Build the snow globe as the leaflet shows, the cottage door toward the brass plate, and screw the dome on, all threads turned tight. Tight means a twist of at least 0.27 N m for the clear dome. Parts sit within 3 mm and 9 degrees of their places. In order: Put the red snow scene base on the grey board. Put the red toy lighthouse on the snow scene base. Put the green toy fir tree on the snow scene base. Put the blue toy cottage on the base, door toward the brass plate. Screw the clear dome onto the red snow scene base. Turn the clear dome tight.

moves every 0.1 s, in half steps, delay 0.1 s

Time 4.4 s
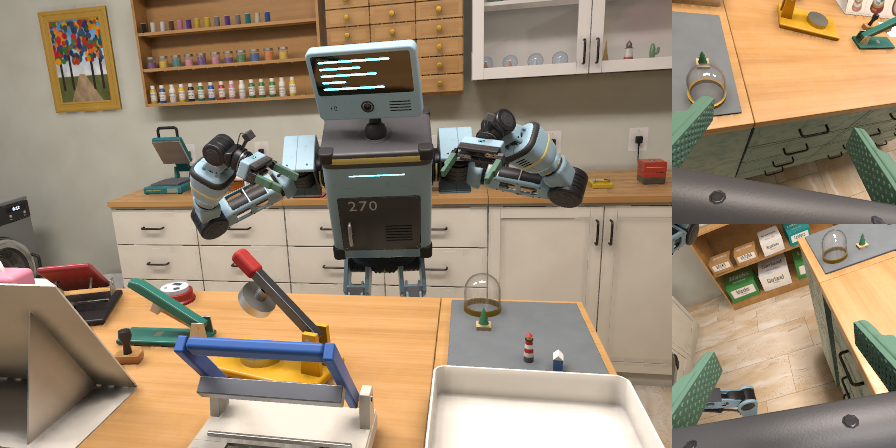C515 R467571620586544475469507405110e397607676 L580570597443552436422490561110e668592648

hold
R500494500e497490503 L500494500
R501478502498500501500e494472510 L501478502498500501500e501480502
R499460504e495452512 L501460504e500464506
R501448504e495442512 L501448504e497452505
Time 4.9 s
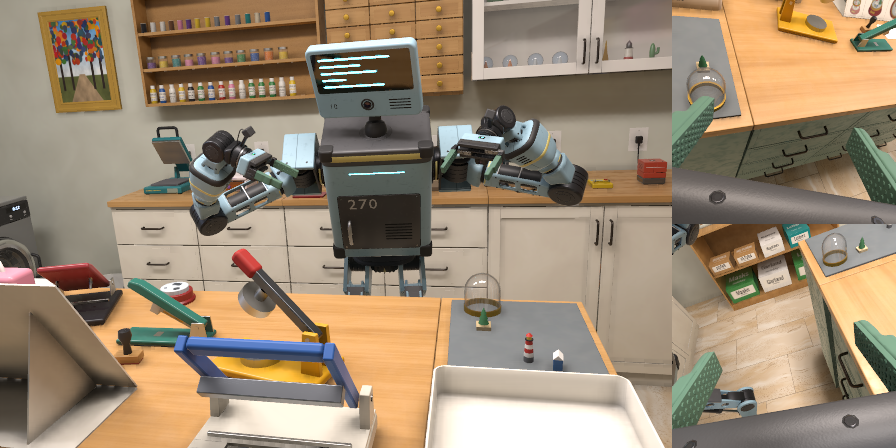C515 R467567620586544474469506405110e396604677 L580567597443551436422490561110e668590648

R501446502498500501500e496438509 L501444502498500501500e496450501
R500454500e499448511 L500452500e497456503
R500460500e501454512 L498460501e498460507
R500462500e503454512 L500462500e496460509
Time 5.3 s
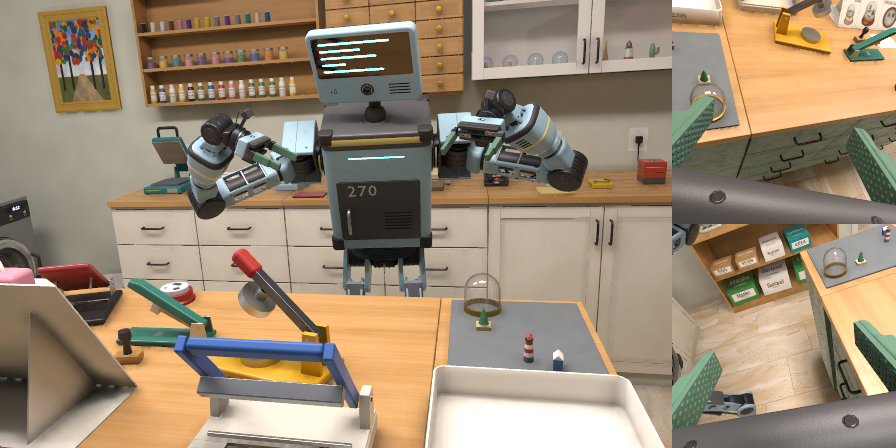C515 R467554620586544474469505405110e396588679 L580554597443550435422490562110e667578649

R500464500e504454513 L500464500e497462511
R501476498502500499500e505458517 L499476498502500499500e499464517
R500492494504500499500e503468520 L500492494504500499500e500474521
R498506494 L500506494
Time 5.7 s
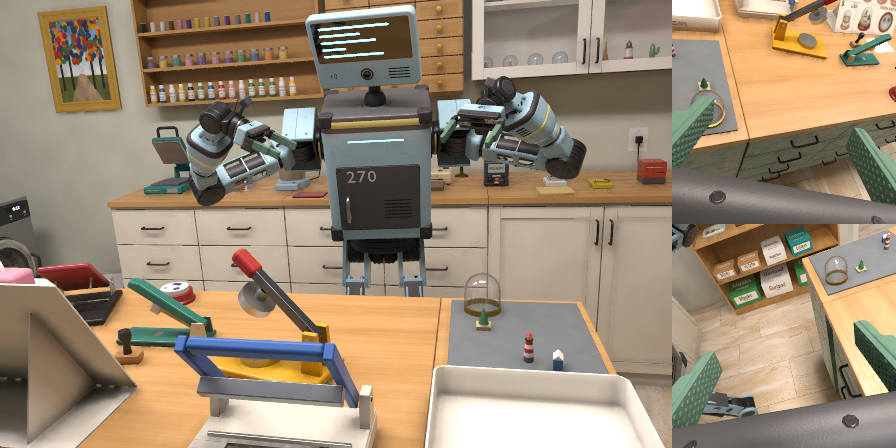C515 R467549620586544475469506405110e397579683 L580548597443551436422490562110e667570653

hold
hold
hold
hold
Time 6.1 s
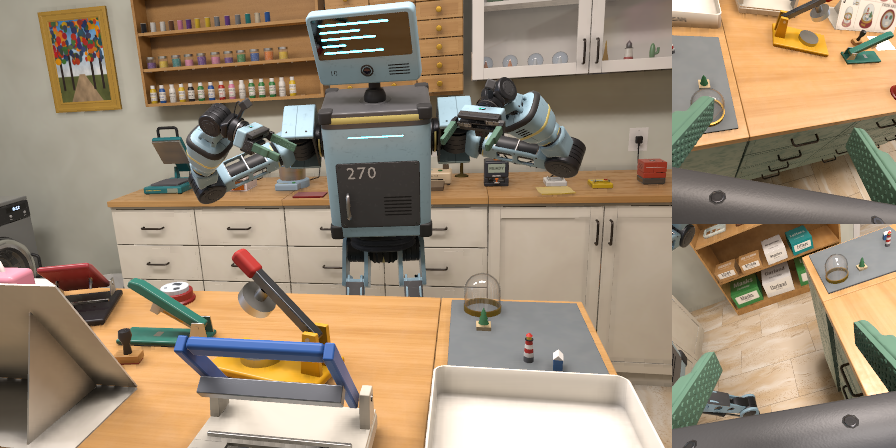C515 R467550619586544475469507405110e397580683 L580550596443552436422490561110e667571653

B500500498
B500501493
B501502485
B501503476
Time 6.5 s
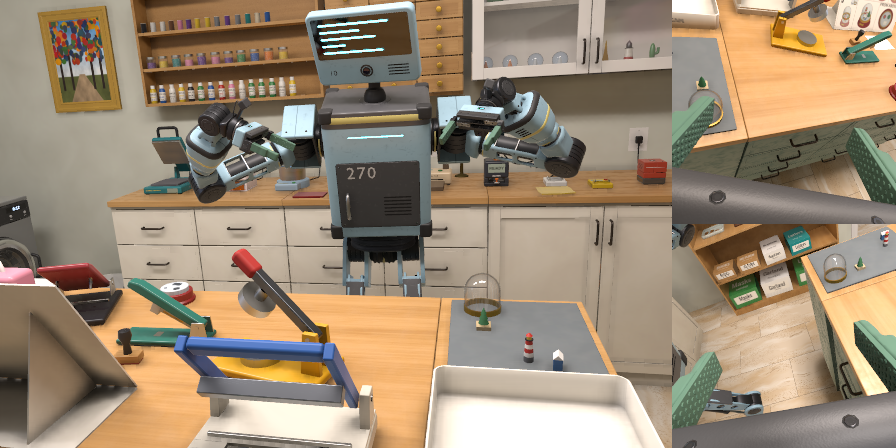C515 R466550621586544474468507406110e397579685 L579549596442552437423490563110e667570652

B501503468
B502504461
B503505454
B503506448
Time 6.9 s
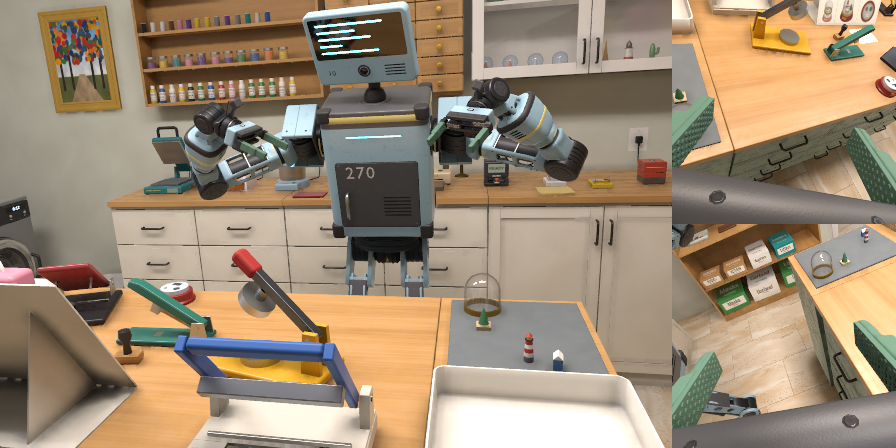C515 R457550629582544463456507410110e396579702 L566549590435552445431490572110e659570634

B503507442
B503507437
B503507432
R500500500 B503508427
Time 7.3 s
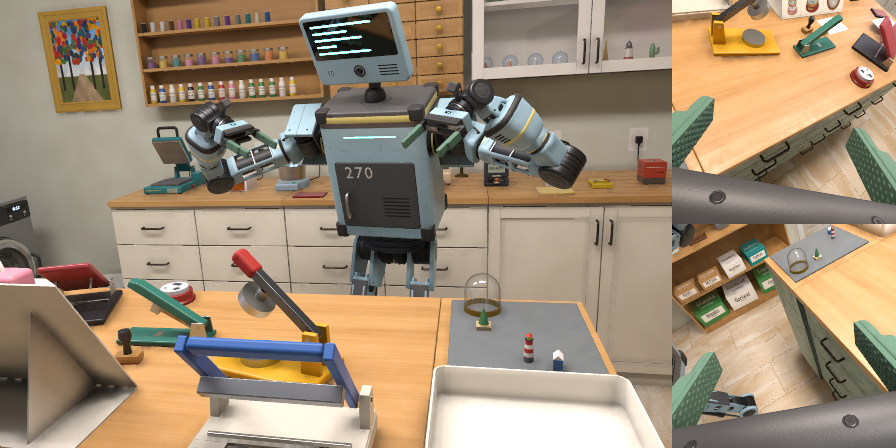C515 R447550641575544450442507419110e399579720 L548549585426552456444490582110e650570616

B504509424
B504509422
B504509420
B504509419
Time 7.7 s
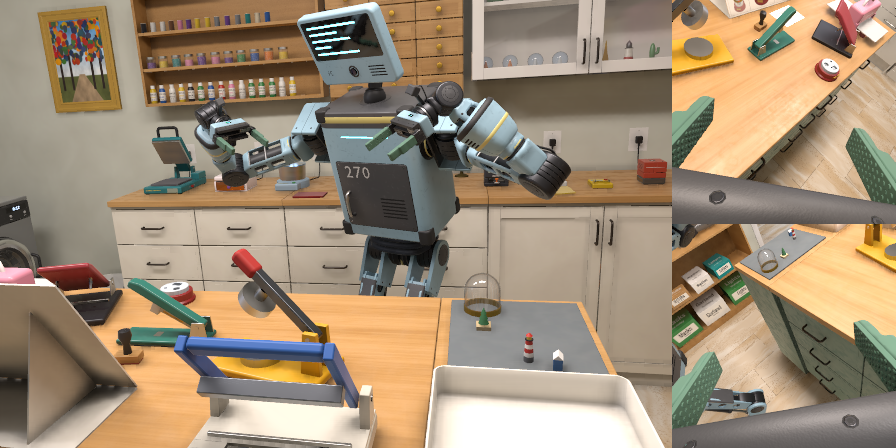C515 R435550665559544432422507438110e411579756 L518549583417552478468490594110e621570584

B505508419
B505508420
B504509422
B503509424
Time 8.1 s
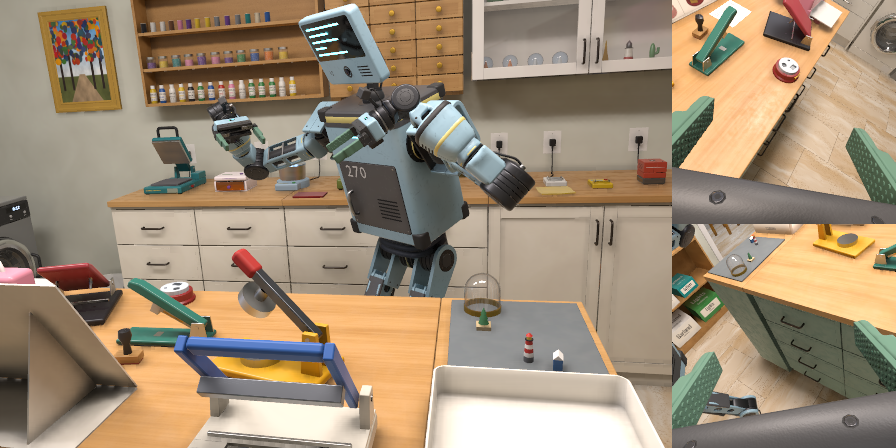C515 R430550688540543419409507459110e430579783 L490550589415552499492490599110e590570564

B503508427
B504507431
B504507436
B503507441
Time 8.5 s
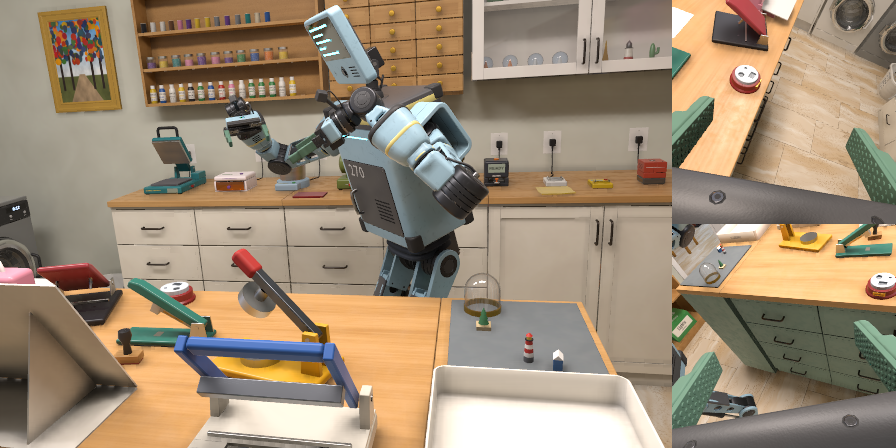C515 R431550709522543413402507479110e451579802 L468549600416552517514490599110e560570553

B502506447
B502505453
B502504460
B502504468
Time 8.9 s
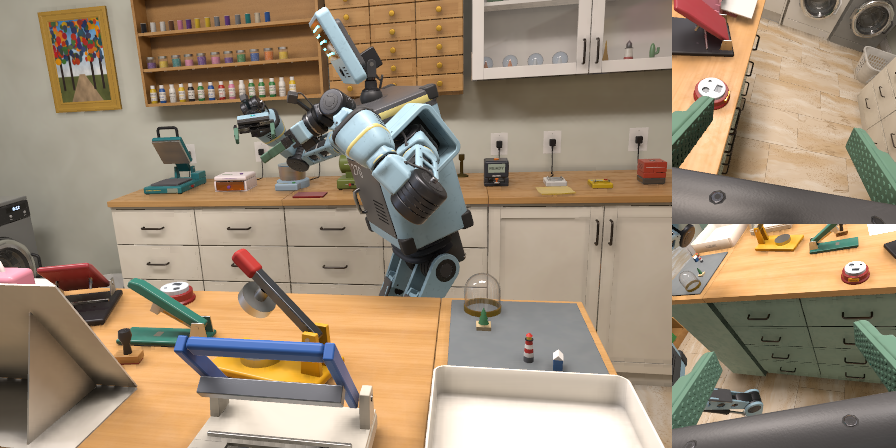C515 R434550722510544411401507492110e464579810 L456549608419552528527490596110e543570550

B501503475
B501502483
B500501491
hold
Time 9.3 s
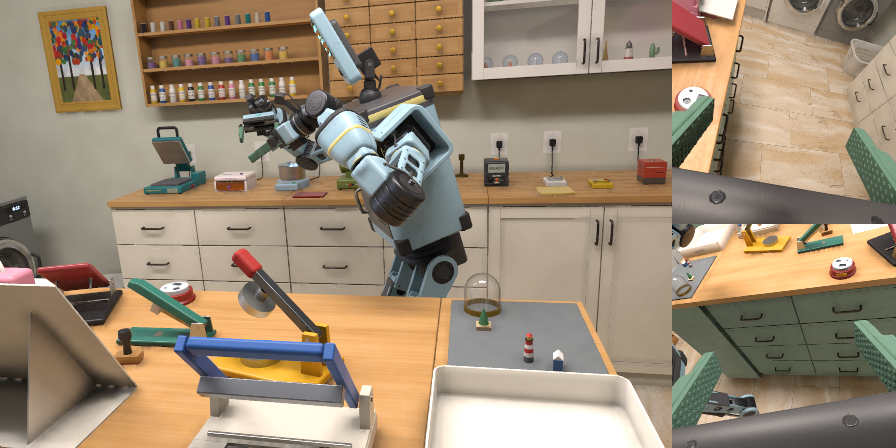C515 R436550728503544410400507499110e474579815 L450549613421552534534490594110e531570549

hold
hold
hold
L485520492499498498500
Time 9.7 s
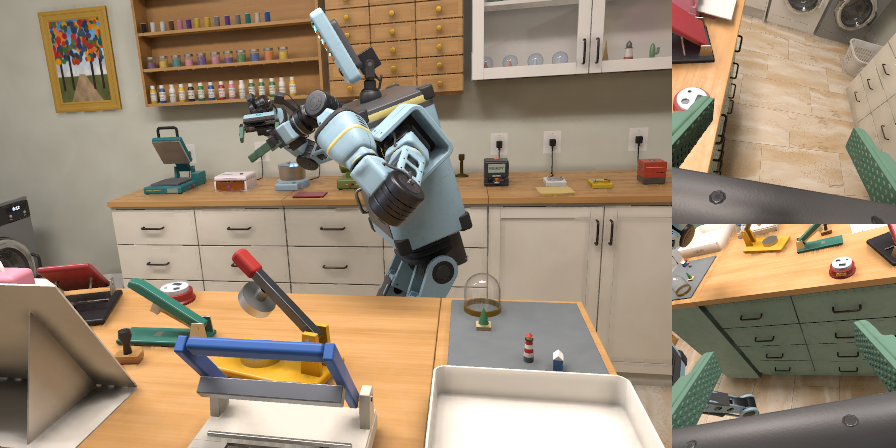C515 R436550728504544410400507499110e474579815 L450549613421552534533490594110e531570549

L470540483498496499500
L456556477495496497500
L446568471495494497500
L443576468497494497500
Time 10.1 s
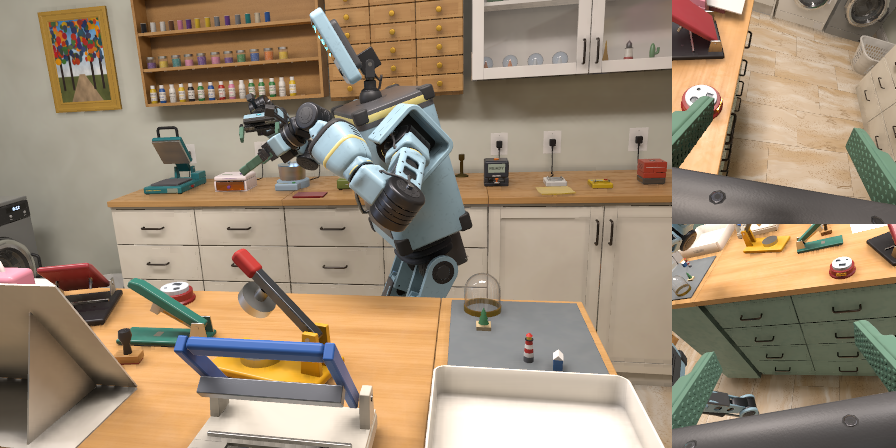C515 R436550728504544410400507499110e474579815 L441561609421554530530492595110e531576551

L443576466496494495500
L443574466495492495500
L443574468495492495500
L443576468495494497500
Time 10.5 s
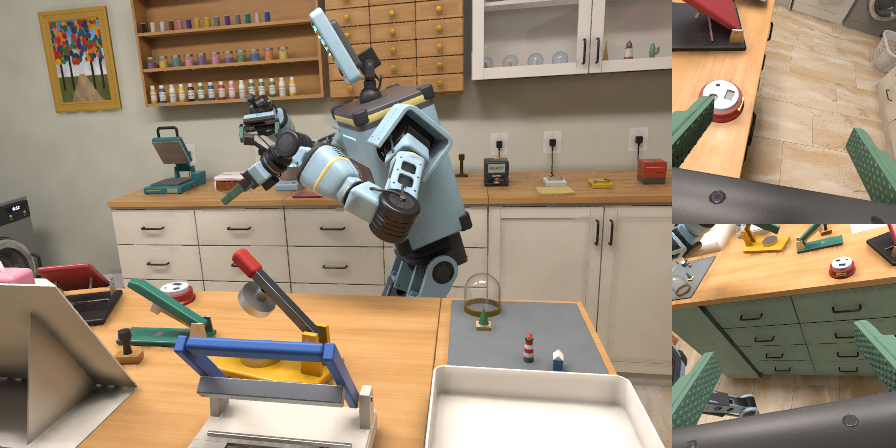C515 R436550728503544410400507499110e474579815 L428579601423559524525494597110e529583554

L441576467495494497500
L443574466495492495500
L443574468495492495500
L443574468495492497500
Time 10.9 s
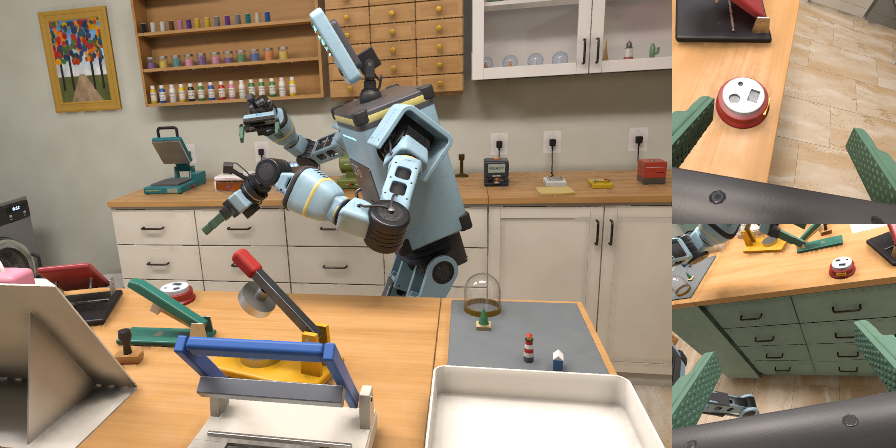C515 R436550728503544410400507499110e474579815 L417594595423562519521497598110e526588557

L443572468495494497500
L449566473495494497500
L457556481
L468540490498496499500
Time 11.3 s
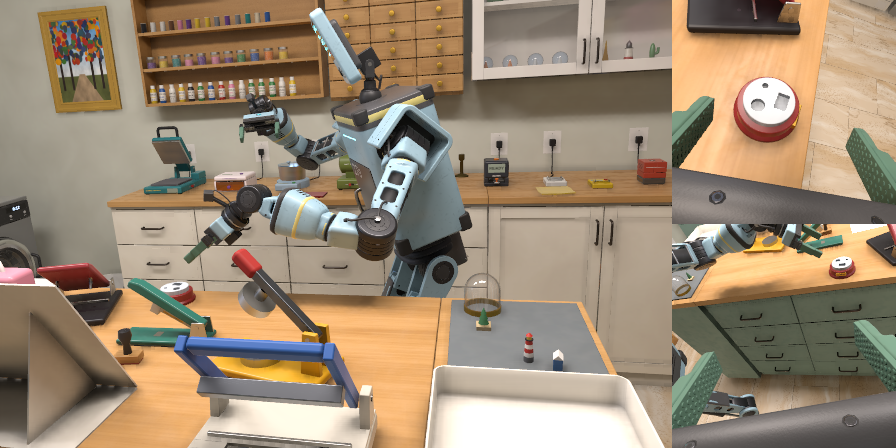C515 R436550728503544410400507499110e474579815 L405610589424564513517499599110e519594562

L479528498
L490514501
hold
hold
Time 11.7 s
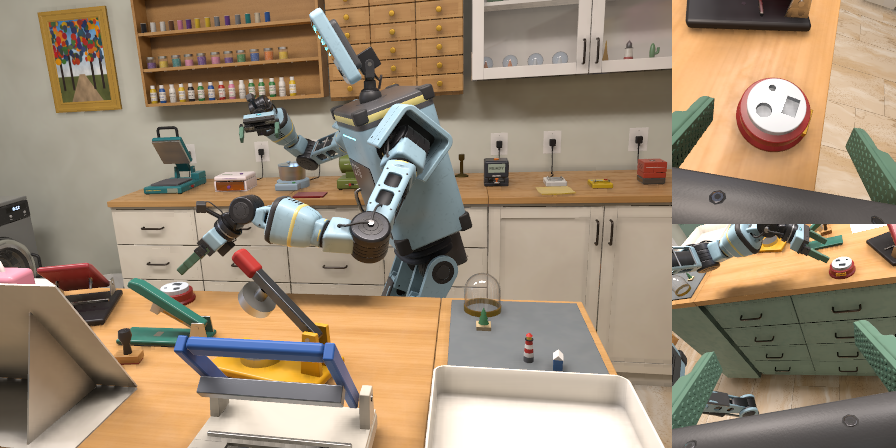C515 R436550728504544410400507499110e474579815 L401615589425565512516500599110e516597565

L490516501
L478532502
L472540504
L471538502501500502500
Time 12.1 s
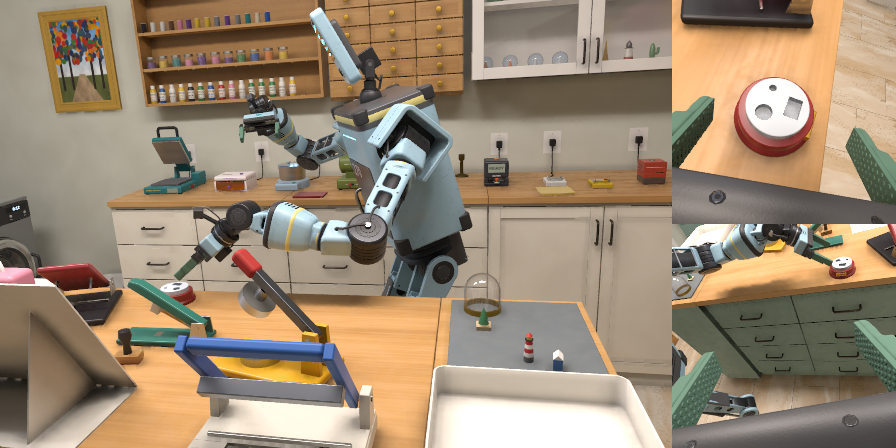C515 R436550728504544410400507499110e474579815 L397621589425565512516500599110e514599568

L473540501
L473540501
L473540501
L475538501
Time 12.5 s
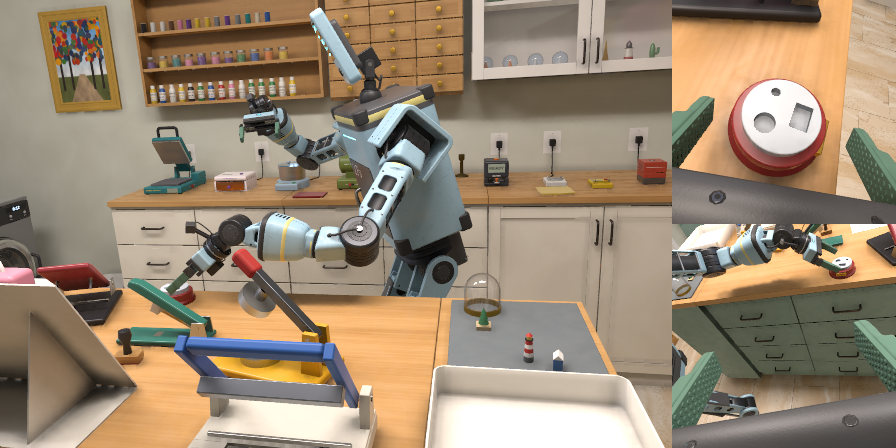C515 R436550728504544410400507499110e474579815 L392629589424564512516500599110e510601572

L478532502
L482524503
L490514503
hold
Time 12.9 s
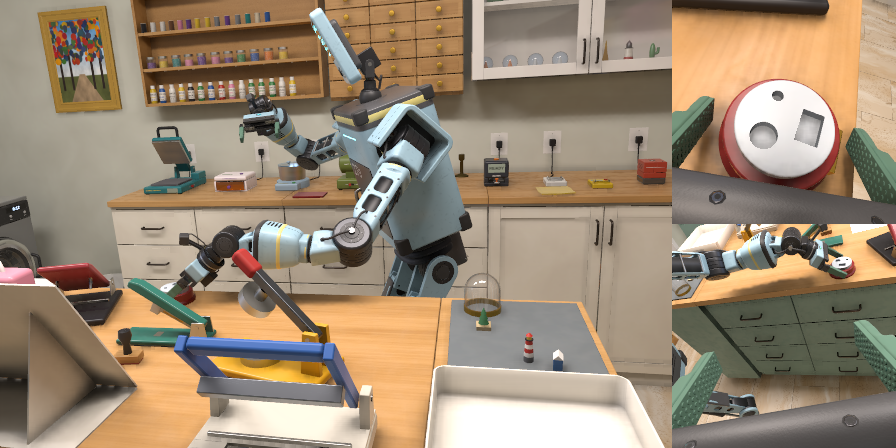C515 R436550728504544410400507499110e474579815 L388635590424564512516500599110e506602576

hold
L502500499500500500460
L499500498500500500460
L500500500500500500460
L500500500500500500460
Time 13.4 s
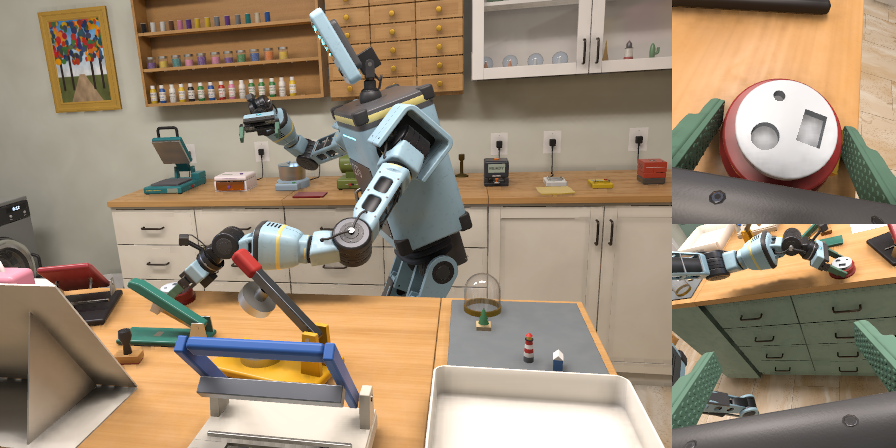C515 R436550728504544410400507499110e474579815 L387635590424564512516500599088e506602576

L500500500500500500490
L500500500500500500490
L500500500500500500490
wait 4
L500476500
L502450501
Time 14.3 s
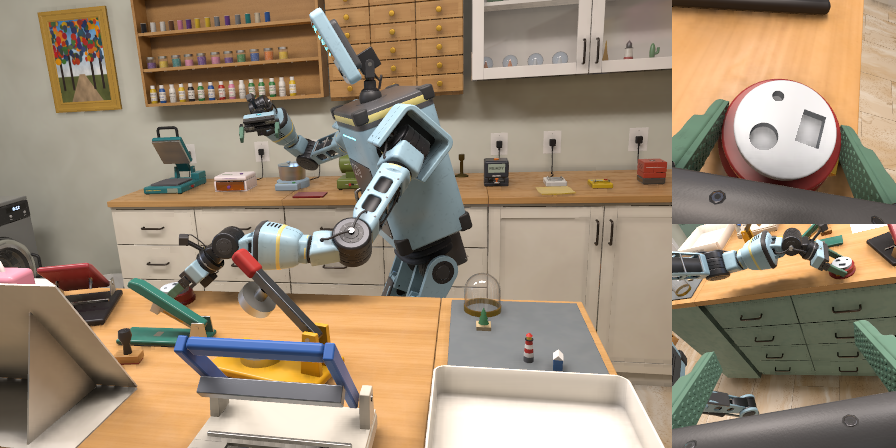C515 R436550728504544410400507499110e474580815 L388634590425564512516500599088e506602576

L513430509501504502500
L527426522500508500500
L541422534500514500500
L551418542501516502500
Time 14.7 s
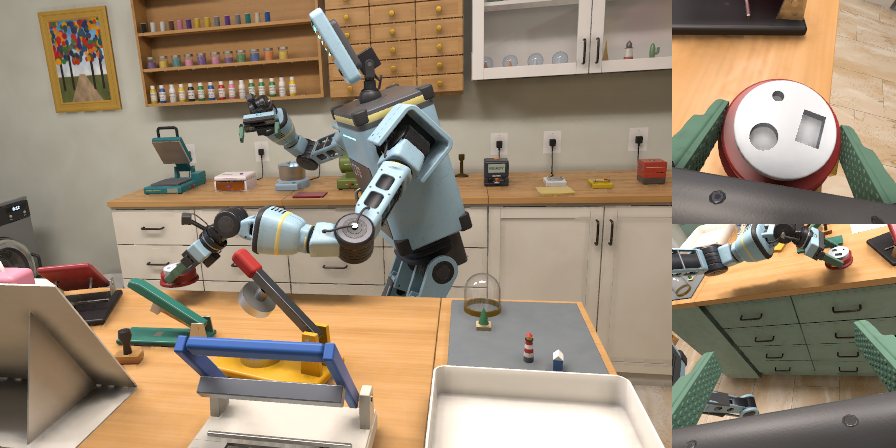C515 R436550728504544410400507499110e474579815 L393618594425564516522500598088e509598571

L559420546500518500500
L561420547500520500500
L559418548502518499500
L559420548502518499500
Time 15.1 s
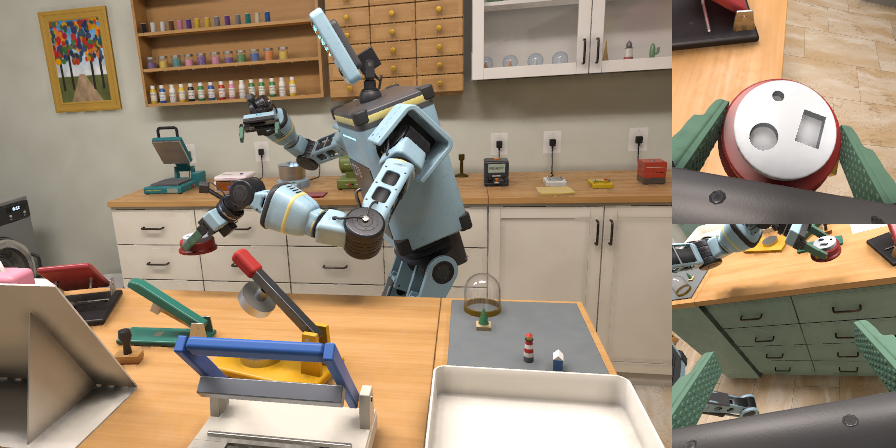C515 R436550728504544410400507499110e474579815 L406600604428564526534500594088e513593564

L559420548500518500500
L559420548500518500500
L559418548500518500500
L559418548500518500500
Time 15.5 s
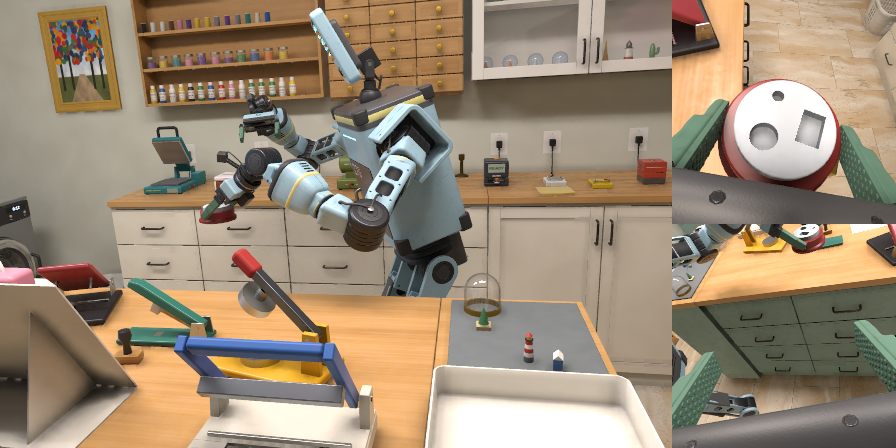C515 R436550728504544410400507499110e474579815 L419583614432564536546500589088e514586561

L559418546501518502500
L558422544501518502500
L553428541500518500500
L546436537500514500500
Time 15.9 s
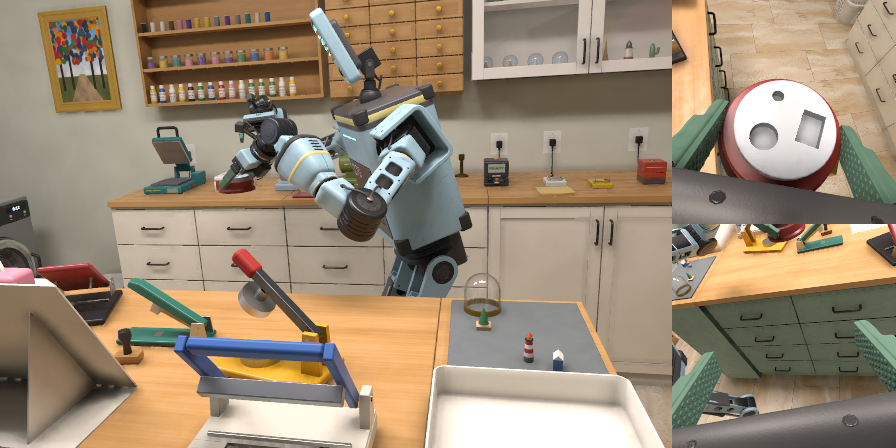C515 R436550728504544410400507499110e474579815 L430568623436564543556501583088e512581559

L535452528500510500500
L524466518502508499500
L511482509
L503494503
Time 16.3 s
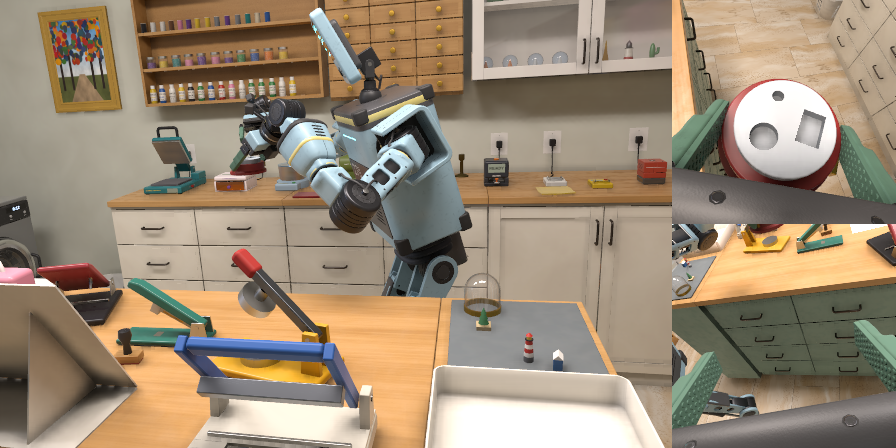C515 R436550728504544410400507499110e474579815 L437559628440564548562500578088e508576559

hold
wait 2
B498501501
B496504502
B493508503
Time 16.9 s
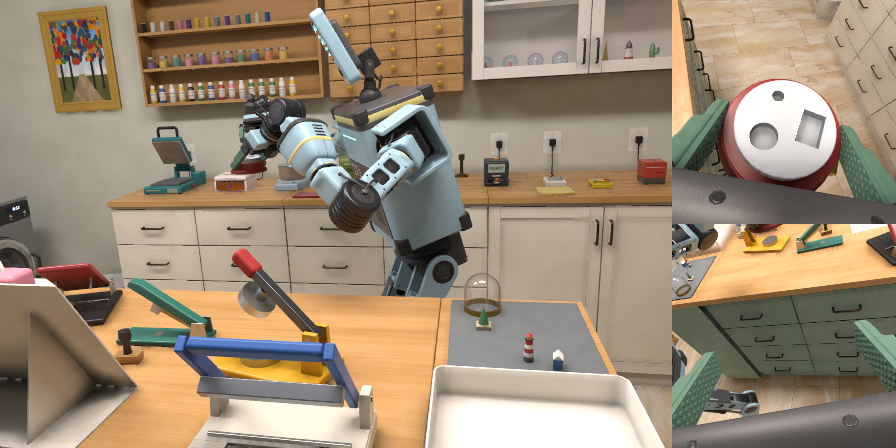C515 R436550728504544410400507499110e474579815 L437558628440564548562500578088e509576559

B489511505
B486513507
B484516508
B481518509
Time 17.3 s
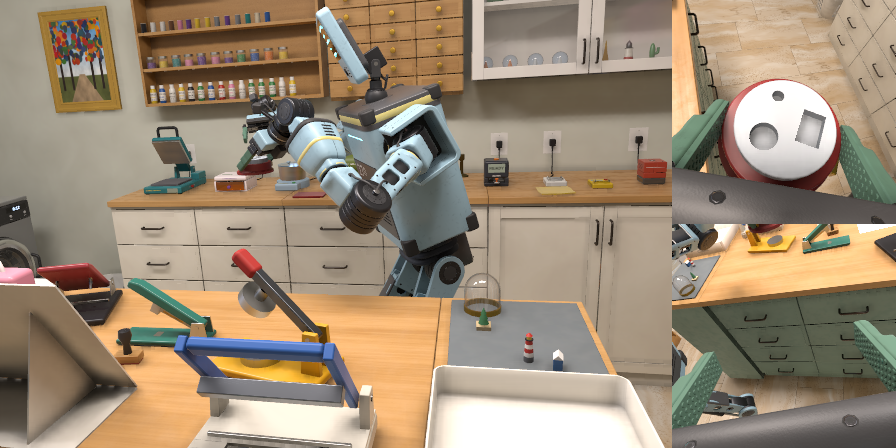C515 R442550722505544410400507497110e479579808 L445558622439564547561500579088e519576554

B478521510
B476523511
B473526512
B471528513
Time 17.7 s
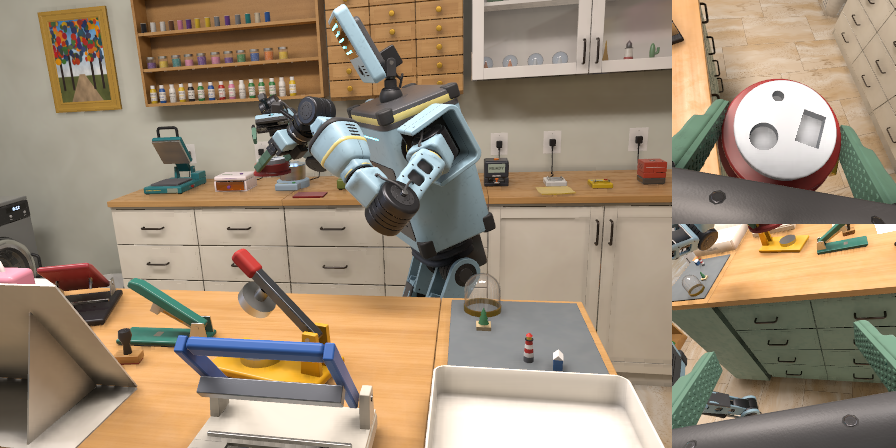C515 R453550711508544410400507494110e488579798 L459558612438564545558500581088e536576545

B469530515
B467531516
B465533516
B464534516
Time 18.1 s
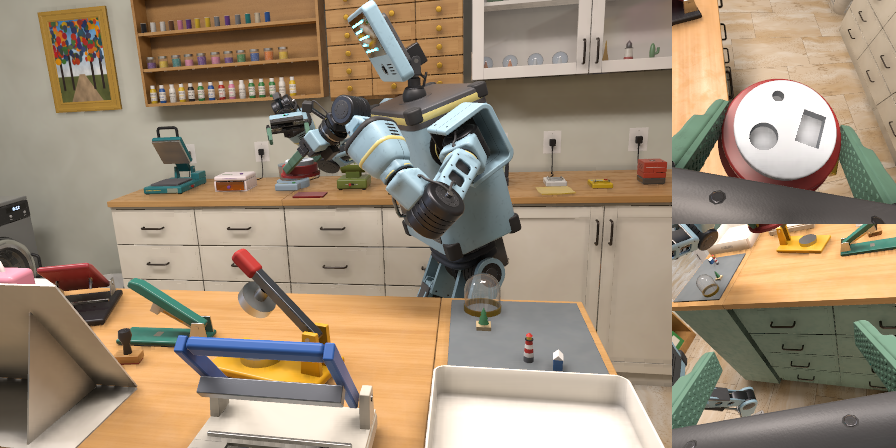C515 R468550697512544411401507489110e500579785 L480559597436564542554500584088e560576534

B463535517
B462536518
B461537518
B460538518
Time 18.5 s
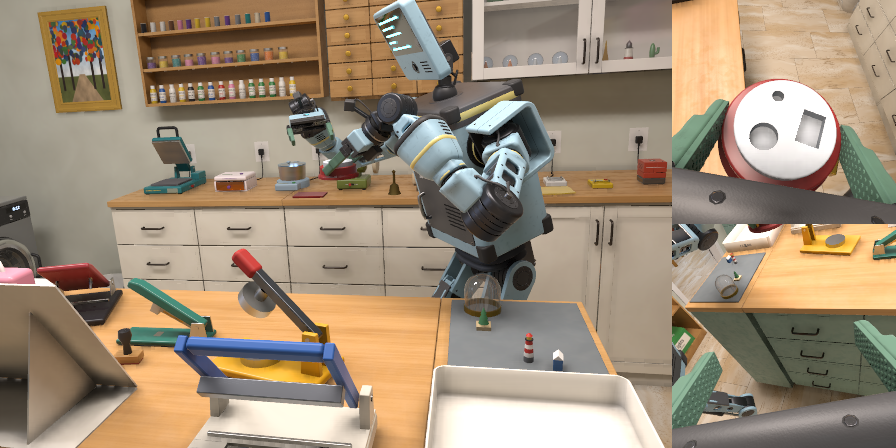C515 R485550683517544412401507485110e511579774 L501558584434564539550500586088e581576526

B460538519
B460538519
L500498500 B460538518
B461537518
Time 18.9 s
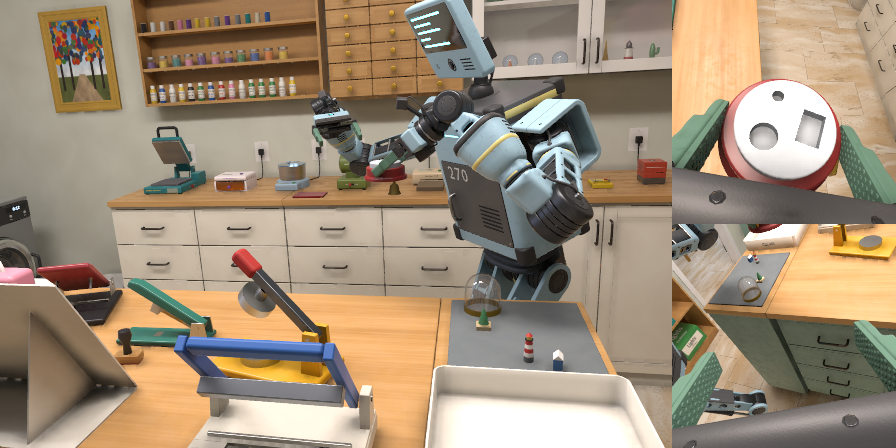C515 R507550666522544413402507479110e527579759 L529558569431564535545500589088e612576516

B462537518
B462536518
B463535517
B465533516
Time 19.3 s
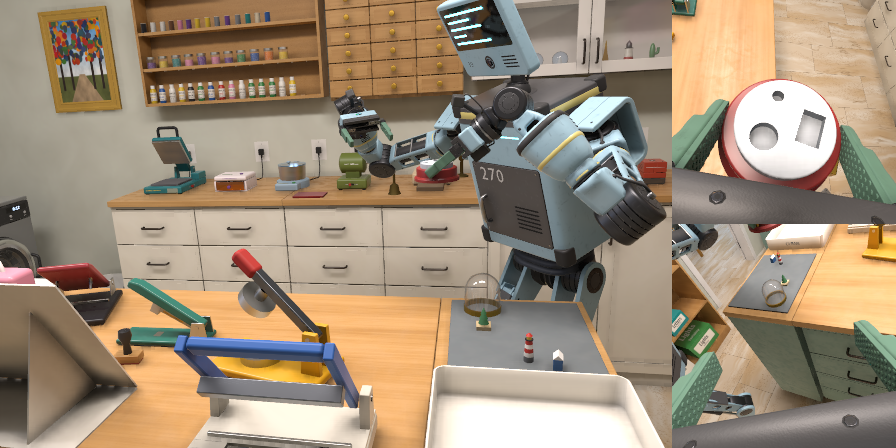C515 R532550650527544414404507473110e548579742 L559558554429564531540500592088e649576505

B467532516
B468530515
B470529514
B472527513
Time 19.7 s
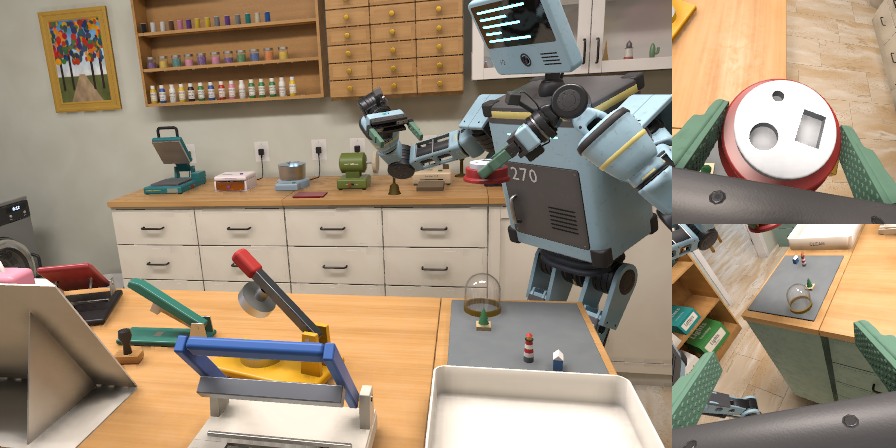C515 R549550640531544415405507469110e559579735 L581558545428564528536500593088e669576501

B475524512
B477522510
B480520509
B483517508
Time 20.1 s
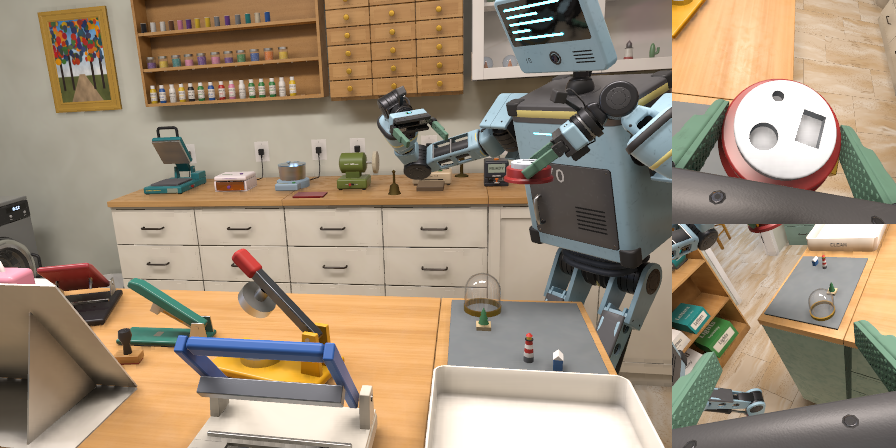C515 R566550631534544417406507465110e574579725 L602558538427564525532500595088e693576497

B485514507
B488511506
B491508504
B494506503
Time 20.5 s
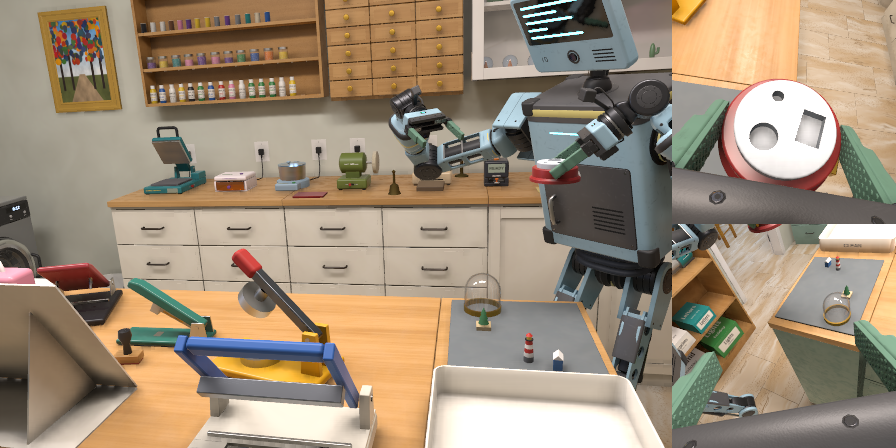C515 R574550627536544417407507464110e578579722 L611558535427564523530500595088e702576496

hold
hold
hold
hold
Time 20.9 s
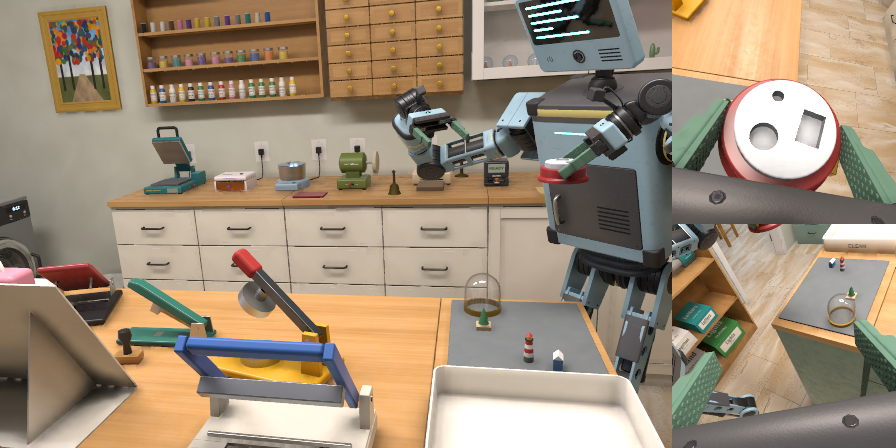C515 R576550626536544418407507463110e580579721 L614558534427564523530500596088e705576495

hold
hold
hold
hold
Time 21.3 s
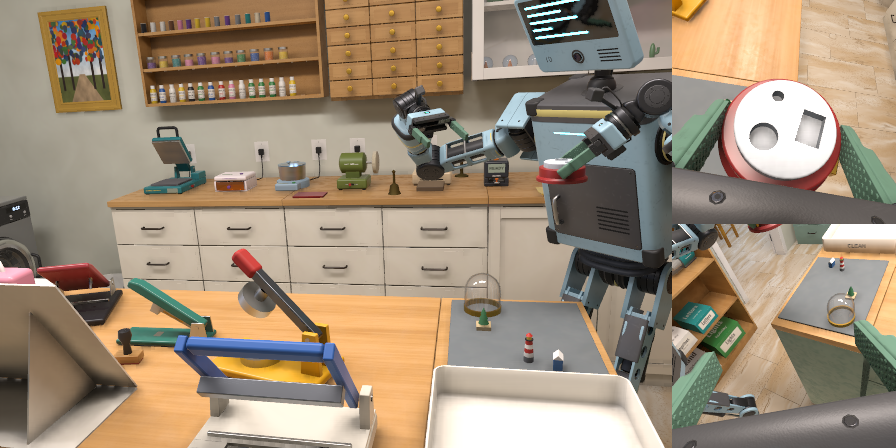C515 R576550626536544418407507463110e580579721 L614558534427564523530500596088e705576495

L497524497500498500500
L496552493500496500500
L497576488500494500500
L494588487501492502500
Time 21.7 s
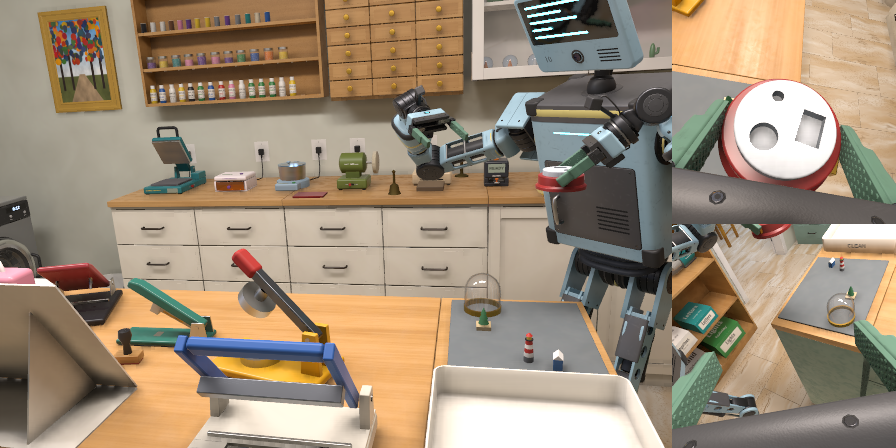C515 R576550626536544418407507463110e580579721 L613564533426564522528500596088e707579496

L492596488501492502500
L492598488500492500500
L494598487500494500500
L494598485500492500500
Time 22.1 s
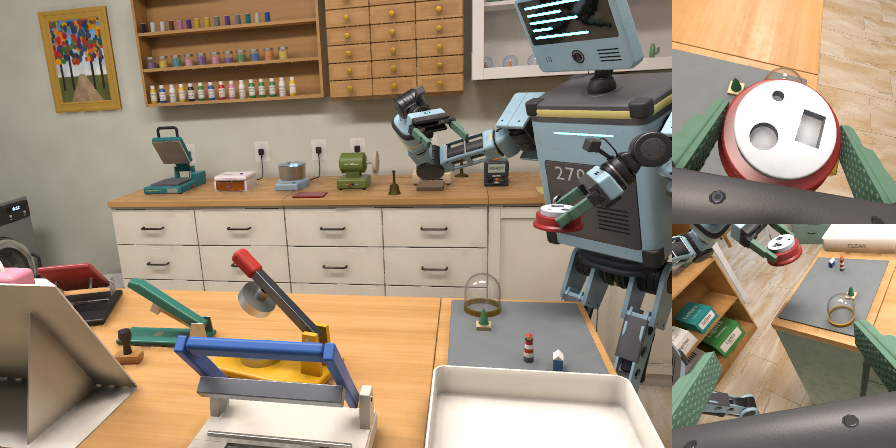C515 R576550626536544418407507463110e580579721 L611588530425564517522500598088e719590500

L494598485500492500500
L492598488500492500500
L492594488500492500500
L495588489501494502500
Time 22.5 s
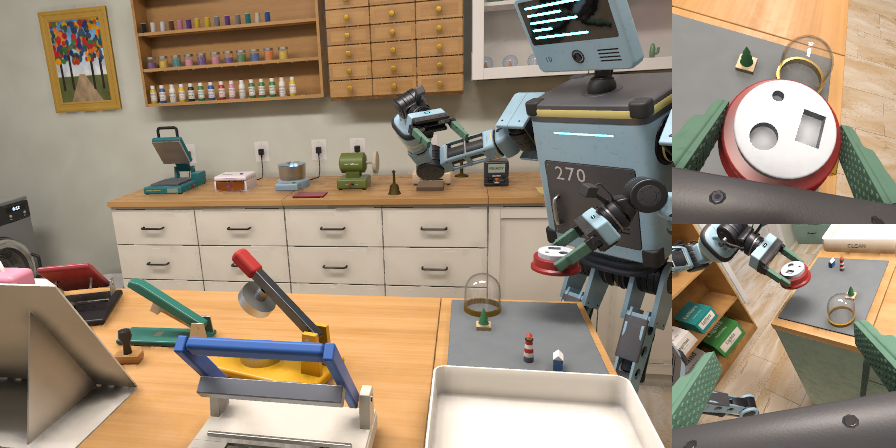C515 R576550626536544418407507463110e580579721 L609611527424564512516500599088e724599505

L496576493501496502500
L498564494500496500500
L499548498
L500534500
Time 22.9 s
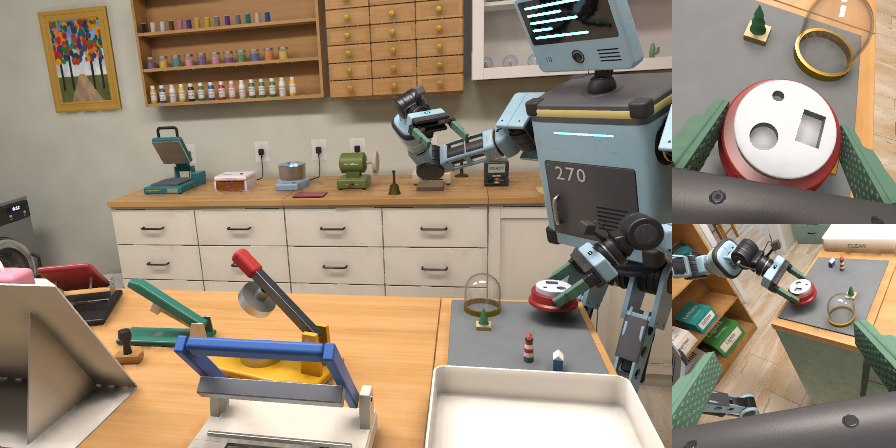C515 R576550626536544418407507463110e580579721 L609627525423563510513500599088e727604509

L500522500
L500516500
L500514500
L500514500
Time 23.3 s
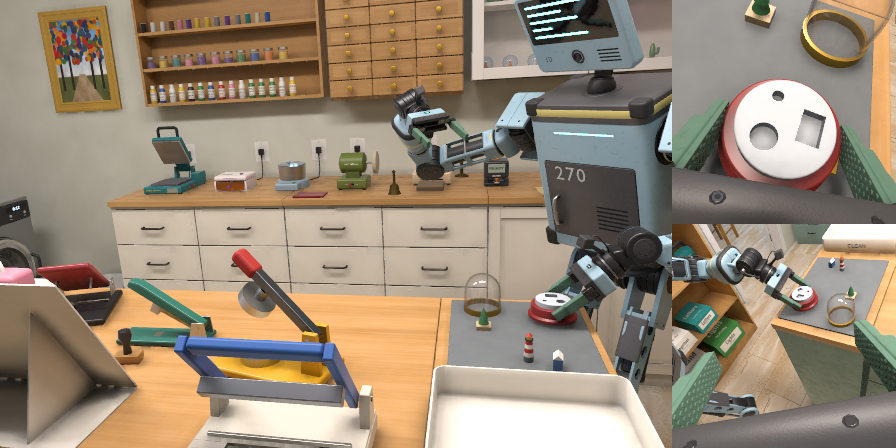C515 R576550626536544418407507463110e580579721 L608632525423563510513500599088e727606511

L502508499
hold
hold
hold
L500506500500500500518
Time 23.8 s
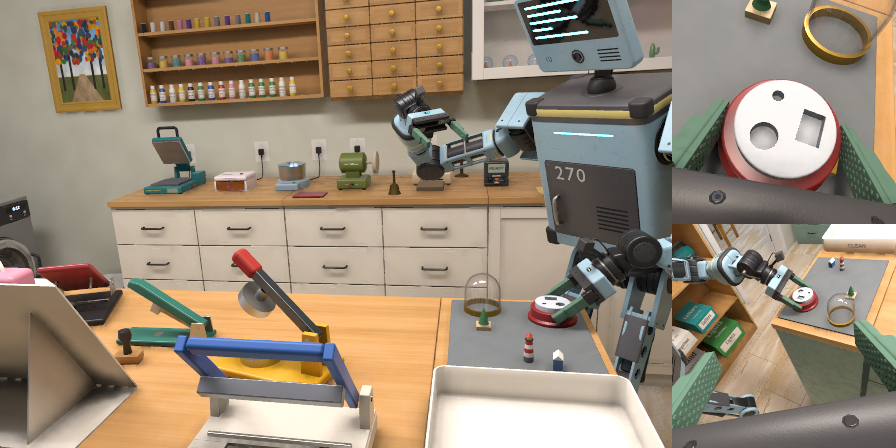C515 R576550626536544418407507463110e580579721 L608633525423563510513500599088e727606511

hold
hold
L500500500
L508490500
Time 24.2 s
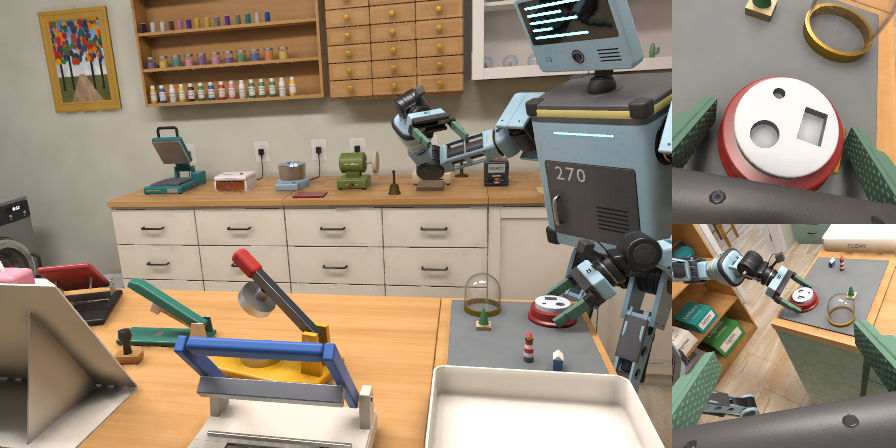C515 R576550626536544418407507463110e580579721 L609634525423563510513500599106e727606511

L520470497
L517452487499498498500e512466478
L502440468499496498500e497466474
L481444447500494500460
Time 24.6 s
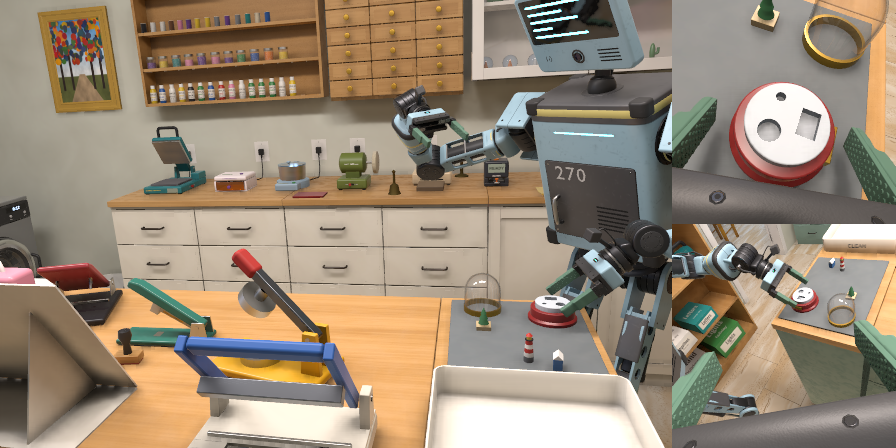C515 R576549626536544417407507463110e580579721 L611624521423563508511501599106e729600507

L461460428502490499460
L447472415500490500460
L443486410499490498460
L445494407499488498468
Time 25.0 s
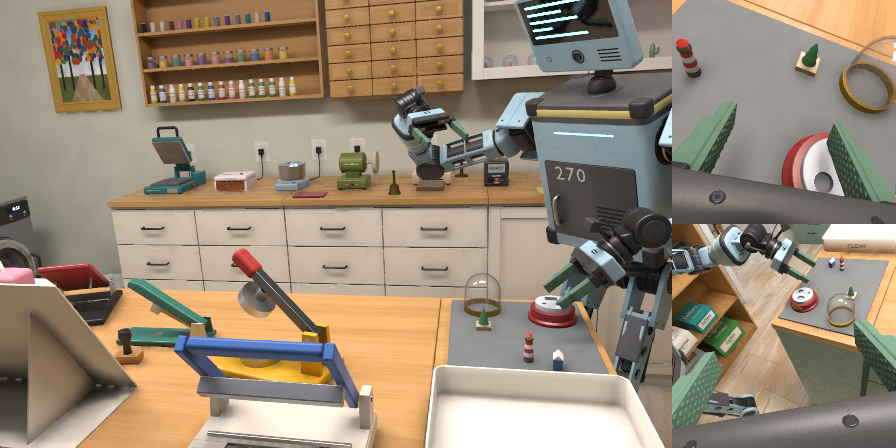C515 R576550626536544418407507463110e580579721 L602618506423564504505500600069e722598505

L445498409500488500500
L448504417500490500500
L450508427498492499500
L460514447498494501500
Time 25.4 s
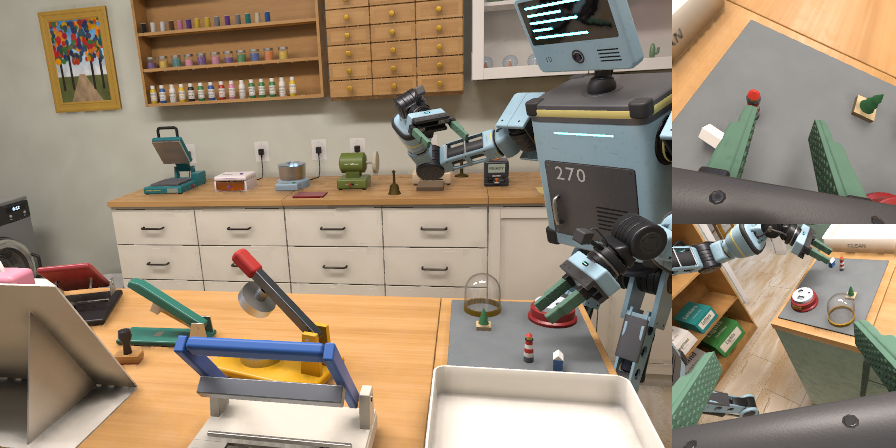C515 R576550626536544418407507463110e580579721 L589618486424565498497500600044e705597505

L472522475498496501500
L483522492
L493510498500498500500
hold
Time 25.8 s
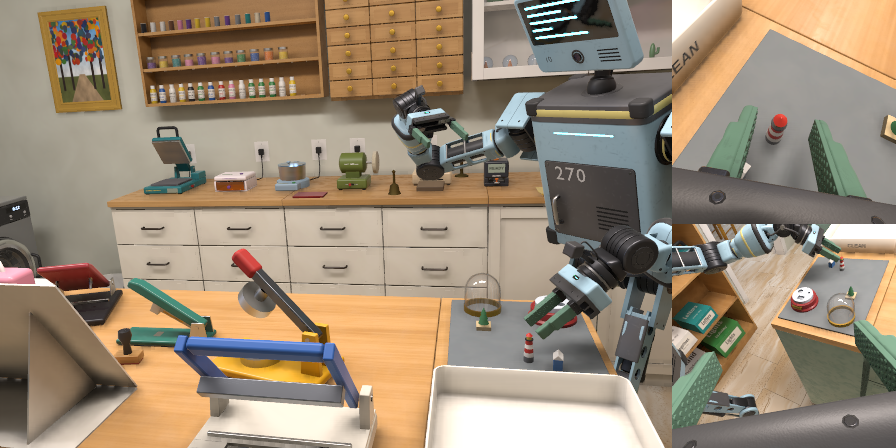C515 R576550626536544418407507463110e580579721 L584622482424565496495500600044e700597506

hold
L496514499
L489526497
L489530497
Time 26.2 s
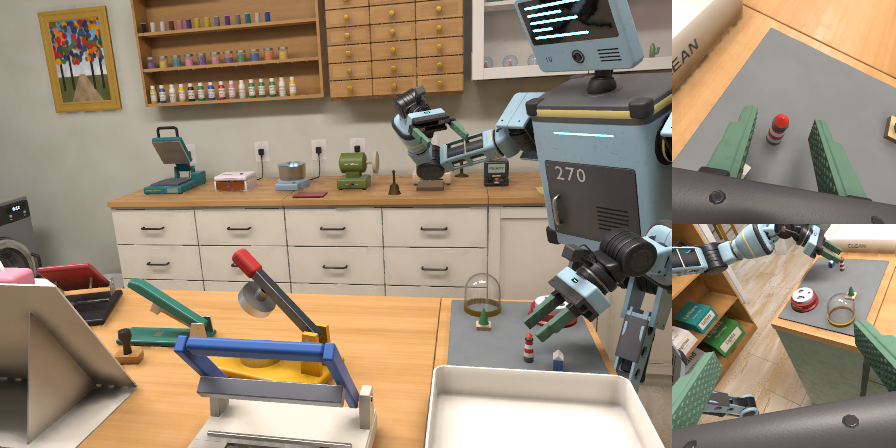C515 R576550626536544418407507463110e580579721 L583625482424565496495500600044e699598507

L489524497
L491520498
L491514498
L494508500
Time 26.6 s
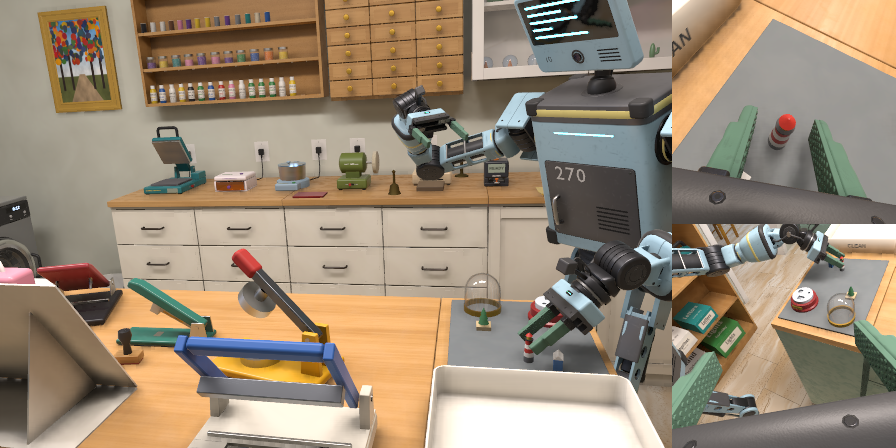C515 R576550626536544418407507463110e580579721 L581629481424565496495500600044e696599508

hold
hold
L502500499498500501460
L502500499500500500460
L500500500500500500460
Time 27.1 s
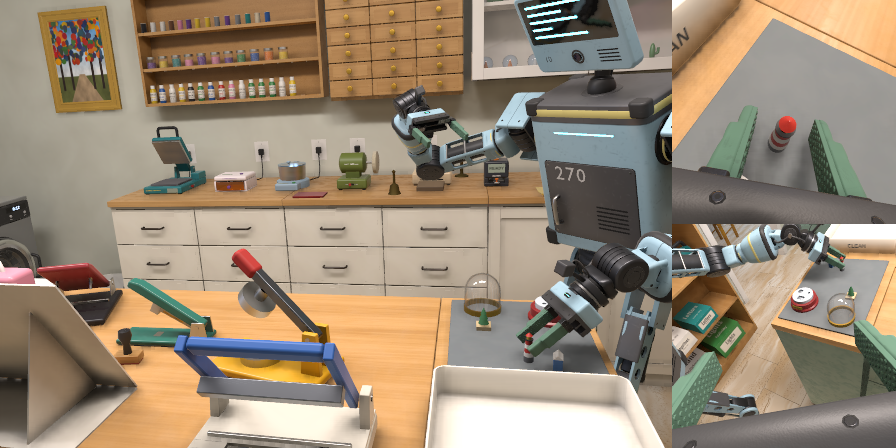C515 R576550626536544418407507463110e580579721 L581630481424564496495500600044e696599508

hold
hold
L501500502500500500464
hold
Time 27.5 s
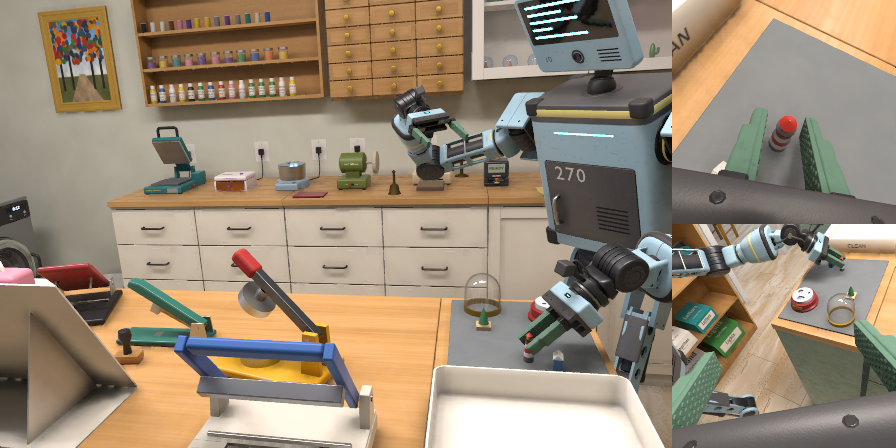C515 R576550626536544418407507463110e580579721 L581630482424564496495500600015e696599508

hold
hold
hold
L502478499
L508456506
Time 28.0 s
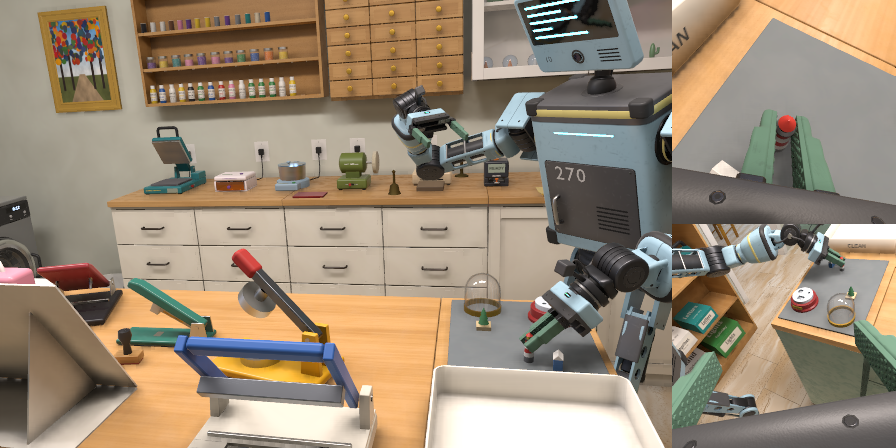C515 R576550626536544418407507463110e580580721 L581628482424564496495500600014e697599508

L526456526500502500500
L549472549500506500500
L565482563501510502500
L574488571502510501500
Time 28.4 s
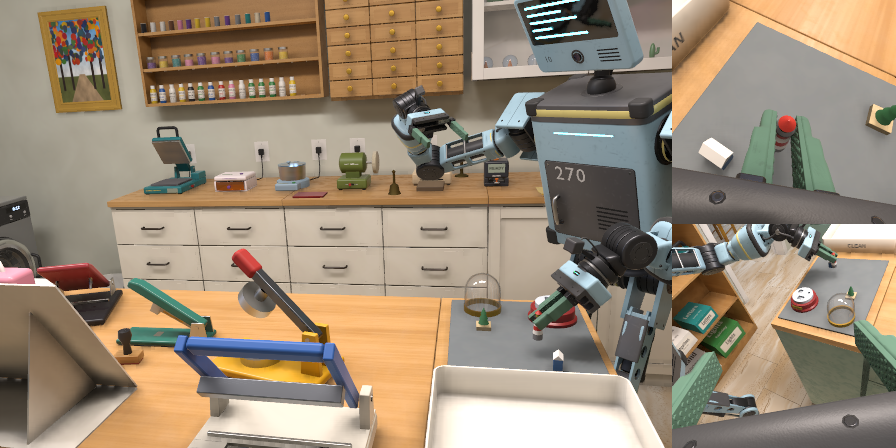C515 R576550626536544418407507463110e580579721 L591621491423564498498501600014e708598505

L574492573502510499500
L573490573500510500500
L573490573500510500500
L572490571502512499500
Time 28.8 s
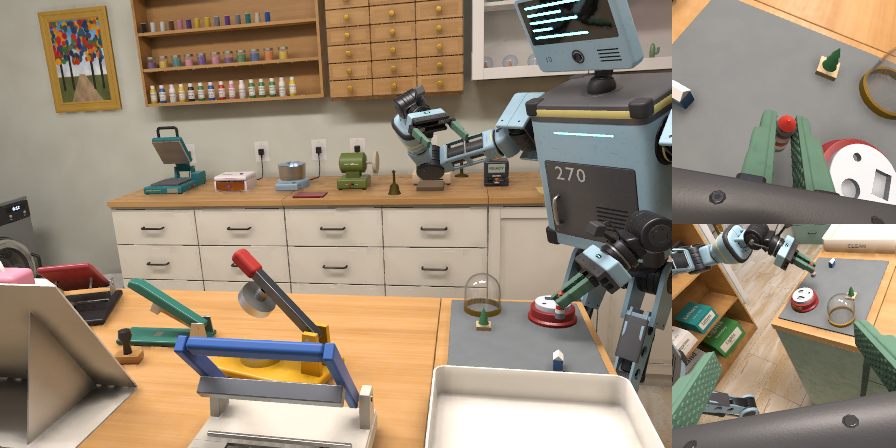C515 R576550626536543417407507463110e580580721 L607618506423564503505501600014e726597504

L566492565502510499500
L557494555500508500500
L540496541500506500500
L527496528502504499500
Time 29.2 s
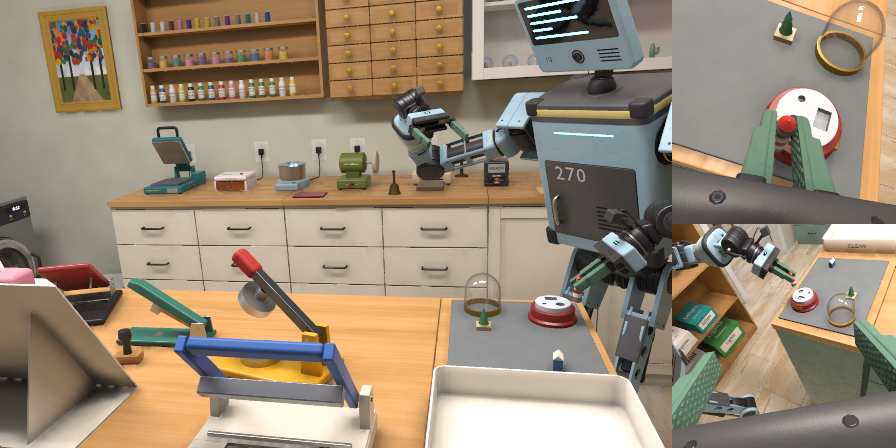C515 R576550626536544417407507463110e580579721 L620616518423564508511501599014e738592504

L514498513
hold
L500500500
hold
L496500501
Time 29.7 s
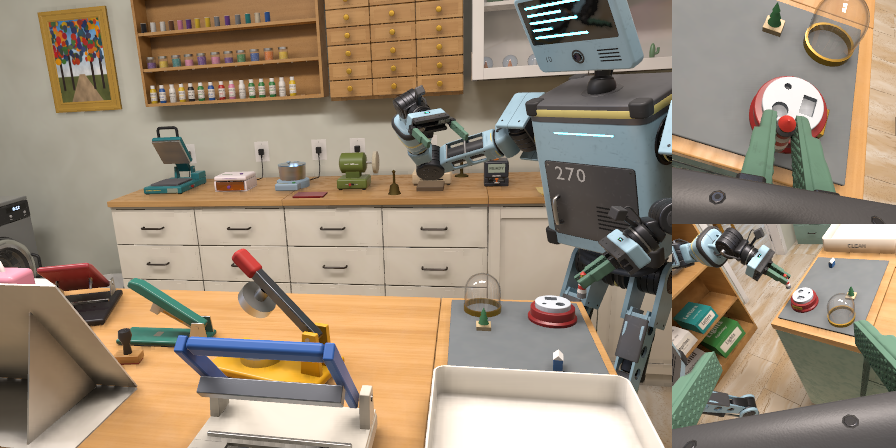C515 R576550626536544418407507463110e580579721 L622616520423564509512500599014e740591504

L482502501
L465506502
L457506504
L459506503
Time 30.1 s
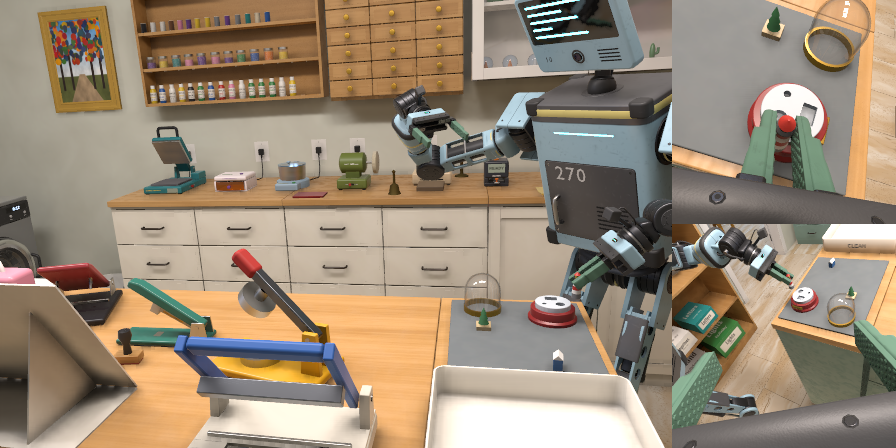C515 R576550626536544418407507463110e580579721 L616617520424564509512500599014e733596505

L471508502
L486510502
L496508499
hold
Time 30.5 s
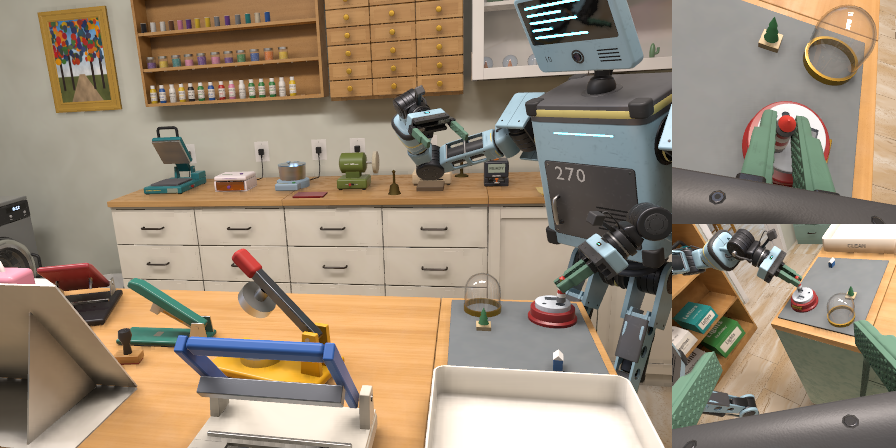C515 R576550626536544418407507463110e580579721 L611619521424564509512500599014e728599506

L500500500
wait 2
L501502502
L501504502
L501508502
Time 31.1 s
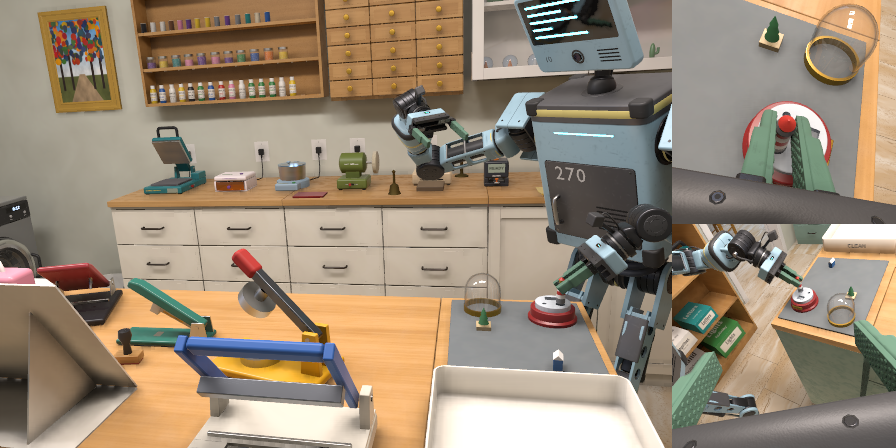C515 R576550626536544418407507463110e580579721 L611619521424564509512500599014e728599506

L502512499
L500514500
L500510500
hold
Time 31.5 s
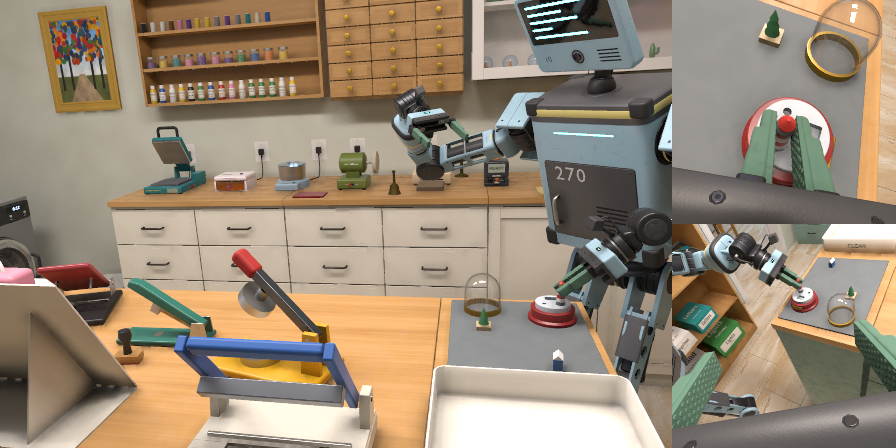C515 R576550626536544418407507463110e580579721 L611622521424564509512500599014e729600507

L500502500
L500502500
hold
L500502500500500500514
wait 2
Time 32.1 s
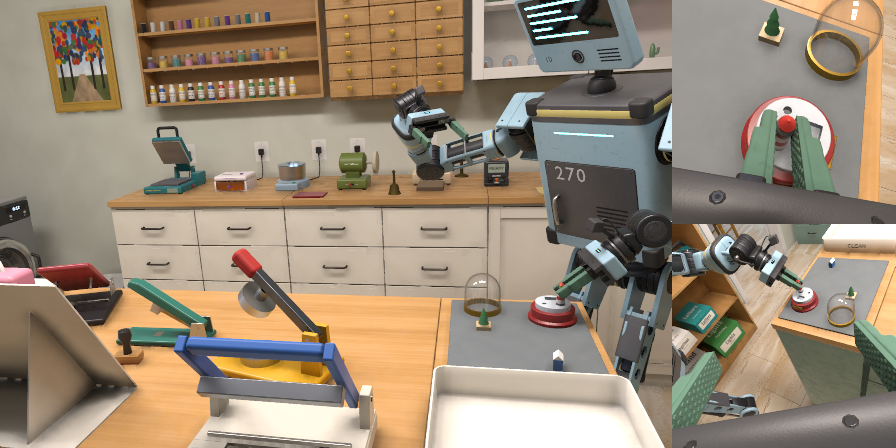C515 R576550626536544418407507463110e580579721 L611622521423564509512500599023e729600507

hold
L502496499
L512480499
L516466498500502500516
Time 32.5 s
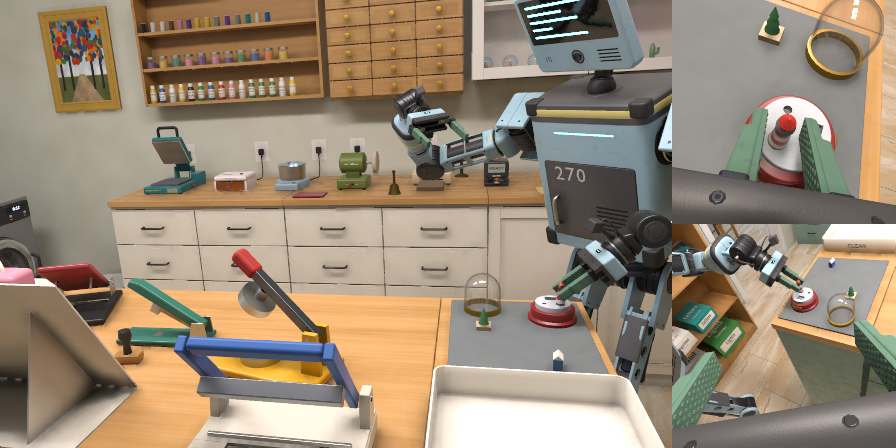C515 R576550626536544418407507463110e580579721 L612621521423564509512500599028e730599506

L483472492500506500500
L441488490500510500500
L414504489500512500500
L404510490500512500500
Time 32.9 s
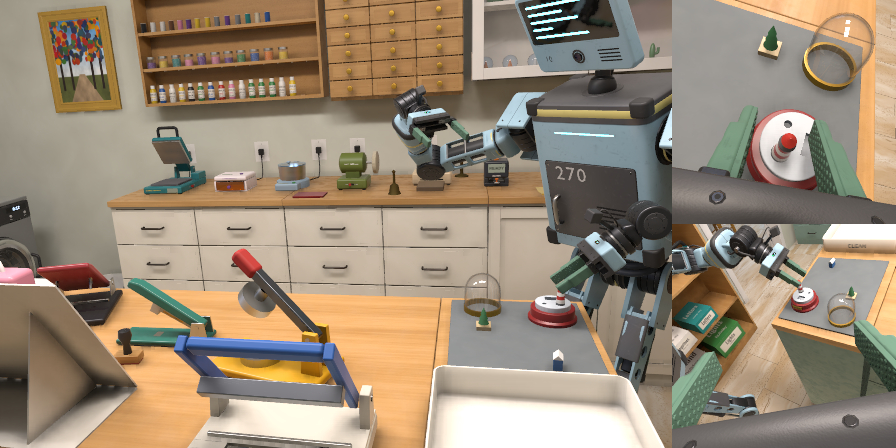C515 R576550626536544418407507463110e580579721 L607617520424564512516500599044e724599505

L402512490500512500500
L404514490498512501500
L414516491498510499500
L430518495500508500500
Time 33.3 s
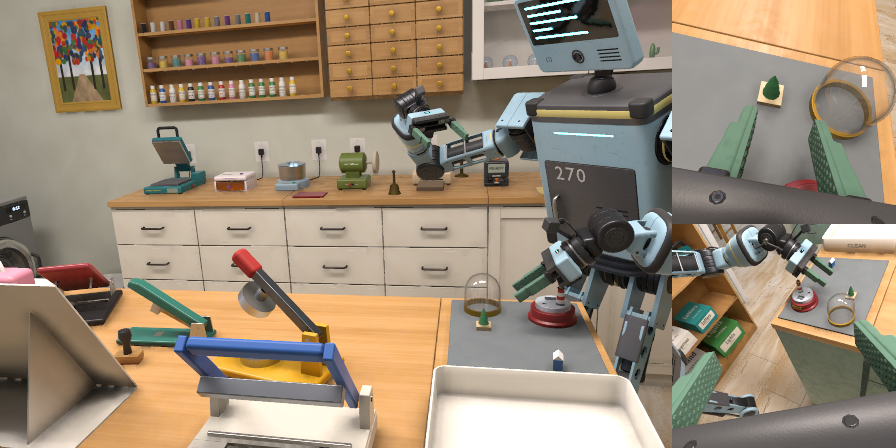C515 R576550626536544418407507463110e580579721 L583620517426564521527500596044e697601509

L452522499500504500500
L473524501
L490516501
hold
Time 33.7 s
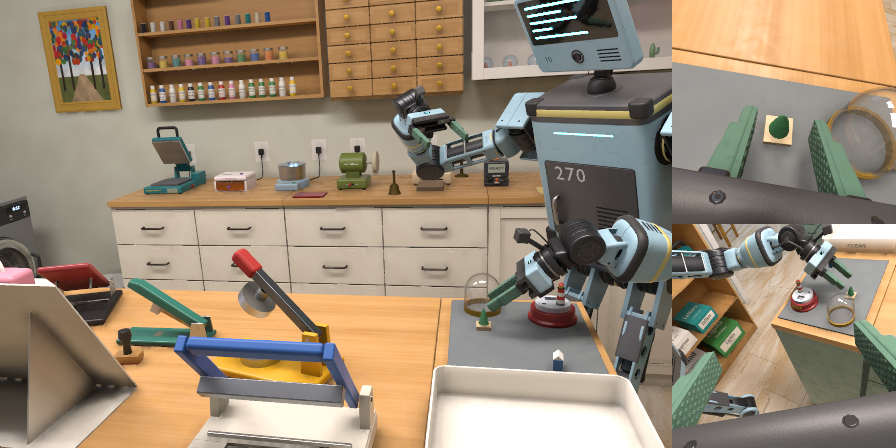C515 R576550626536544418407507463110e580579721 L574624518427564523530500595044e690601512

hold
hold
L495514504
L489526505
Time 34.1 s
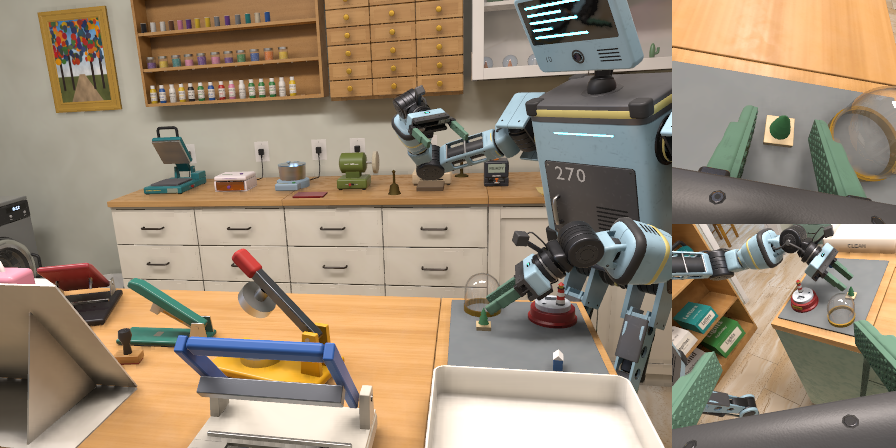C515 R576550626536544418407507463110e580579721 L573626518427564522530500596044e690602512

L487530506
L487526506
L488522503
L490516503
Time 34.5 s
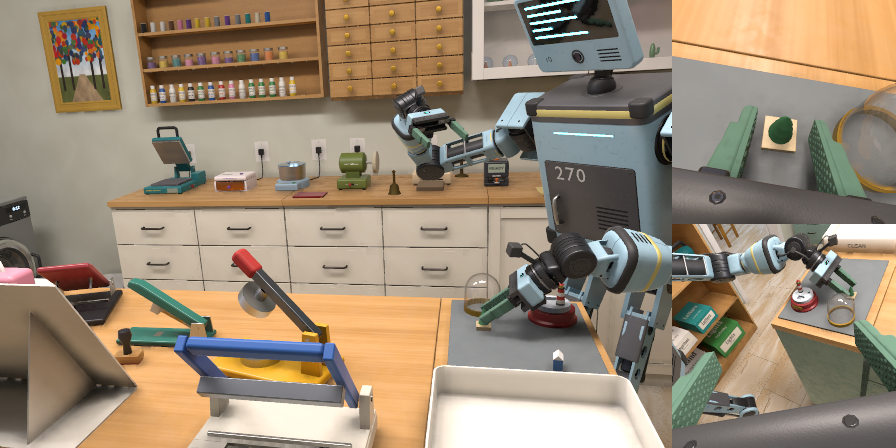C515 R576550626536544418407507463110e580579721 L571632519427564523530500596044e688603515

hold
L498502501
L500500500500498500460
L500500500500498500460
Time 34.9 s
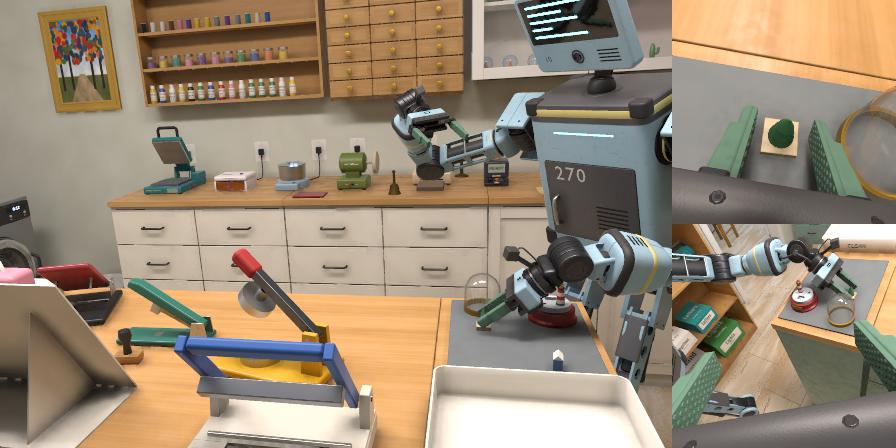C515 R576550626536544418407507463110e580579721 L570633519427564522529500596034e687604515

L500500500500500500466
hold
L500500500
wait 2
L502478499
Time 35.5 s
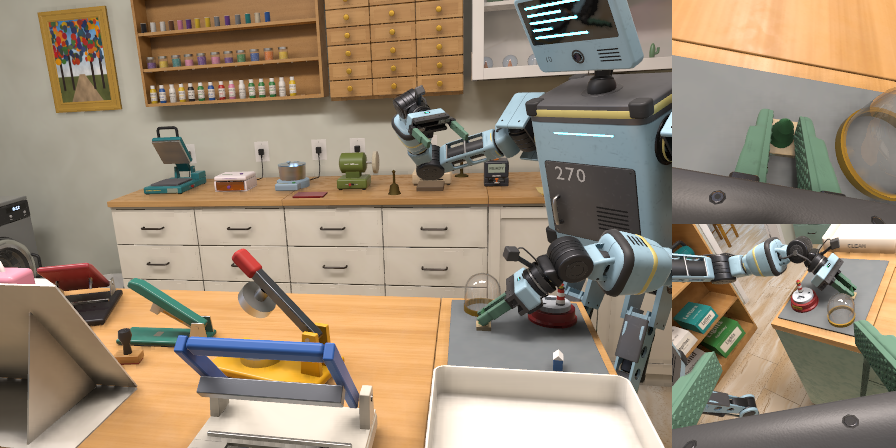C515 R576550626536544418407507463110e580579721 L570633519427564522529500596019e687604515

L504456501
L515440502
L530438504
L554444508
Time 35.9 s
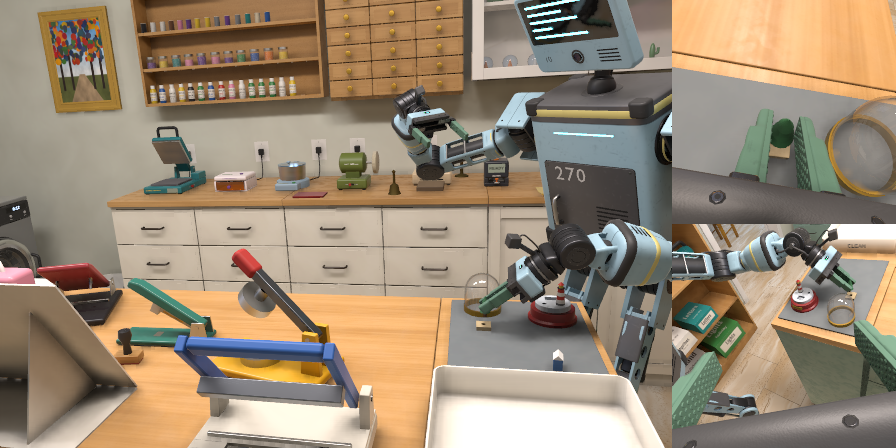C515 R576550626536544418407507463110e580579721 L572623520427564522529500596019e690600511

L576458510501502502500
L587480513
L589494512
L580506511
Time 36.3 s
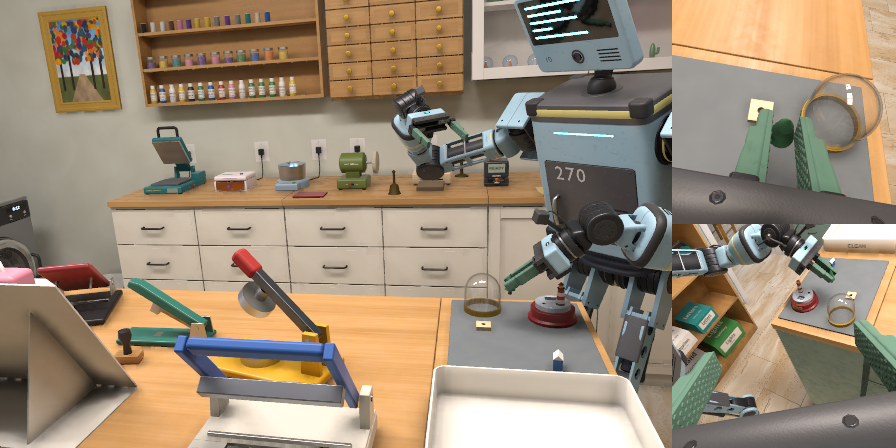C515 R576550626536544418407507463110e580580721 L589615521426563522529501596019e707600506

L567512510
L550516507
L532512503
L515508502
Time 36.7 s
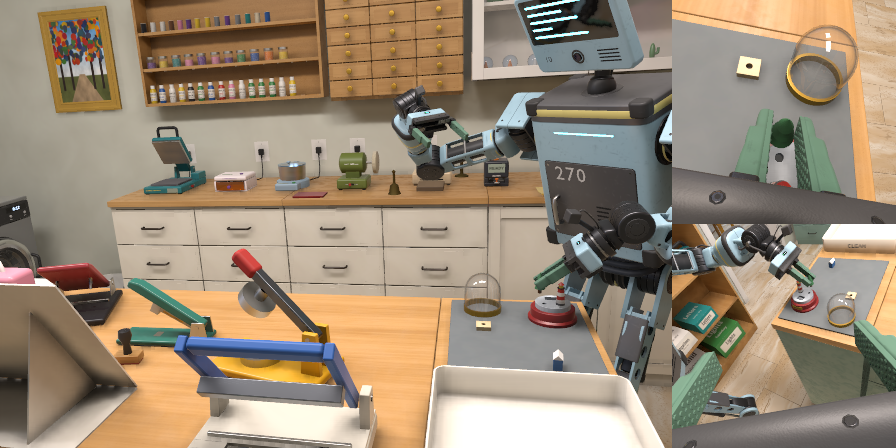C515 R576550626536544417407507463110e580580721 L602617523426563522529501596019e718599505

hold
hold
hold
L500510500500496500500
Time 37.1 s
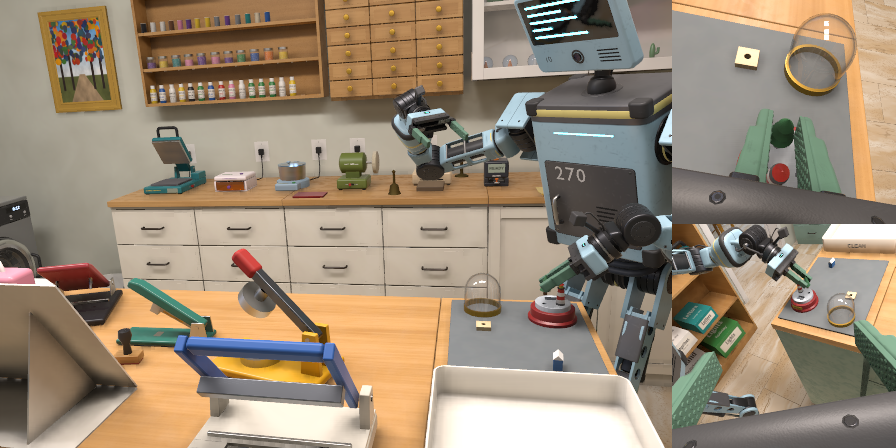C515 R576550626536544418407507463110e580579721 L604618523426563522529500596019e720599505

L500518500500494500500
L501520502500496500500
L499516502500496500500
L498508501
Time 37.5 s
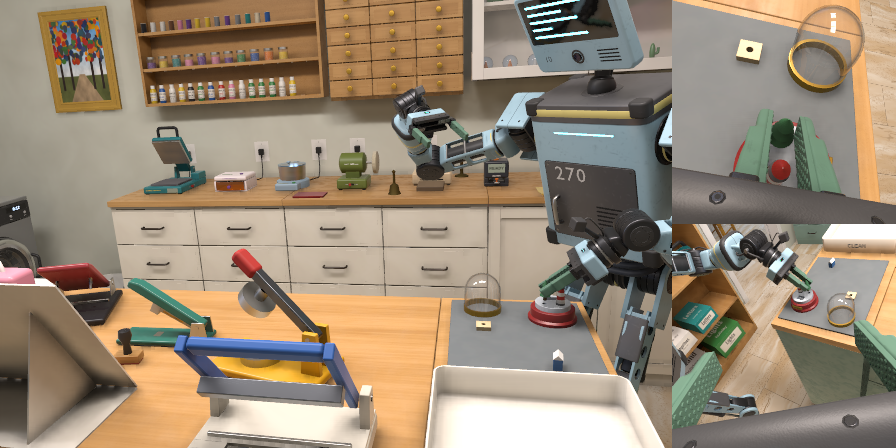C515 R576550626536544418407507463110e580579721 L603622523425564520526500597019e720601506

L500502500
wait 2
L500502500
L499504498
L499510498
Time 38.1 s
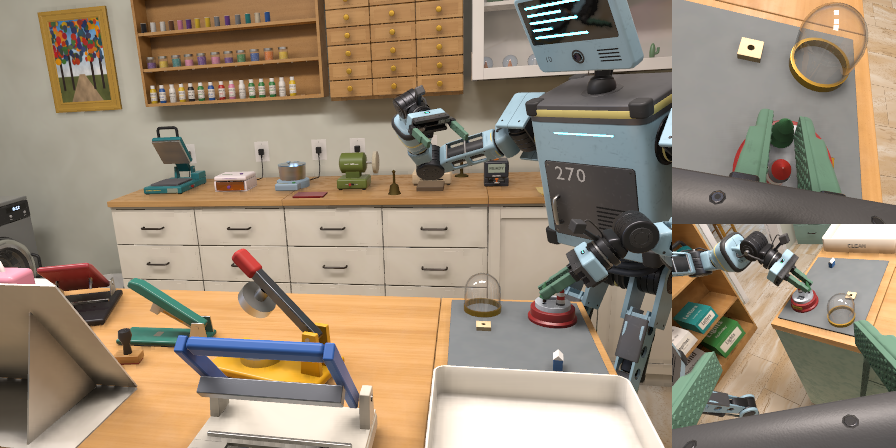C515 R576550626536544418407507463110e580579721 L603622523425564519525500597019e721601506

L500512500
L500512500
L499514498
L500506500
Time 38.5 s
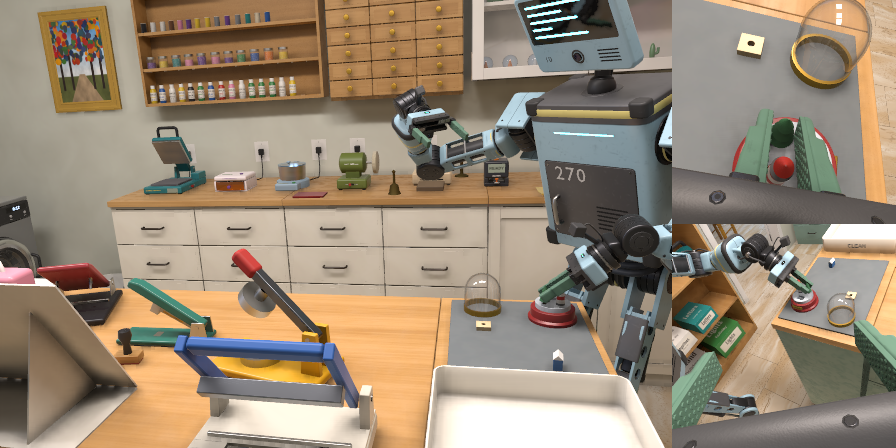C515 R576550626536544418407507463110e580579721 L603625523425564520526500597019e721602507

hold
hold
L499502498500500500510
L499502498500500500508
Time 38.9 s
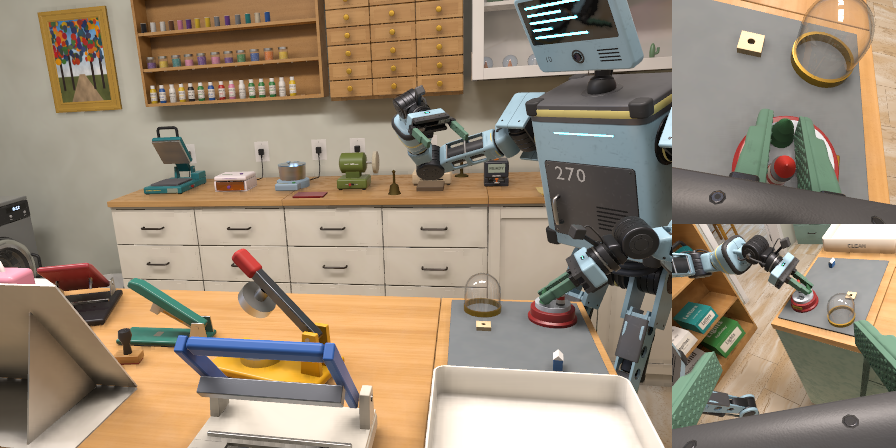C515 R576550626536544418407507463110e580579721 L603625523425563519525501597019e721602507

L500500500
hold
L506488498
L517470495
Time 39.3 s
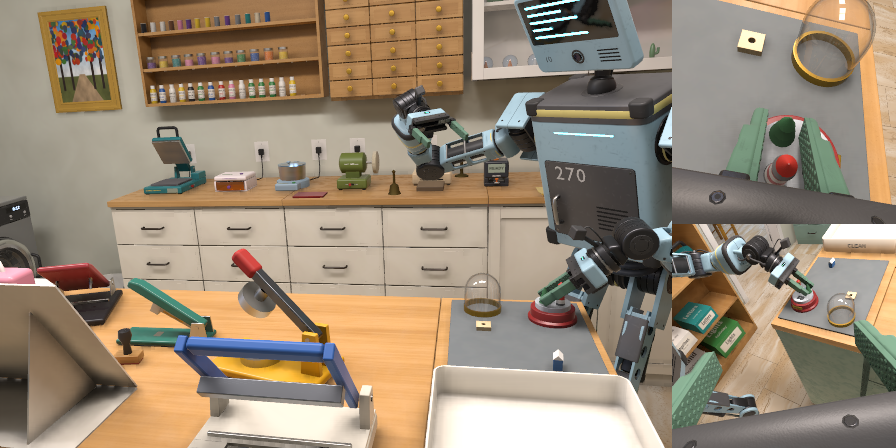C515 R576550626536544418407507463110e580579721 L604625523425563519525500597027e721602507

L521450486500502500523
L514434477
L504426463499504498500
L494422450
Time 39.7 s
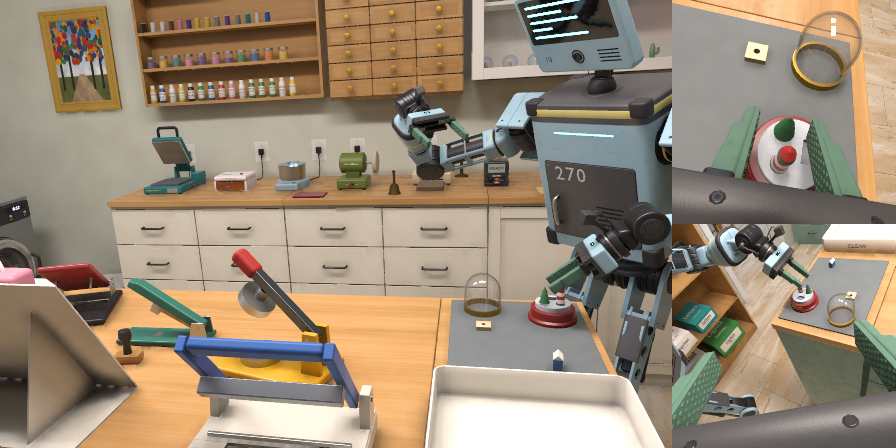C515 R576550626536544418407507463110e580579721 L607613519425563520527501596050e723594502

L485430433500504500500
L482450420500506500500
L480472408500506500500
L481490402500504500500
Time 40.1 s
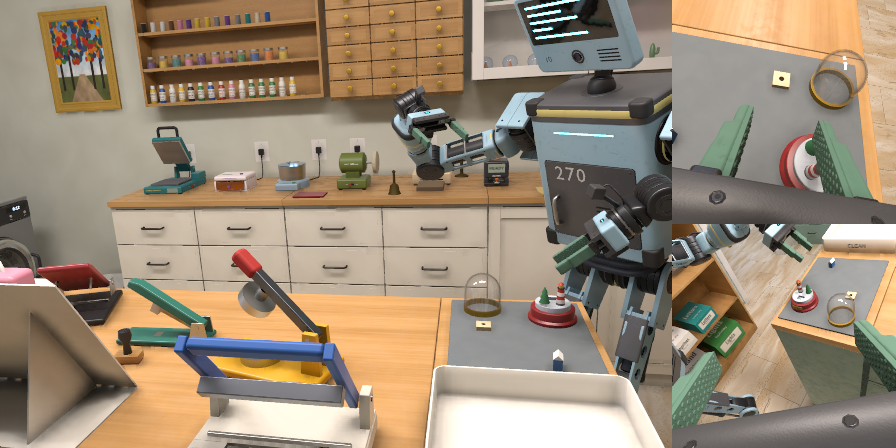C515 R576550626536544418407507463110e580579721 L604599503427564523530500595050e716588499

L479512402500504500500
L480530406499504498500
L484552419499504498500
L486574435498504501500
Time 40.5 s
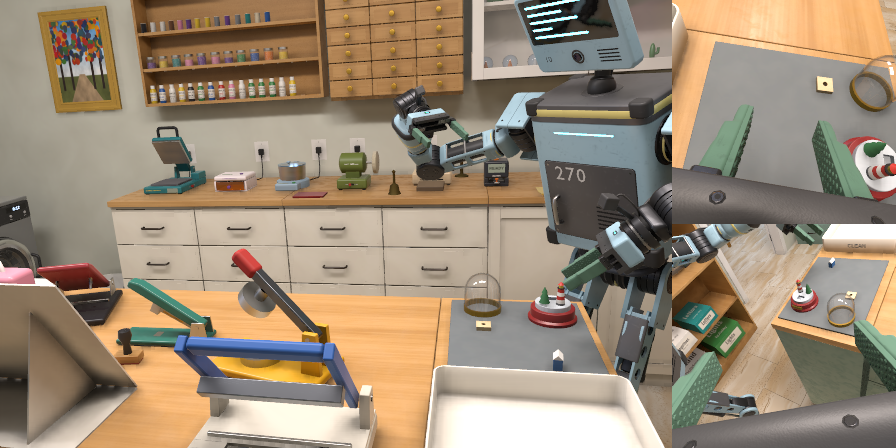C515 R576550626536544418407507463110e580579721 L599603482428564527534499594050e706587500

L488584451498504501500
L488578464
L486562481
L486546496499500498500
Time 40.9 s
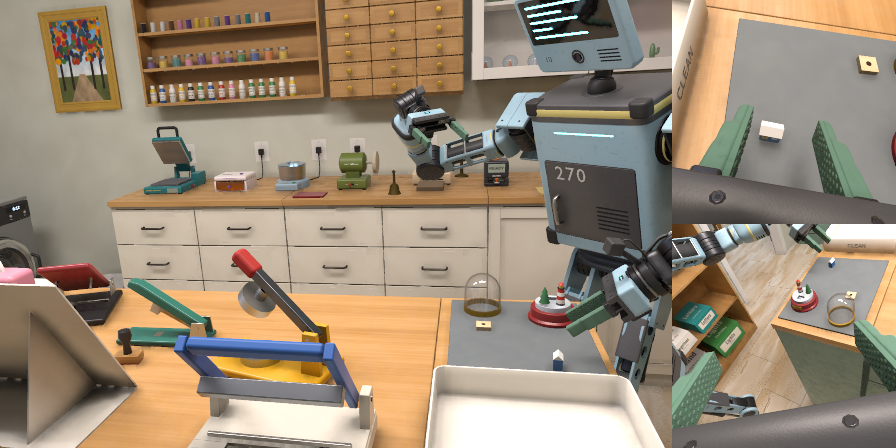C515 R576550626536544418407507463110e580579721 L597620473429564529537500593050e698590502

L488526501
L494510502
hold
hold
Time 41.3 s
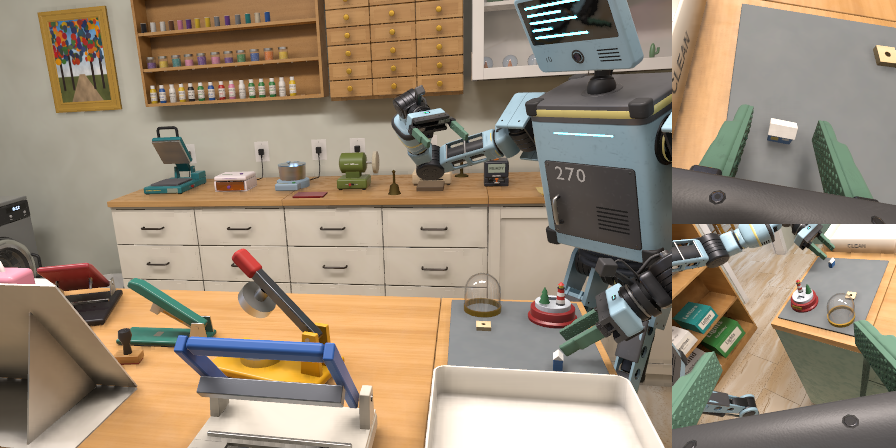C515 R576550626536544418407507463110e580579721 L595625473429564529537500593050e696591503

hold
L495514504
L491528507
L490530507498498501500
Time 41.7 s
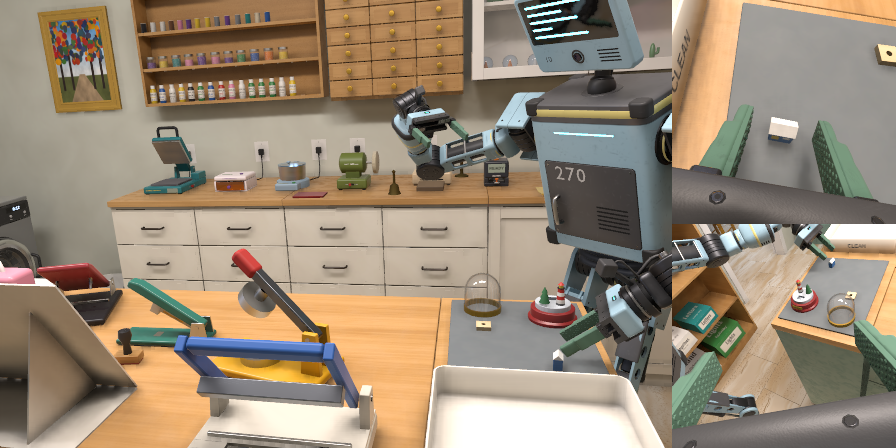C515 R576550626536544418407507463110e580579721 L594627474429564529537500593050e695592504

L491524507
L491520507
L492516502
hold
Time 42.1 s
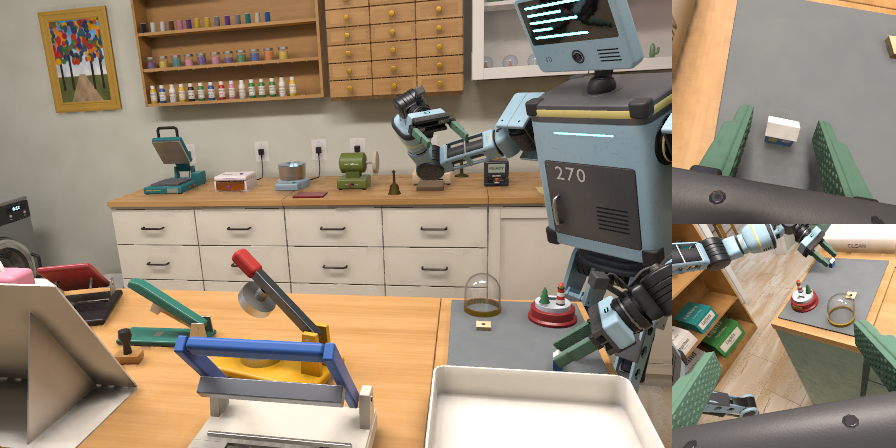C515 R576550626536544418407507463110e580579721 L593632475429564528536500593050e694594505

L498502501
L500500500500500500460
L500500500500500500460
L500500500500500500460
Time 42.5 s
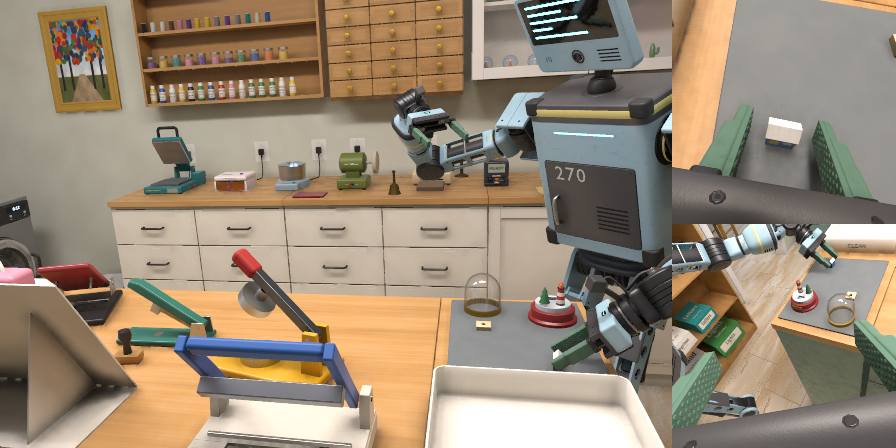C515 R576550626536544418407507463110e580579721 L592633475429564528536500593042e693594506

L500500500500500500465
hold
hold
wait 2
L501476502
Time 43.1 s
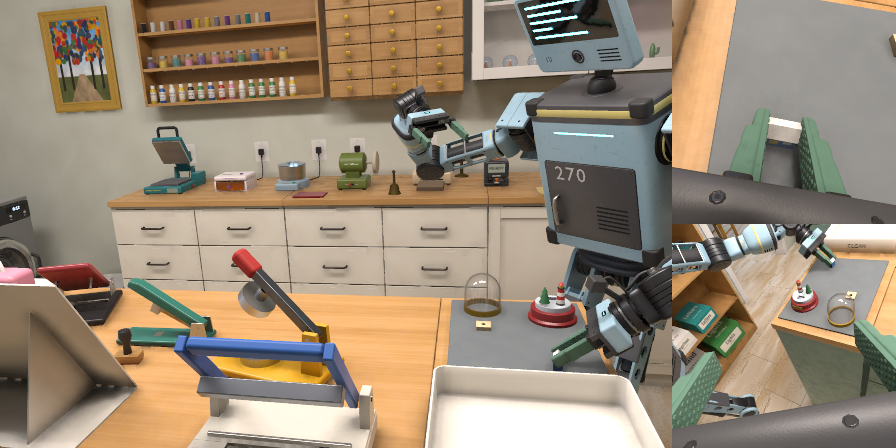C515 R576550626536544418407507463110e580579721 L592633475429564528536500593024e693594506

L501450504500496500500
L504436513500484500500
L507436525502472499500
L510436537502464499500e560506491
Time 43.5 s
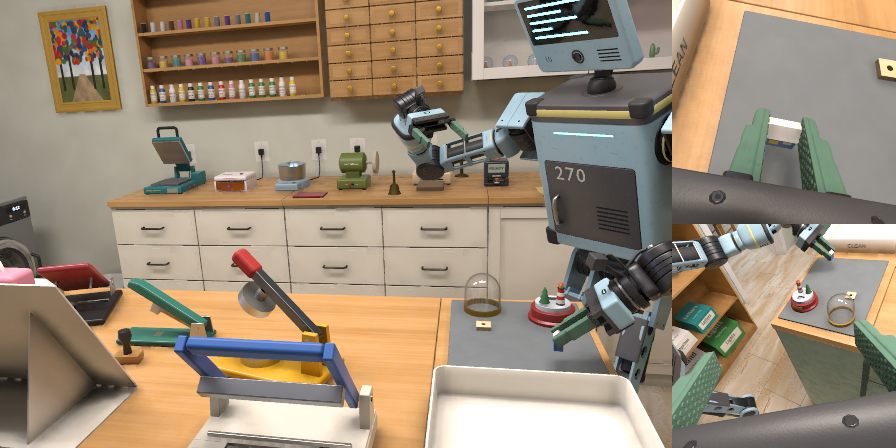C515 R576550626536544418407507463110e580579721 L593620478426565518525500597024e702592503

L510436543500458500500e553506496
L512442551501454502500e543502496
L516452558502454501500e527504501
L518466565502452499500
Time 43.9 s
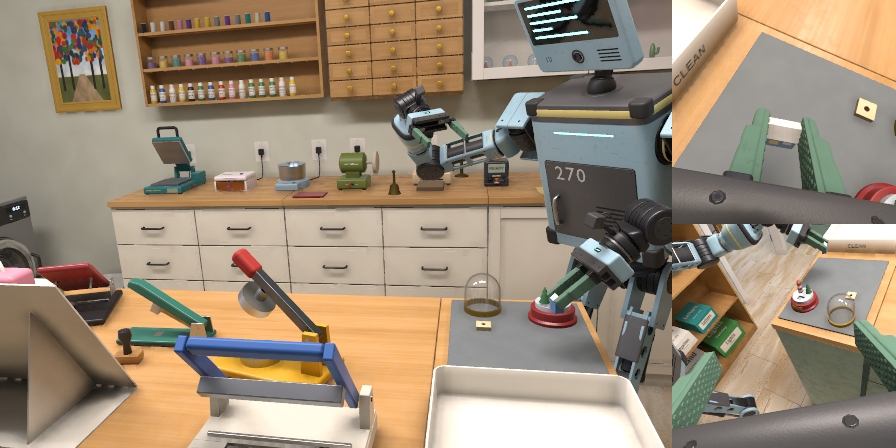C515 R576550626536544418407507463110e580579721 L596608488424565492491501600024e711593502

L521480573502448499500
L525490580502446499500
L526498586502446499500
L526500584502448499500e439536534
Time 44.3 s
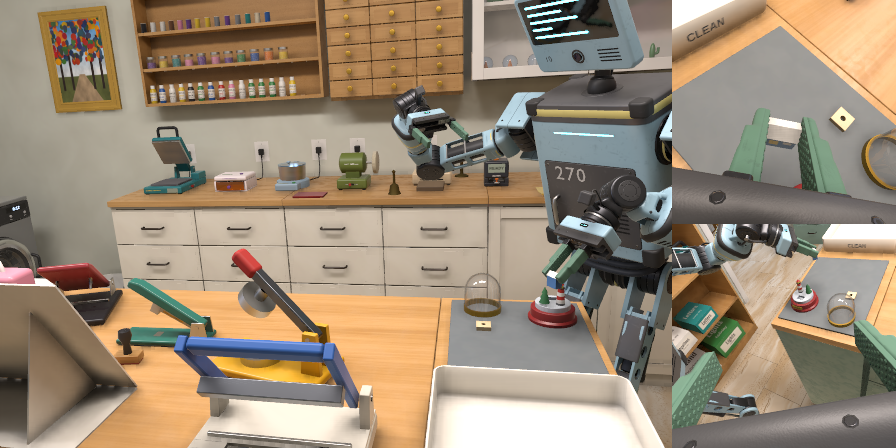C515 R576550626536544418407507463110e580579721 L601605503431564467457501590025e709598505

L523504573502456499500e442494508
L519508559501464498500e448448477
L518512551501466498500e443434474
L519518545501468498500e441450490
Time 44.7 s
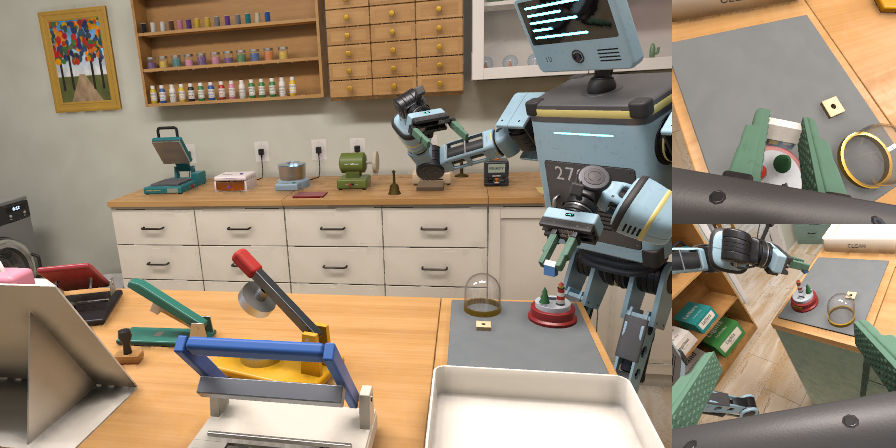C515 R576550626536544418407507463110e580579721 L606605518445564447431500572025e697597507

L518522541501470498500e443468504
L516524541501470498500e441474510
L512526544501472498500e432442502
L513530538501474498500e427404498
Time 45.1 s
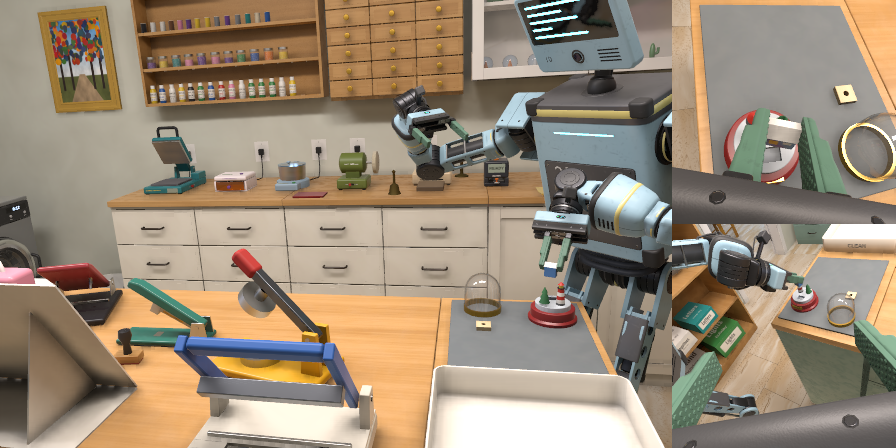C515 R576550626536544418407507463110e580579721 L610611529460564434415500552025e681585506

L514532529501474498500e429400505
L516536527503472497500e435422518
L513532525504474499500e443450526
L511526524502480499500e456470527
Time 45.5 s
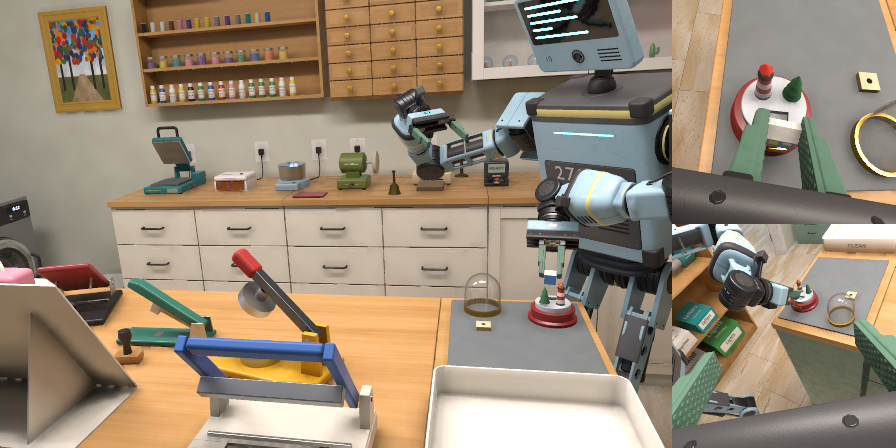C515 R576550626536544418407507463110e580579721 L613617535474564428406500534025e666567510

L508516514500488500500e474484518
hold
L500502500
hold
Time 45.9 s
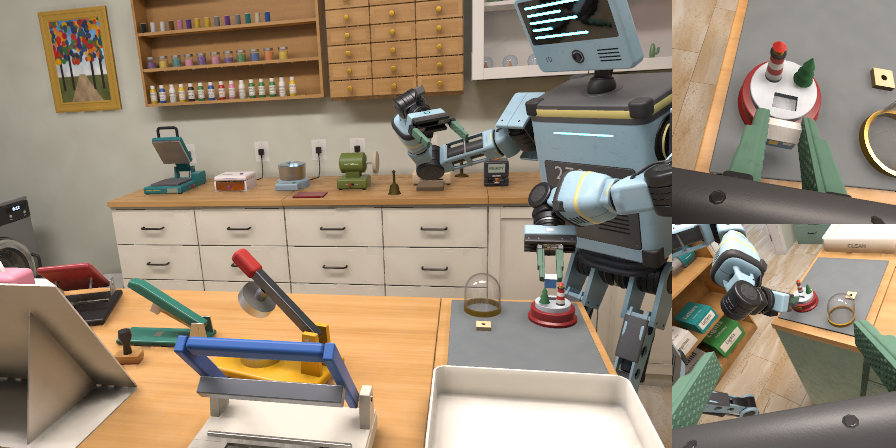C515 R576550626536544418407507463110e580579721 L614619537478564427404500529025e663565512

hold
hold
L496500485e503482495
L488500466499500498500e504464491
L486500458e506458490
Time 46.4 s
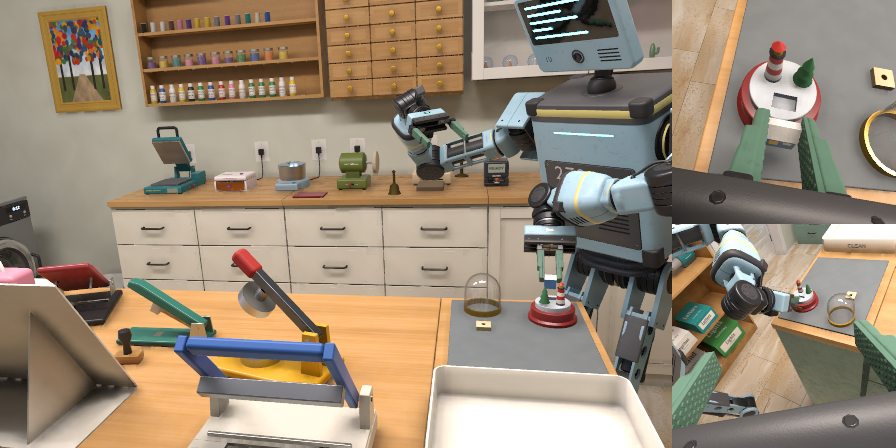C515 R576550626536544418407507463110e580579721 L613619535478564427404500529024e663562511

L489502461498500501500e504462493
L493504475498500501500e501472498
L497508488e499486502
L497506497e499494502
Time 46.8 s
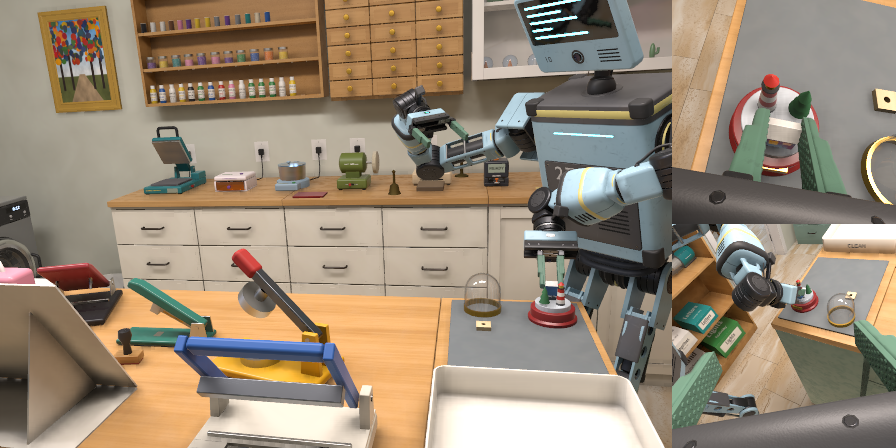C515 R576550626536544418407507463110e580580721 L611620528478563426404501529024e664556510

L499504498
hold
hold
L500500500
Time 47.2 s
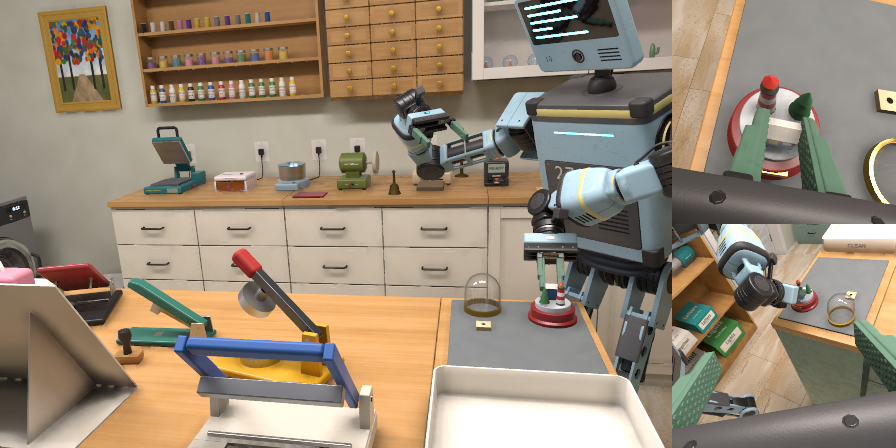C515 R576550626536544418407507463110e580579721 L610621527478563426404501529024e664555510

L499504498
L499510498
L500512500
L500512500
L498510501
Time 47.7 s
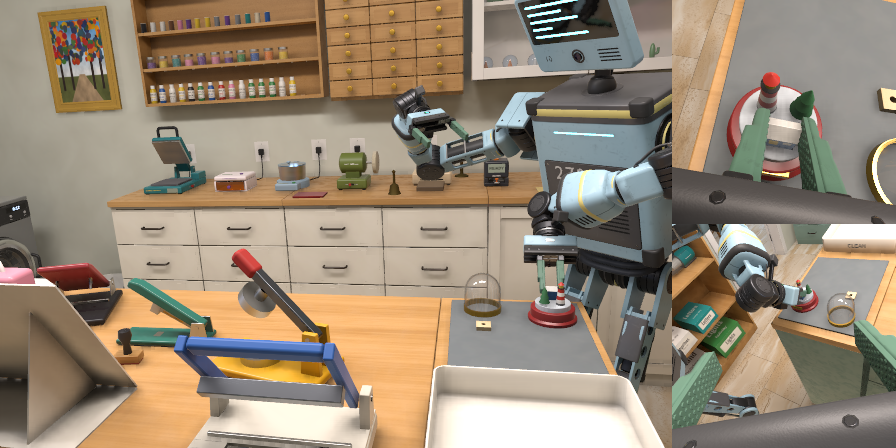C515 R576550626536544418407507463110e580579721 L610623527478563426404501529024e664557511

hold
L500502500
hold
hold
L500502500500500500510
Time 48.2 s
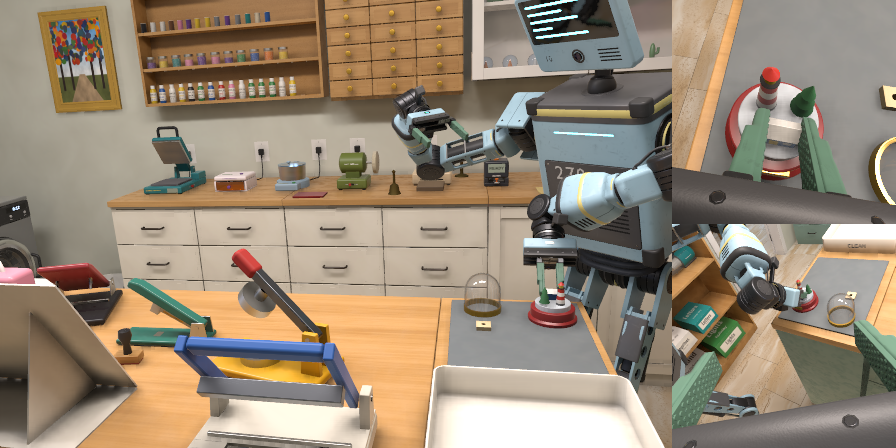C515 R576550626536544418407507463110e580579721 L610624527478563426404501529024e664557511

L500502500500500500508
L500500500
hold
L500488506502500499540
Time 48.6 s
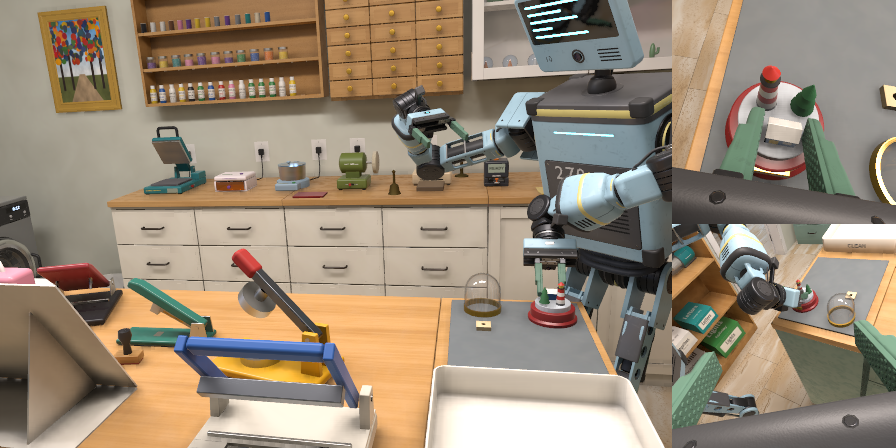C515 R576550626536544418407507463110e580579721 L610624527478563426404501529032e663557511

L500470516506500498540e496474501
L489452522517500495540e496446501
L468440526537500490540e509442495
L445444526550498486540e513462494
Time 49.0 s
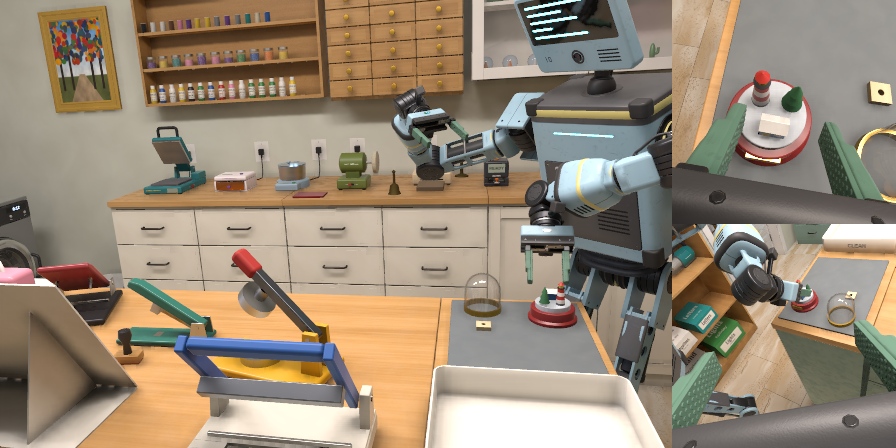C515 R576550626536544418407507463110e580579721 L607614532481574436404501529075e664548510

L424464526558500484534e499488502
L413488529560500483500
L409496530556500484500
L413500531551500488500
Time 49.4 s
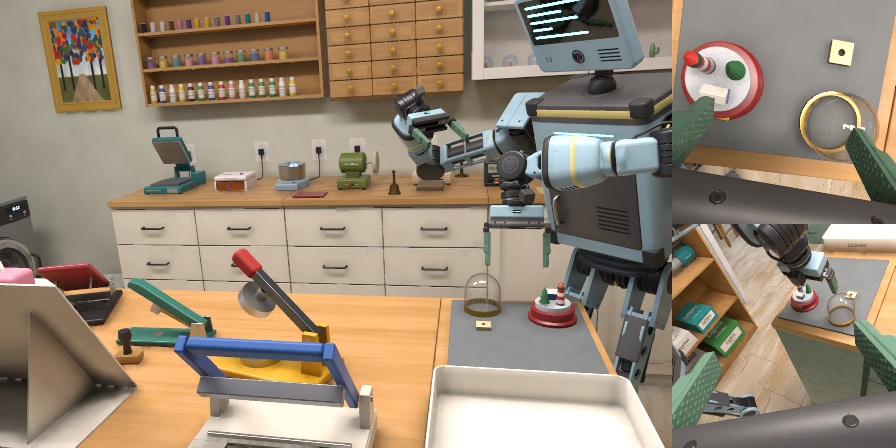C515 R576550626536544418407507463110e580580721 L591610537492595469404501529109e662548512

L425508527545500489500
L439516519535500490500
L467526509519500495500
L490530503
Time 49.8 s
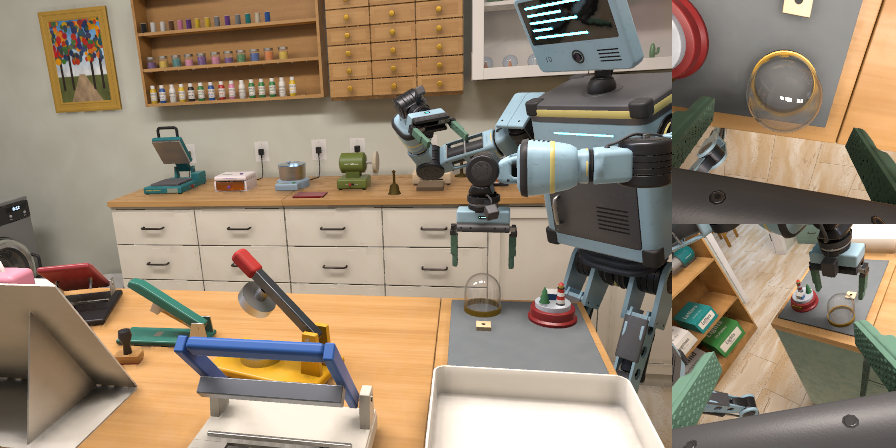C515 R576550626536544418407507463110e580579721 L576612542500600499404500529109e652554522

L500518500
hold
hold
L501520498
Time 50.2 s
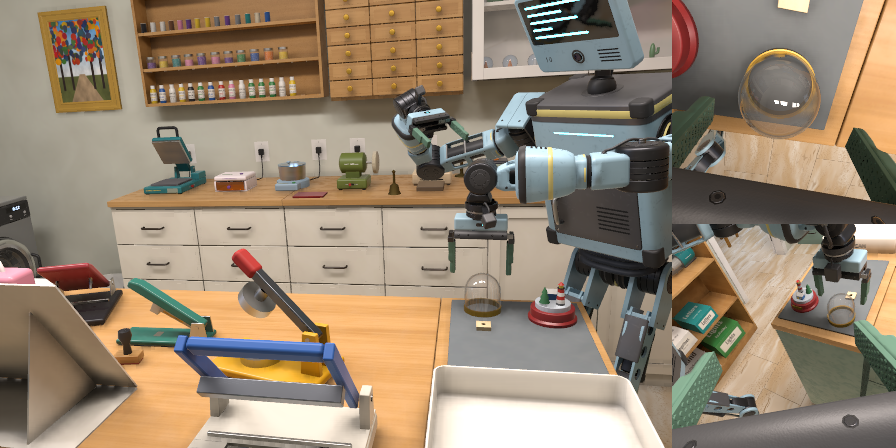C515 R576550626536544418407507463110e580579721 L576615542500600500404500529109e651556523

L504538493
L506546492
L503544495
L501538498
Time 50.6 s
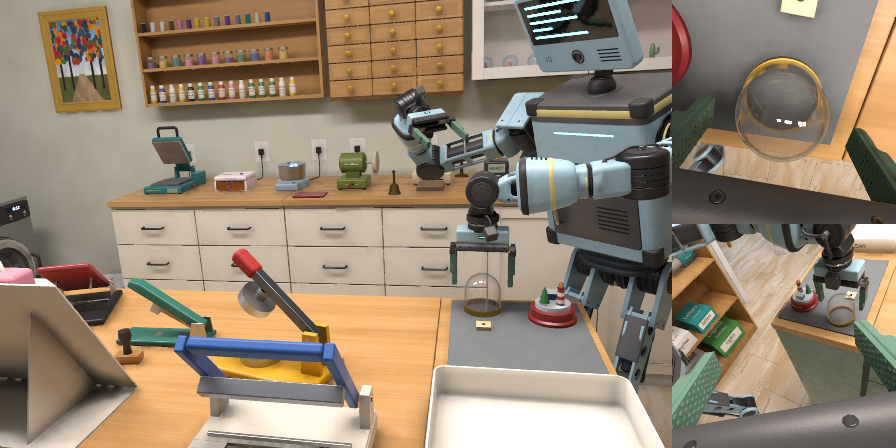C515 R576550626536544418407507463110e580579721 L577624541500600500404500529109e652561523

L500530500
L500518500
hold
hold
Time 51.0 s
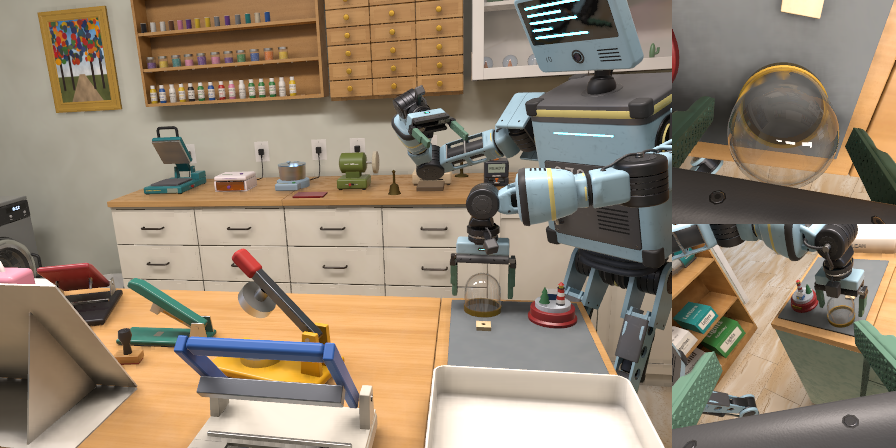C515 R576550626536544418407507463110e580579721 L577628541500600500404500529109e652563523

L500500500500500500460
L500500500500500500460
L500500500500500500460
L500500500500500500460
L500500500500500500460
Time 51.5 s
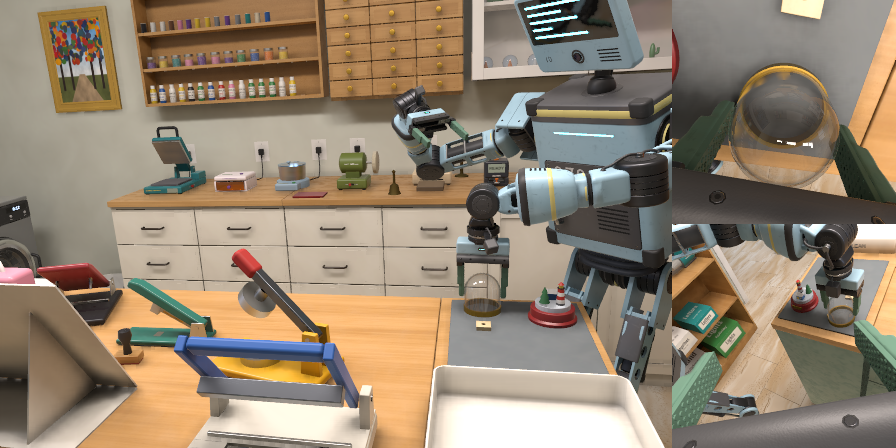C515 R576550626536544418407507463110e580579721 L577628541500600500404500529079e652563523

L500500500499500498490
L500500500499500498490
L500500500500500500490
hold
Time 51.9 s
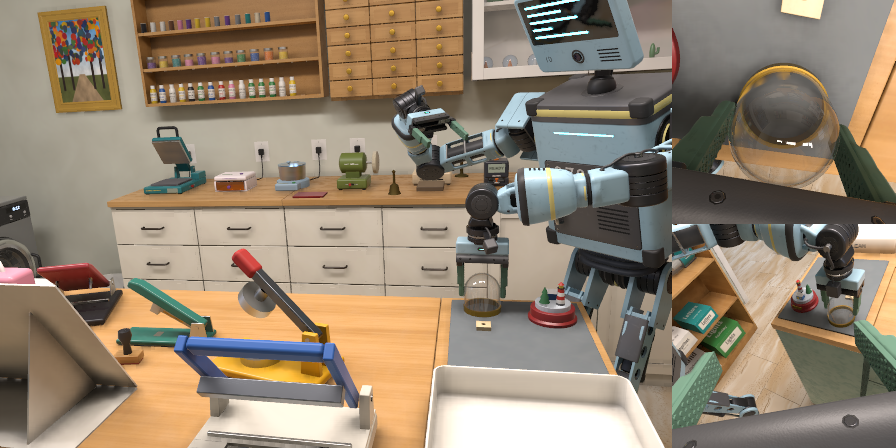C515 R576550626536544418407507463110e580579721 L577628541501600500404501529079e651563524

hold
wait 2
L504474499500496500500
L509446495500488500500
L516418491500472500500
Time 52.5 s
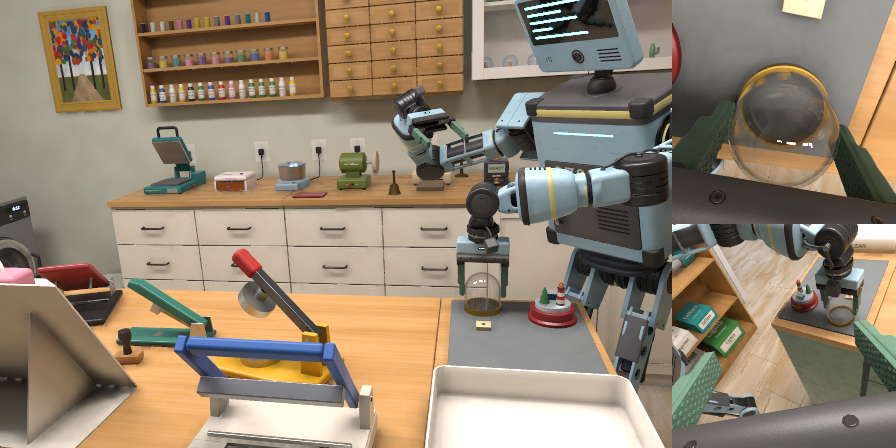C515 R576550626536544418407507463110e580580721 L577626541501600500404501528079e652562523

L527408486500458500500
L542408480500450500500
L558422471502444499500
L577448462502444499500
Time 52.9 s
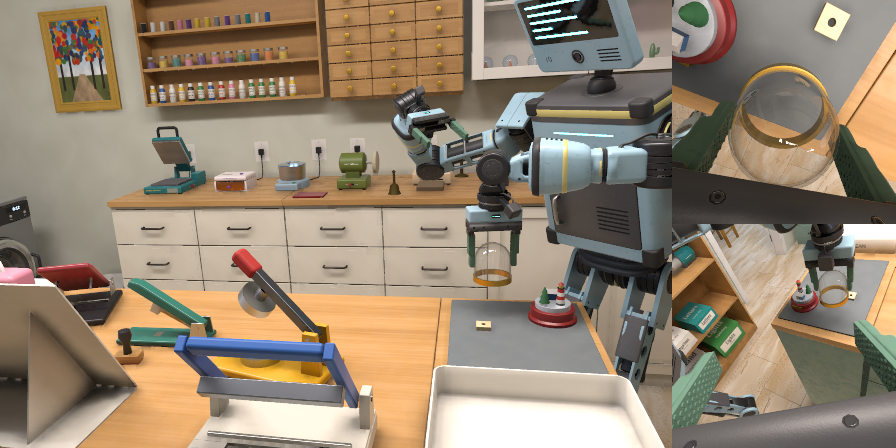C515 R576550626536544417407507463110e580579721 L583607538500600499400500499079e658552516

L589478454501448498500
L588500457501454498500
L577508462502460499500e575498456
L556512472500470500500
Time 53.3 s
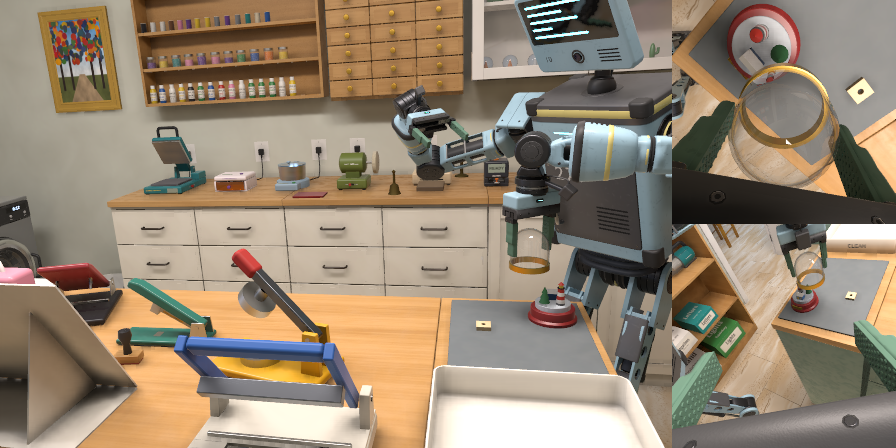C515 R576550626536544418407507463110e580580721 L601600529499600500408499460079e674549503

L536512481499480498500
L518510491
hold
L500500500500500500500
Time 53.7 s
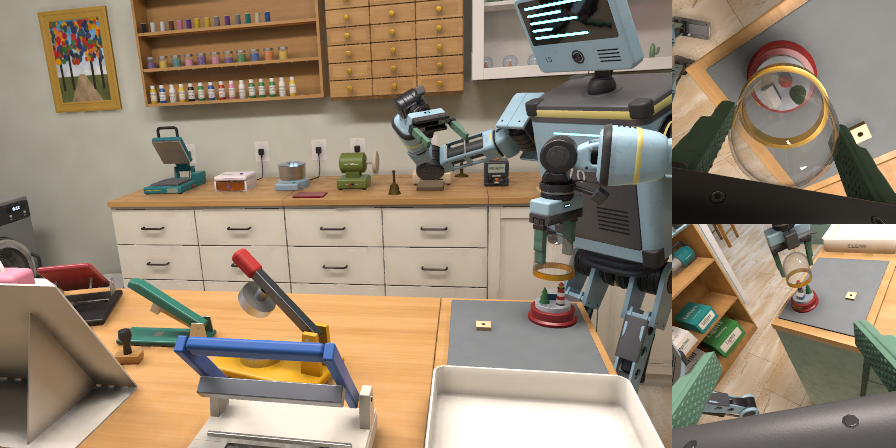C515 R576550626536544417407507463110e580580721 L610603524500600500416500446079e683550499

hold
L500502500
L501520502501500502500
L503538503501500504500
L502548501
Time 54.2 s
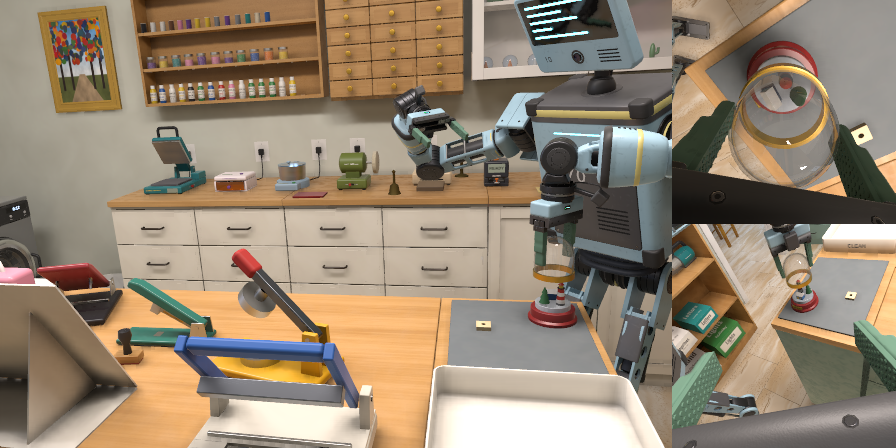C515 R576550626536544418407507463110e580580721 L610605524499600500416499446079e683551498

L501548502
L501542502
L500534500
L500520500
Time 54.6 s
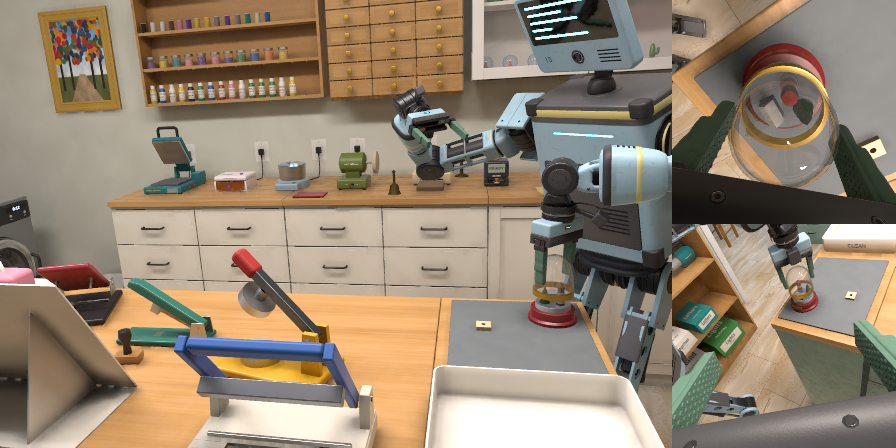C515 R576550626536544418407507463110e580580721 L610615525498600500416499446079e684556498

hold
hold
L500500500
L499502498
L499506498
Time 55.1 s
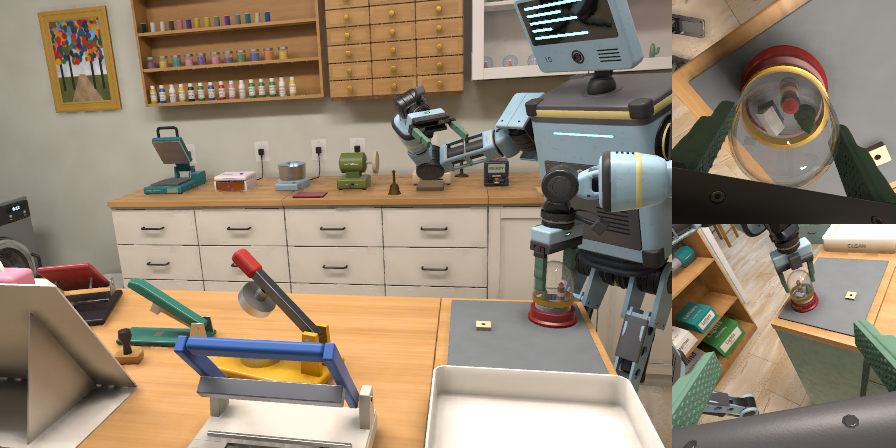C515 R576550626536544418407507463110e580580721 L610618525498600500416498446079e684557498

L500510500
L500512500
L500512500500506500500
L500508500498542501500
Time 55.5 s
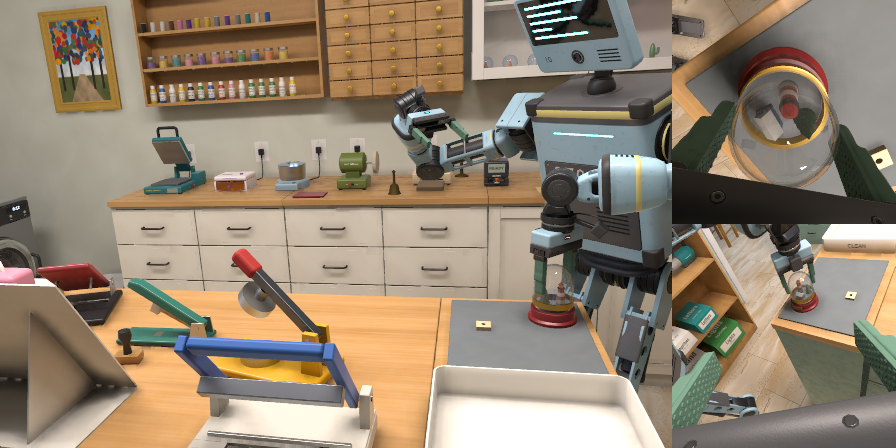C515 R576550626536544418407507463110e580580721 L610620524498600500416499446079e684558498

L502508499496582501500
L502508499496600501500e502496499
L502508499497602503500e502494499
L502508499497602503500e502498499
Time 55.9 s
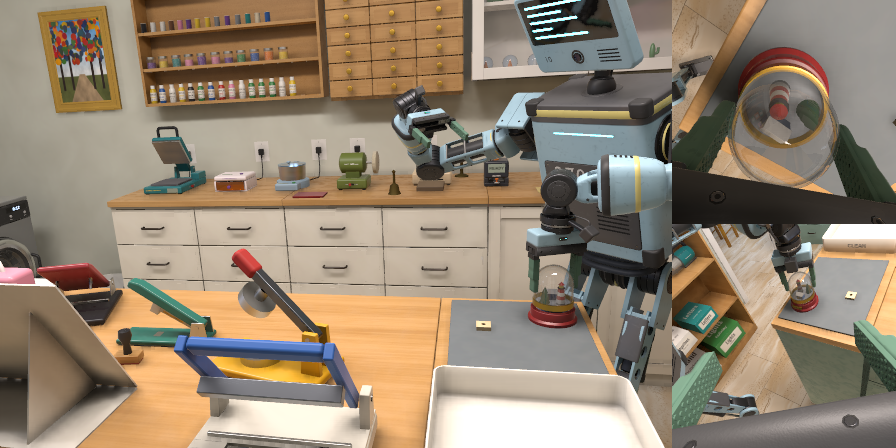C515 R576550626536544418407507463110e580579721 L610620524499600500400499504079e683557498

L500508500499602502500e502500499
L500508500499602502500
L502508499499602502500
L502508499499602502500
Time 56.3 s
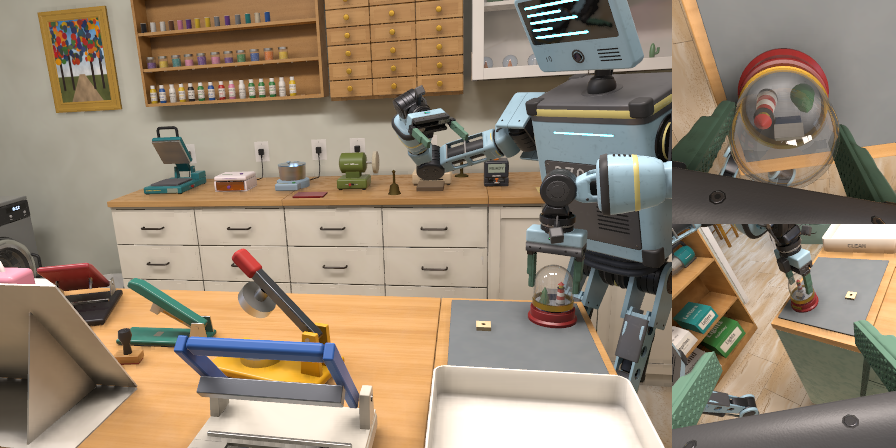C515 R576550626536544418407507463110e580579721 L610620525499600499431500572079e683557499

L502508499499602502500
L502508499499602502500
L502508499498602501500e502496499
L504508499498604499500e500494500
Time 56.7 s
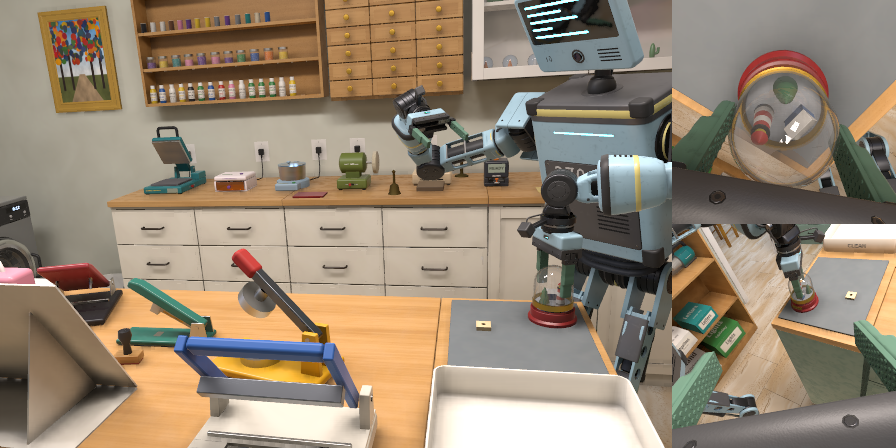C515 R576550626536544418407507463110e580579721 L610620525498600500501500600079e684556498

L503508497498604499500e500498500
L503508497496602499500
L503508497494602502500
L501508498494602502500
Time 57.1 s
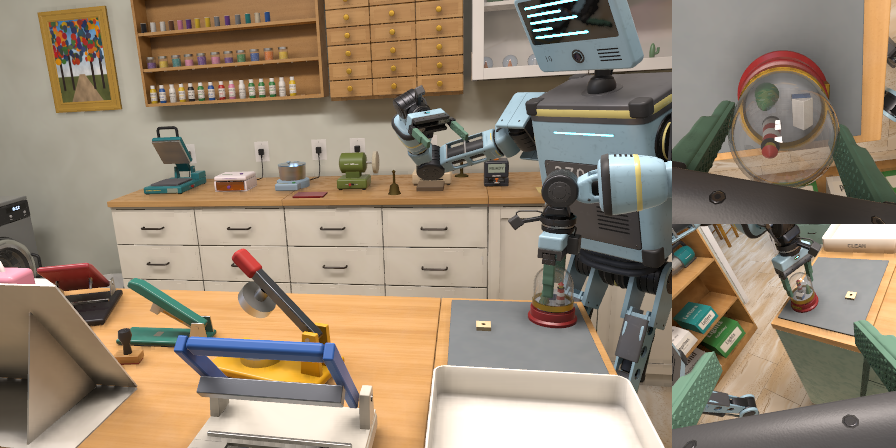C515 R576550627536544418407507463110e580579721 L610620525498600501571500570079e684556498

L501508496494602502500
L501508496494602502500
L499508496497602503500e502496499
L499508498497602503500e501494498
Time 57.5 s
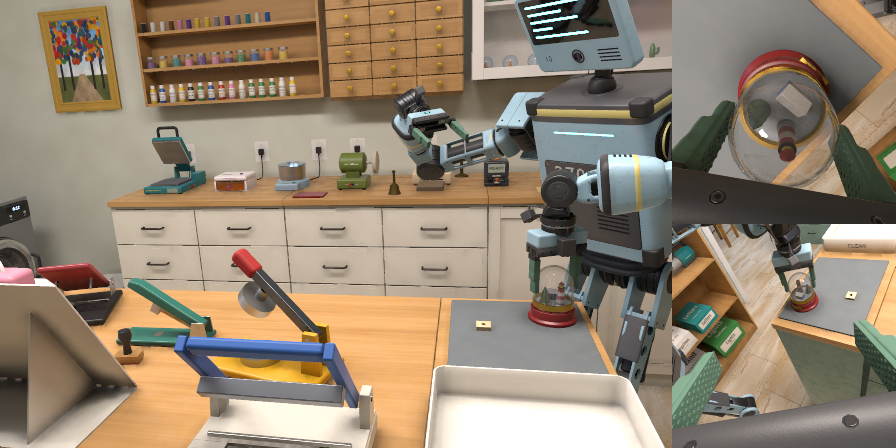C515 R576550626536544418407507463110e580579721 L611620525499600500600501510079e683556499

L499508498497602505500e503498497
L499508498497602505500
L499508498499602504500
L499508498499602502500
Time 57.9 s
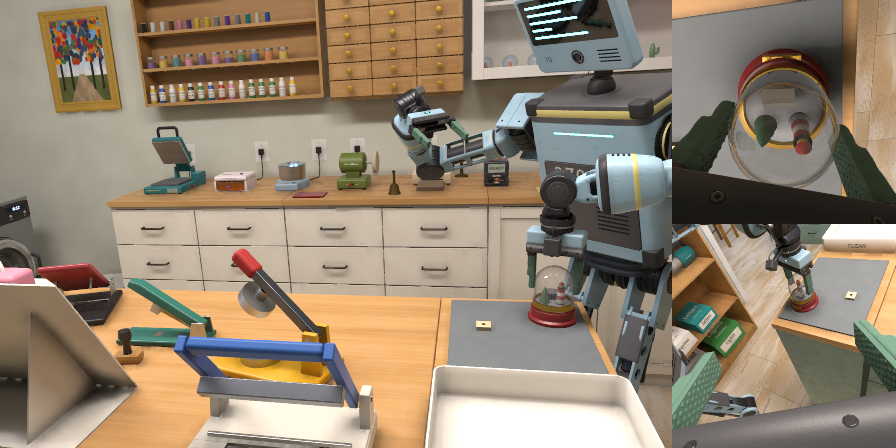C515 R576549626536544417407507463110e580579721 L611620524499600499571500430079e683555498

L500508500499602502500
L500506500499602502500
L501506498501596502500e504498499
L501506498500560500500
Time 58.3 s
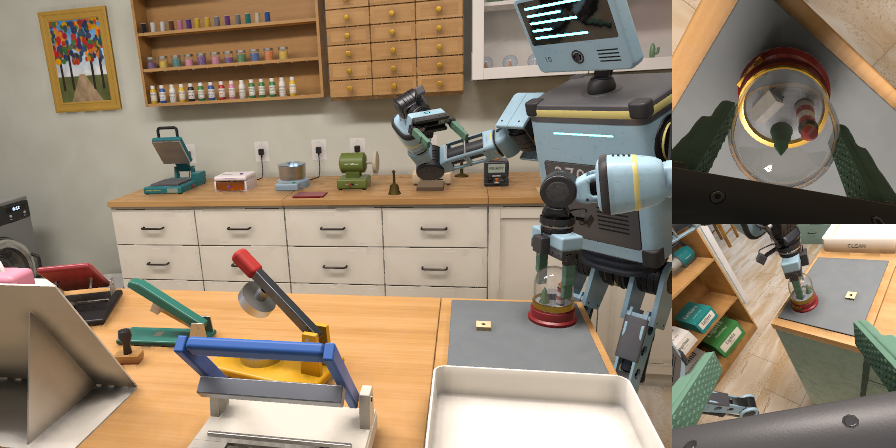C515 R576550626536544418407507463110e580579721 L610621525498600499503499400079e683555498

L501506498500520500500
hold
hold
L501506498502500499515
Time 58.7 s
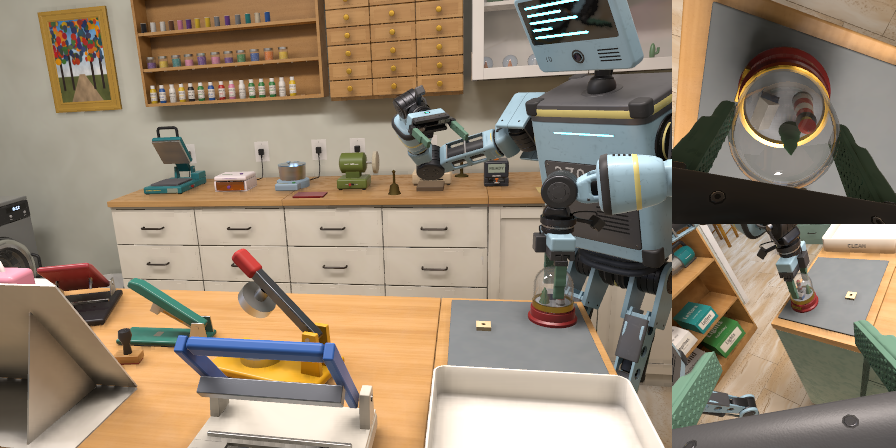C515 R576550627536544417407507463110e580579721 L610621525498600499485499401079e683555498

hold
hold
hold
L501500502500494500500
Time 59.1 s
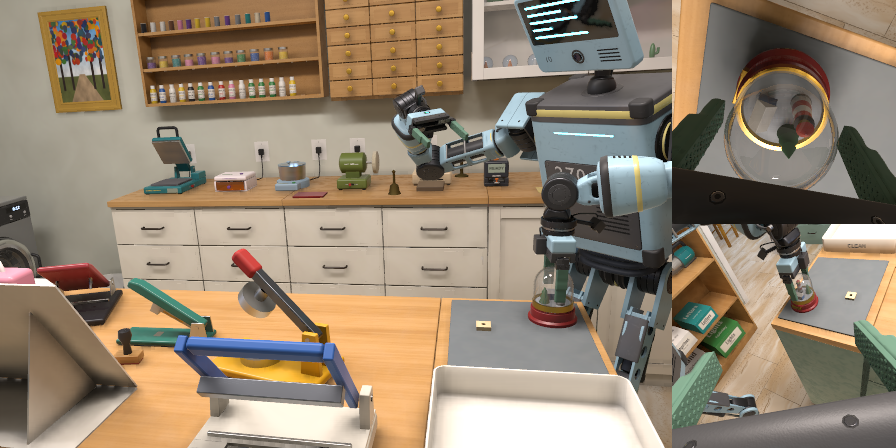C515 R576550626536544418407507463110e580579721 L611621524498600500485500401094e684555498

L501500502500458500500
L500500500502420499500
L500500500502402499500
L500502500502400499500
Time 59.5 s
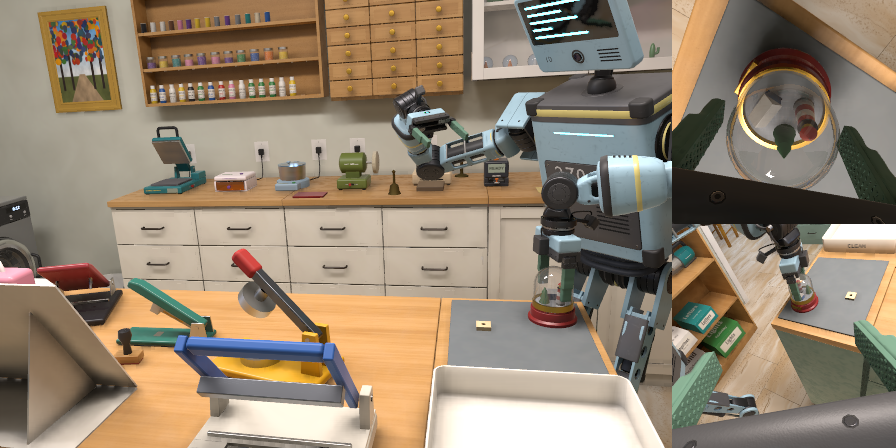C515 R576550626536544418407507463110e580579721 L610621524498600500526500404094e684556498

L500502500502400499500e498498501
L500500500502400499500
L500500500502400499500
L500500500504400499500
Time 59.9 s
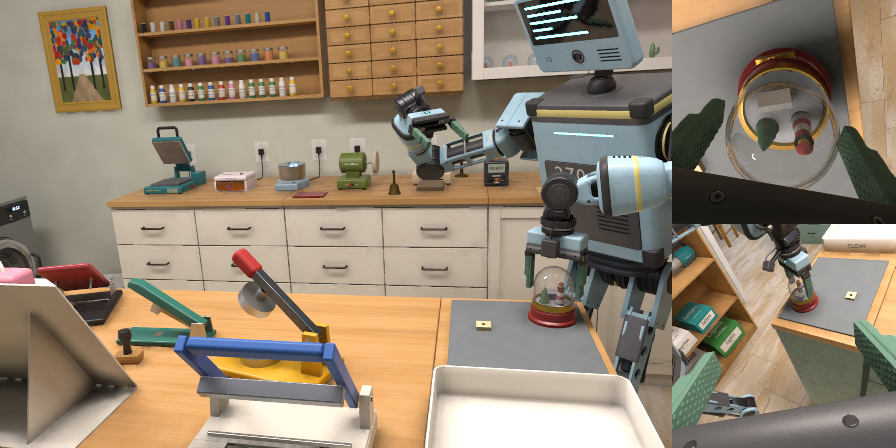C515 R576550626536544418407507463110e580579721 L610621524498600499581501441094e683556498

L500500500504400499500
L500500500502400499500e500496500
L500500500502400499500
L500500500502400499500
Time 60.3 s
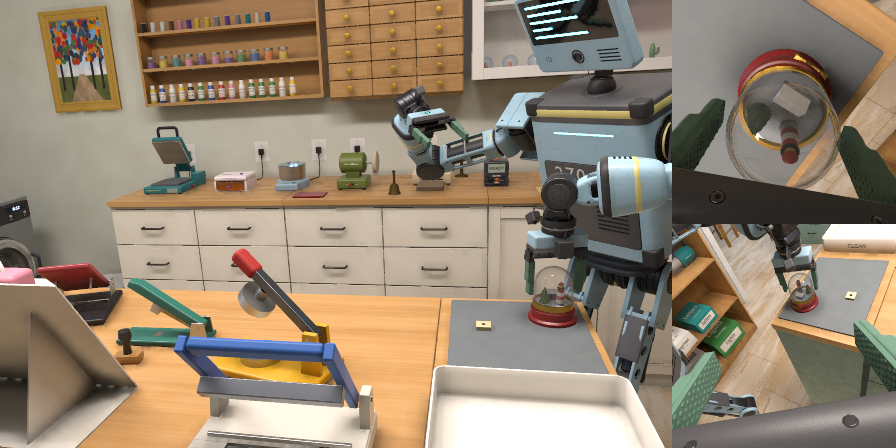C515 R576550626536544418407507463110e580579721 L610621524499600500597501524094e683556498

L500502500502400499500
L499500498502400499500
L500500500502400499500
L500500500502400499500e500496500
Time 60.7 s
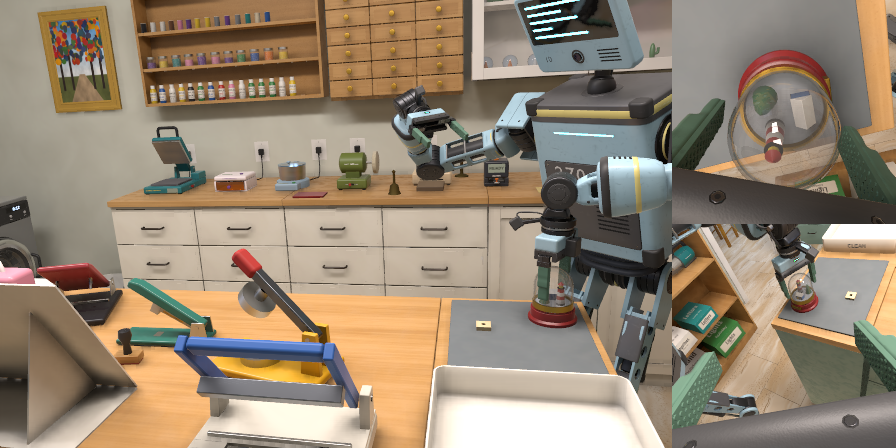C515 R576550626536544418407507463110e580579721 L610621524499600500553501585094e684557498

L500500500502400499500
L500500500502400499500
L500502500502400499500
L500500500502400499500
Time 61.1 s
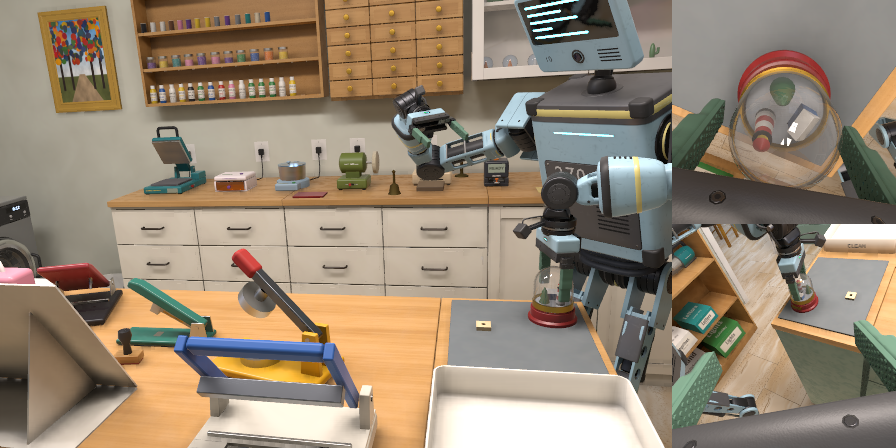C515 R576550626536544418407507463110e580579721 L610621524499600500479500598094e684557498

L500500500502400499500
L500500500502400499500e500498500
L500500500502400499500
L500500500502406499460
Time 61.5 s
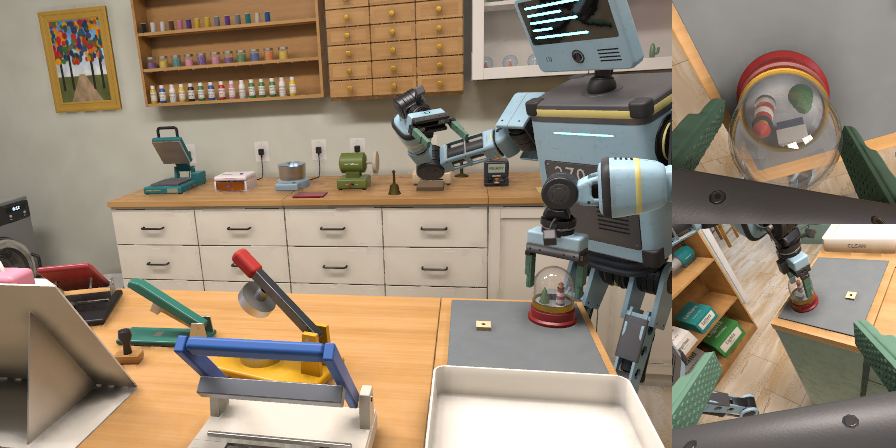C515 R576550626536544418407507463110e580579721 L610621524498600500423499563094e684558498

L501502502502442499460
L500500500500482500460
L500500500500498500490
L500500500500508500490
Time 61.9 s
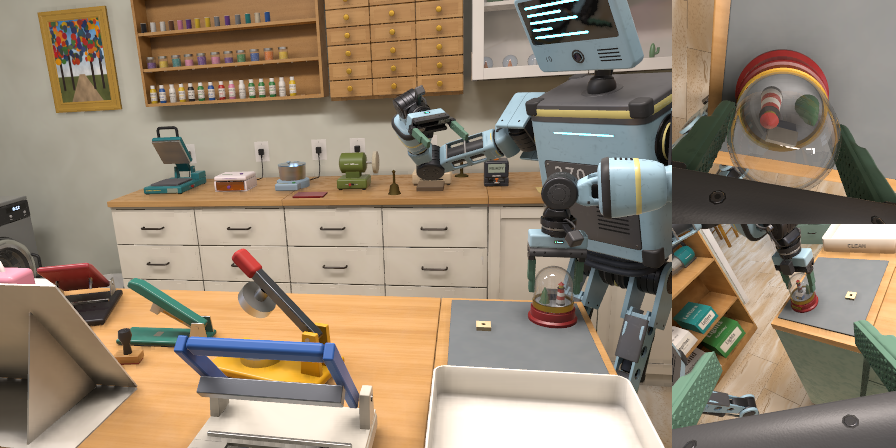C515 R576550626536544418407507463110e580579721 L610621524498600500403498523078e684558498

L500504500500546500490
L500506500498586501500
L500510500496602501500e498496501
L500512500496606501500e498496501
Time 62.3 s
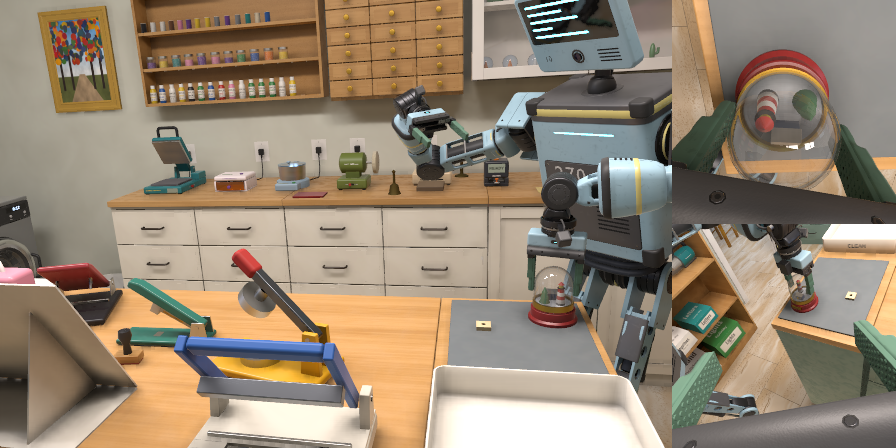C515 R576550626536544418407507463110e580579721 L610621524498600500416499554078e684558498

L502516499496608501500e498502501
L502518499496608499500e498504501
L502518499496608499500e496504501
L501518498496608499500e496502501
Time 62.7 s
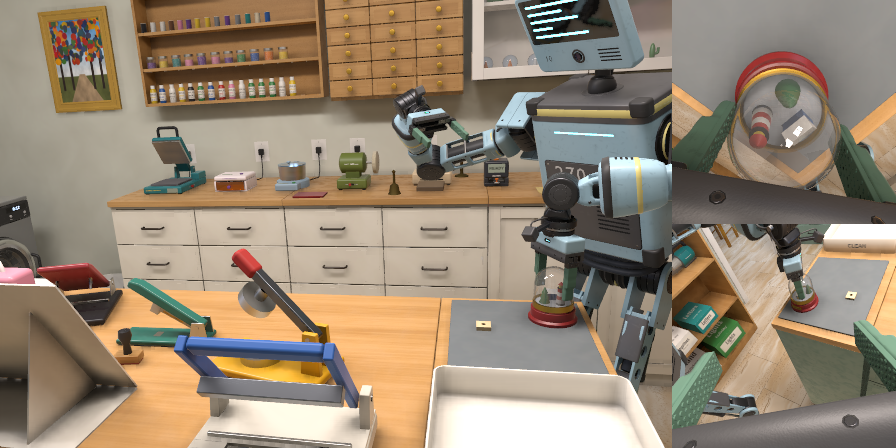C515 R576550627536544418407507463110e580579721 L610622525498600501492499600078e684557498

L501518498494608500500
L501518498494606500500
L501518498494606502500
L501518498494608502500
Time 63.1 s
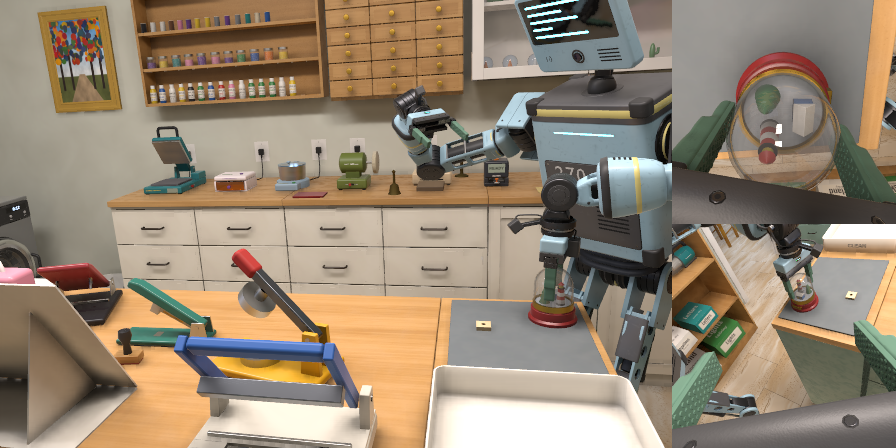C515 R576550627536544418407507463110e580579721 L610622525499600501567500575078e683557499

L501518496494608502500
L501516496495606504500e500498500
L501516496495606504500e502496499
L499516496495608505500e504502499
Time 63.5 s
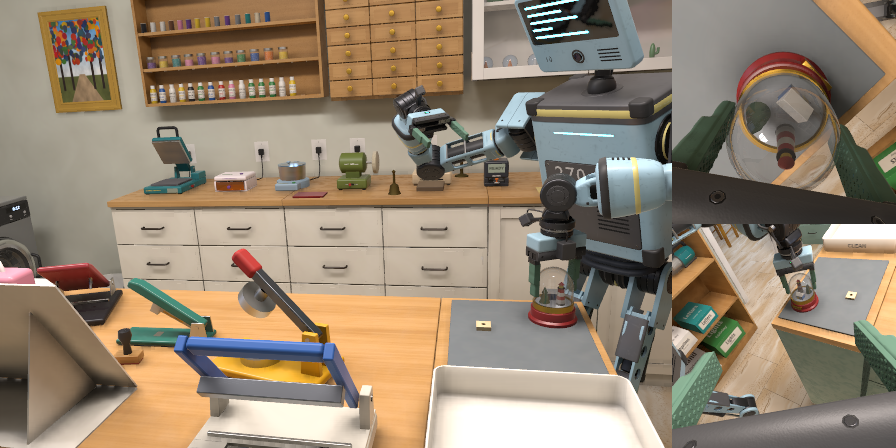C515 R576550627536544417407507463110e580579721 L611622525500600501600500503078e683556499

L499516496497608505500e504504499
L499516496497608505500e503504497
L499516496499608504500e503504497
L499516496499602502500
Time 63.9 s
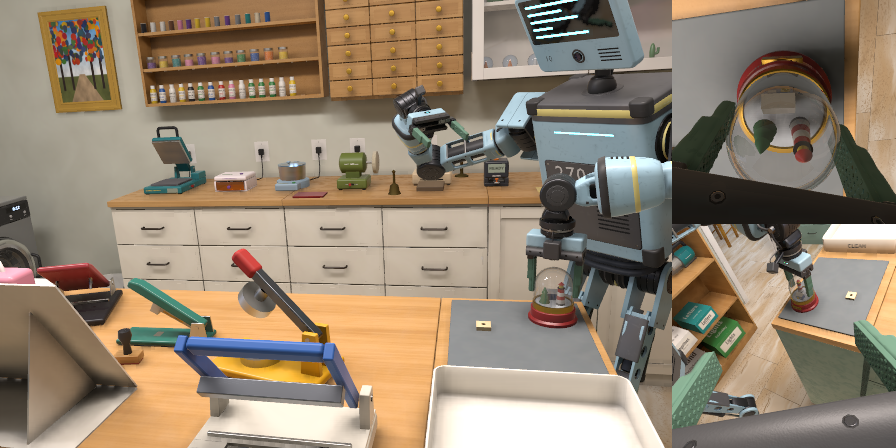C515 R576550627536544418407507463110e580580721 L611622525499600499570500429078e683555499

L497516497499576502500
L498516499499548502500
L499516498501524502500
hold
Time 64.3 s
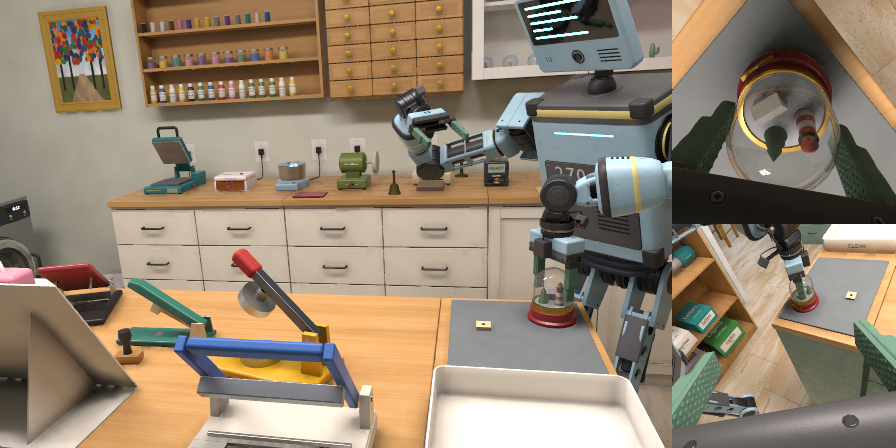C515 R576550627536544417407507463110e580580721 L610622525499600500530500405078e683555499

hold
L501516498500504500522
hold
hold
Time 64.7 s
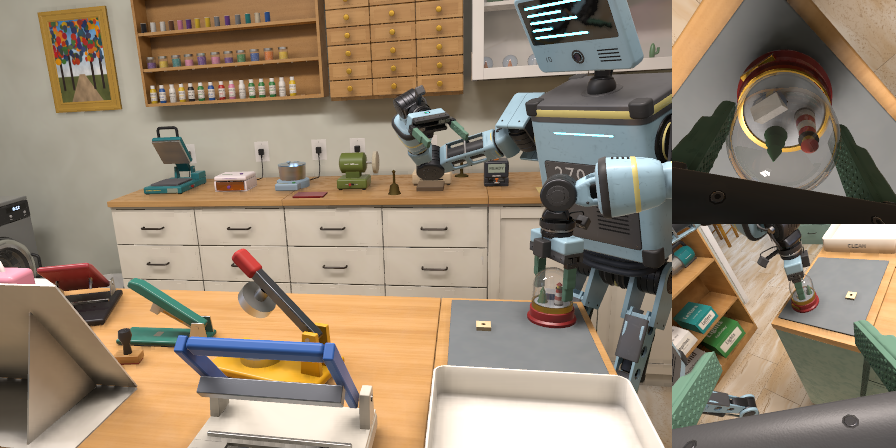C515 R576550627536544417407507463110e580580721 L610622525499600500529500404079e683555499

hold
L500494500
L500478500
L500456500
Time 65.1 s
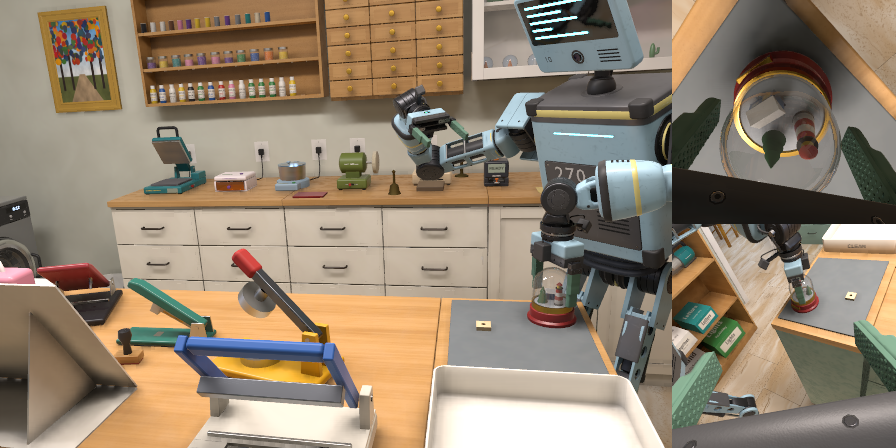C515 R576549626536544417407507463110e580579721 L610624524499600500528500404100e683556499

L500442500
L502436501499500502500
L507436502494500510500
L512436505491500521500
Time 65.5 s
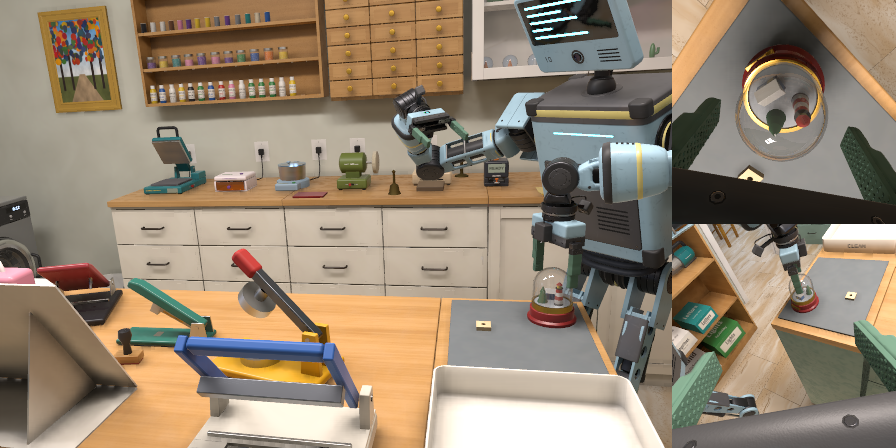C515 R576550626536544418407507463110e580579721 L611612524497600499528500404100e684551498

L517440508486500533500
L521442509480500541500e566474484
L524442510479500543500e570478484
L524442512481500545500e566486490
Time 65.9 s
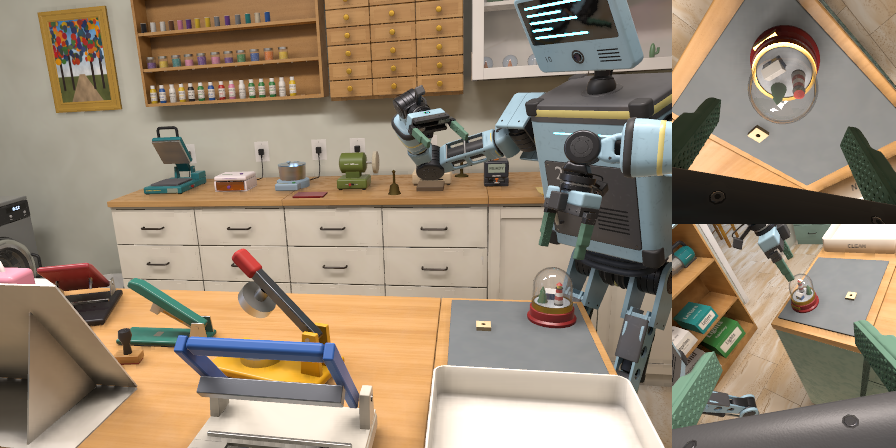C515 R576550626536544418407507463110e580579721 L614598526474596488528496404100e696545495

L522448511482500540500
L517454508484500533500
L512468507488500524500
L508478506492500517500
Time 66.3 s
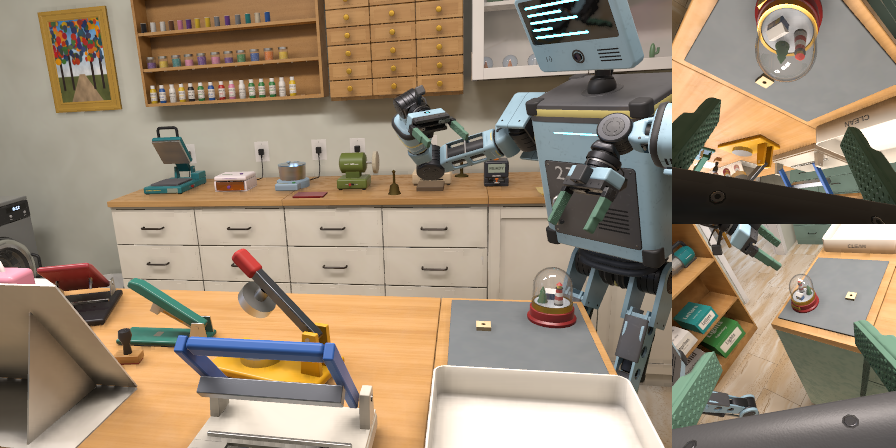C515 R576550626536544417407507463110e580579721 L619585528445579475530492405100e710543492

L505488503
hold
L499500498500502500500
hold
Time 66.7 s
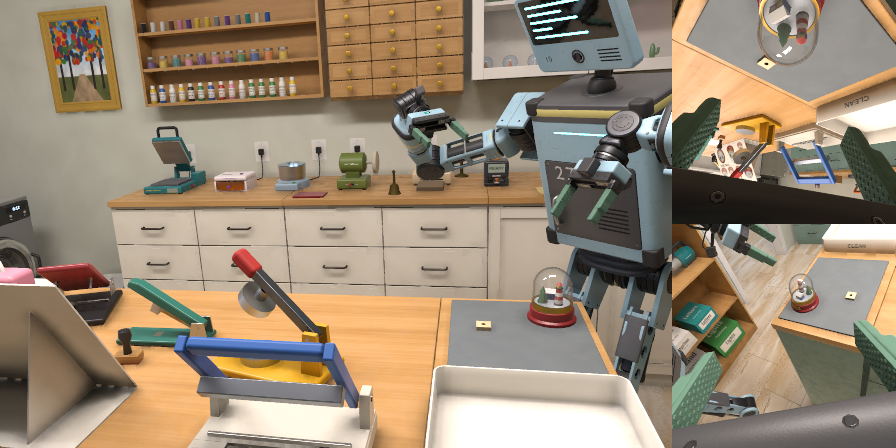C515 R576550626536544418407507463110e580579721 L620583529440576473531491405100e711543492

hold
hold
hold
L500502500
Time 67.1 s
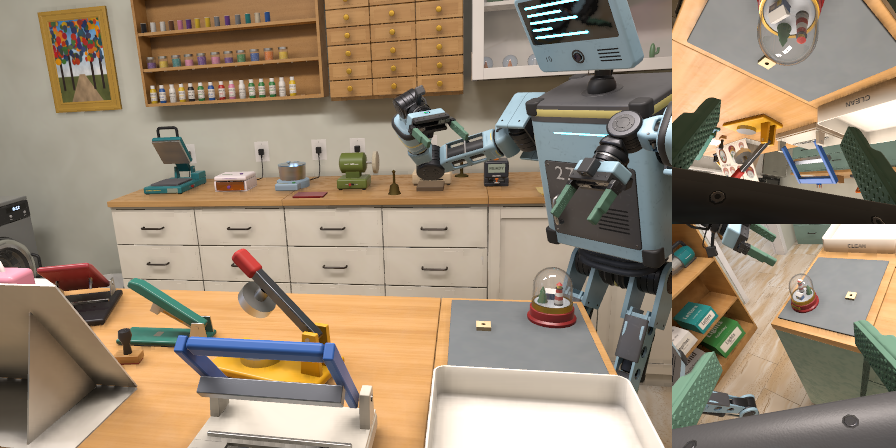C515 R576550626536544418407507463110e580579721 L620583529440576474530491405100e711543492

hold
L500502500
hold
hold
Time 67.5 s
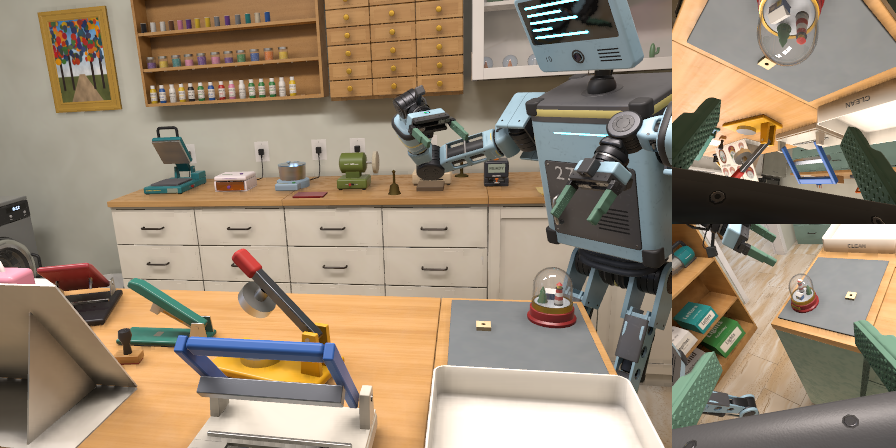C515 R576550626536544418407507463110e580579721 L620583529440576474530491405100e711543492

hold
hold
hold
hold
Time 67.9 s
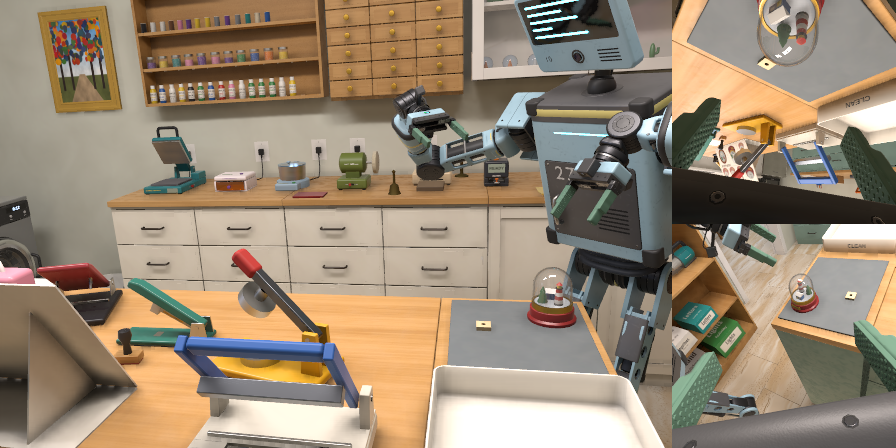C515 R576550626536544418407507463110e580579721 L620583529440576474530491405100e711543492

done
